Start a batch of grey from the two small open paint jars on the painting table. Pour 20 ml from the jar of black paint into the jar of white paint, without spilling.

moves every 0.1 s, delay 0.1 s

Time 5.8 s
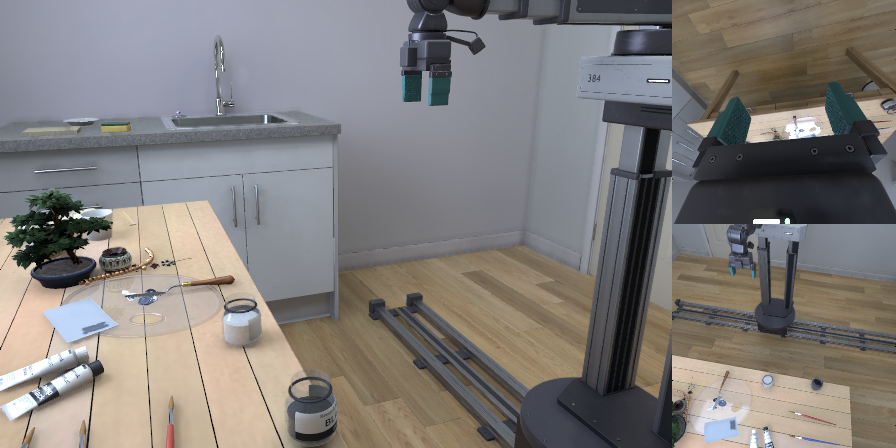C517 R543521521500600500534500406094e567472527

hold
R499500499500499500500
R497500497500496501500
R492500492500492502500
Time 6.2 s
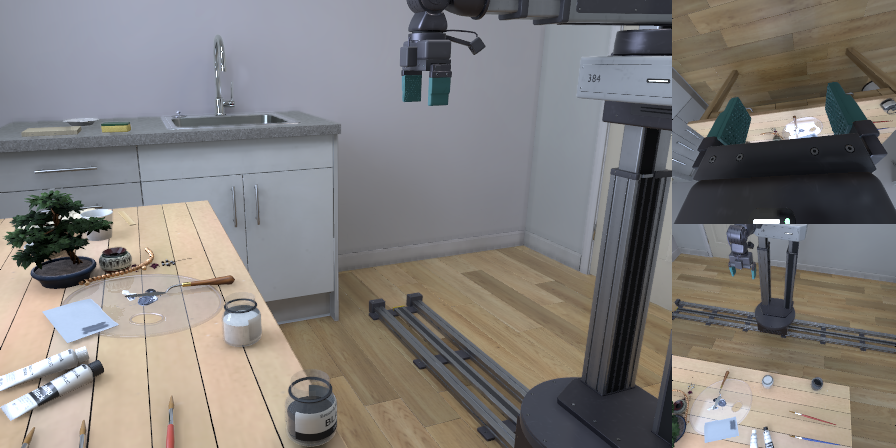C517 R543521520500600500535500406094e567472527

R488500488500487503500
R483500482500481504500
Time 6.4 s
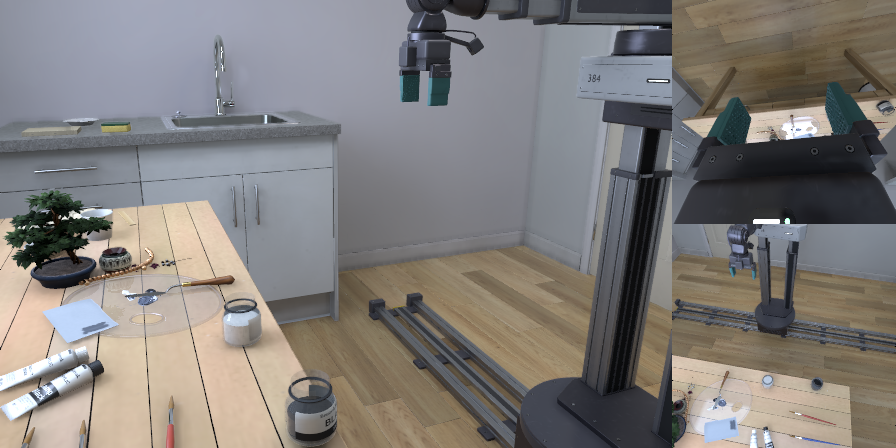C517 R541521519498600500541501409094e565472525

R479500476500476506500
R474499469501470507500
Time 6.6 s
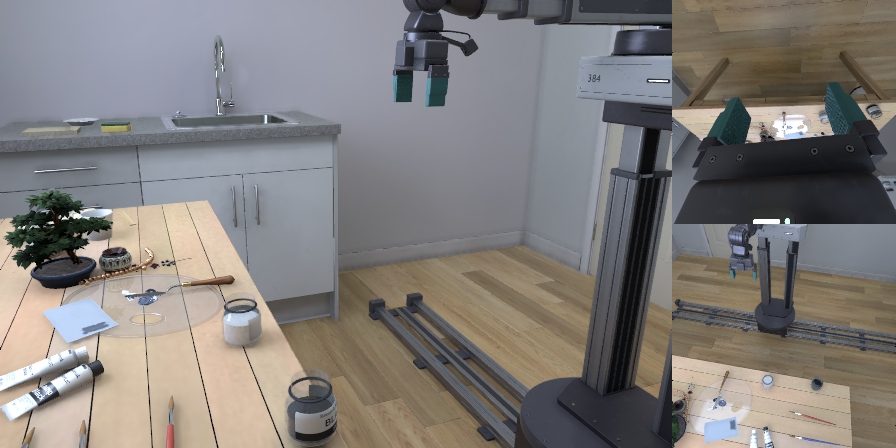C517 R537521515495600500554502416094e563472521

R470499463502464509500
R468498457503460510500
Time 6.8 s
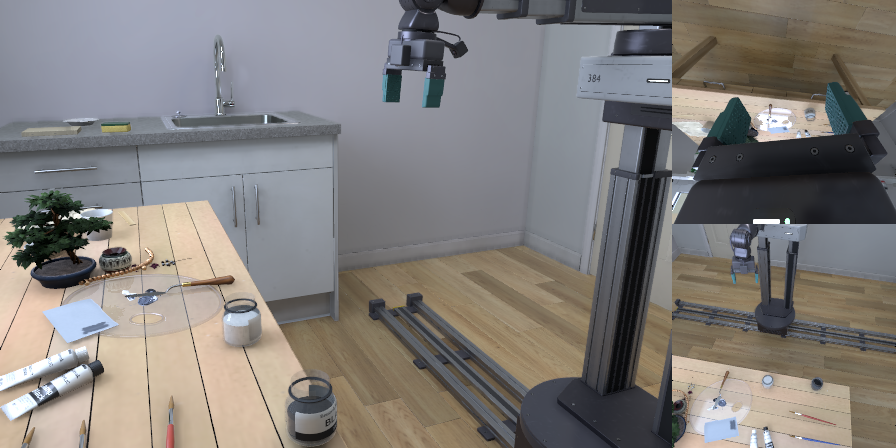C517 R532521508491600499570506429094e559472515

R467497453503458511500
R468497450504457511500
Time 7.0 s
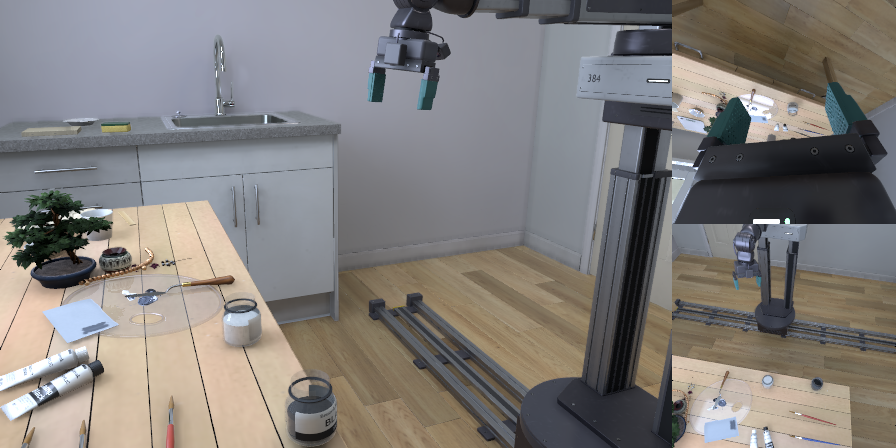C517 R526520500484599498587513452094e555472508

R470496448505457511500
R472496445506457512500
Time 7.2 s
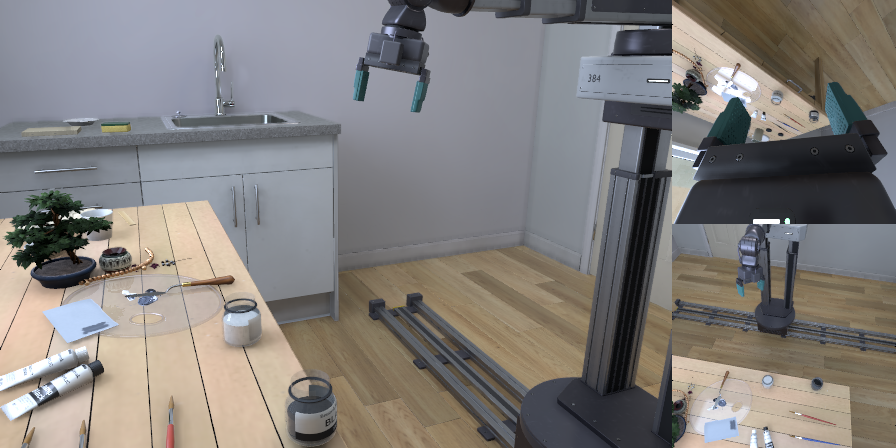C517 R519520490478597495596520480094e552472500

R473495444507458513500
R475494443508458514500
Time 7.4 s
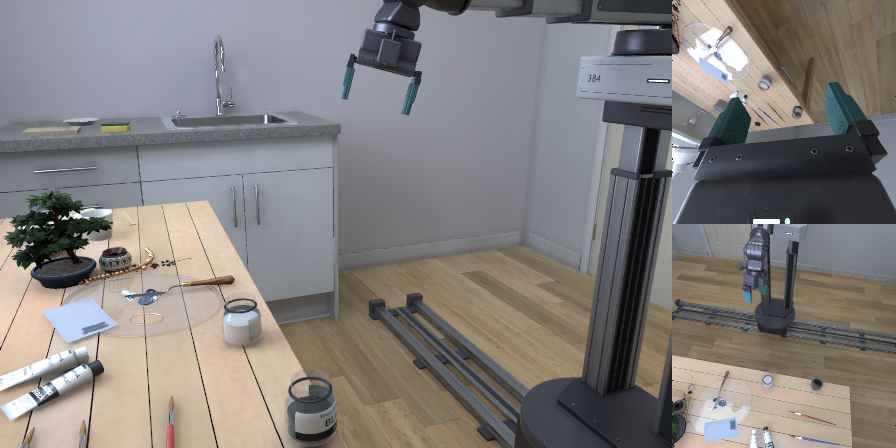C517 R514519479472596492595528510094e549472492

R478494441508458514500
R481493439509458514500
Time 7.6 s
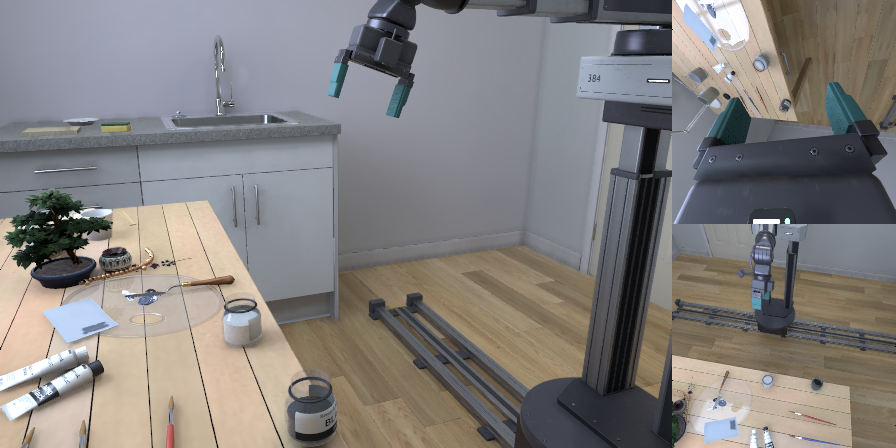C517 R509518467466593489585535538094e546472483

R482493438510459515500
R484492437511460516500
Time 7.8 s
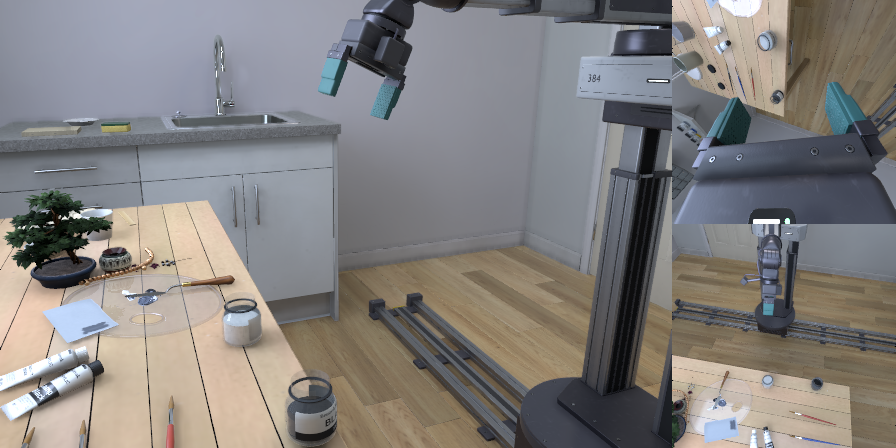C517 R505517455461591484567539563094e545472474

R487491436511461517500
R490491434511460518500
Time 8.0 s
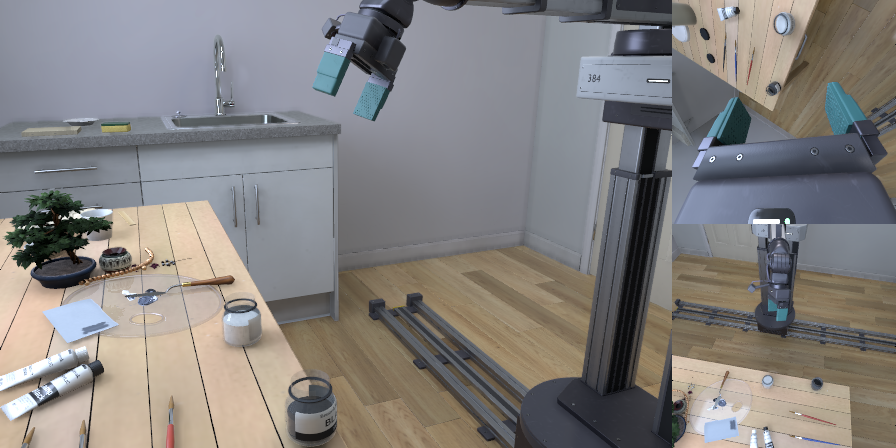C517 R502515442457588480543540581094e543472464

R492490433512461518500
R494490433513462519500
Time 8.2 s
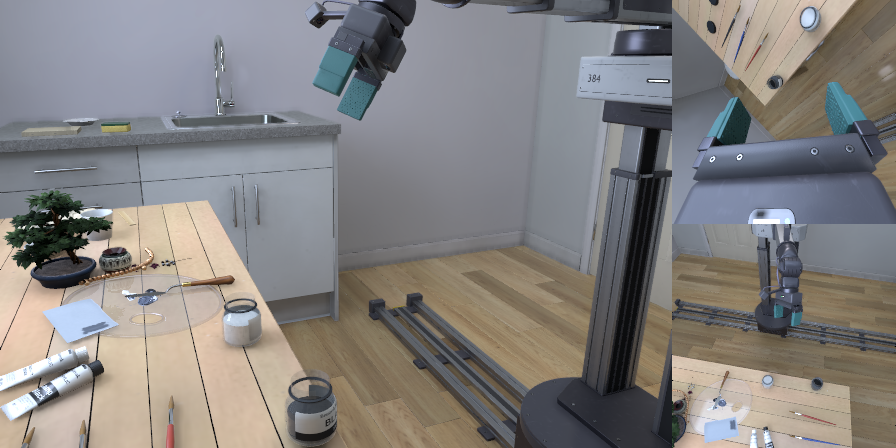C517 R500514429452584474514536592094e543472455

R497490434513464519500
R499491439511468518500
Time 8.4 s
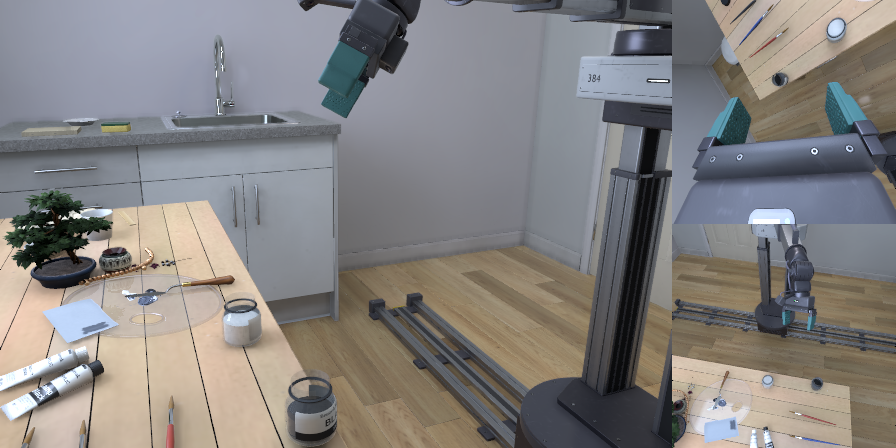C517 R499512416449581470486527595094e543472445

R501491446510472516500
R502492456508477514500
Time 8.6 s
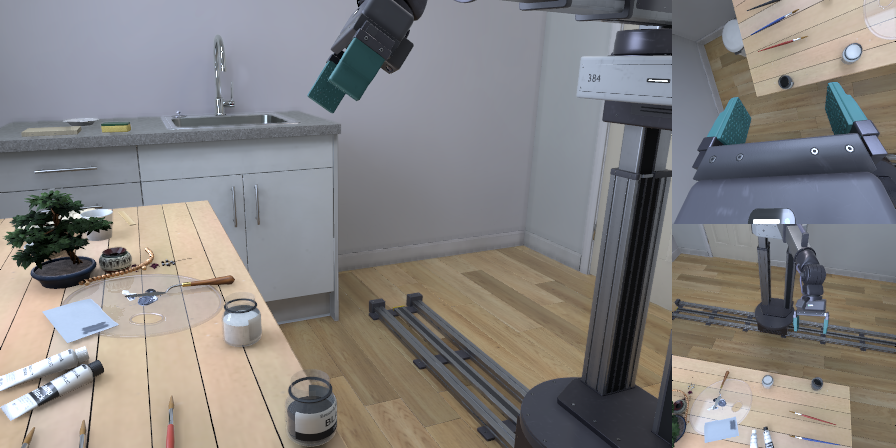C517 R499510404447577465463517591094e543472437

R503493464507482512500
R502496475505487509500
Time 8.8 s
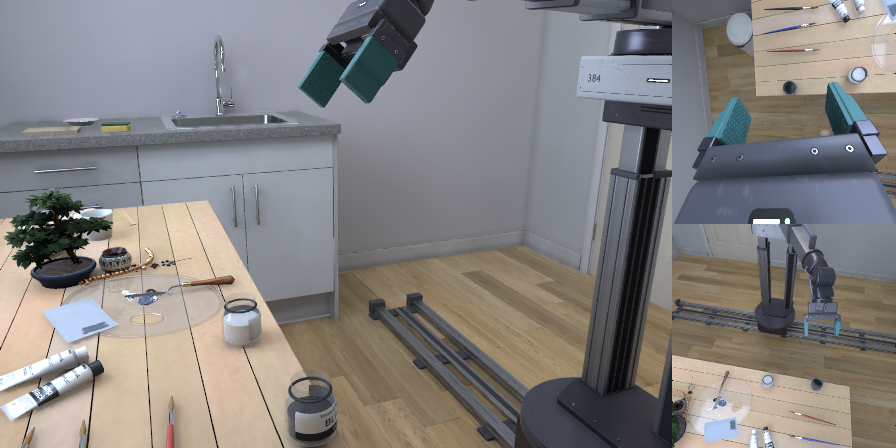C517 R500508396446574461449507585094e544472431

R502498483503491506500
R501499492
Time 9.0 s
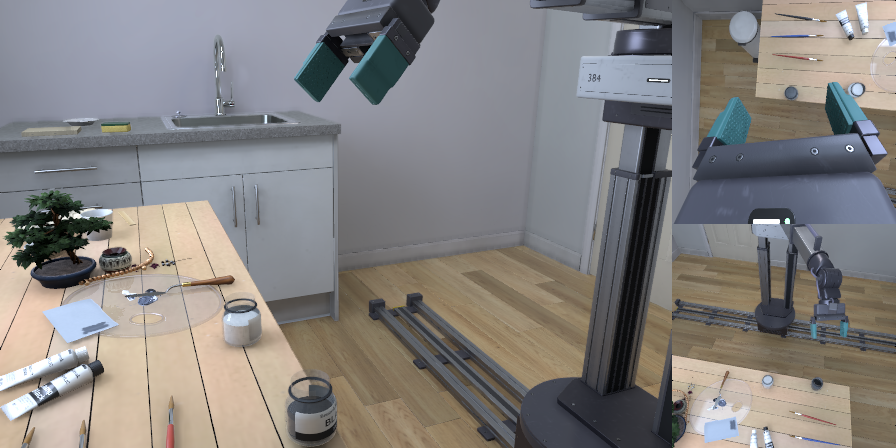C517 R500508391445573459441501581094e544472428

R500499497
hold
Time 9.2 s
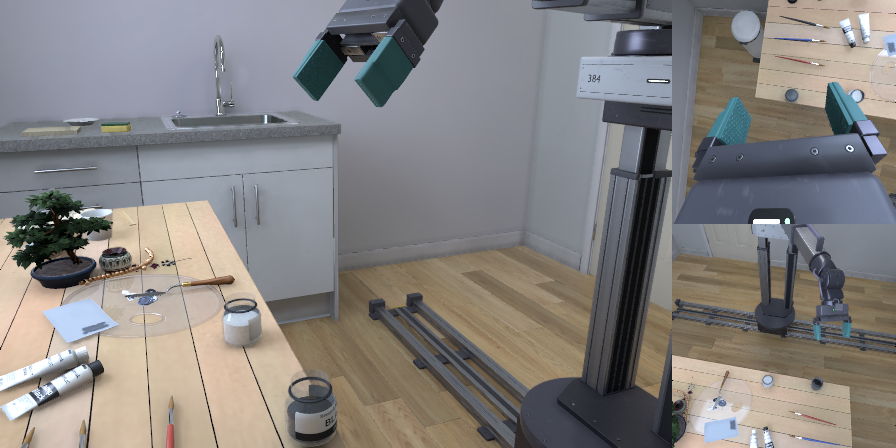C517 R500508390445572458439500580094e545472428

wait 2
R500501500
R500504500e500505501
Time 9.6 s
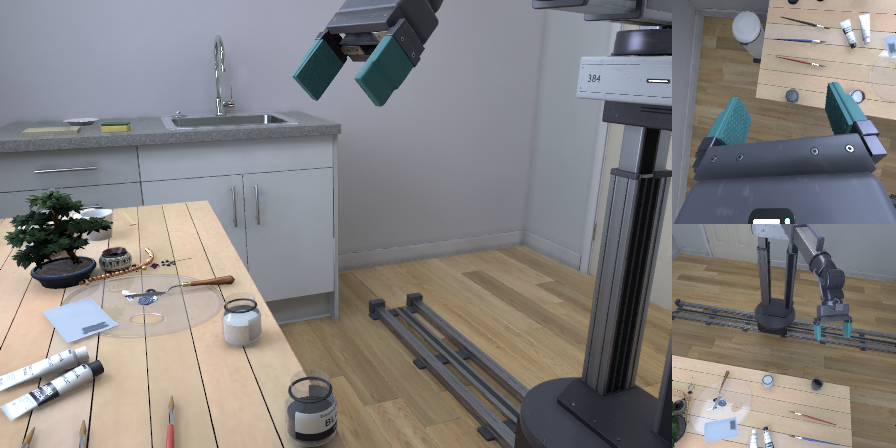C517 R500508390445572458440500580094e544472428

R500510500e500510501
R500515500e500516501
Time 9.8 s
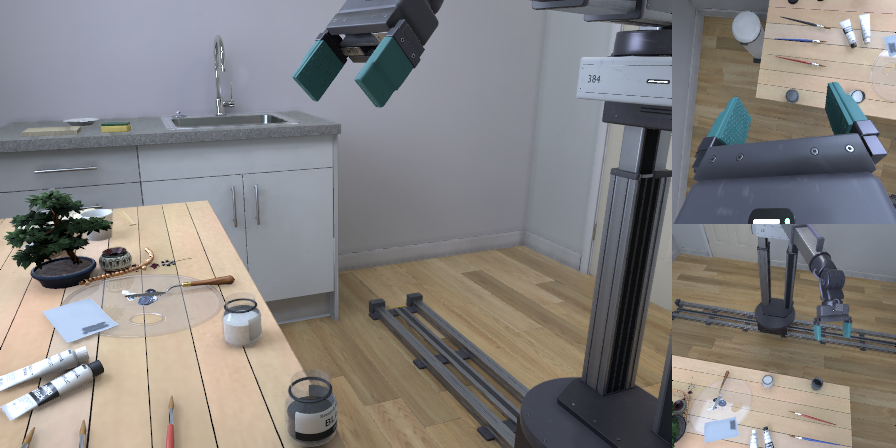C517 R500508390445572458440500580094e544474428

R500521500e500520500
R500525500e499523500
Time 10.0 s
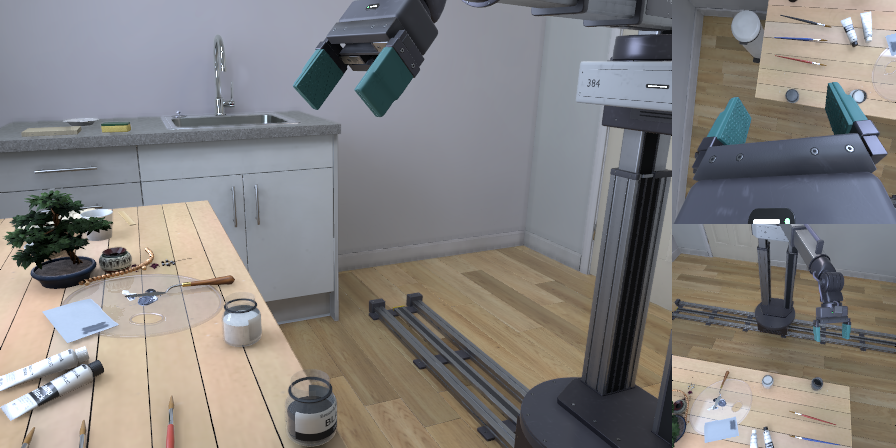C517 R500512390445572458440500580094e544478428

R500529500e498525499
R500531500e497524499
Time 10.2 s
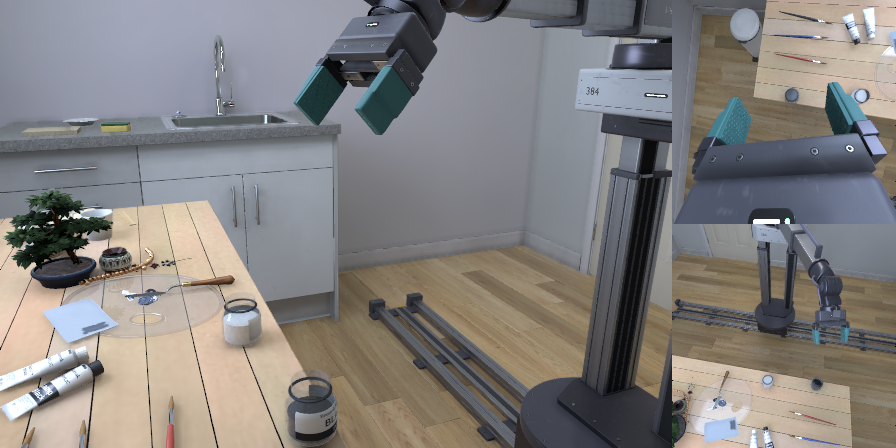C517 R500517390445572458440500580094e544483428

R500529500e498524499
R500529500e499524500
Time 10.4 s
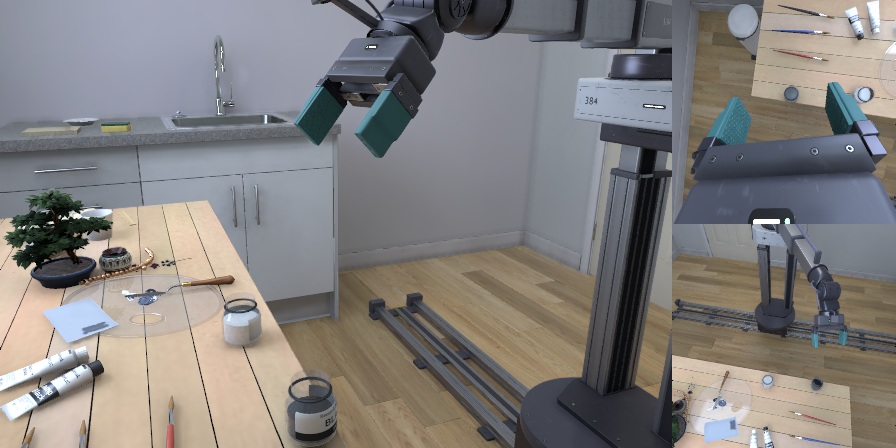C517 R500522390446573459440500580094e544488428

R500528500e500524500
R500527500e500524500
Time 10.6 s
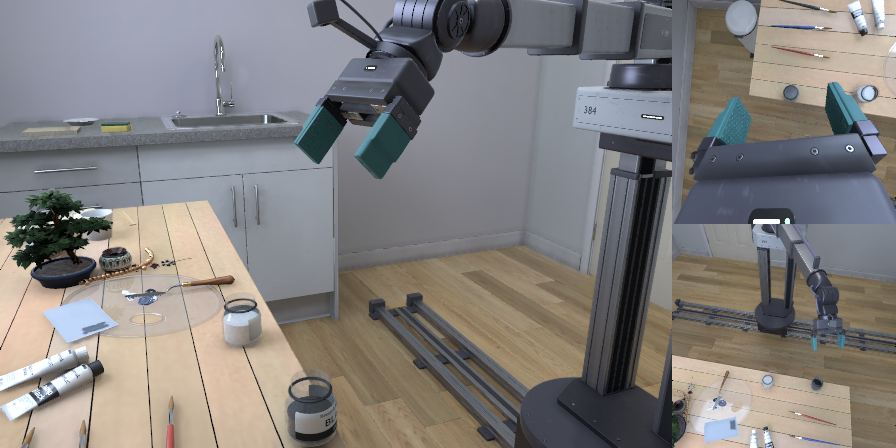C517 R500527390446573459440500580094e544493428

R500529500e499524500
R500529500e499524500
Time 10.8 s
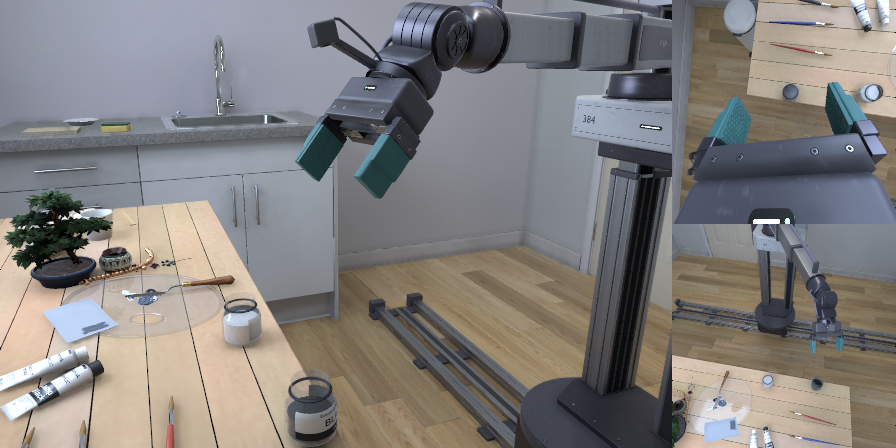C517 R500532390446573459440500580094e544498428

R500529500e499524500
R500528500e500524500
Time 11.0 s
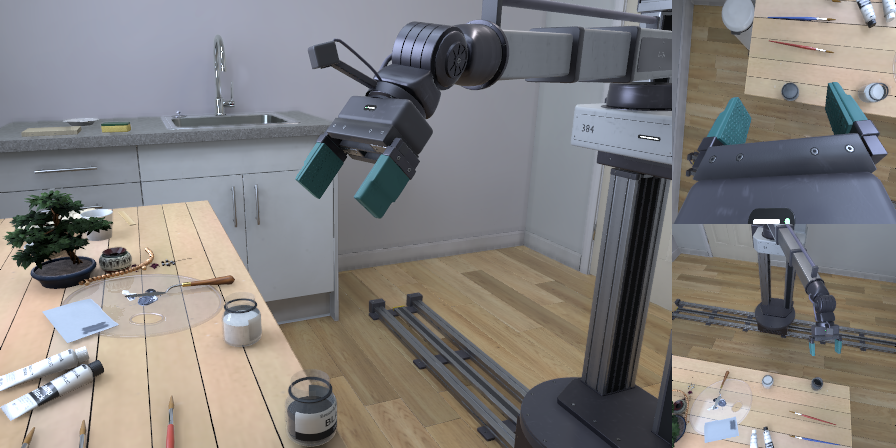C517 R500537390446573459440500580094e544503428

R500528500e500524500
R500527500e500524500
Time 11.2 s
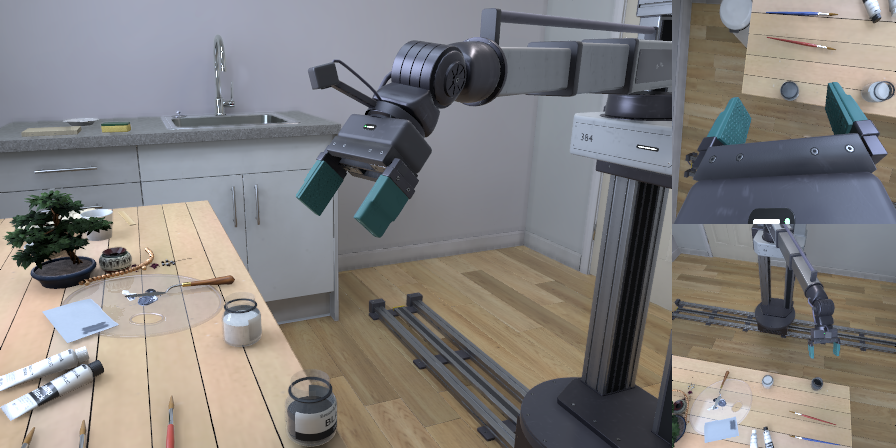C517 R500541390446573459440500580094e544505428

R500528500e500524500
R500529500e499524500
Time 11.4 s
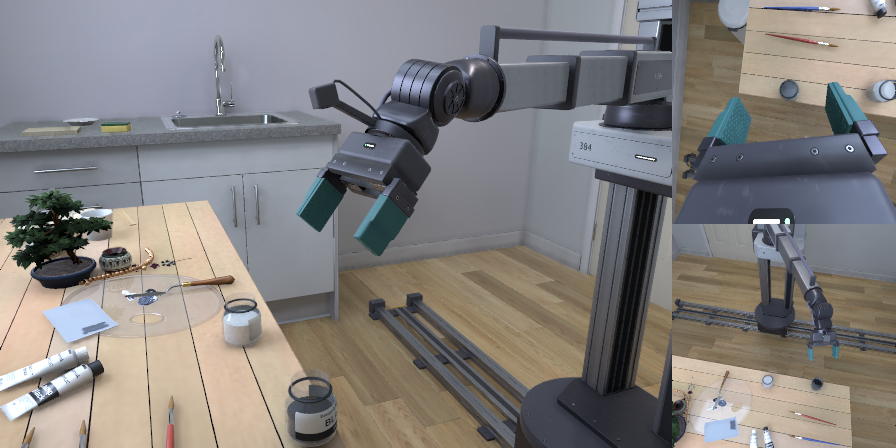C517 R500547390446573459440500580094e544513428

R500528500e499524500
R500528500e500524500
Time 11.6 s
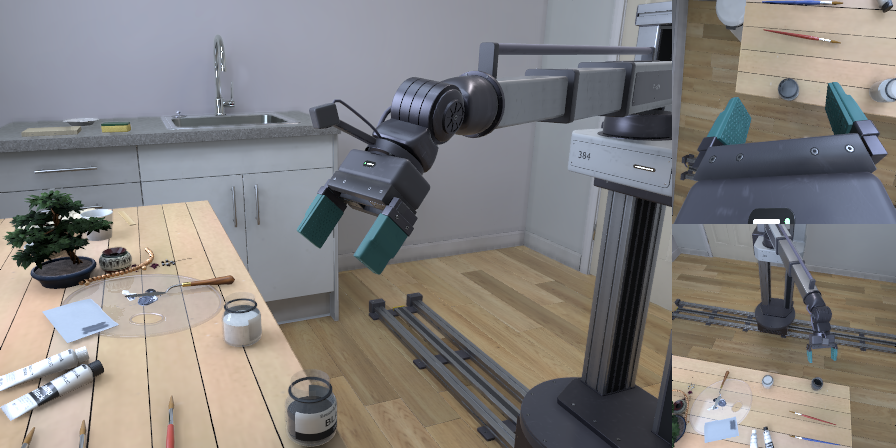C517 R500552390446573459440500580094e544518428

R500528500e500524500
R500528500e500524500
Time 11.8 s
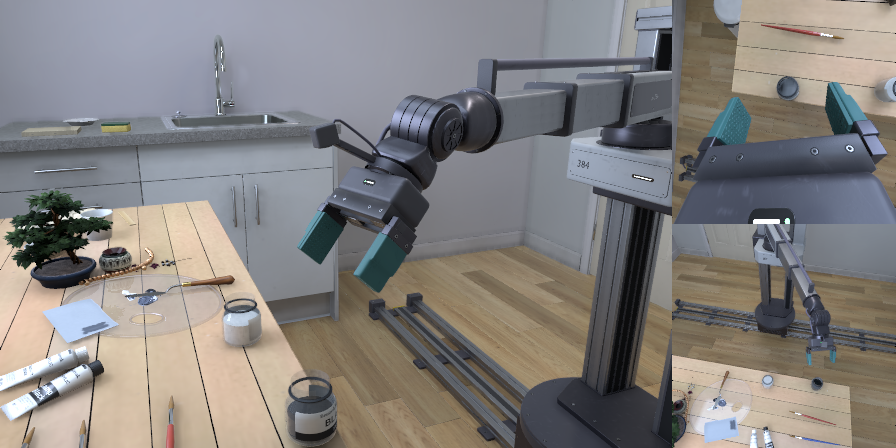C517 R500557390446573459440500580094e544523428

R500527500e500524501
R500524500e501524502
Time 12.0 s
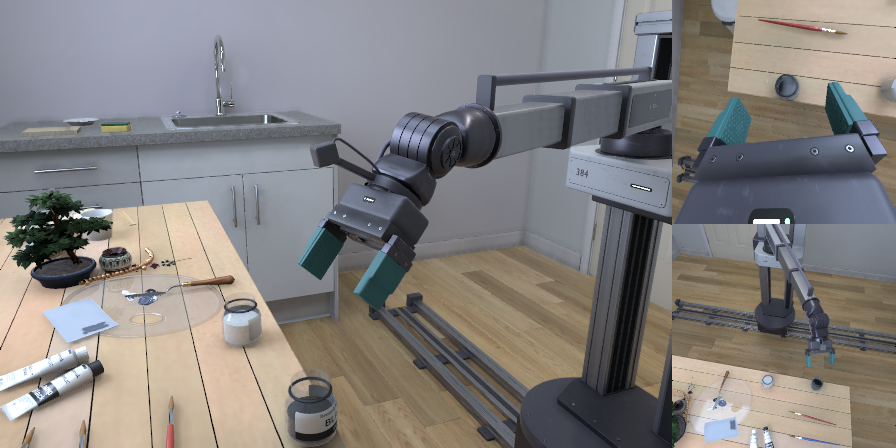C517 R500562390446573459440500580094e544528428

R500518500e502521502
R500512500e501513501
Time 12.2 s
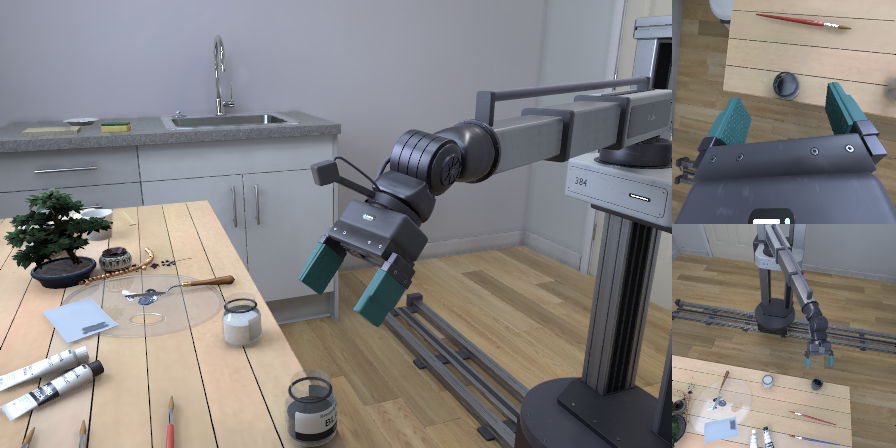C517 R500567390445572458440500580094e544533428

hold
hold
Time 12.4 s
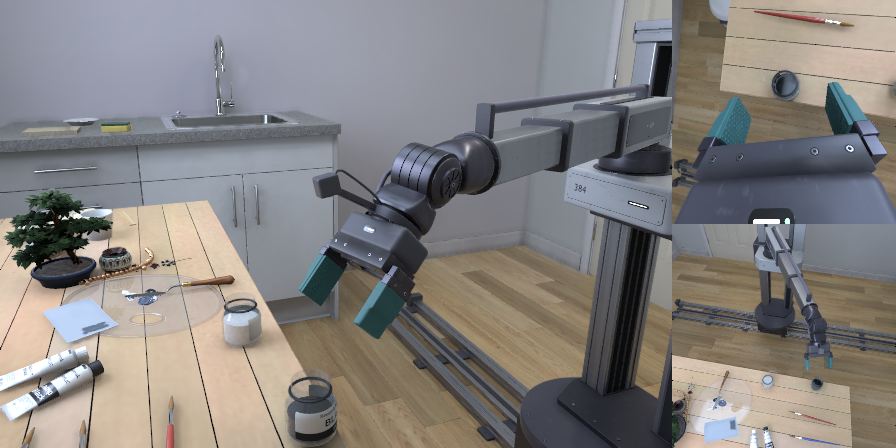C517 R500569390445572458440500580094e544534428

hold
R500501500
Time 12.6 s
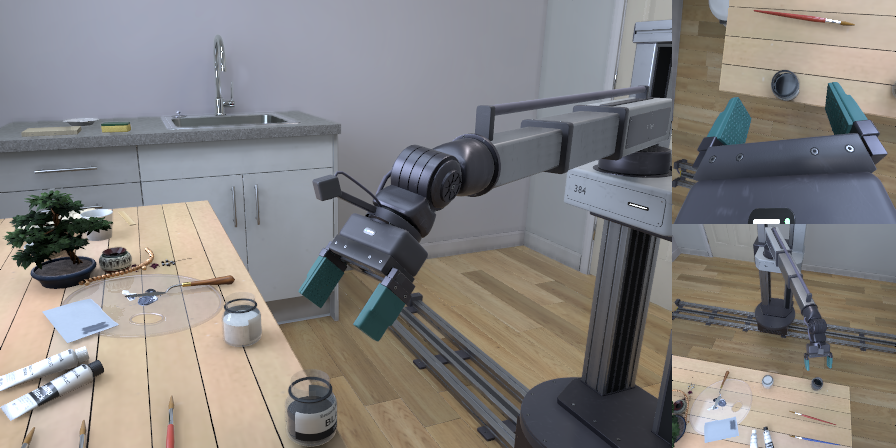C517 R500569390445572458440500580094e544534428

R500507500e500507501
R500514500e500515501
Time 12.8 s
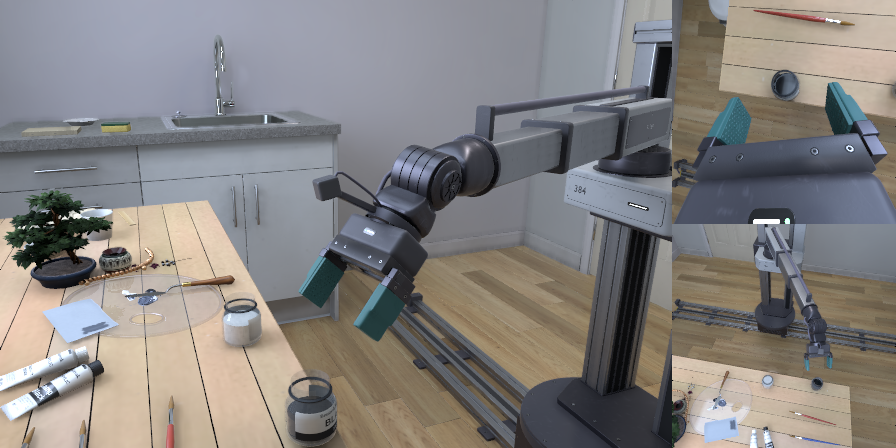C517 R500570390445572458440500580094e544535428

R500523500e499520500
R500529500e498523499
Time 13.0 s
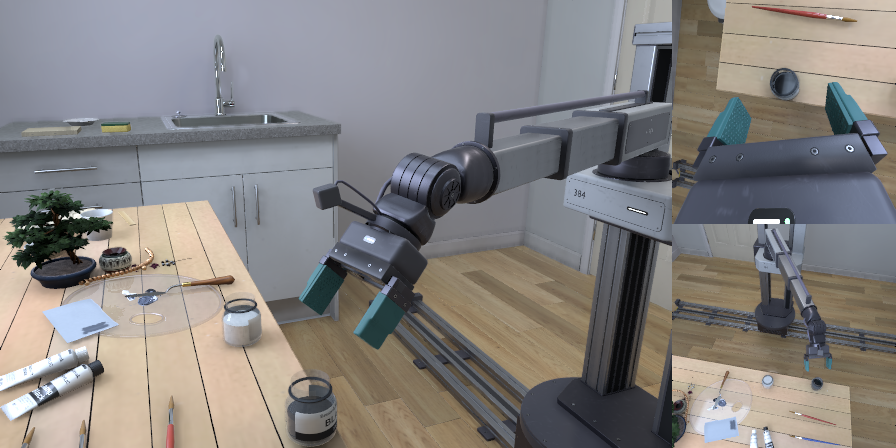C517 R500574390445572458440500580094e544539428

R500531500e498525499
R500529500e499524499
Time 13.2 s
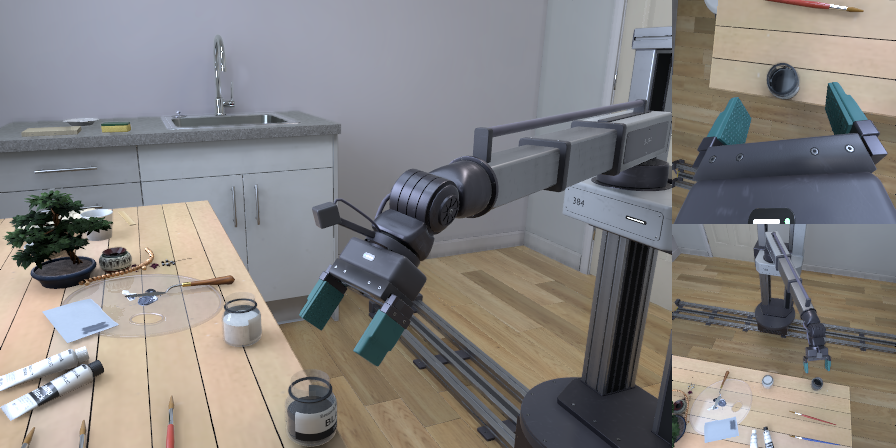C517 R500579390446573459440500580094e544544428

R500528500e500524500
R500528500e500524500
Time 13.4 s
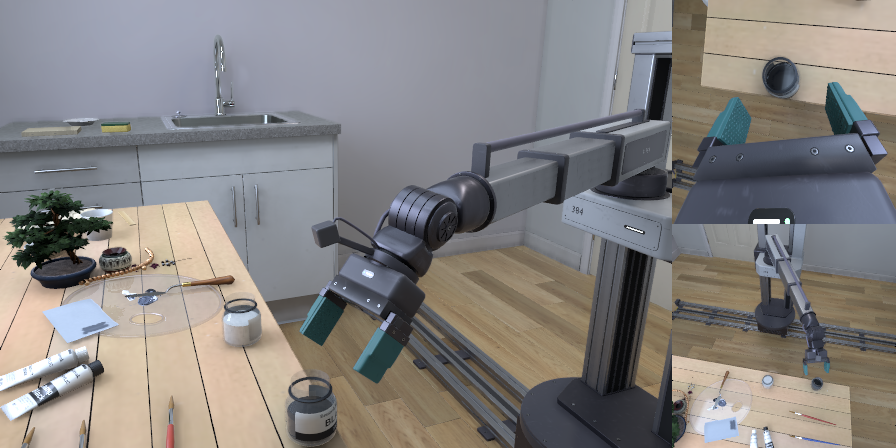C517 R500584390446573459440500580094e544549428

R500528500e500524500
R500527500e500524500
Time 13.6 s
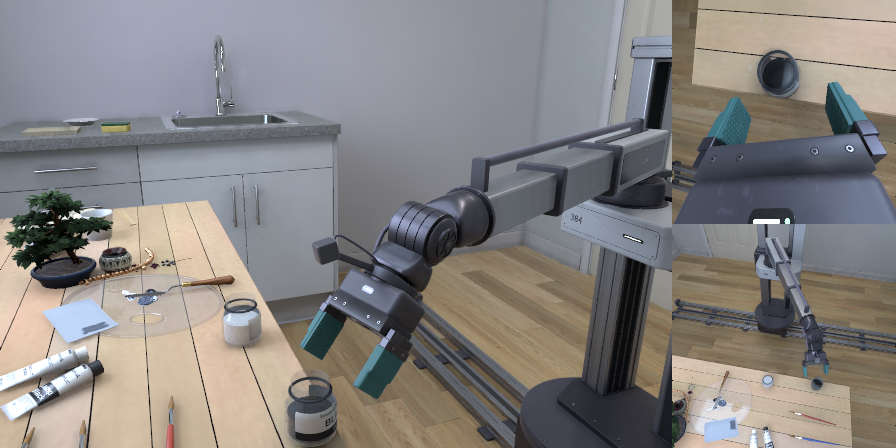C517 R500589390446573459440500580094e544554428

R500523500e501524501
R500517500e502519502
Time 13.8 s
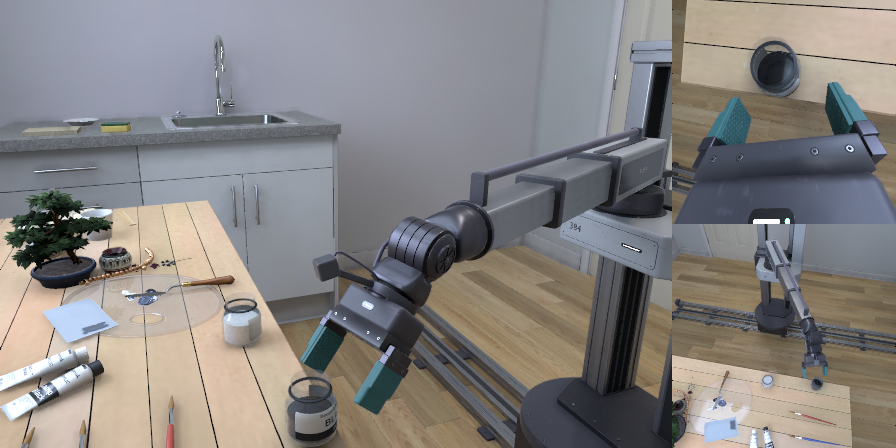C517 R500594390445573458440500580094e544559428

hold
hold
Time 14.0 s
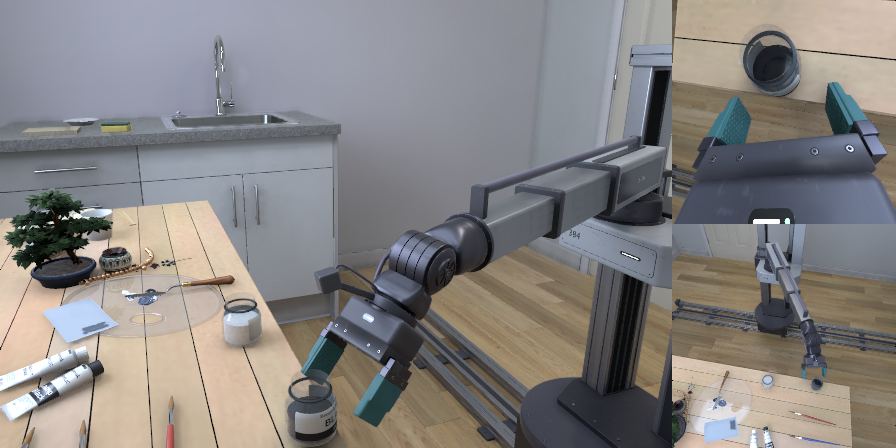C517 R500596390445572458440500580094e544561428

hold
hold
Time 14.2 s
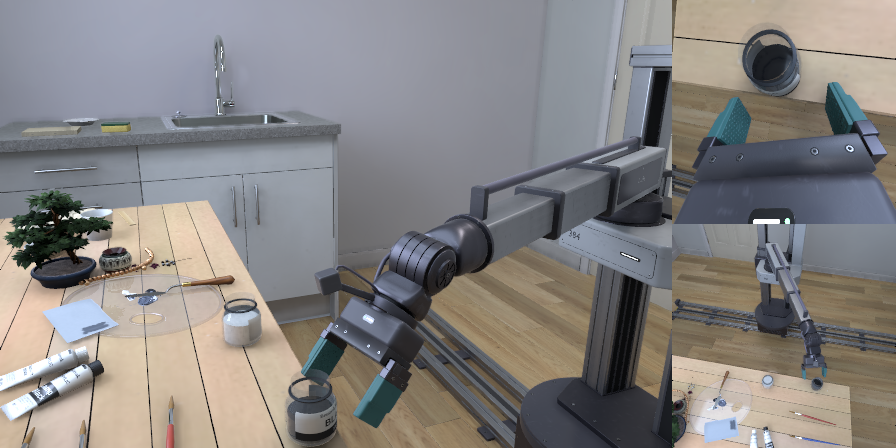C517 R500596390445572458440500580094e544561428

hold
R498500498
R495500495500500500471
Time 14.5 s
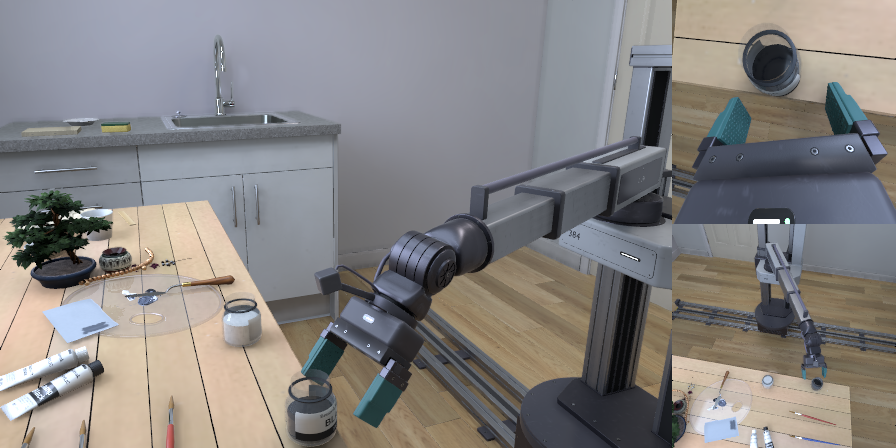C517 R500596389445572458440500580094e544561428

R490501491
R486501488501500499500
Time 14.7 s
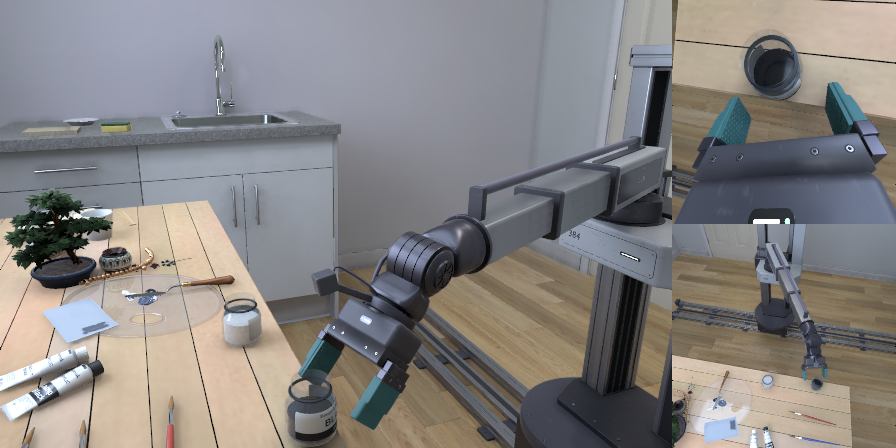C517 R498596388445572458440500580094e543561426

R485501487
R487501488
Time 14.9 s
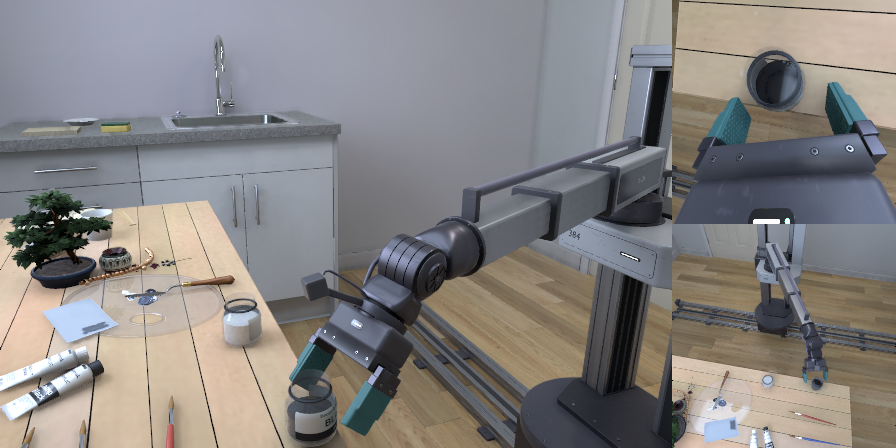C517 R495597385445573459440500580089e539561423

R490500491
R494500494
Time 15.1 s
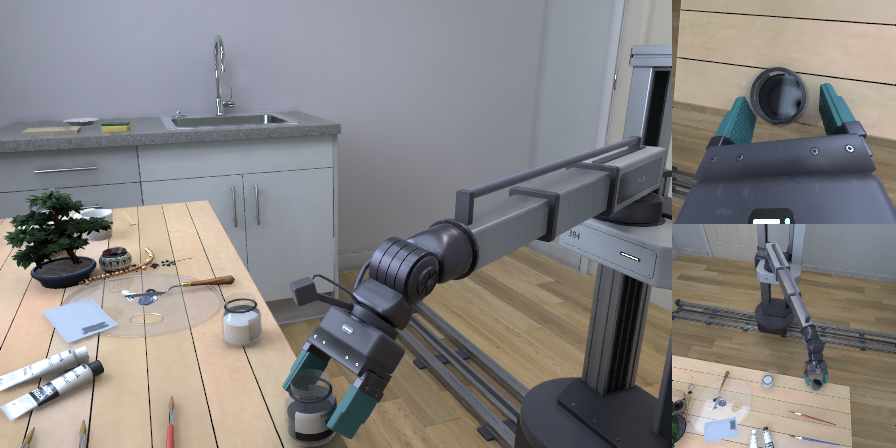C517 R493597383445573459440500580071e537561421

R497500497
hold
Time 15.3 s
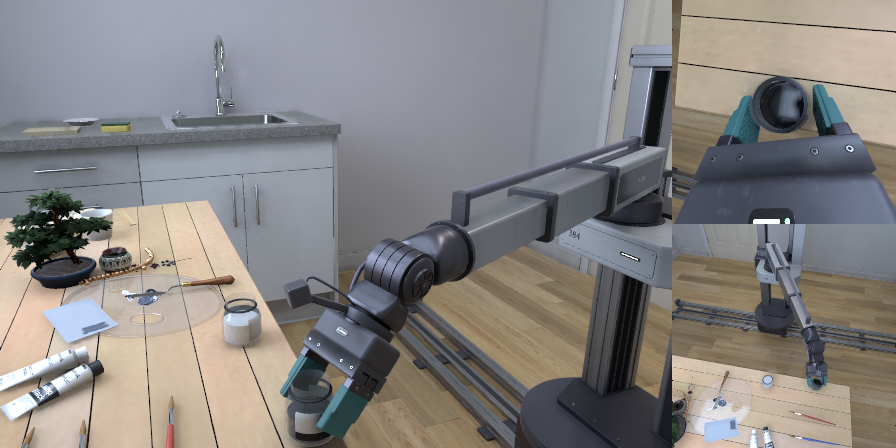C517 R492597382445573459440500580065e536561420

hold
hold
R500500500500500500496
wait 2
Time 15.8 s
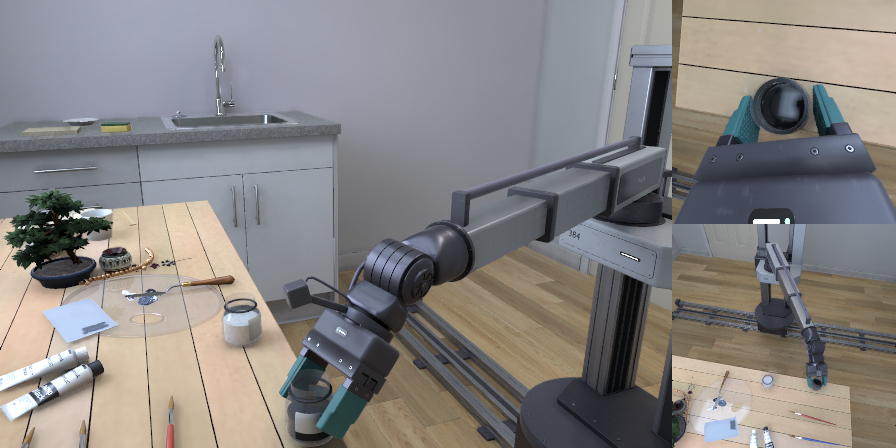C517 R492597382445573459440500580065e536561420

hold
R500500500500500500496
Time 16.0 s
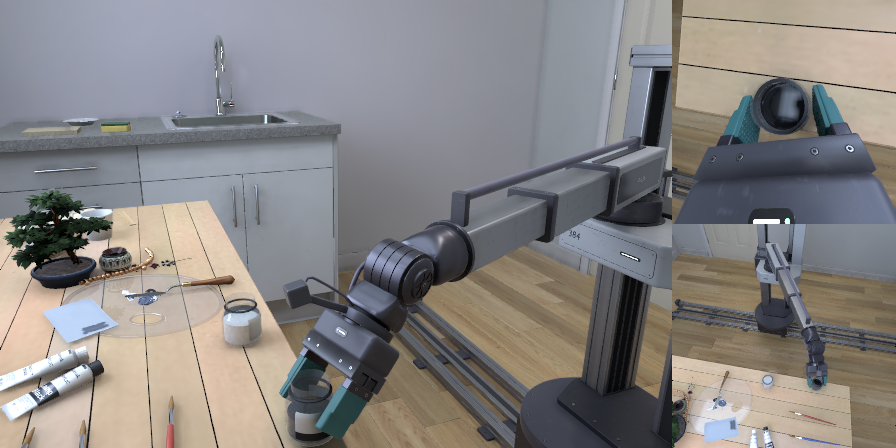C517 R492597382445573459440500580061e536561420

hold
R500500500500500500496
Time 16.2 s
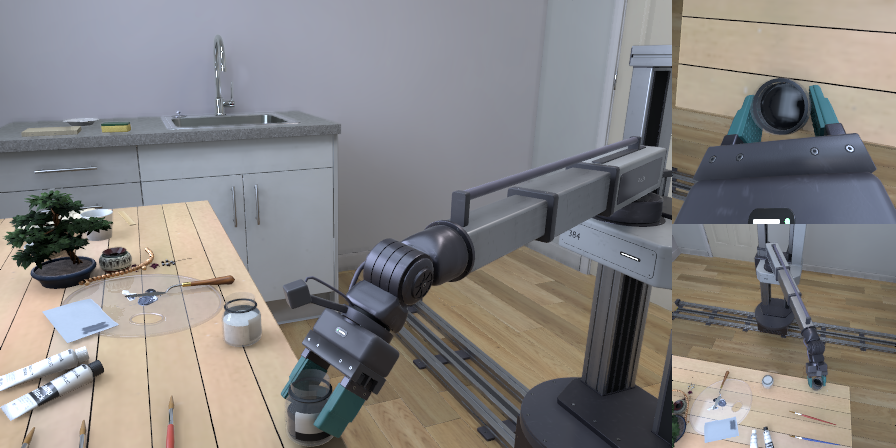C517 R492597382445573459440500580057e536561420

hold
R500500500500500500496
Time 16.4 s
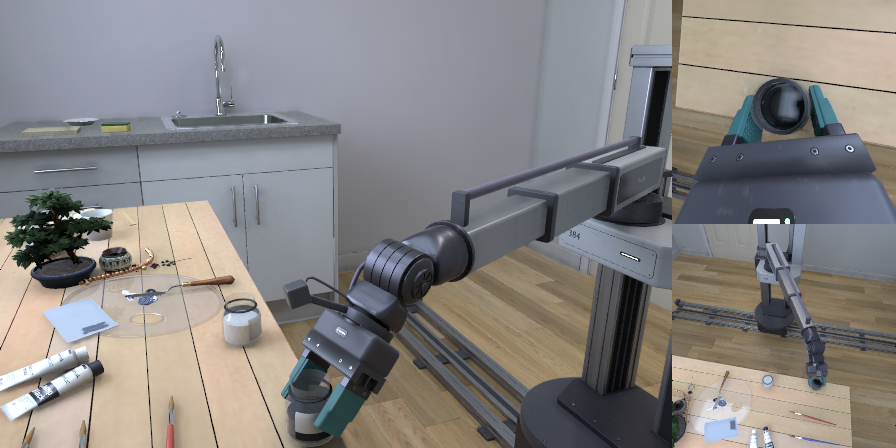C517 R492597382445573459440500580057e536561420

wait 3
R500498500
R500491500e500491500
R500482500e500483500
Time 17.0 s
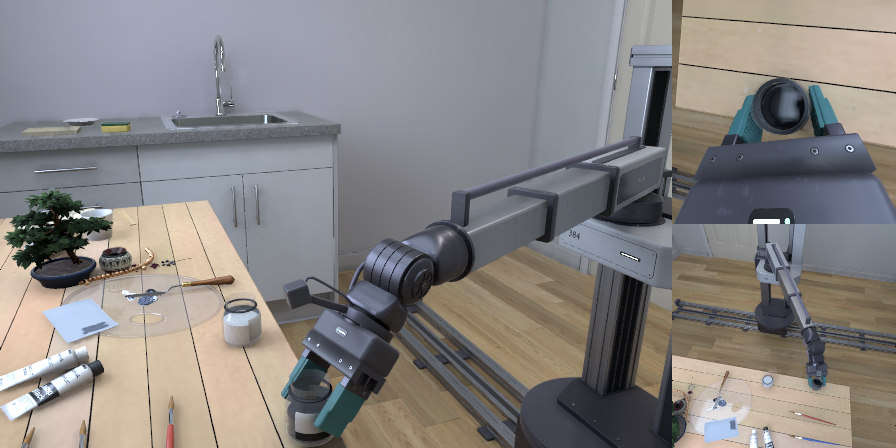C517 R492596382445573459440500580057e536560420

R500475500e501477501
R500474501e501475501
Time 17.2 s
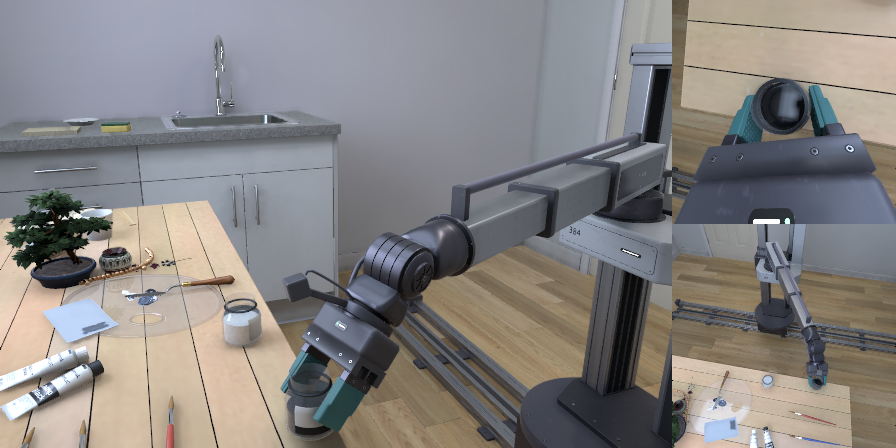C517 R492592382445573459440500580057e536555420

R500478500e500478500
R500486500e500486500
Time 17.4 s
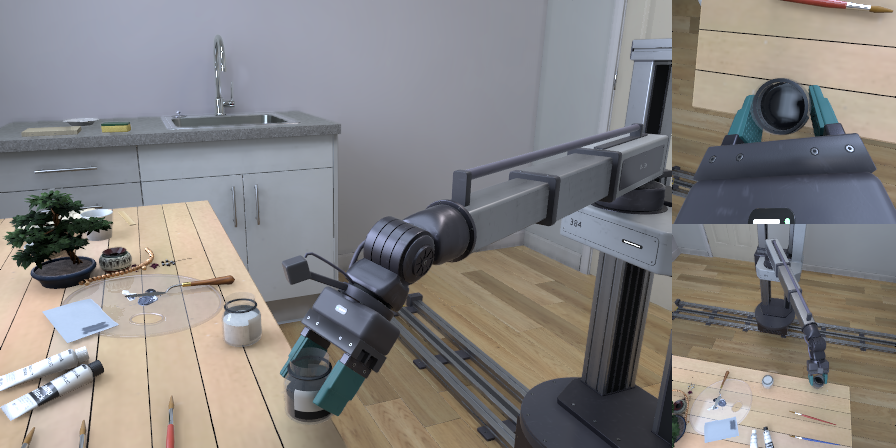C517 R492587382445573459440500580057e536550420

hold
hold
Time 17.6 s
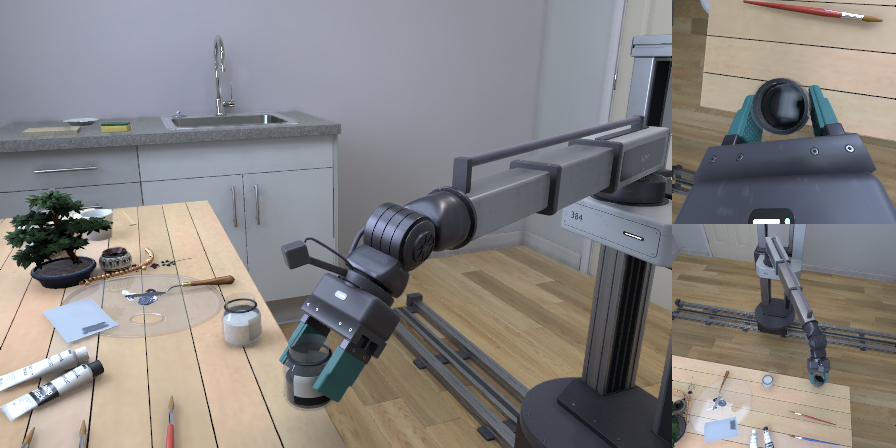C517 R492585382445573459440500580057e536549420

hold
R500500501499501500500
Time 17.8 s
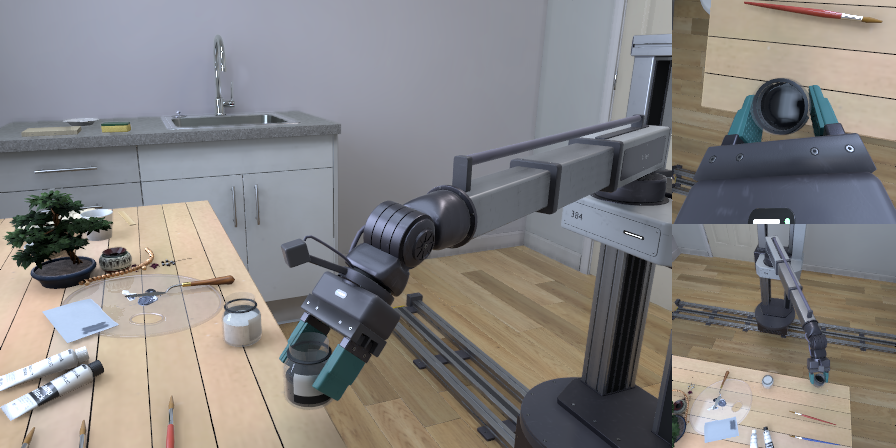C517 R492585382445573459440500580057e536549420

R498499503499502500500
R496497505497503500500
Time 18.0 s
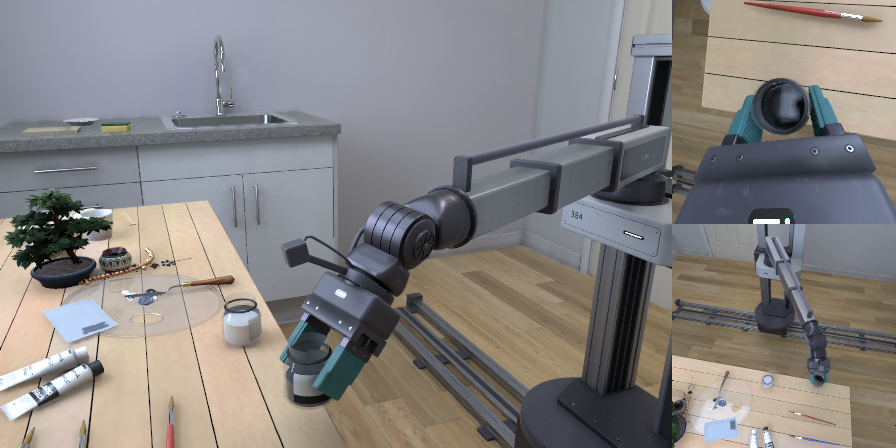C517 R492585383445573459441501581057e536549421

R494496507495504501500
R492494511494507501500
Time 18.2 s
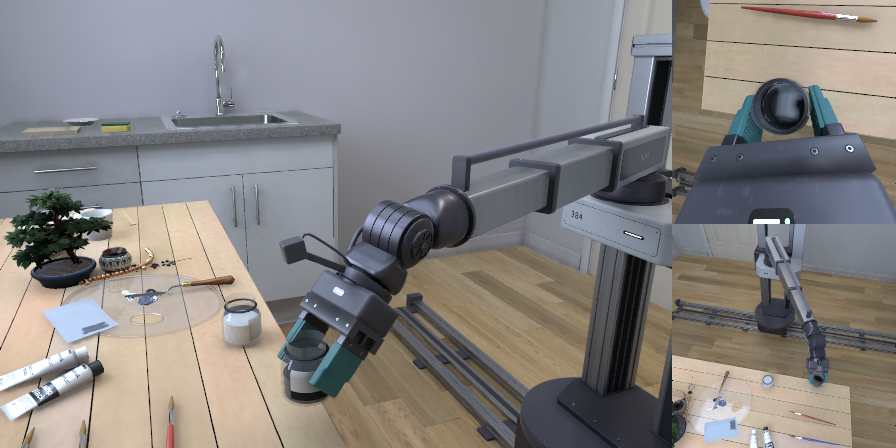C517 R491584384444571458443503582057e536549422

R490494514492509500500
R487493518490510500500
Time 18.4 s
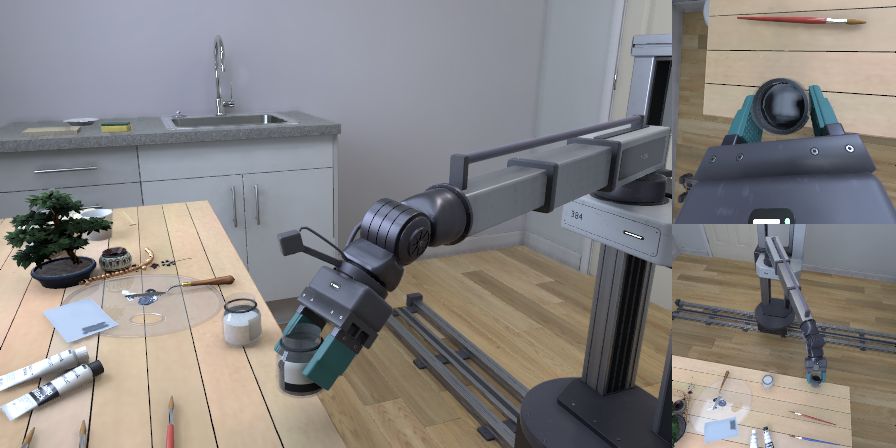C517 R489583387441569458448507585057e535549425

R484491522489511500500
R481490526487513500500
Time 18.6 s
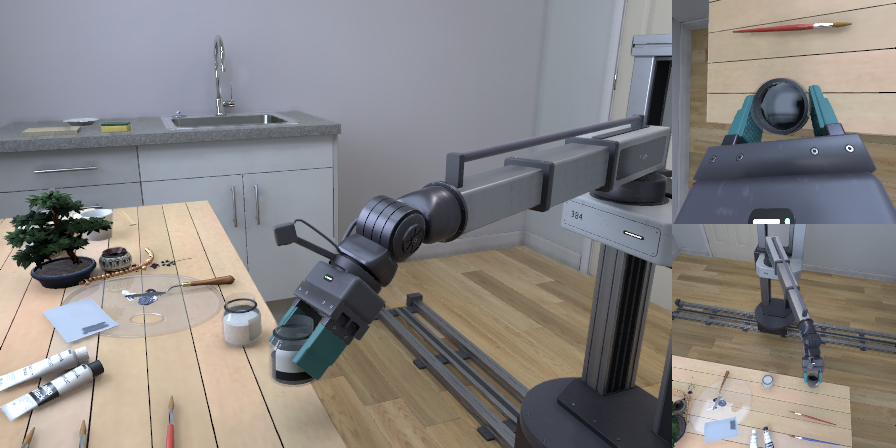C517 R486581391438566457454514588057e534549429

R480491528486514500500
R479492529486514499500
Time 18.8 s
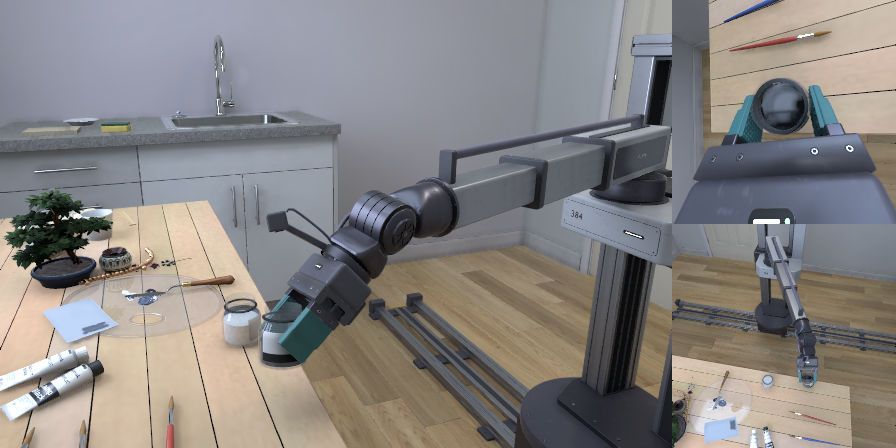C517 R482579396434562457463523590057e532549434

R478492530486514498500
R478492530486514498500
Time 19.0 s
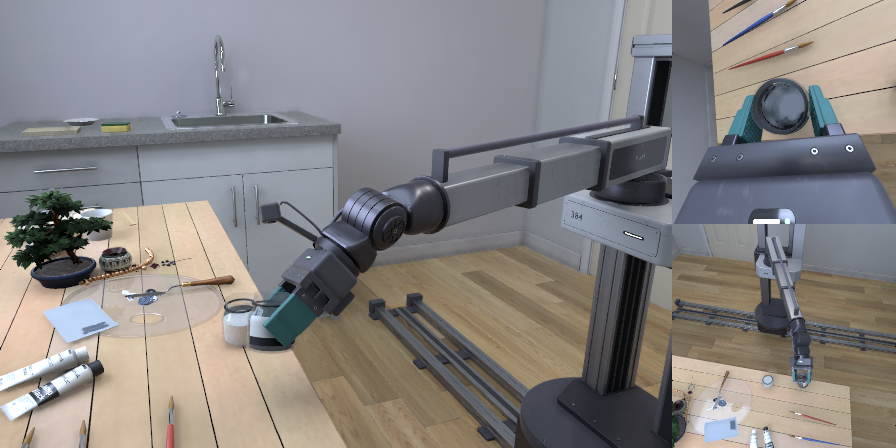C517 R477578402431559458472532591057e530549439

R479493530487514497500
R481495528487513497500
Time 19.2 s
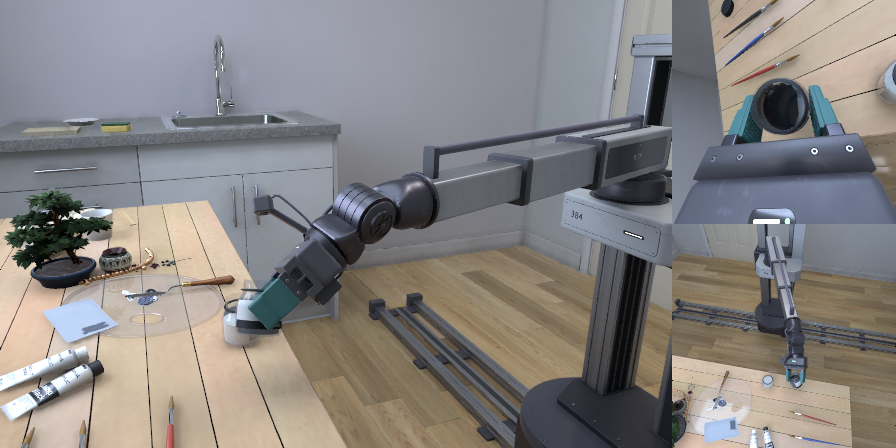C517 R473577408428556459482541589057e528549443

R481495527487512496500
R483497524487512496500
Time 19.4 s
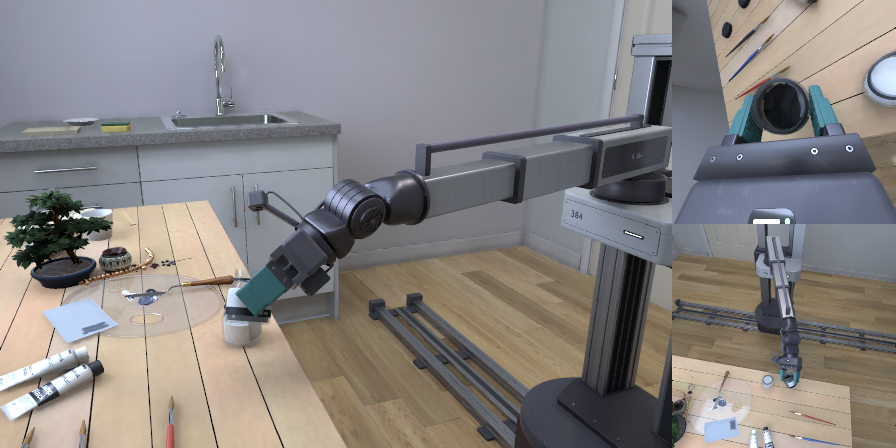C517 R469576414426555461490549586057e525549448

R484498522487512496500
R486499520487512495500
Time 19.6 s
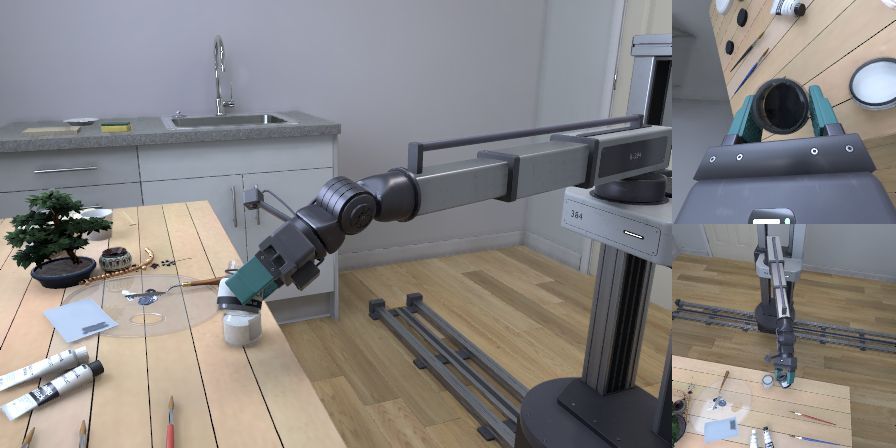C517 R466575418425553462499557582057e523549451

R488499518488511495500
R490499515488511494500
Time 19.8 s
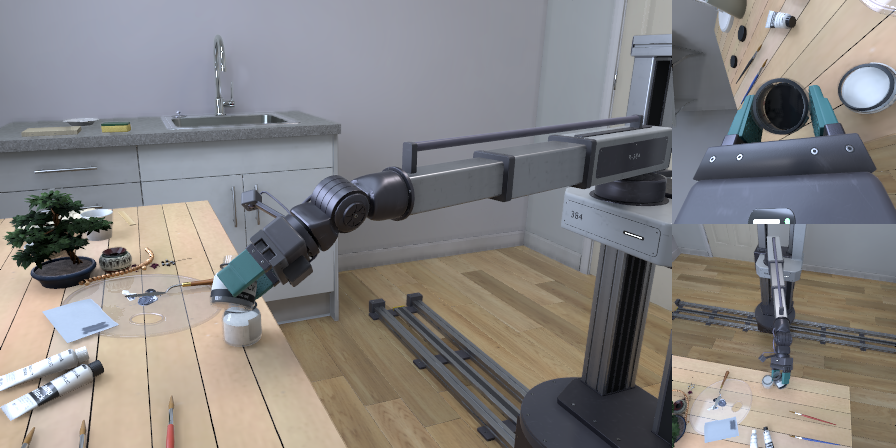C517 R463575422423553463508564576057e521549454

R492499511488510494500
R495500507488510494500
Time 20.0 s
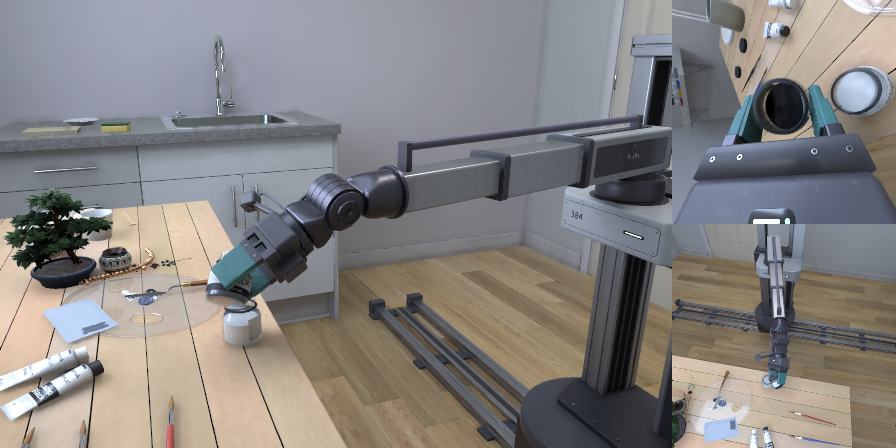C517 R462575424423553464516570570057e520549456

R497500504488509495500
R498500502488508495500
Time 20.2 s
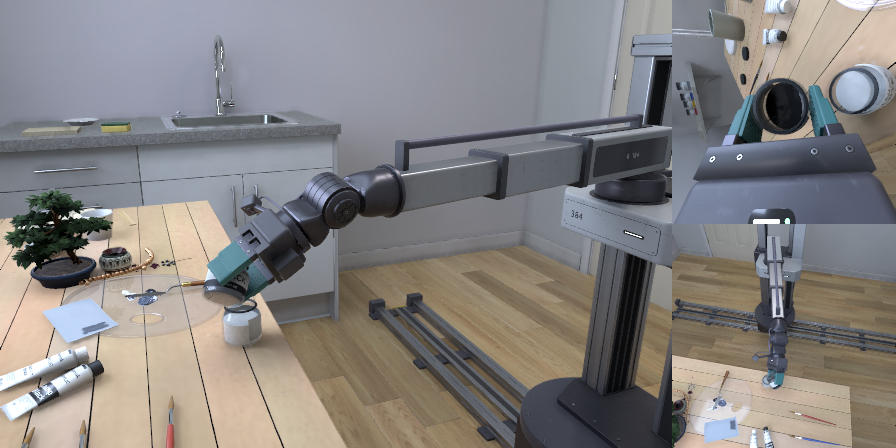C517 R461575425423553465523575562057e519549456

R499500501489508495500
R499500500490507495500
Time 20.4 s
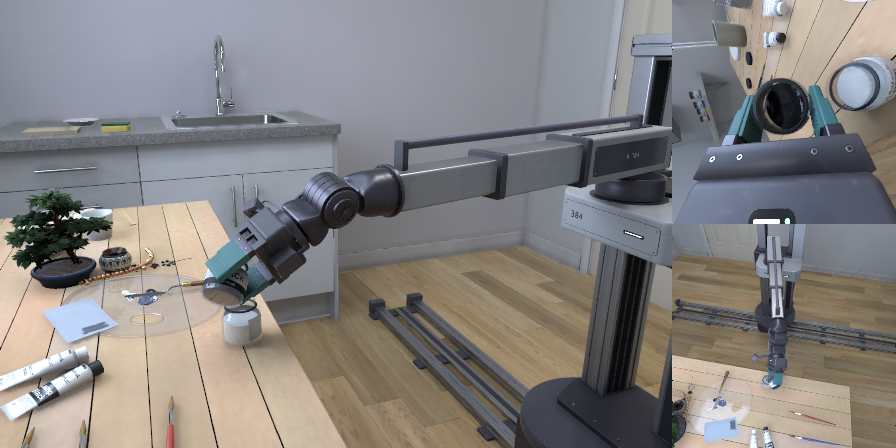C517 R461575425423553465527578557057e519549456

R500500499491506496500
R499500500492505497500
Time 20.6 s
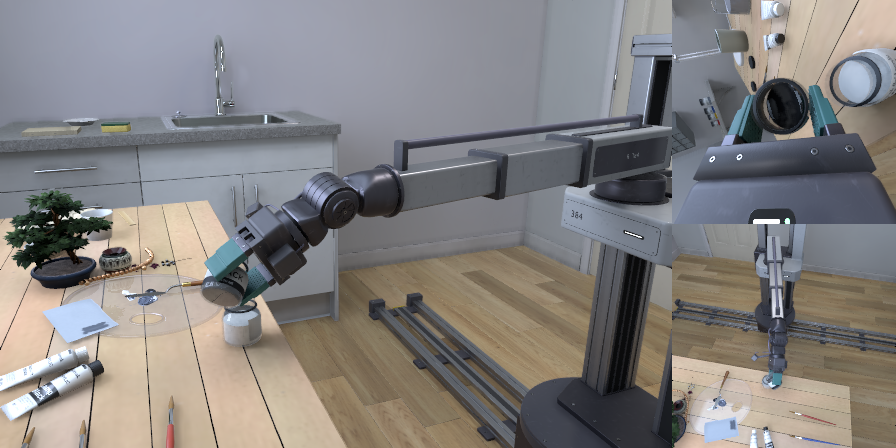C517 R461575425423553465534581548057e519549456

R499500500493505497500
R499500500495504498500
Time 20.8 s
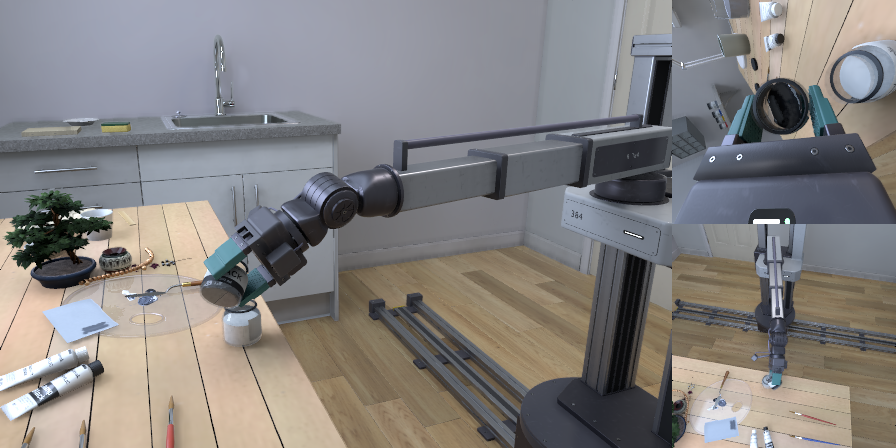C517 R460575425423553465536582544057e519549456

R500500500496503499500
R500500500497502499500
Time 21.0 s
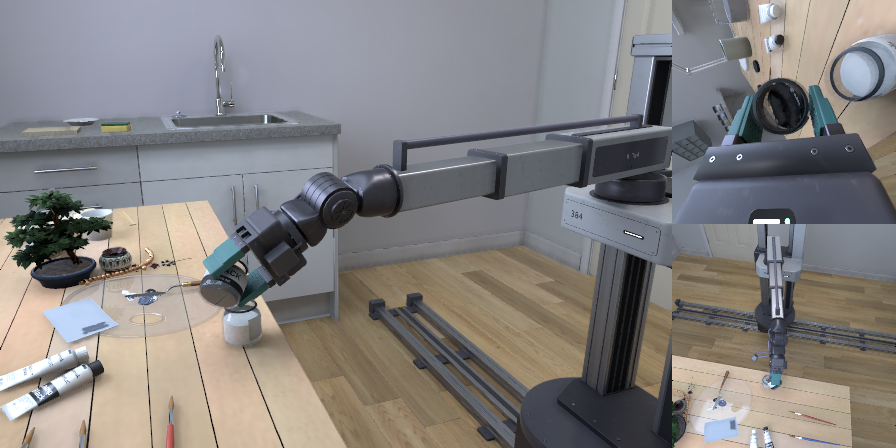C517 R460575425423553465539583540057e519549456

hold
hold
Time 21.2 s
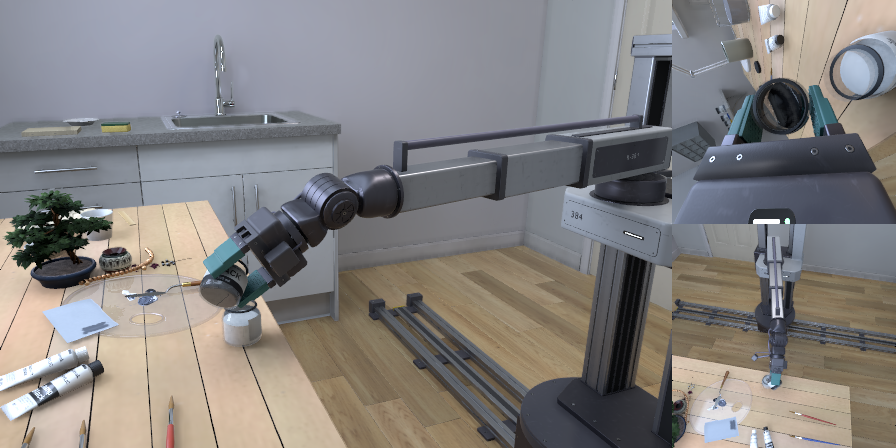C517 R460575425423553465540583538057e519549456

hold
hold
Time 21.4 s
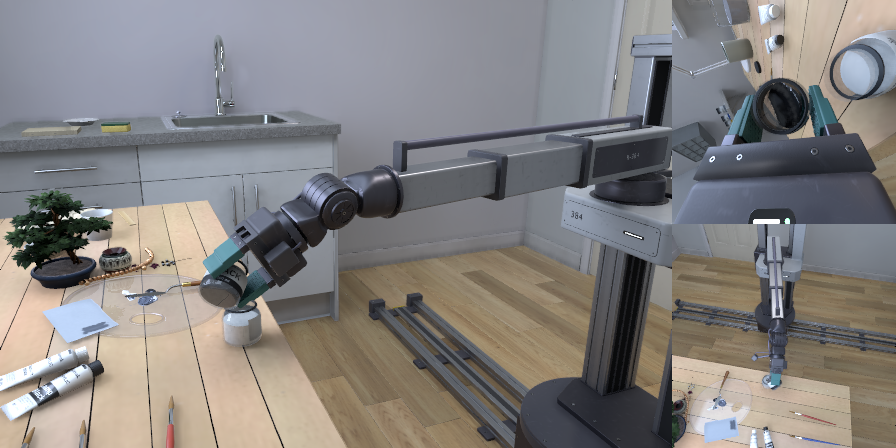C517 R460575425423553465540583538057e519549456

hold
hold
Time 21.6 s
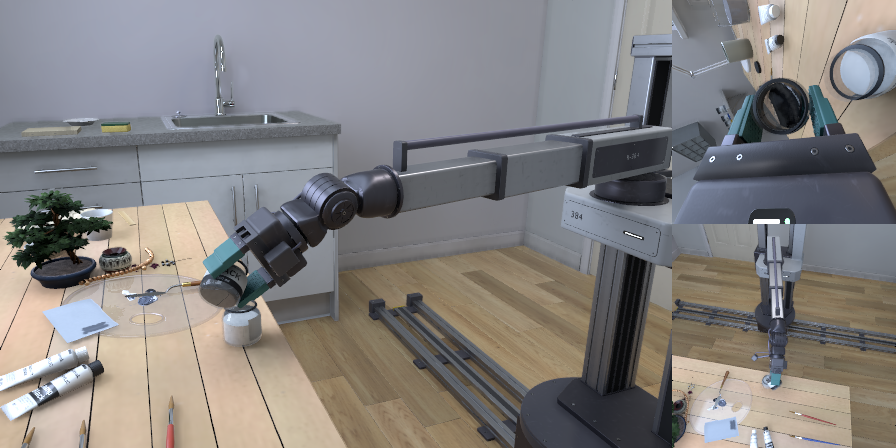C517 R460575425423553465540583538057e519549456

hold
R500500501498501499500
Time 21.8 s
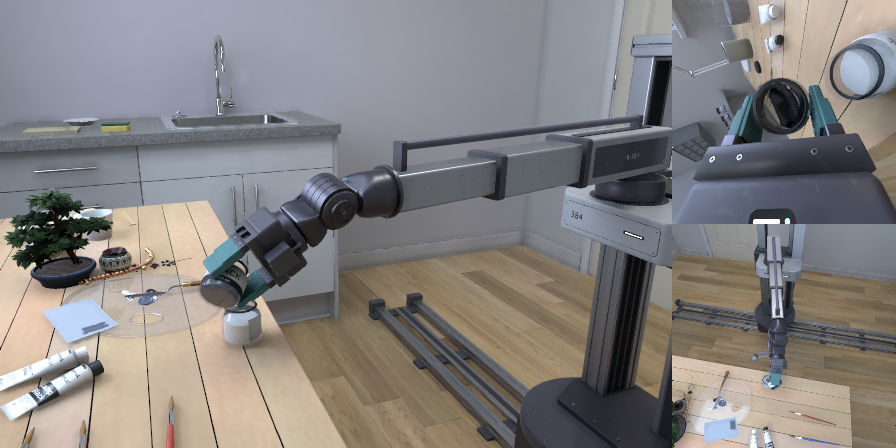C517 R460575425423553465540583538057e519549456

R501500501497502498500
R500500501496503498500
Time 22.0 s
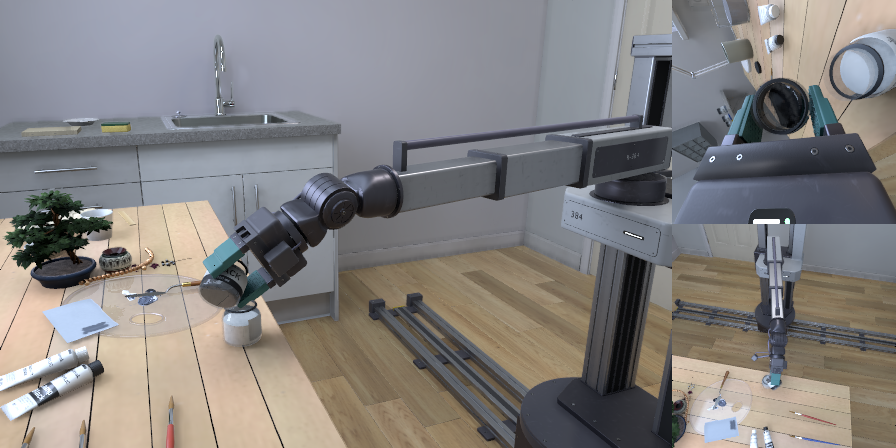C517 R460575425423553465541584536057e519549456

R500499500495503498500
R499499500494504498500
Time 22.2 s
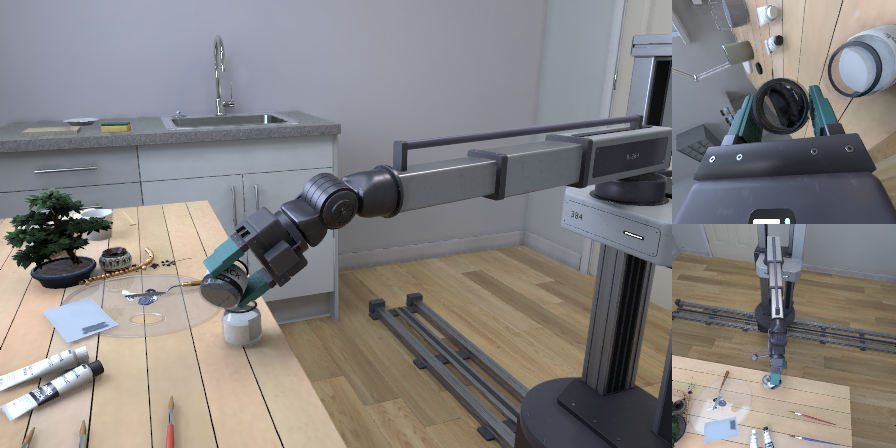C517 R460575425423553465543584532057e519549456

R499499500494504497500
R499500500495504497500
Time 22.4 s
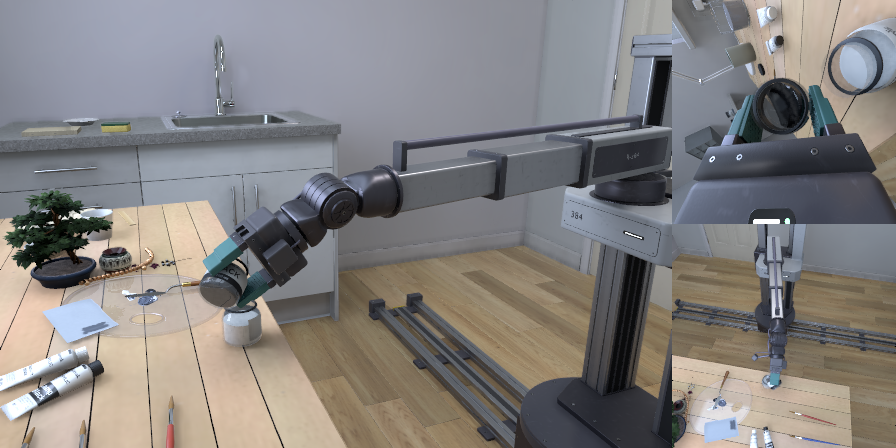C517 R460575425423553465545585527057e518549456

R500500501495504497500
R500500501494504498500
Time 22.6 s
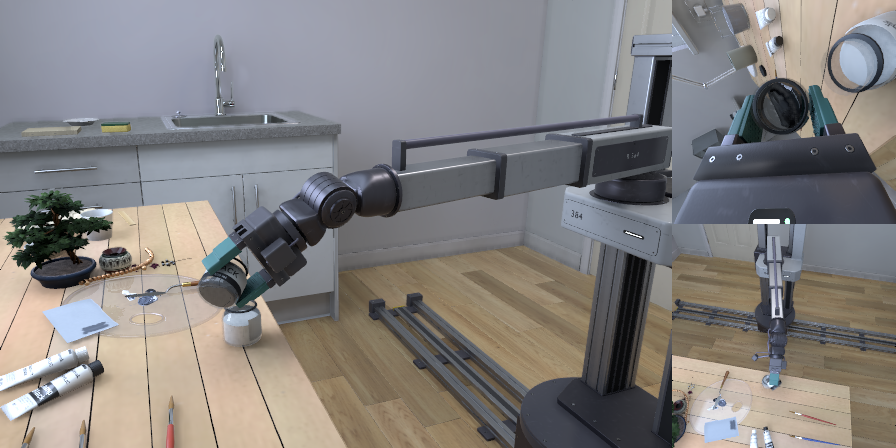C517 R460575425423553465547585524057e518549456

R499500501494504498500
R499500500495503498500
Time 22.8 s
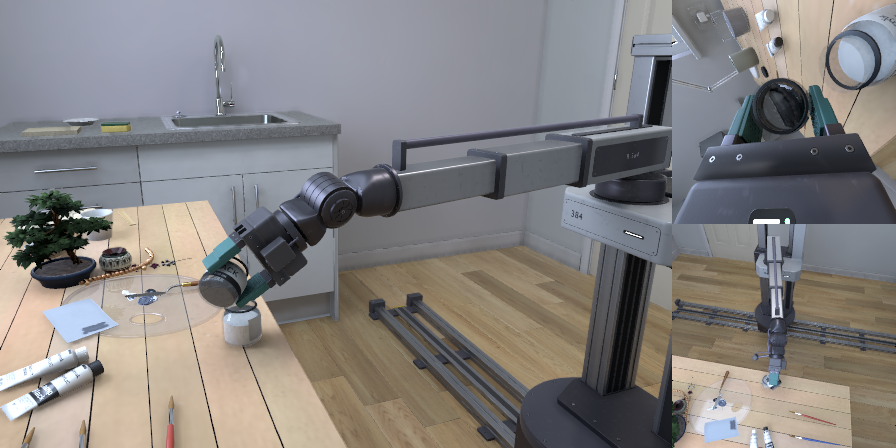C517 R460575426423553465550585518057e518549456

R499500500496503498500
R500500500497502499500
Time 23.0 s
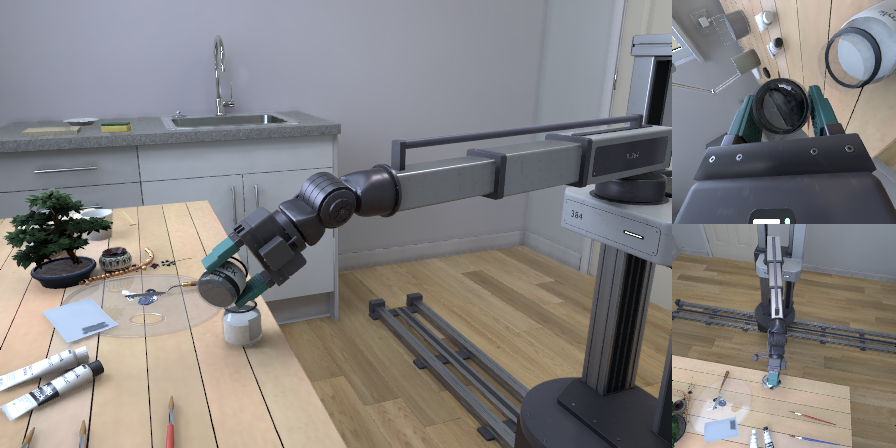C517 R460575426423553465551584515057e518549456

R500500501498502499500
R500500501498502499500
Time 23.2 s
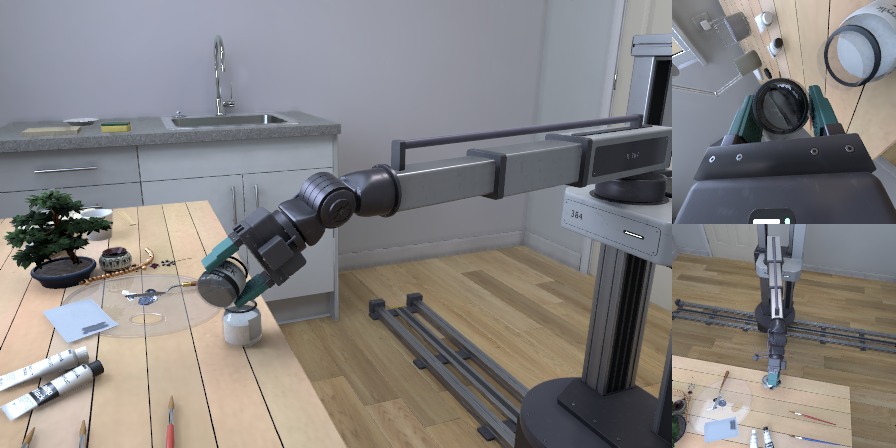C517 R460575426423553465552584513057e518549456

R500500500498502499500
R500500500497501499500
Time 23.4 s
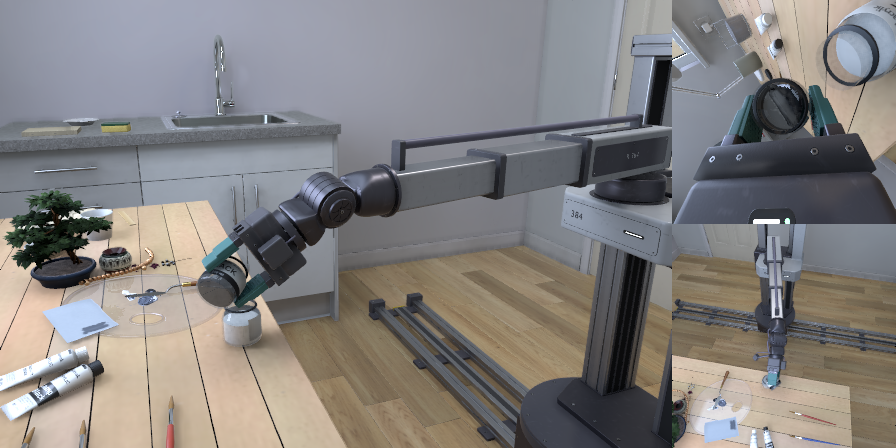C517 R459575426423553466553584511057e518549456

R500500500498501499500
hold
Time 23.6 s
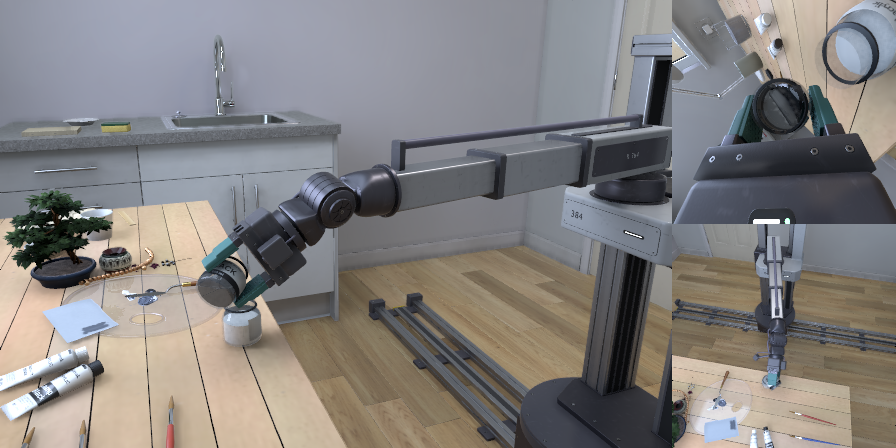C517 R459575426423553465554584509057e518549457

hold
hold
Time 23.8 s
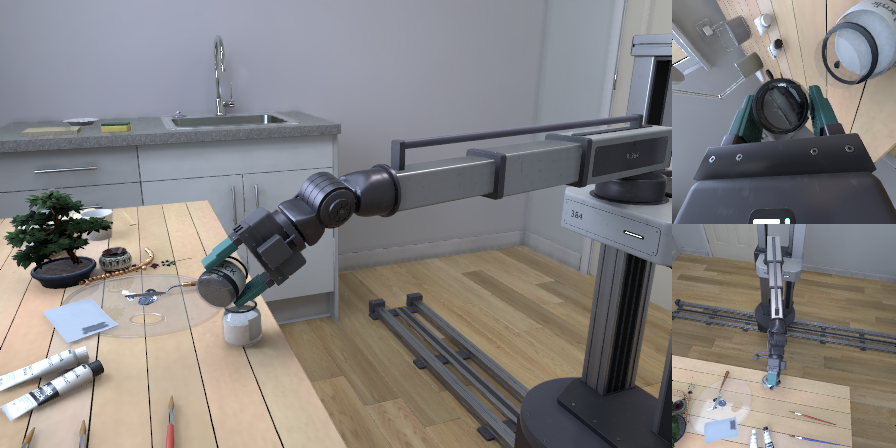C517 R459575426423553465554584509057e518549456

hold
R500500500499501500500
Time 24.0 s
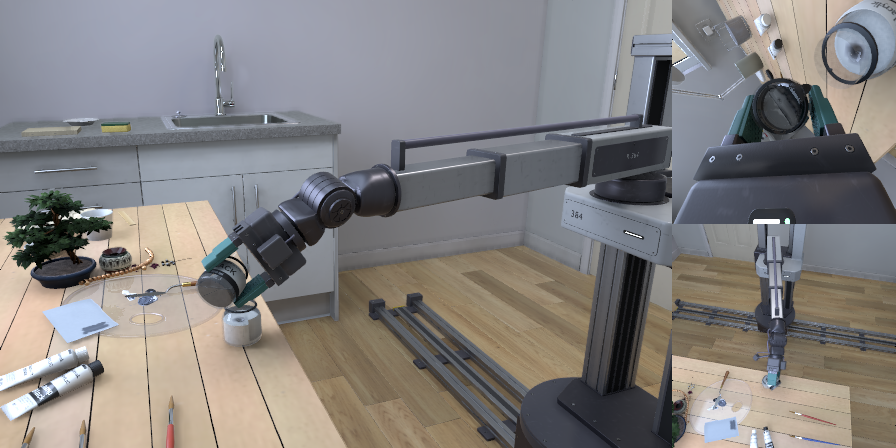C517 R459575426423553465554584509057e518549456

R500500500498501500500
R500500500497502499500
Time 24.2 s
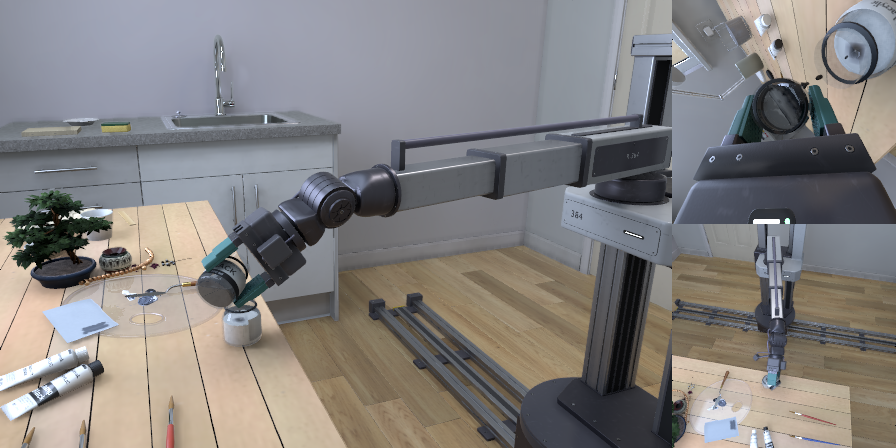C517 R459575426423553465554584507057e518549456

R499500501497502499500
hold
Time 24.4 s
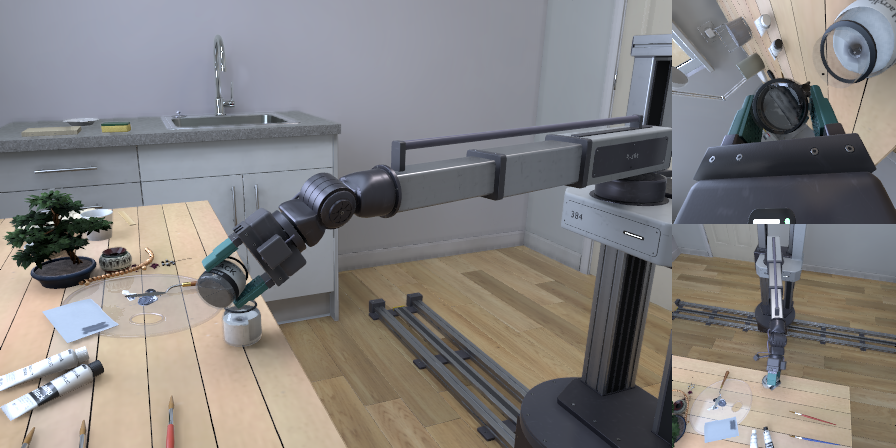C517 R459575426423553465555583505057e518549457

R500499501498501499500
R500499500498502499500
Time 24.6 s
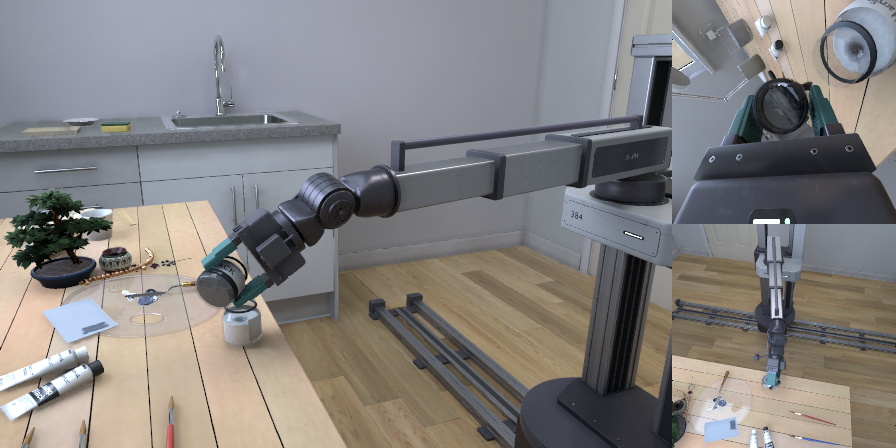C517 R459575426423553465555583503057e518549457

R500499500497502499500
R500500500498502499500
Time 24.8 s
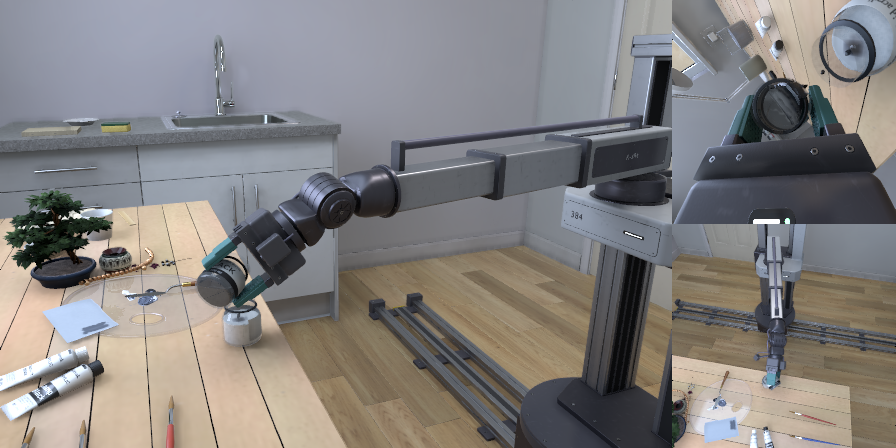C517 R459575426422553465556583501057e518549457

R500500501498501499500
hold
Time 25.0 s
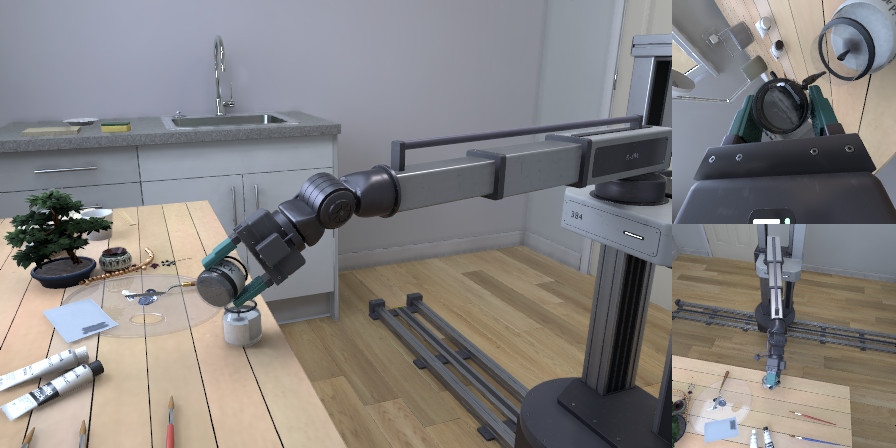C517 R459575426422553465556583499057e518549457

hold
hold
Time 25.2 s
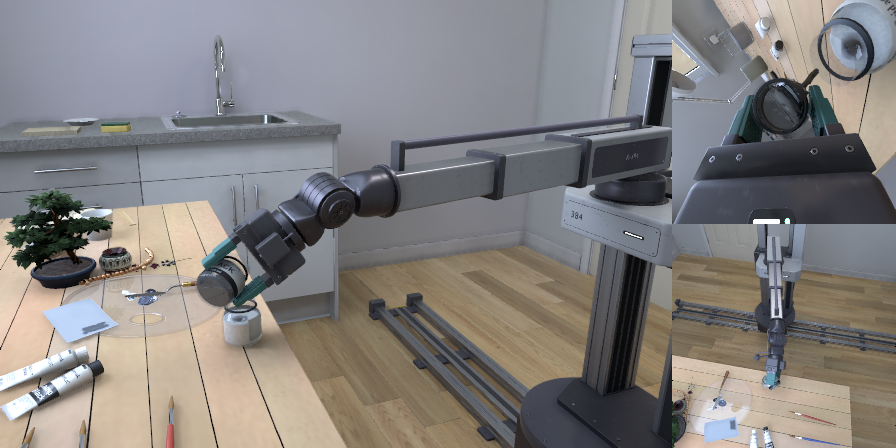C517 R459575426422553465557582499057e518549457

hold
hold
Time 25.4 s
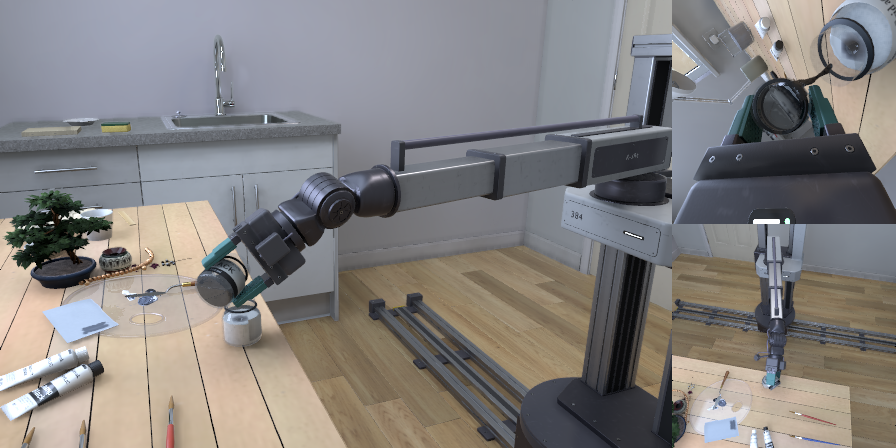C517 R459575426422553465557582499057e518549457

R500500500499501499500
R499500500498502499500
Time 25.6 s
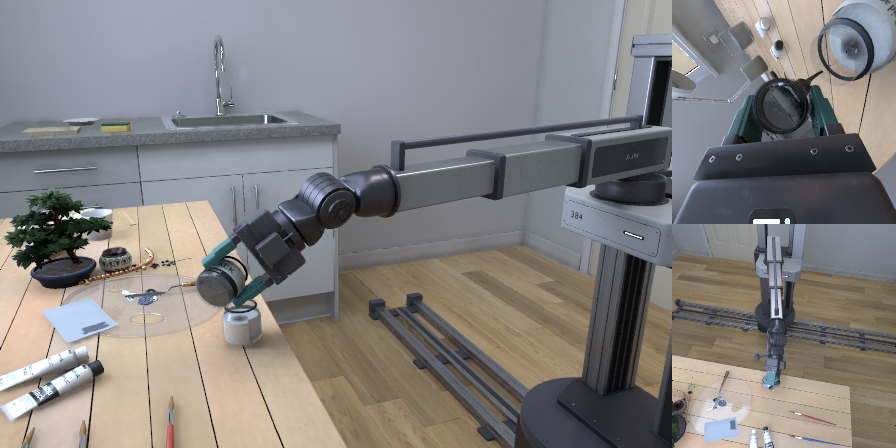C517 R459575426422553465557582498057e518549457

R499500500498502499500
R500500500497502499500
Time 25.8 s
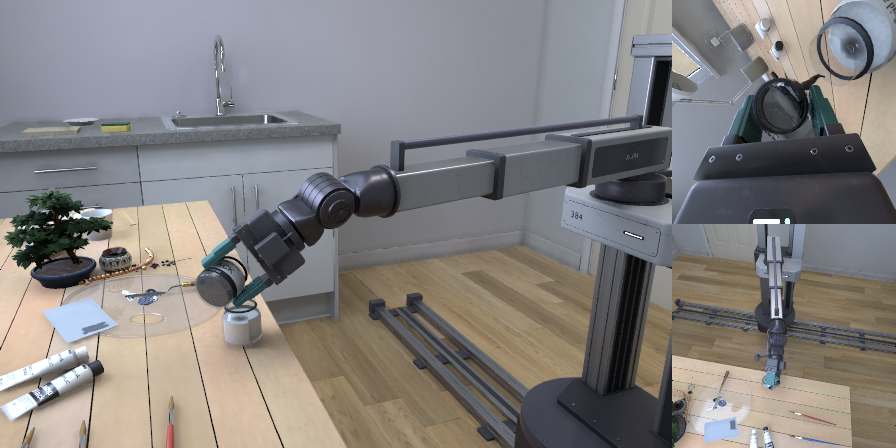C517 R459575426422553466557582496057e518549457

R500500500497501499500
R500500501498501499500
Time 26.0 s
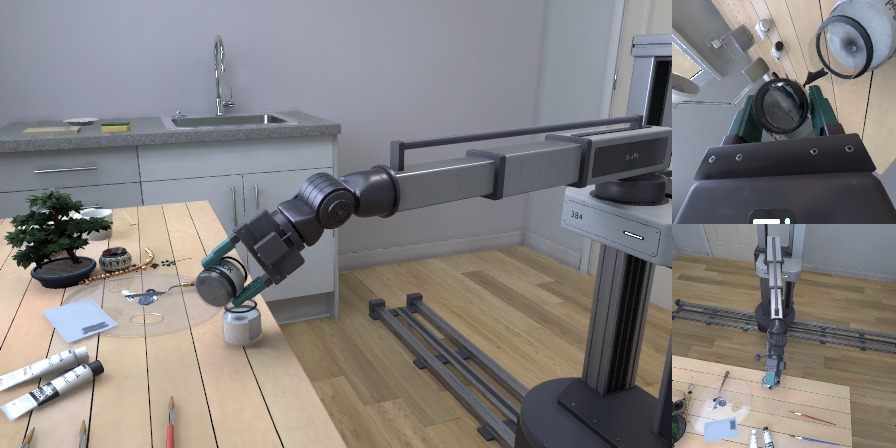C517 R459575426422553465558581494057e518549457

R499500501498502499500
R500500501498502499500
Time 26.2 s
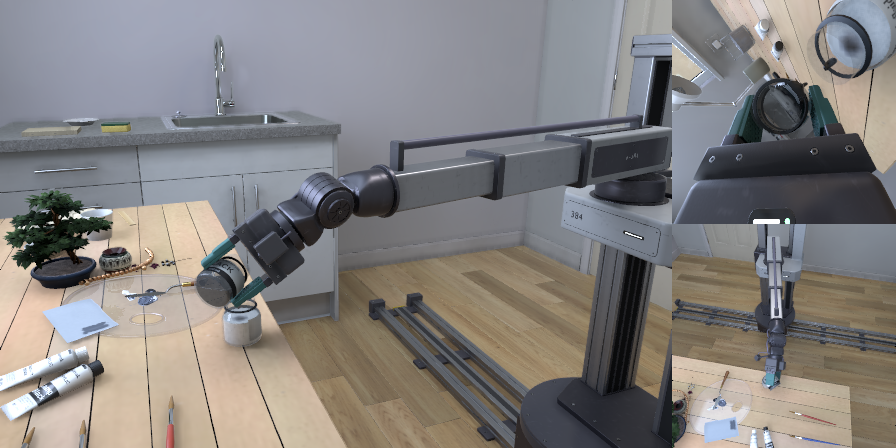C517 R459575427422553465559581492057e517549457

R500500500497502499500
hold
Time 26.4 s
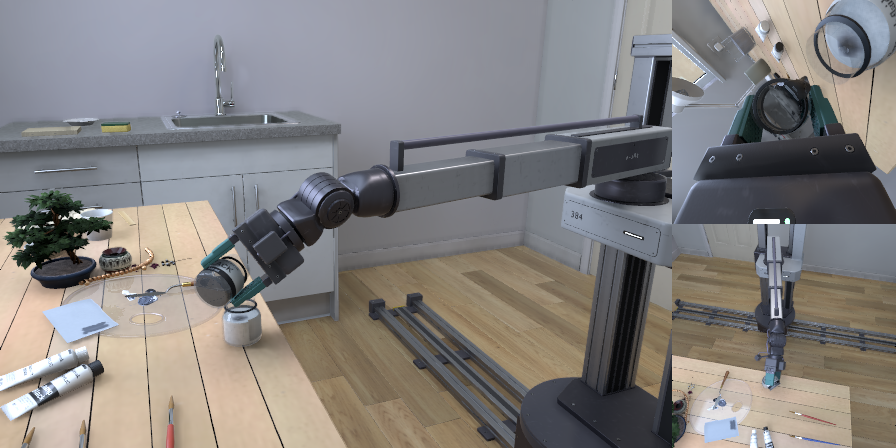C517 R459575427422553466559580490057e518549457

R500499500498501499500
hold
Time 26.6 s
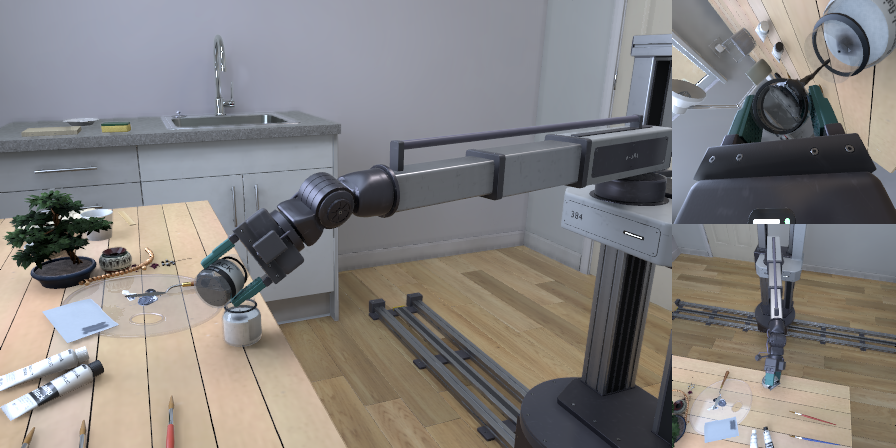C517 R459575427422553465559580489057e518549457

hold
R500500500
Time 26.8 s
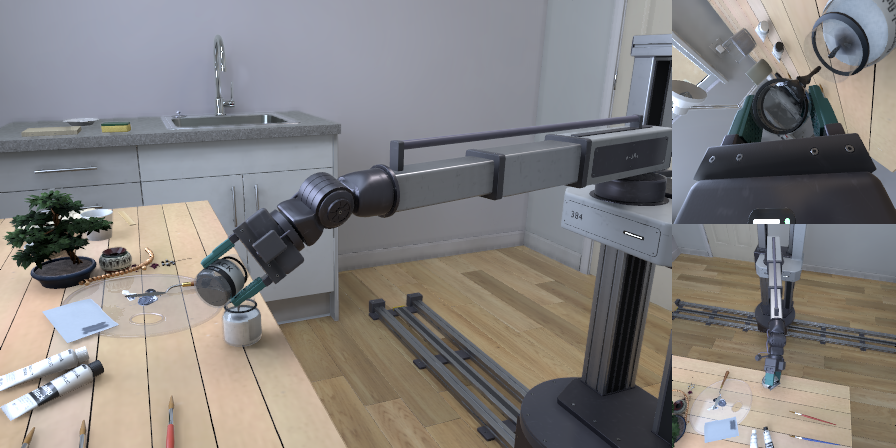C517 R459575427422553465559579488057e518549457

hold
hold
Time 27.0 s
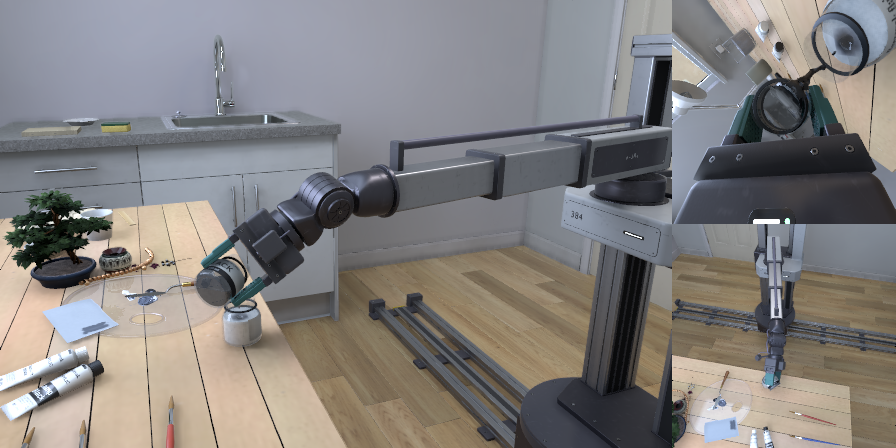C517 R459575427423553465560579488057e517549457

R500500501499501499500
R499500501498502499500
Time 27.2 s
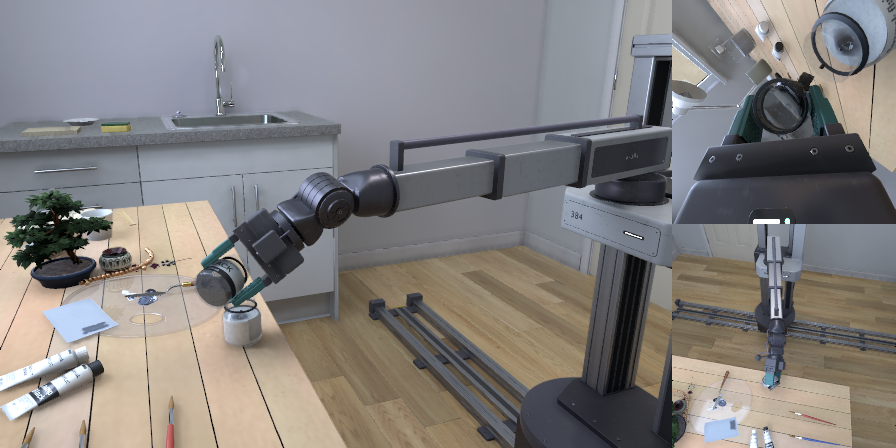C517 R459575427423553465560579487057e517549457

R499499501497502499505
R500499500497502499500
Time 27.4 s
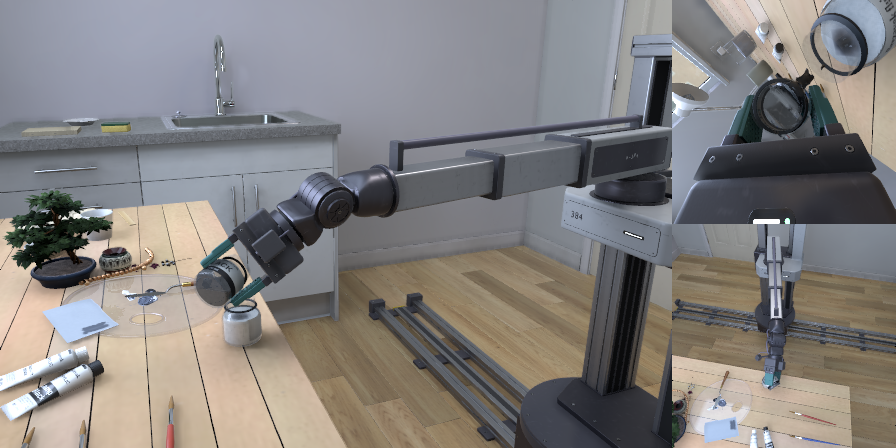C517 R458575427422553466560578485057e517549457

hold
R500500500498502499500
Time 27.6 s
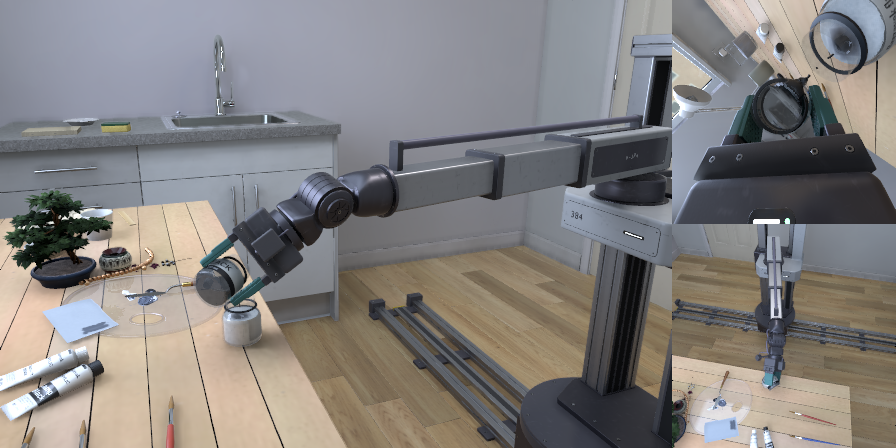C517 R459575427422553465560578483057e517549457

R499500501497502499500
R499500501497502498500
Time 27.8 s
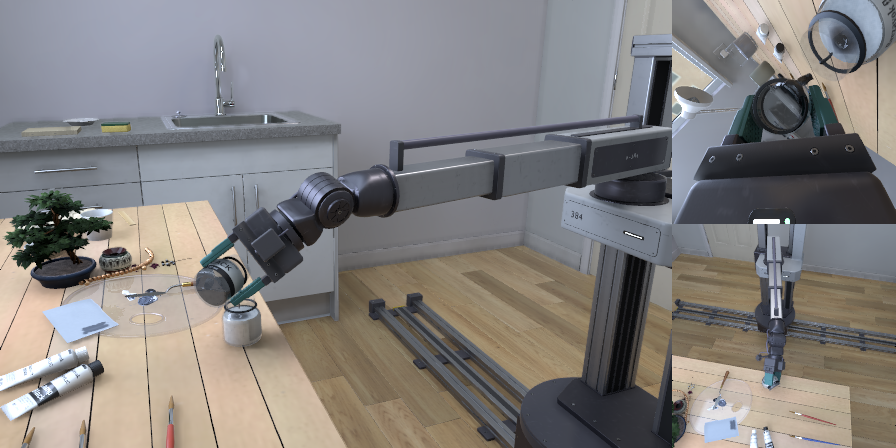C517 R458575427422553466561577481056e517549457

R500500501498501499500
R500500500498501499500
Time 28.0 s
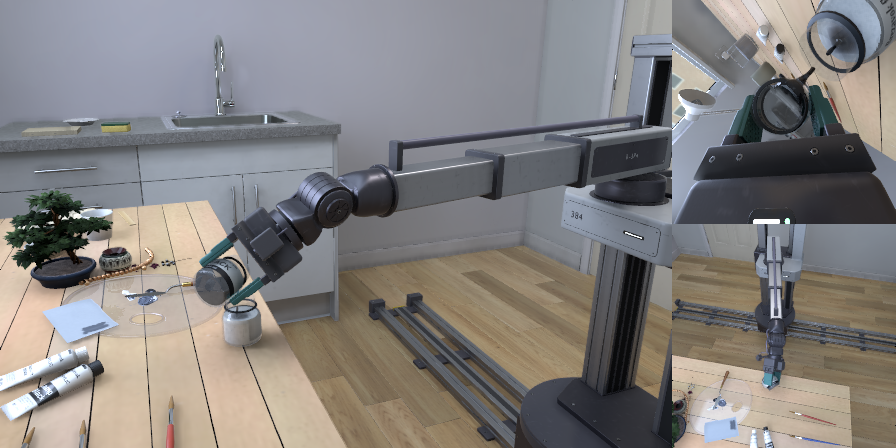C517 R458575427422553466561576479056e517549457

hold
hold
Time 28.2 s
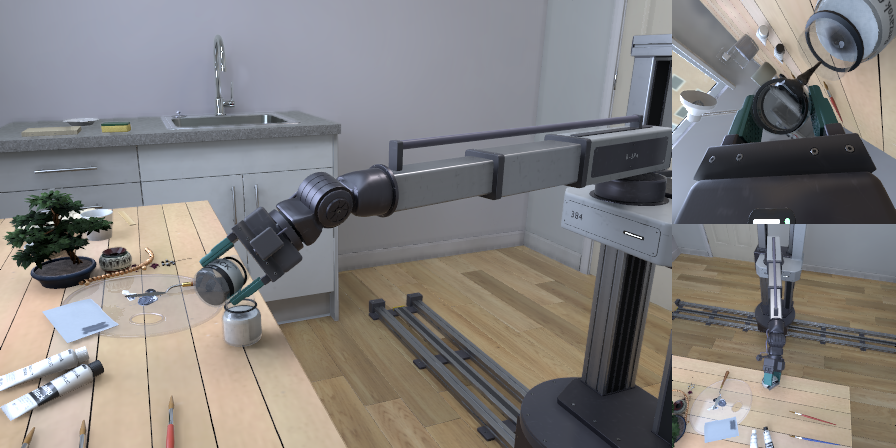C517 R458575427423553465562575477056e517549458

hold
hold
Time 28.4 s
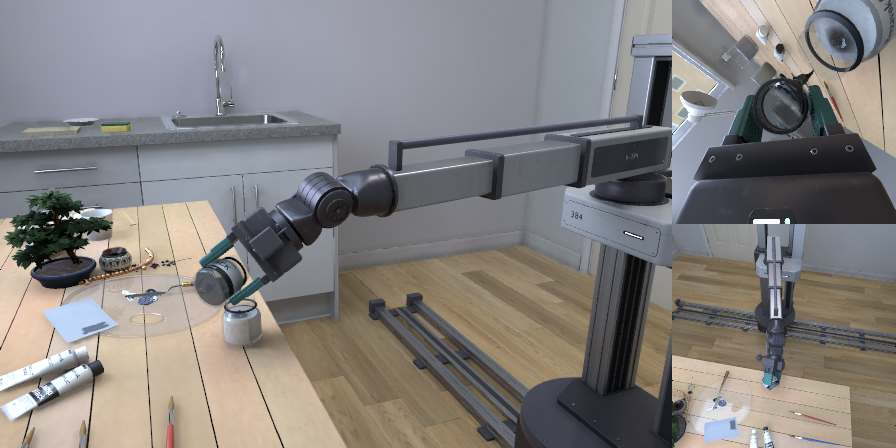C517 R458575427423553465562575477056e517549458

R500500500499501500500
R500500500498502499500
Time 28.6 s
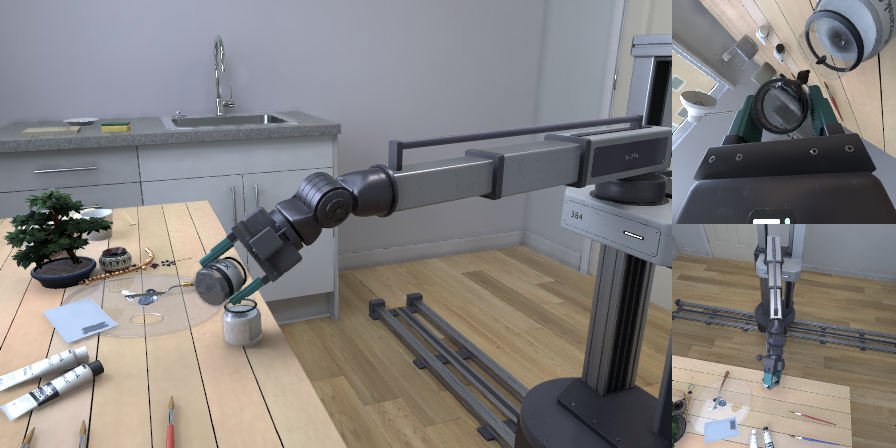C517 R458575427422553465562575477056e517549457

R500500500498502499500
R500500501498502499500
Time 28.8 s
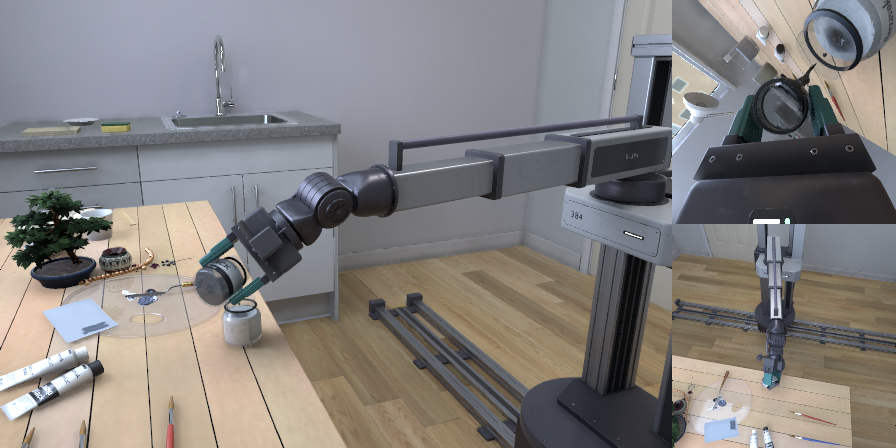C517 R458575427422553466562574475056e517549457

hold
hold
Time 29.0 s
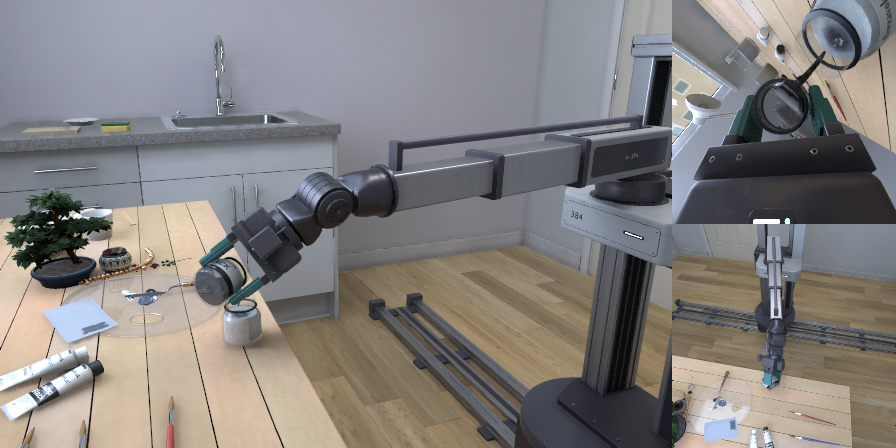C517 R458575427422553466562574473056e517549457

hold
hold
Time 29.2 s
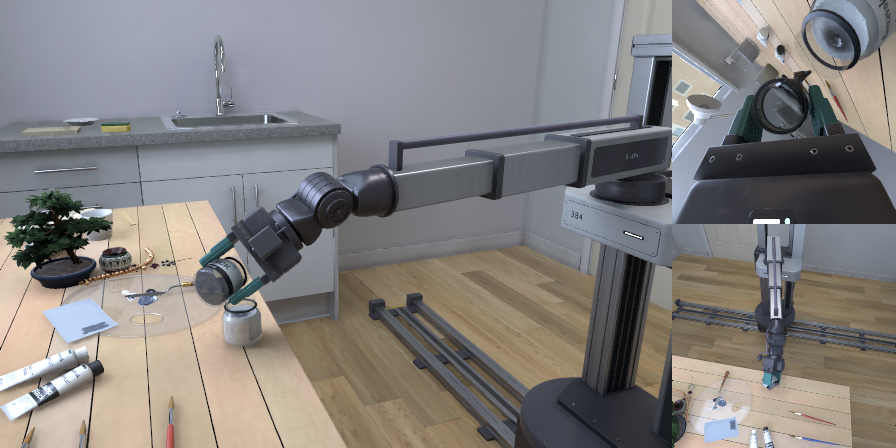C517 R458575427422553466562574473056e517549457

R500499500500499500500
R500499499501498501500
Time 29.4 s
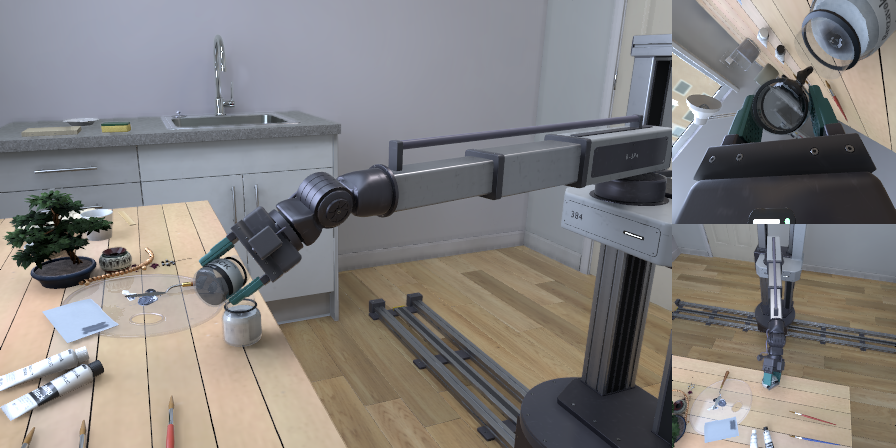C517 R458575427422553466562574474056e517549458

R500500499504497501500
R501500499506496502500
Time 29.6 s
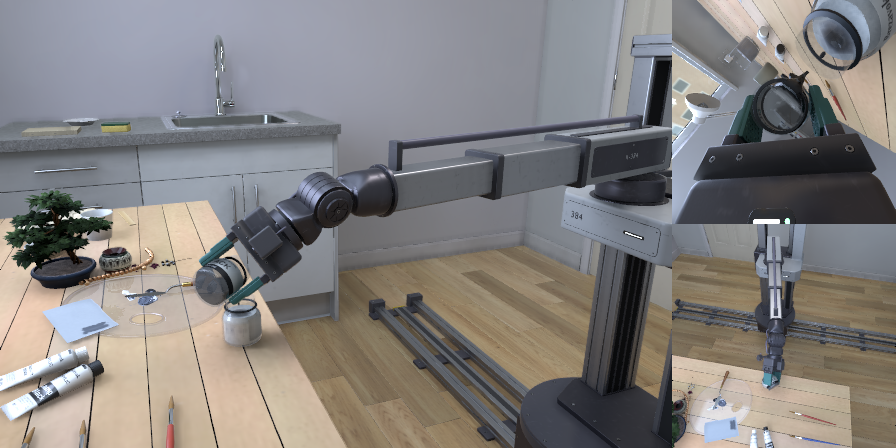C517 R458575427423553465562575476056e517549458

R502500499508495504500
R502499499510493505500
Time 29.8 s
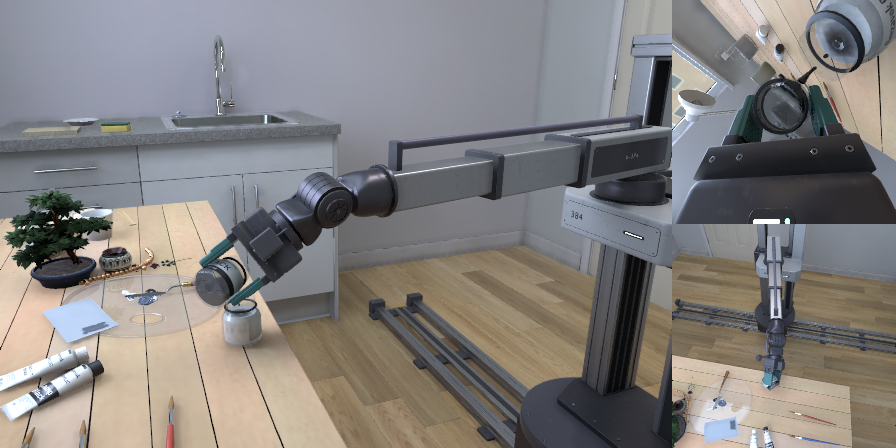C517 R459575427422553465561578482056e517549457

R502500499512492505500
R502500499512491505500
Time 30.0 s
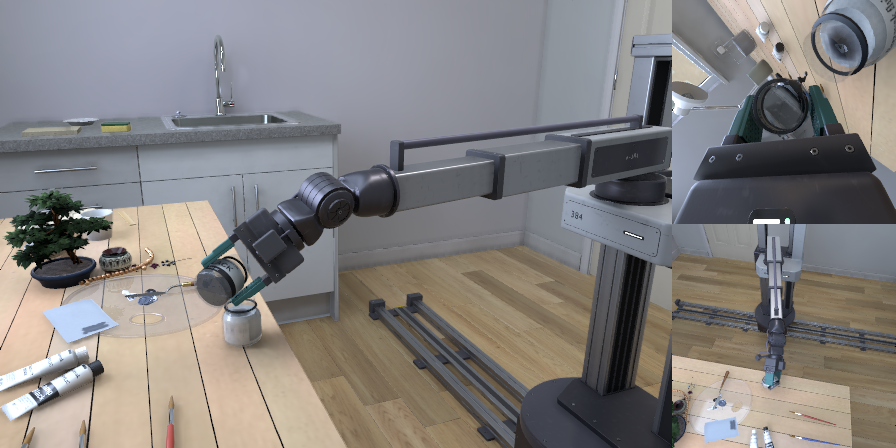C517 R459575427422553465558581492056e518549457

R502500498512491505500
R502499499512492505500
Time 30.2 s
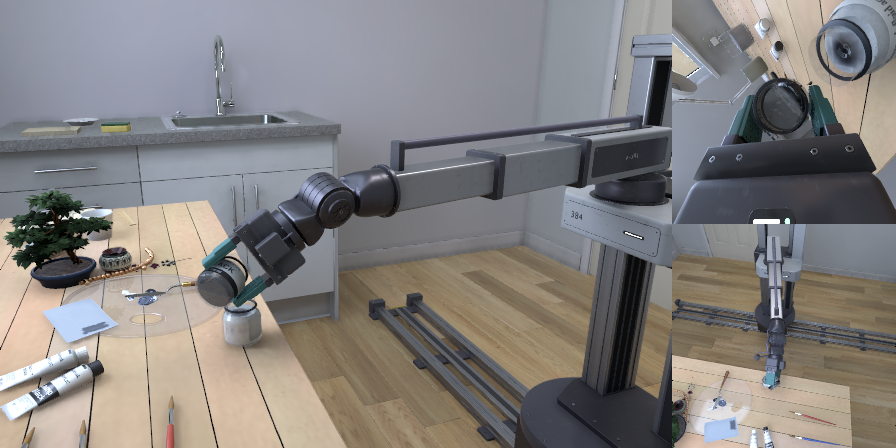C517 R459575426423553465556583503056e518549457

R502499499512492506500
R502500500513491506500
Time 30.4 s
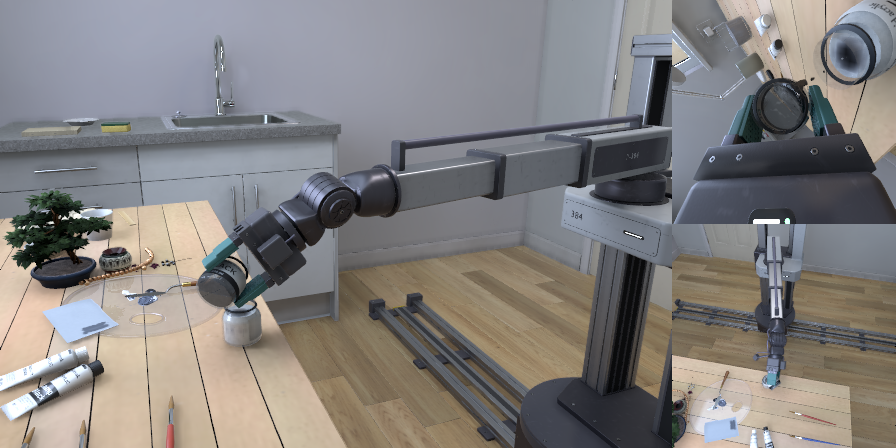C517 R460575426423553465552584513056e518549457

R502500500513491506500
R502500500513491506500
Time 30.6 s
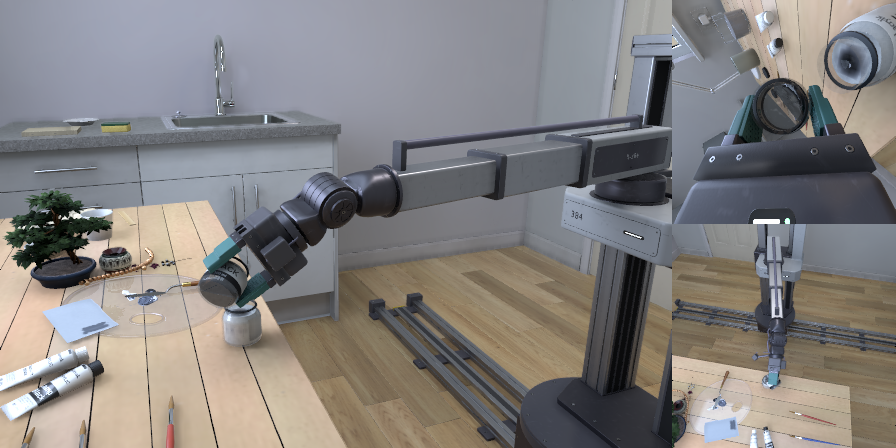C517 R460575426423553465547585524056e519549457

R502500499512491506500
R501500499513491505500
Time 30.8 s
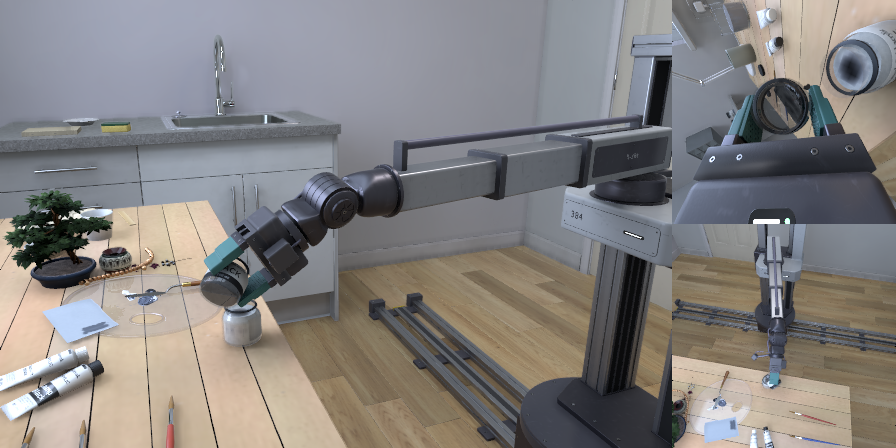C517 R461575426423553465542584534056e519549457

R501500500513492506500
R502500500513492506500
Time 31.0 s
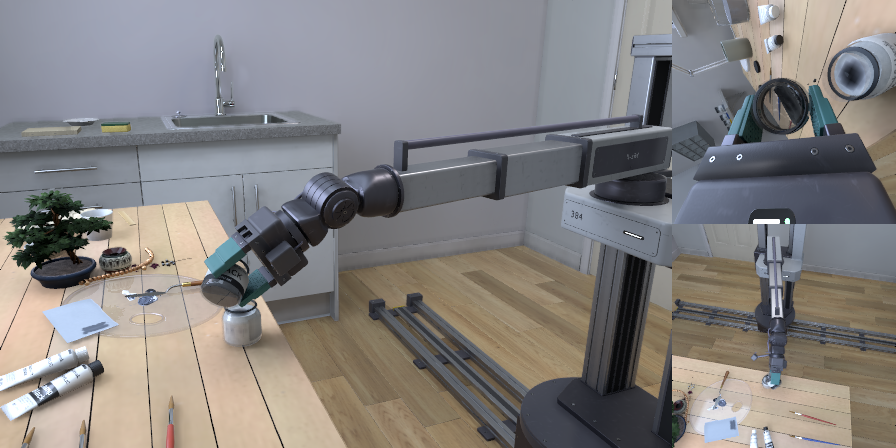C517 R461575426423553465536582544056e519549457

R503500498512491505500
R505500495513490505500
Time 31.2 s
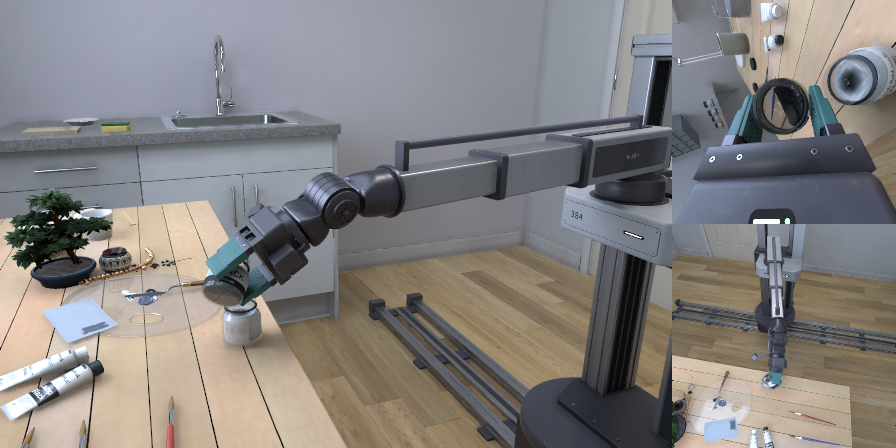C517 R461575426423553465530579553056e520549457

R507501492513490505500
R508501489513490505500
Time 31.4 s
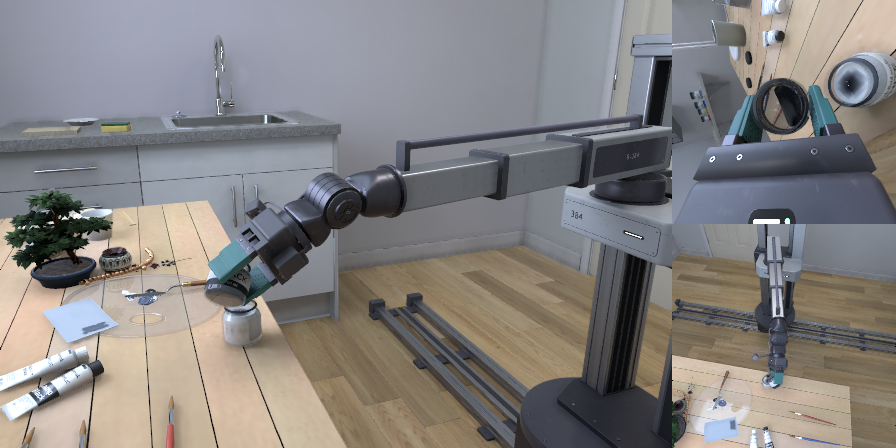C517 R462575424423554464523575562056e520549456

R509502486513489505500
R511503483513488505500
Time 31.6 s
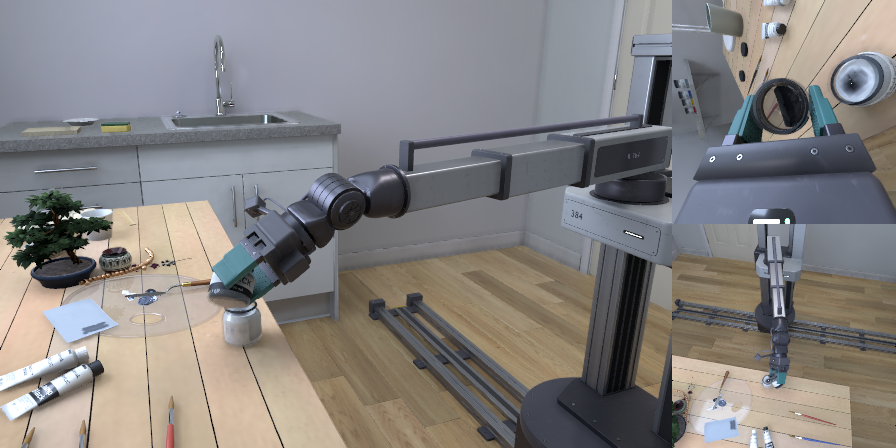C517 R464576422424554464516569570056e522549453

R513503481513488504500
R514504480513488504500
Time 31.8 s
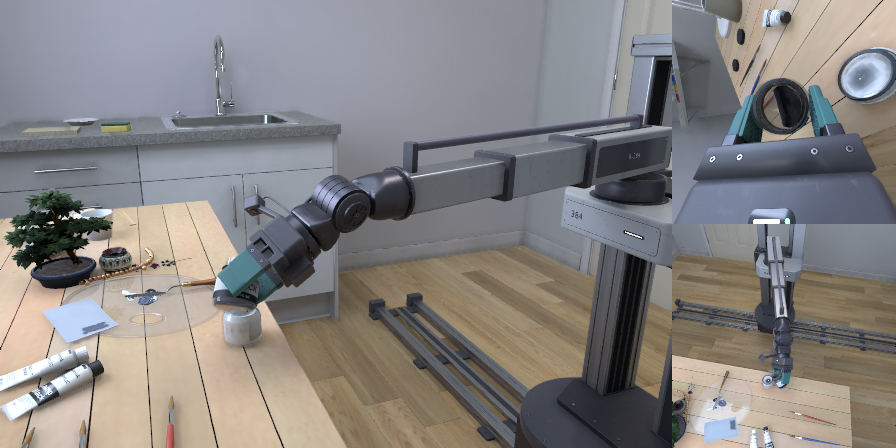C517 R467576418426555462508563577056e523549451

R514503478513488504500
R515504477513487504500
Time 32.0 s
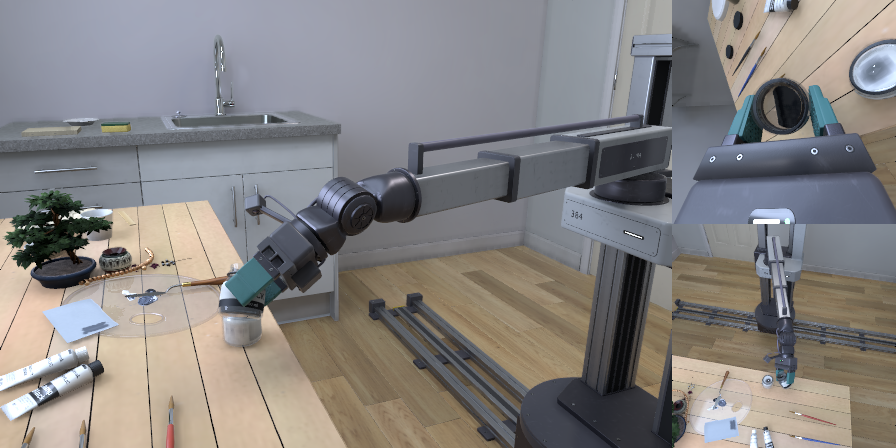C517 R470577414427557461499555583056e525549447

R516504476514487504500
R518505475514487503500
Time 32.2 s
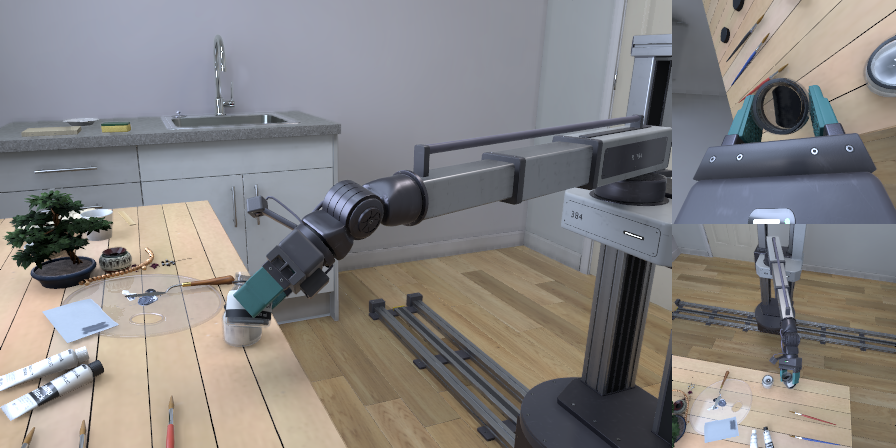C517 R473578409429558460490547588056e527549444

R519505474514486503500
R519506474513486503500
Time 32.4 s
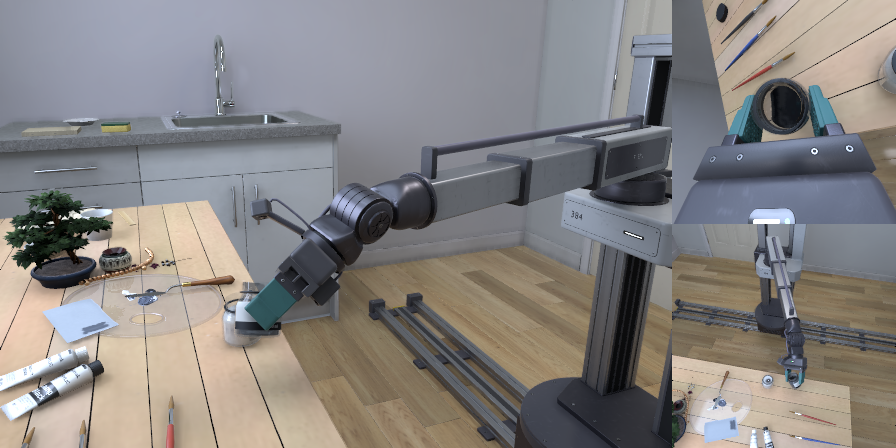C517 R476579404431561460481538590056e529549439

R519505473513486502500
R518506475513487502500
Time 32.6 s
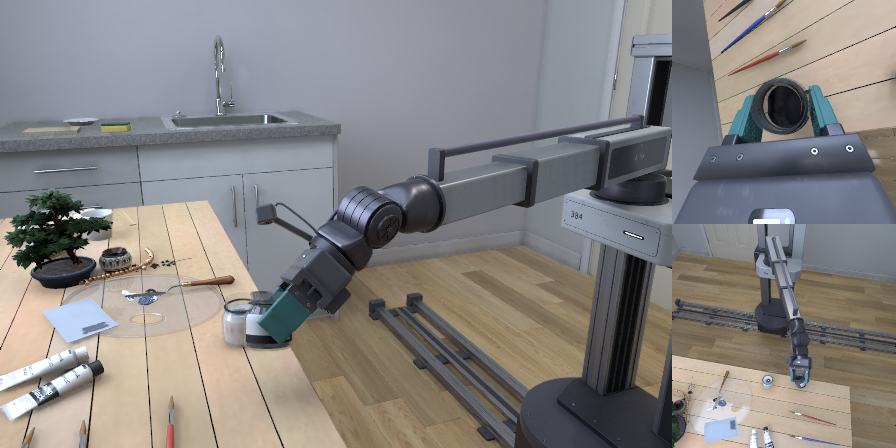C517 R480580399434563459471529591056e531549435

R517506477512487502500
R516506479510488502500
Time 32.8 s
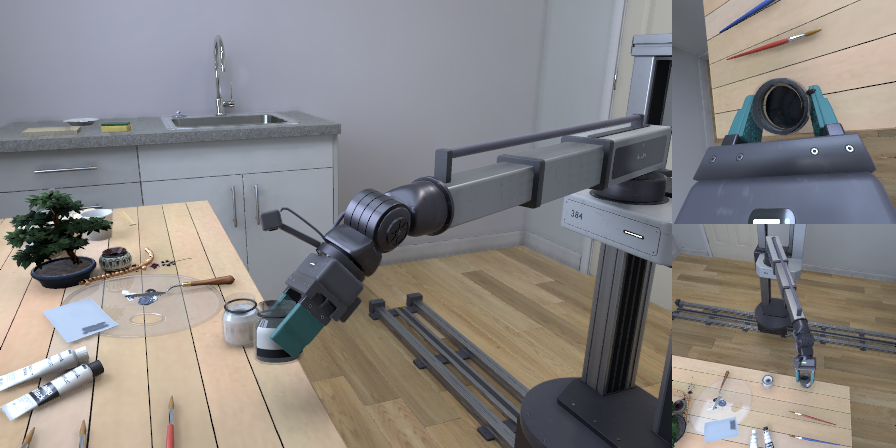C517 R484581394437566459462521590056e533549431

R514506481509489502500
R512506483509490501500
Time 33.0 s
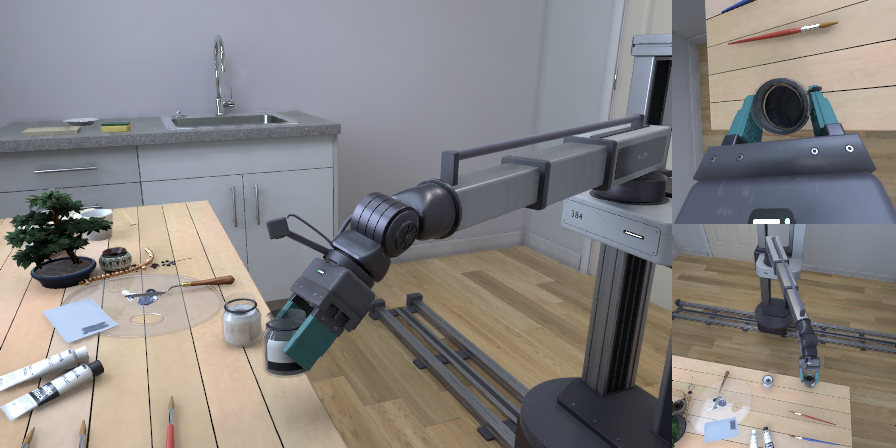C517 R487582390439568458455514588056e534549427

R510505486508491501500
R509504489507492501500
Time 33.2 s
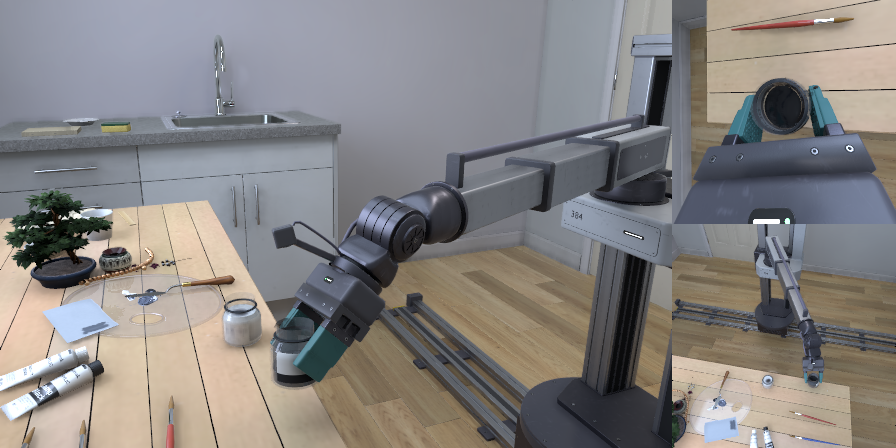C517 R489583387442570459450509586056e535549424

R508503490506493501500
R507503491505494501500
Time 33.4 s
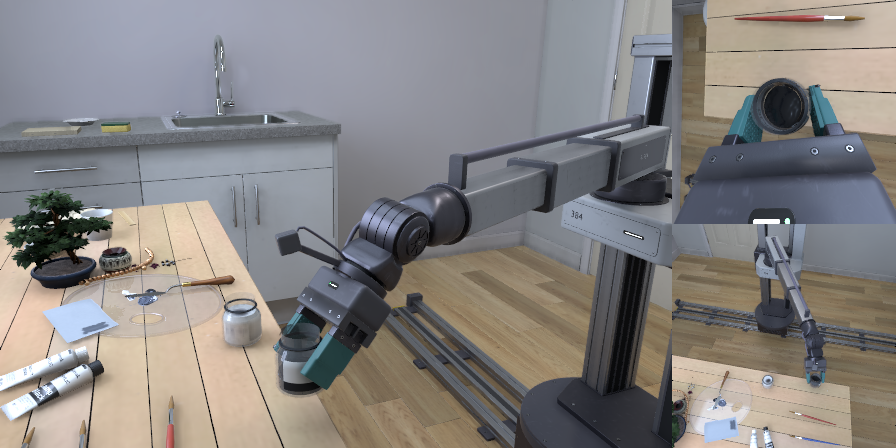C517 R490584385443571459445504583056e536549423

R505503493504495500500
R504502495503496500500
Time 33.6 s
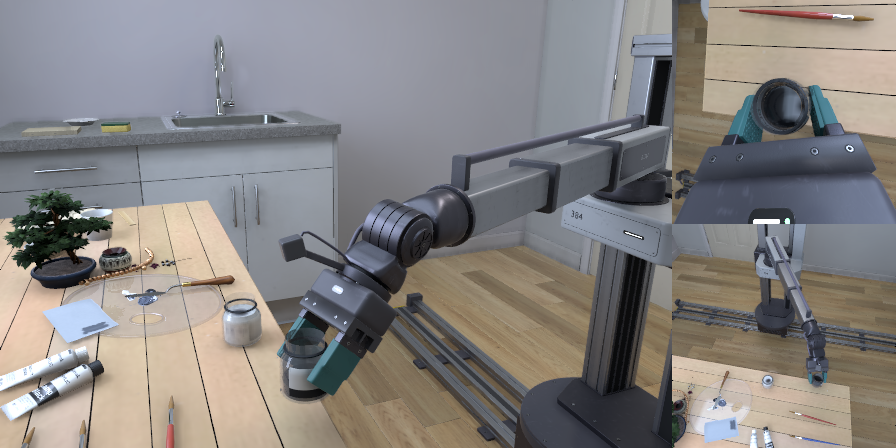C517 R492584383445572459442502581056e536549421

R502501497502497500500
hold
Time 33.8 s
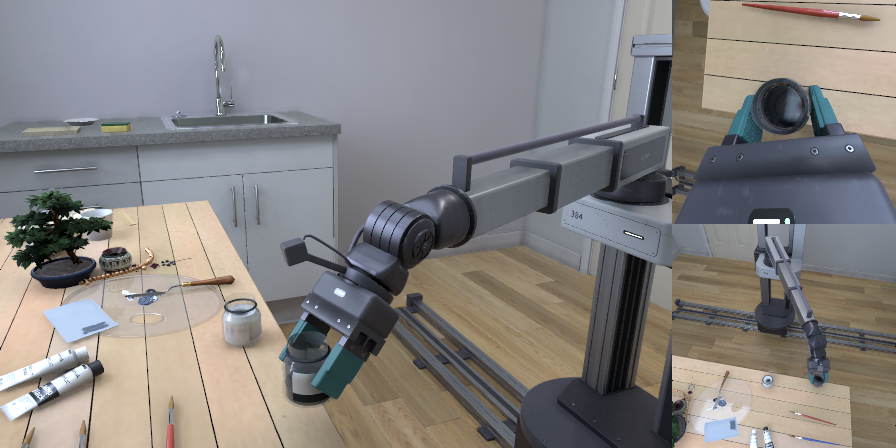C517 R492585382445573459440500580056e536549420

R500500500
R500500500
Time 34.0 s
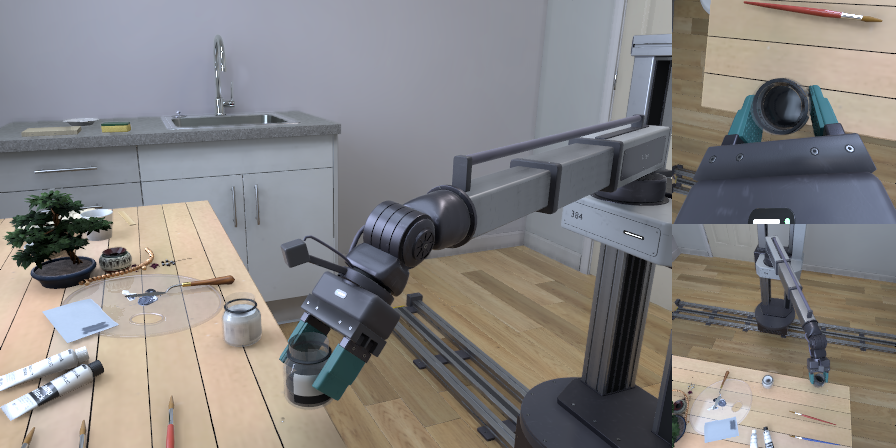C517 R492585382446573459440500580056e536549420

hold
hold
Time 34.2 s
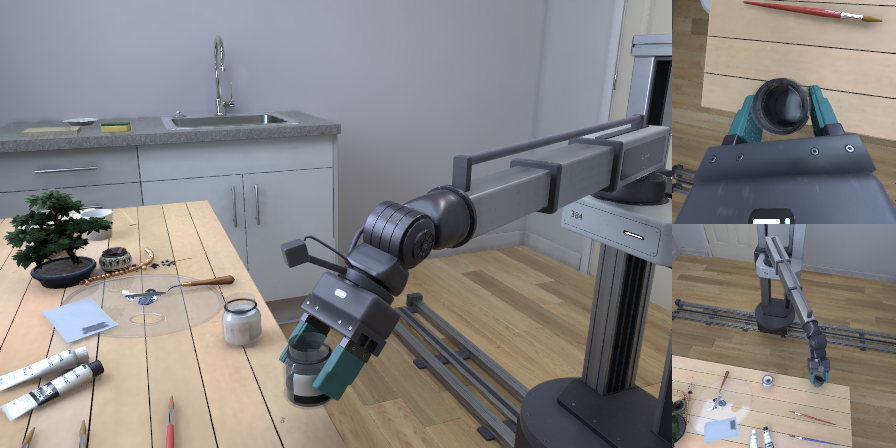C517 R492585382446573459440500580056e536549420

hold
hold
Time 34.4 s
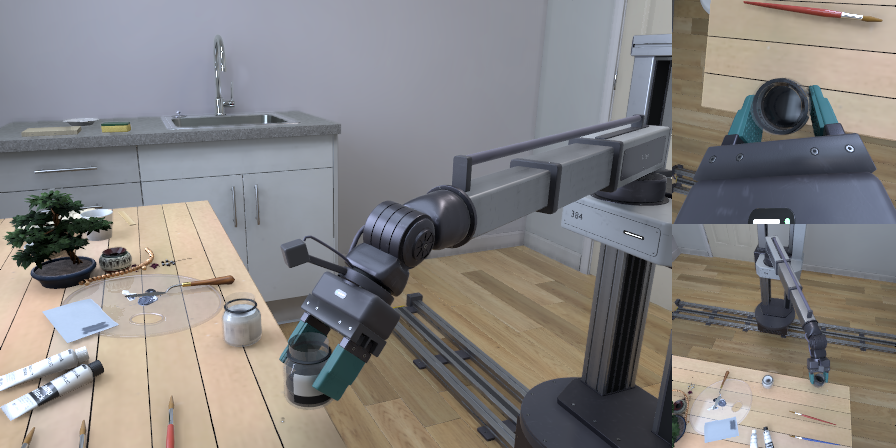C517 R492585382446573459440500580056e536549420

hold
hold
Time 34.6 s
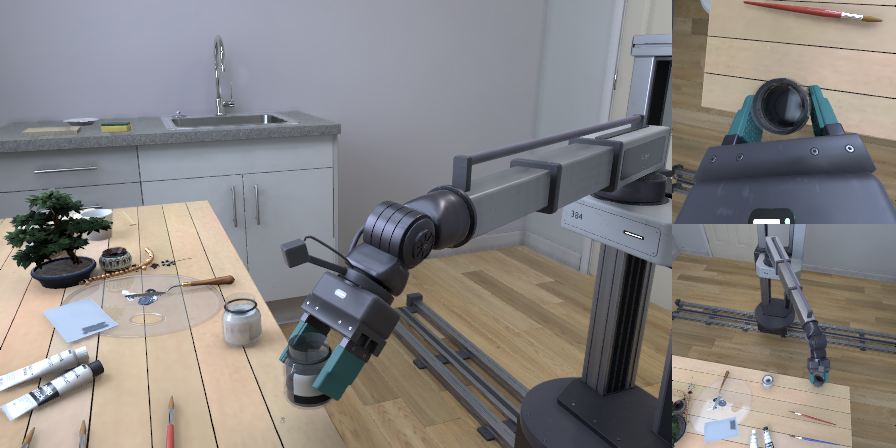C517 R492585382446573459440500580056e536549420

hold
hold
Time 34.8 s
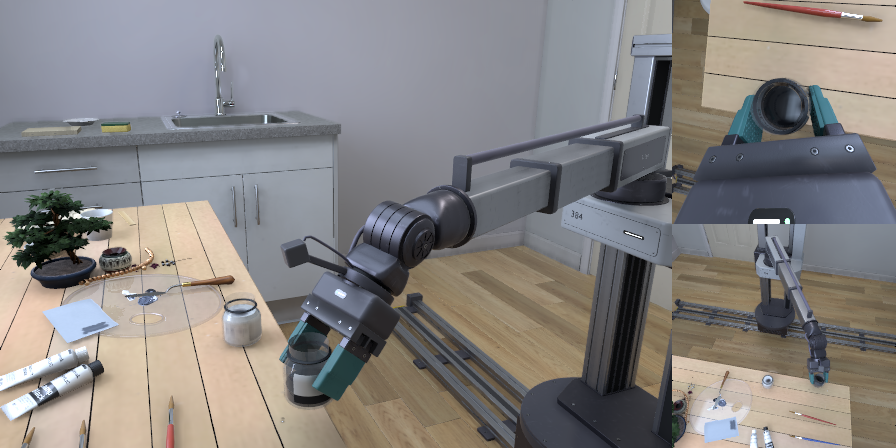C517 R492585382446573459440500580056e536549420

R500502500
R500509500e501509500
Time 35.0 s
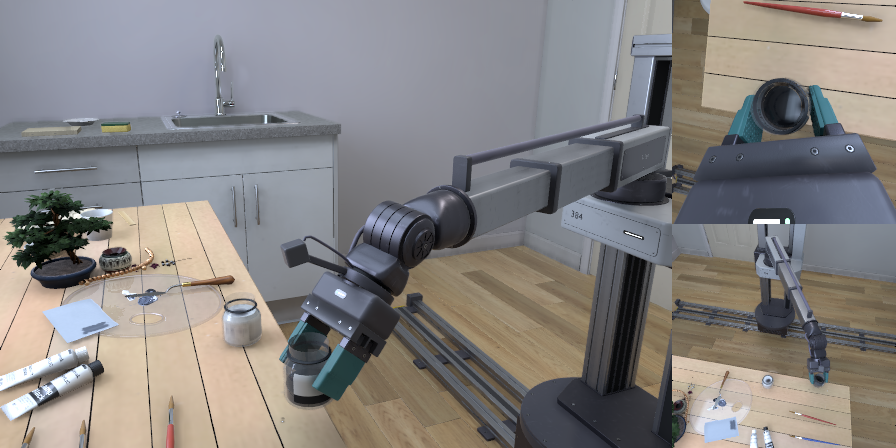C517 R492585382446573459440500580056e536549420

R500518500e500517500
R500524500e500523499
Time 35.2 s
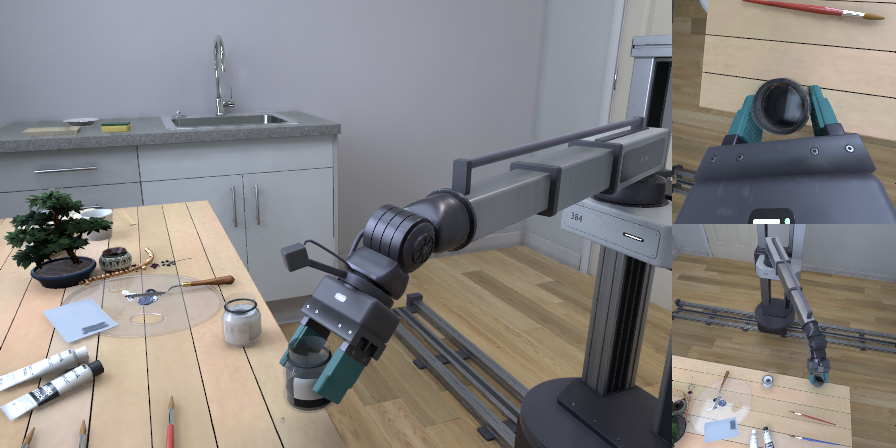C517 R492588382446573459440500580056e536552420

R500525500e500524500
R500522500e501522500
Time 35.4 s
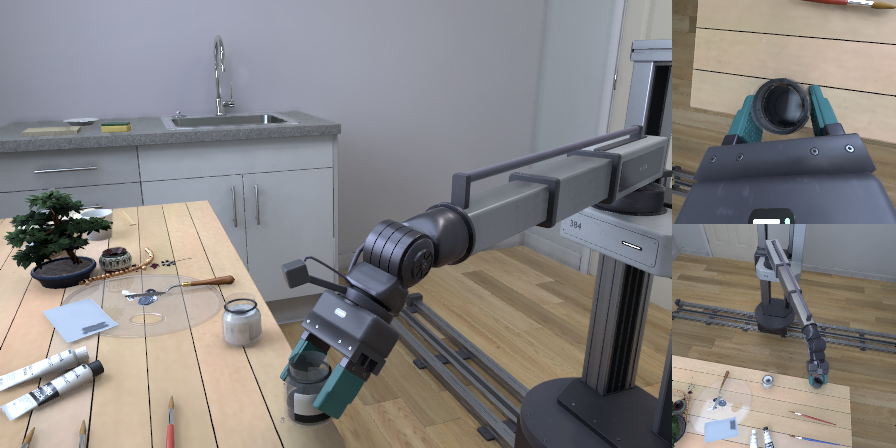C517 R492593382446573459440500580056e536557420

R500514500e501514500
hold
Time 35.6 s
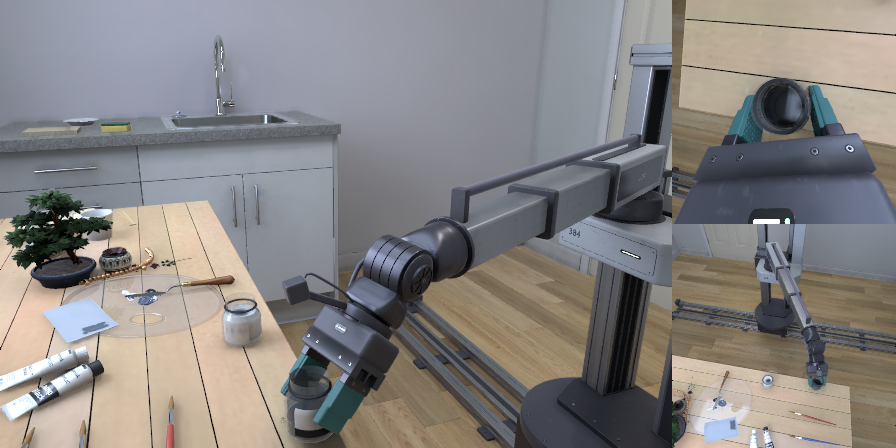C517 R492597382445573459440500580056e536561420

hold
hold
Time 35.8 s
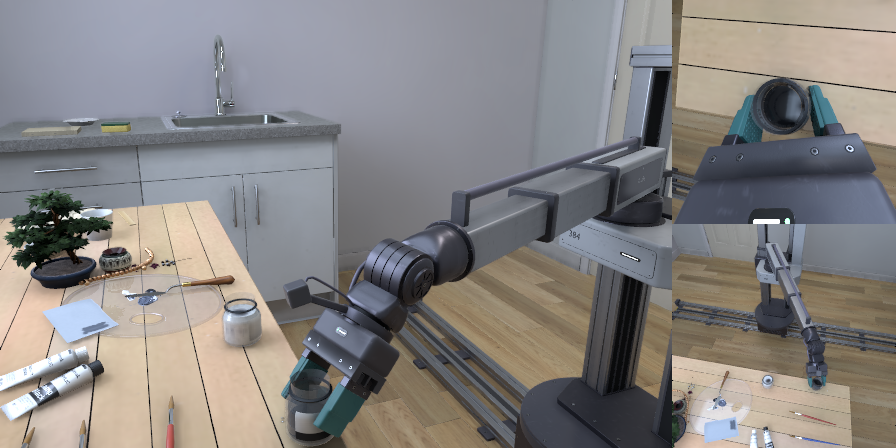C517 R492597382445573459440500580056e536561420

hold
hold
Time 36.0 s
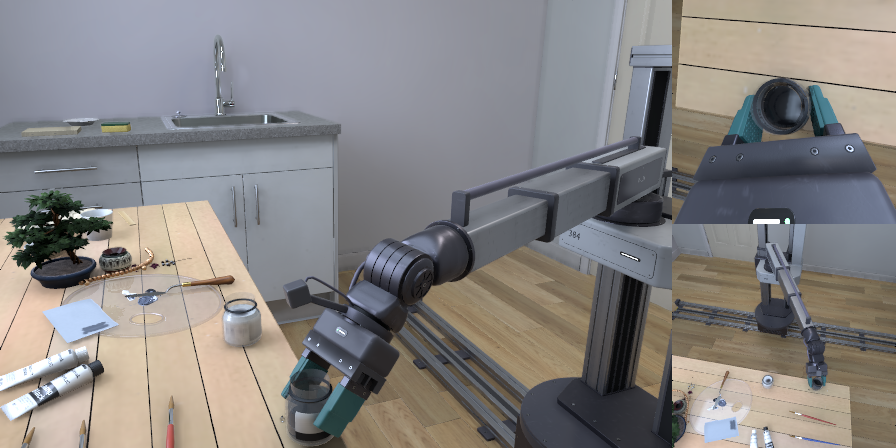C517 R492597382445573459440500580056e536561420

hold
hold
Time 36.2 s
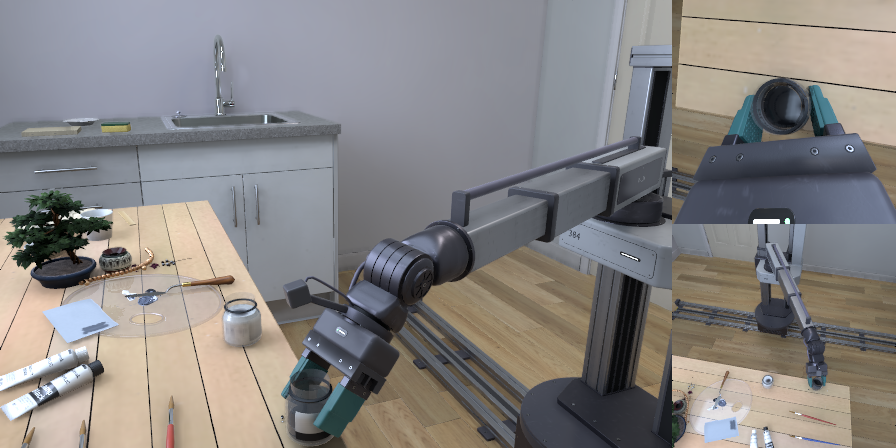C517 R492597382445573459440500580056e536561420

R500500500
hold
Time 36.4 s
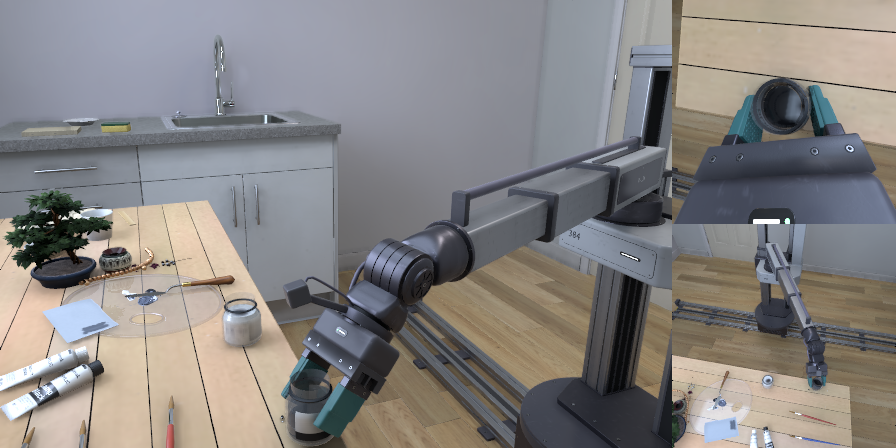C517 R492597382445573459440500580056e536561420

hold
hold
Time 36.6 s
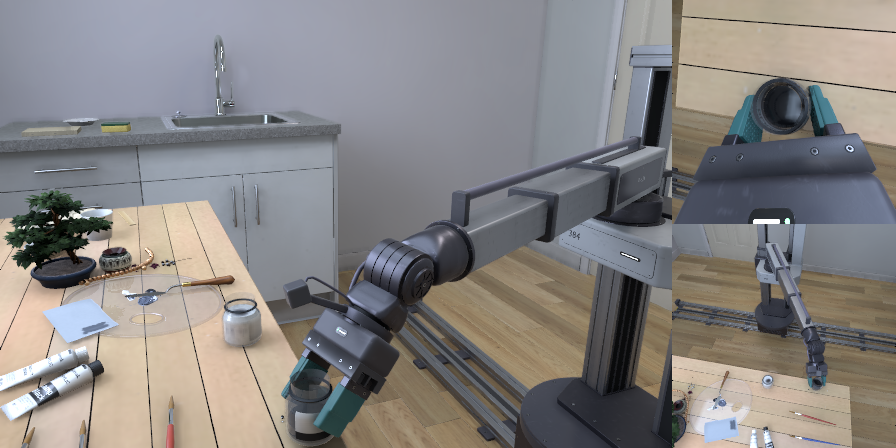C517 R492597382445573459440500580056e536561420

hold
R500500500500500500538
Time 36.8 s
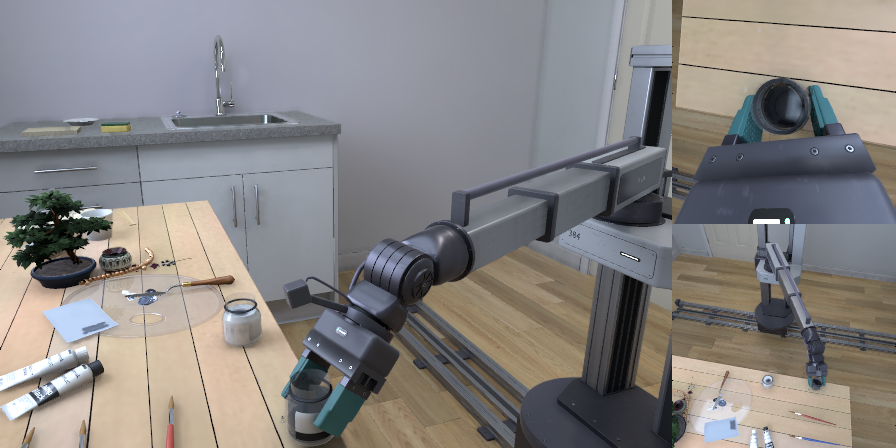C517 R492597382445573459440500580056e536561420

hold
hold
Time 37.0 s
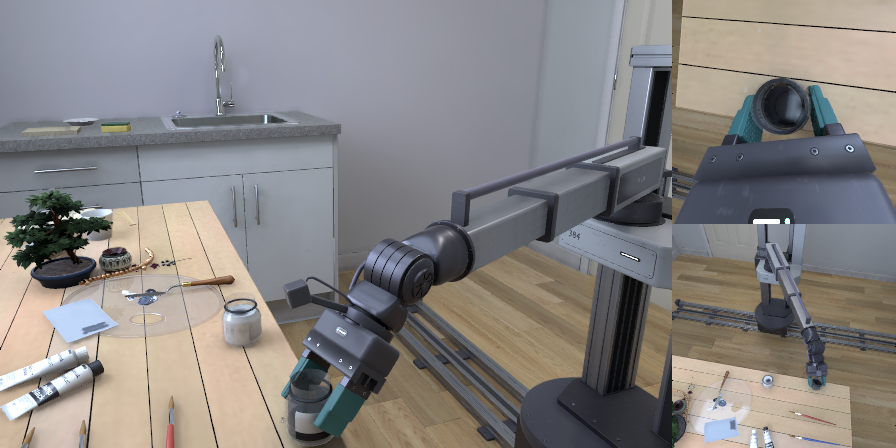C517 R492597382445573459440500580056e536561420

hold
hold
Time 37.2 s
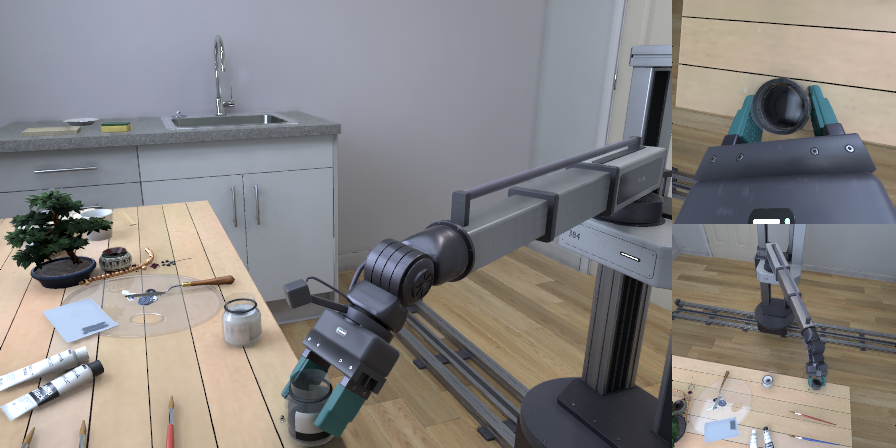C517 R492597382445573459440500580063e536561420

hold
hold
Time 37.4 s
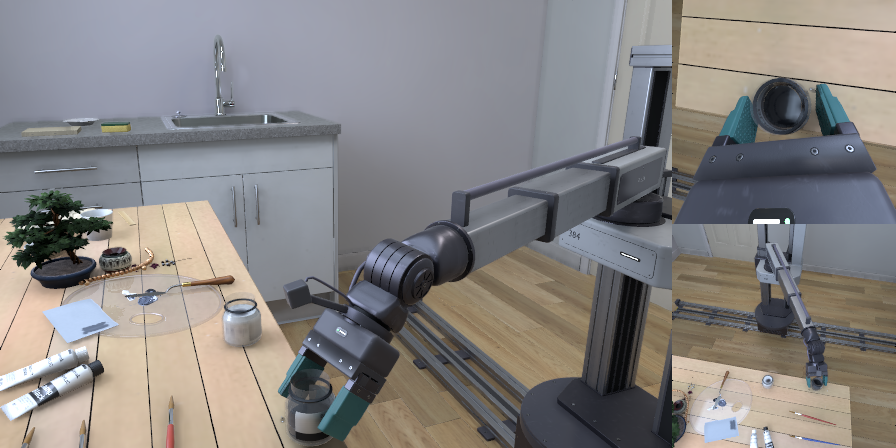C517 R492597382445573459440500580081e536561420

hold
hold
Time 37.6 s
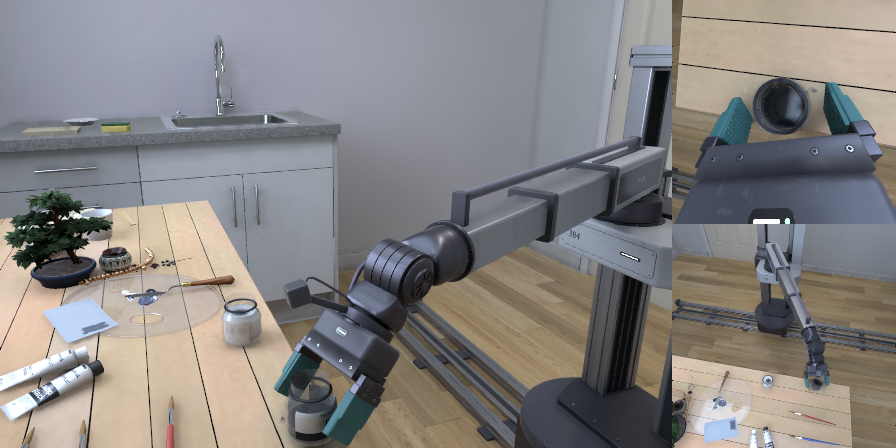C517 R492597382445573459440500580094e536561420

hold
R501500501
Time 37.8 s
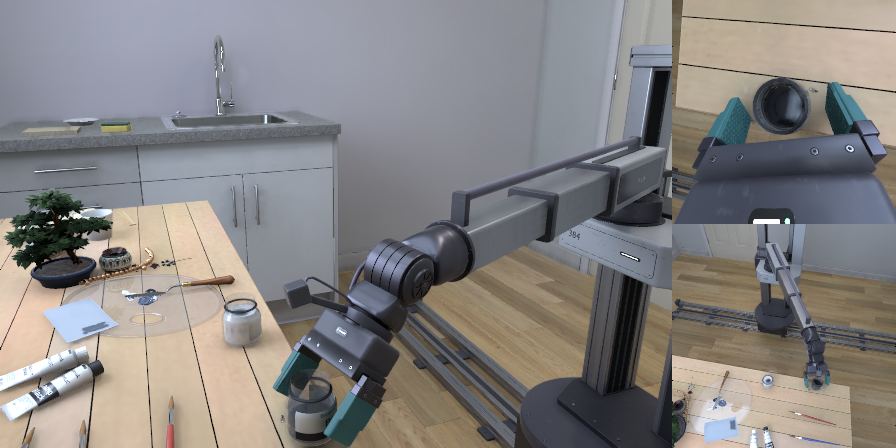C517 R492597382445573459440500580094e536561420

R504500503
R510500506
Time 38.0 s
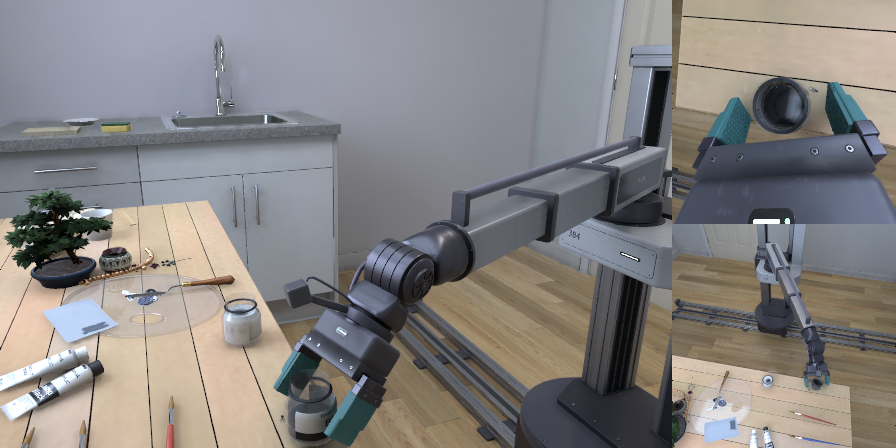C517 R493597383445573459440500580094e537561421

R516499510499499501500
R520497513498499502500
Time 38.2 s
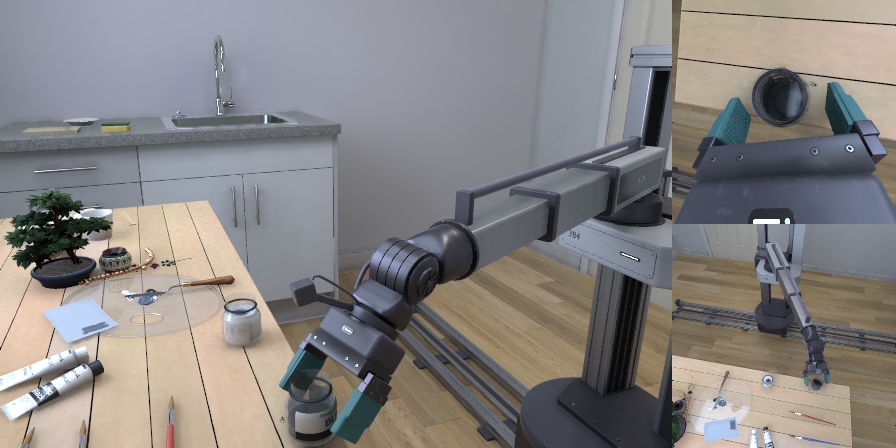C517 R496596385445573458440500580094e540561423

R521494514497499503500
R521493513496498504500
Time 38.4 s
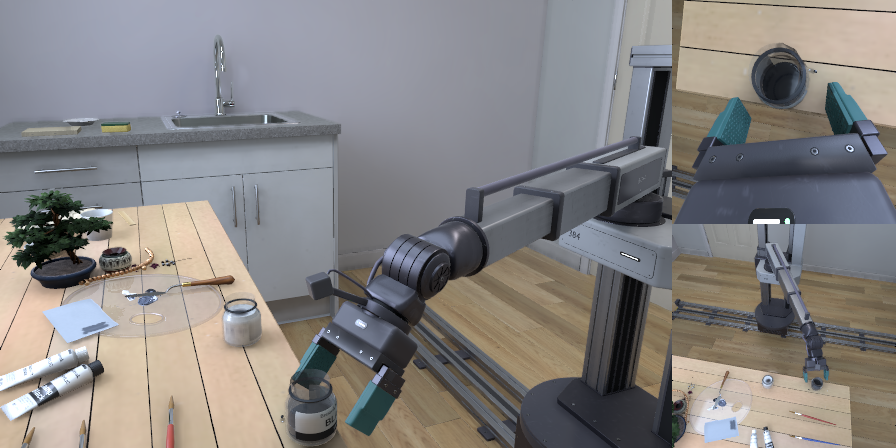C517 R500595388444571456439501579094e544561427

R519491511495498505500
R515491508495498505500
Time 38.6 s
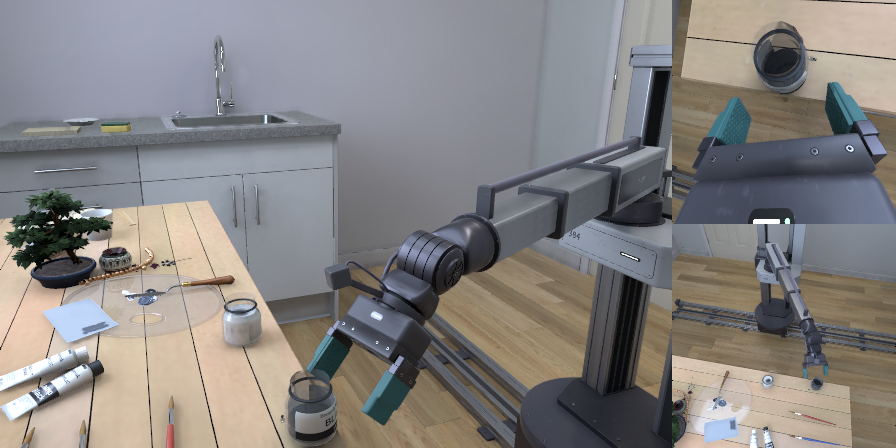C517 R504594390443567453438501578094e549561431

R510493505496499504500
R505496502
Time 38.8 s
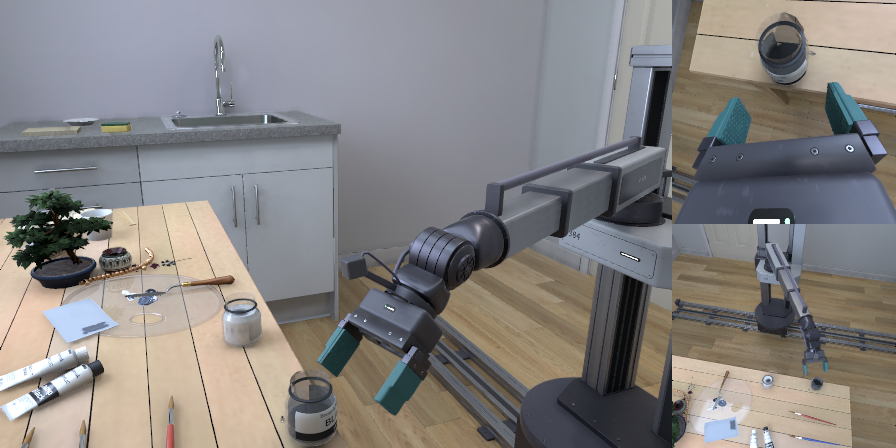C517 R506592391441564451437502578094e552561433

R502498501
hold
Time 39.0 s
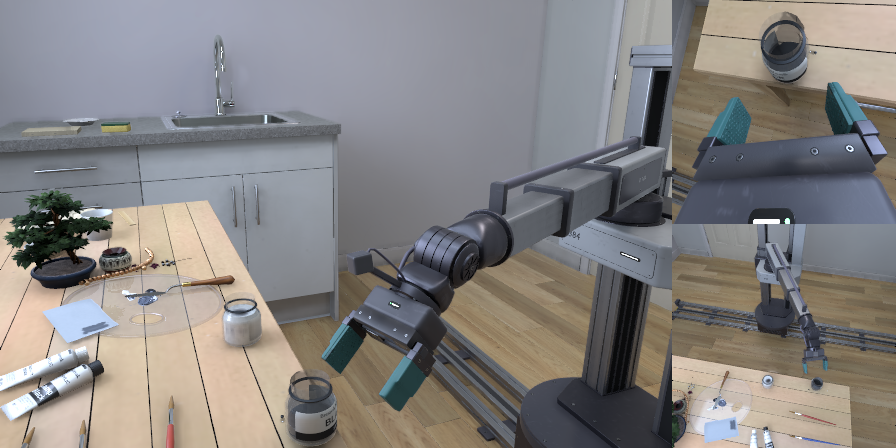C517 R507592391441563450437502578094e553561434

R500500500500500500500
hold
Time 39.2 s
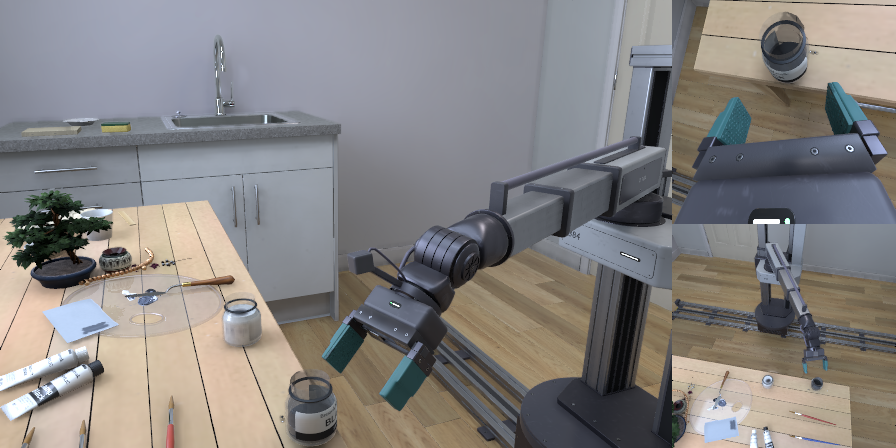C517 R507592391440563450437502578094e553561434

hold
hold
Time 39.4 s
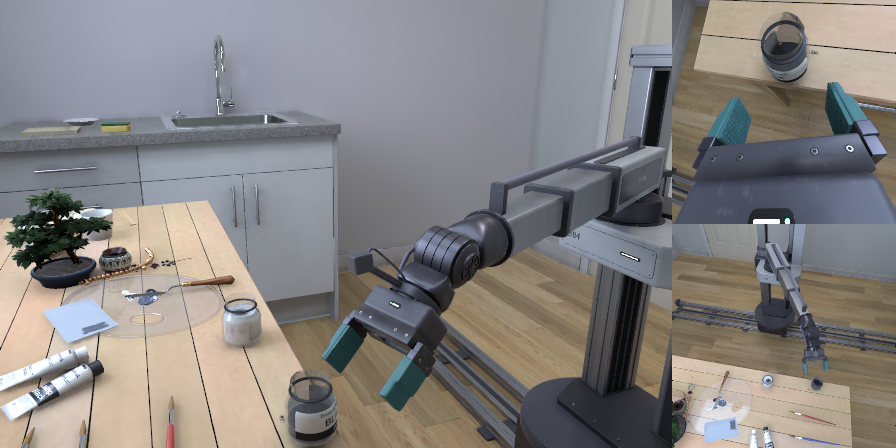C517 R507592391441563450437502578094e553561434

hold
hold
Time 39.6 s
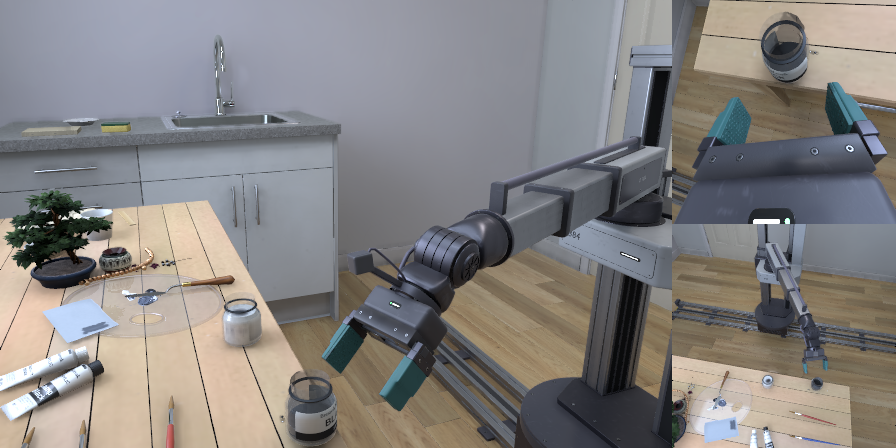C517 R507592391441563450437502578094e553561434

hold
hold
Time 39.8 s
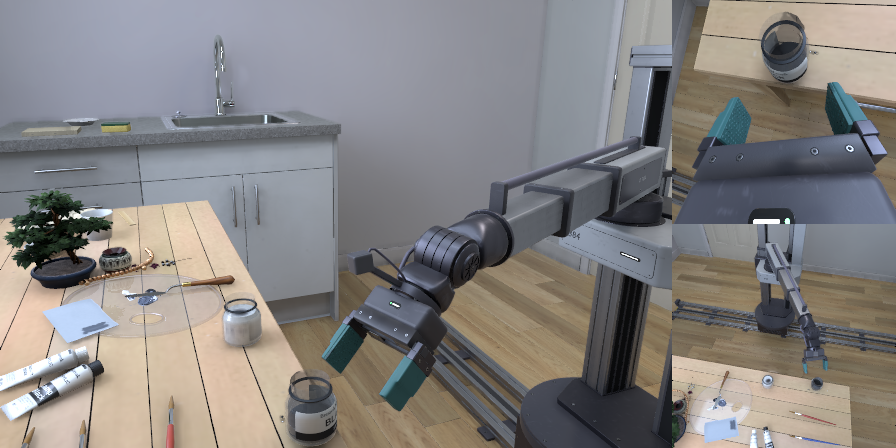C517 R507592391441563450437502578094e553561434

hold
hold
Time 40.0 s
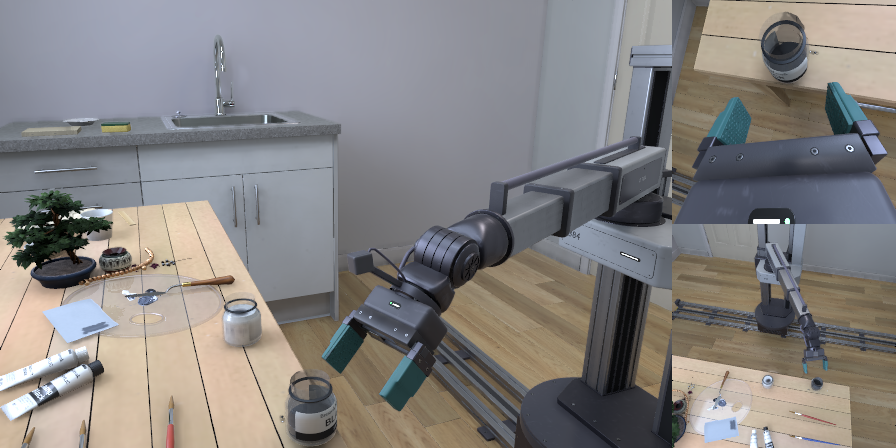C517 R507592391441563450437502578094e553561434

hold
hold
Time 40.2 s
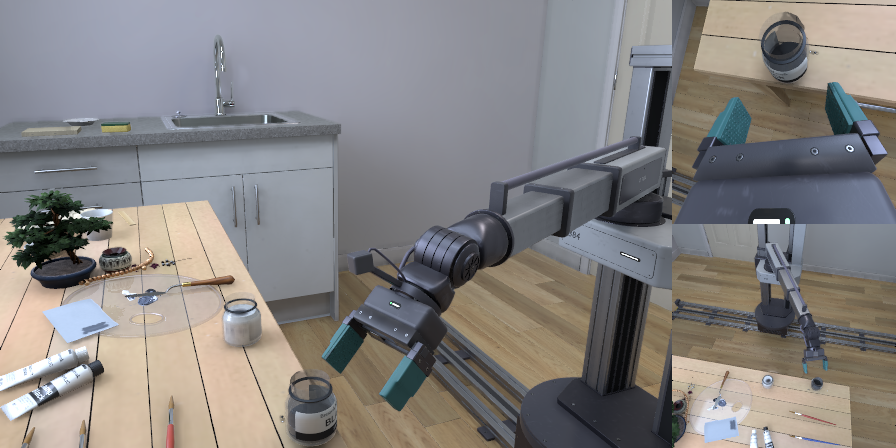C517 R507592391441563450437502578094e553561434

hold
hold
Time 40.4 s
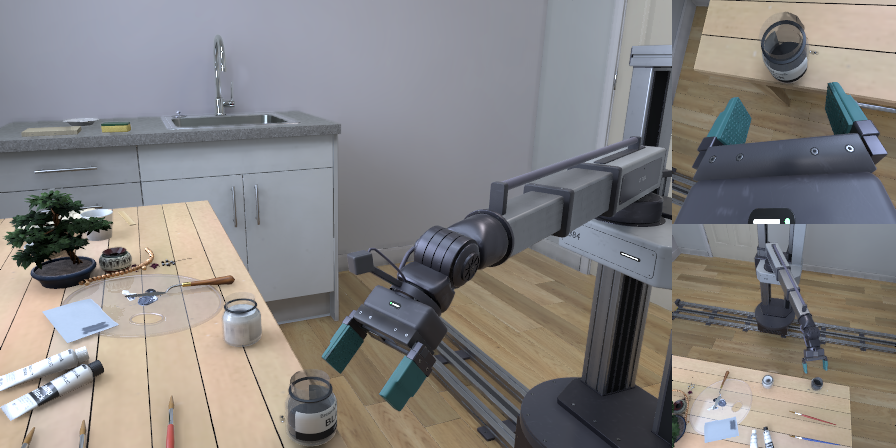C517 R507592391441563450437502578094e553561434

hold
hold
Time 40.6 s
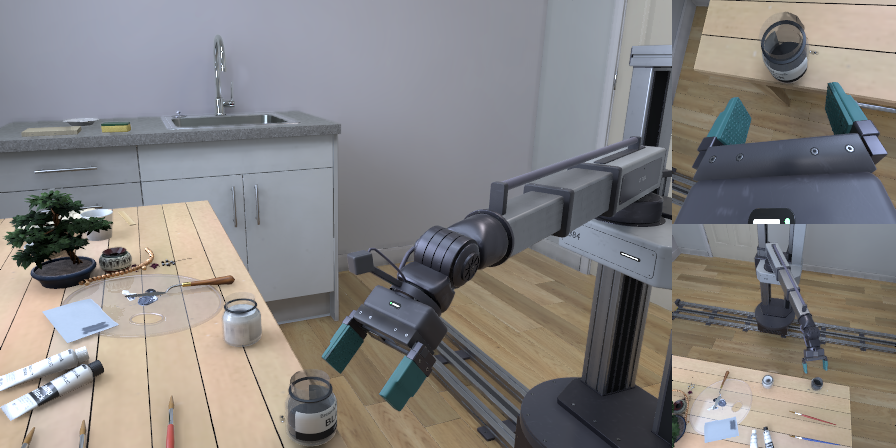C517 R507592391441563450437502578094e553561434

hold
hold
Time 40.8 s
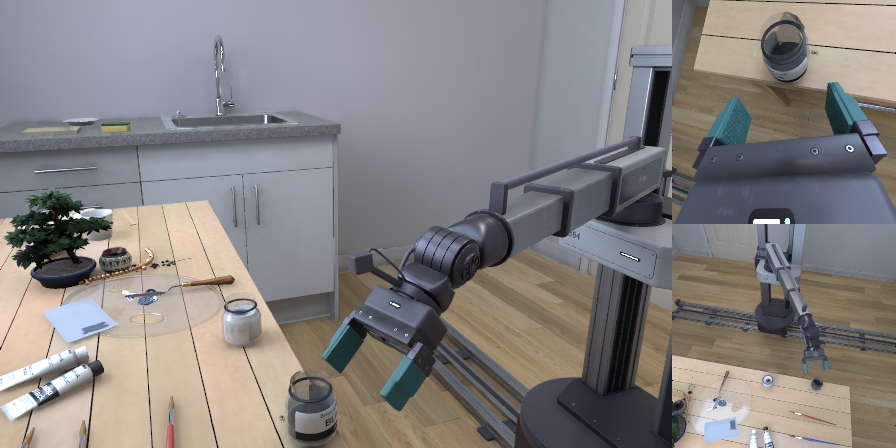C517 R507592391441563450437502578094e553561434

done
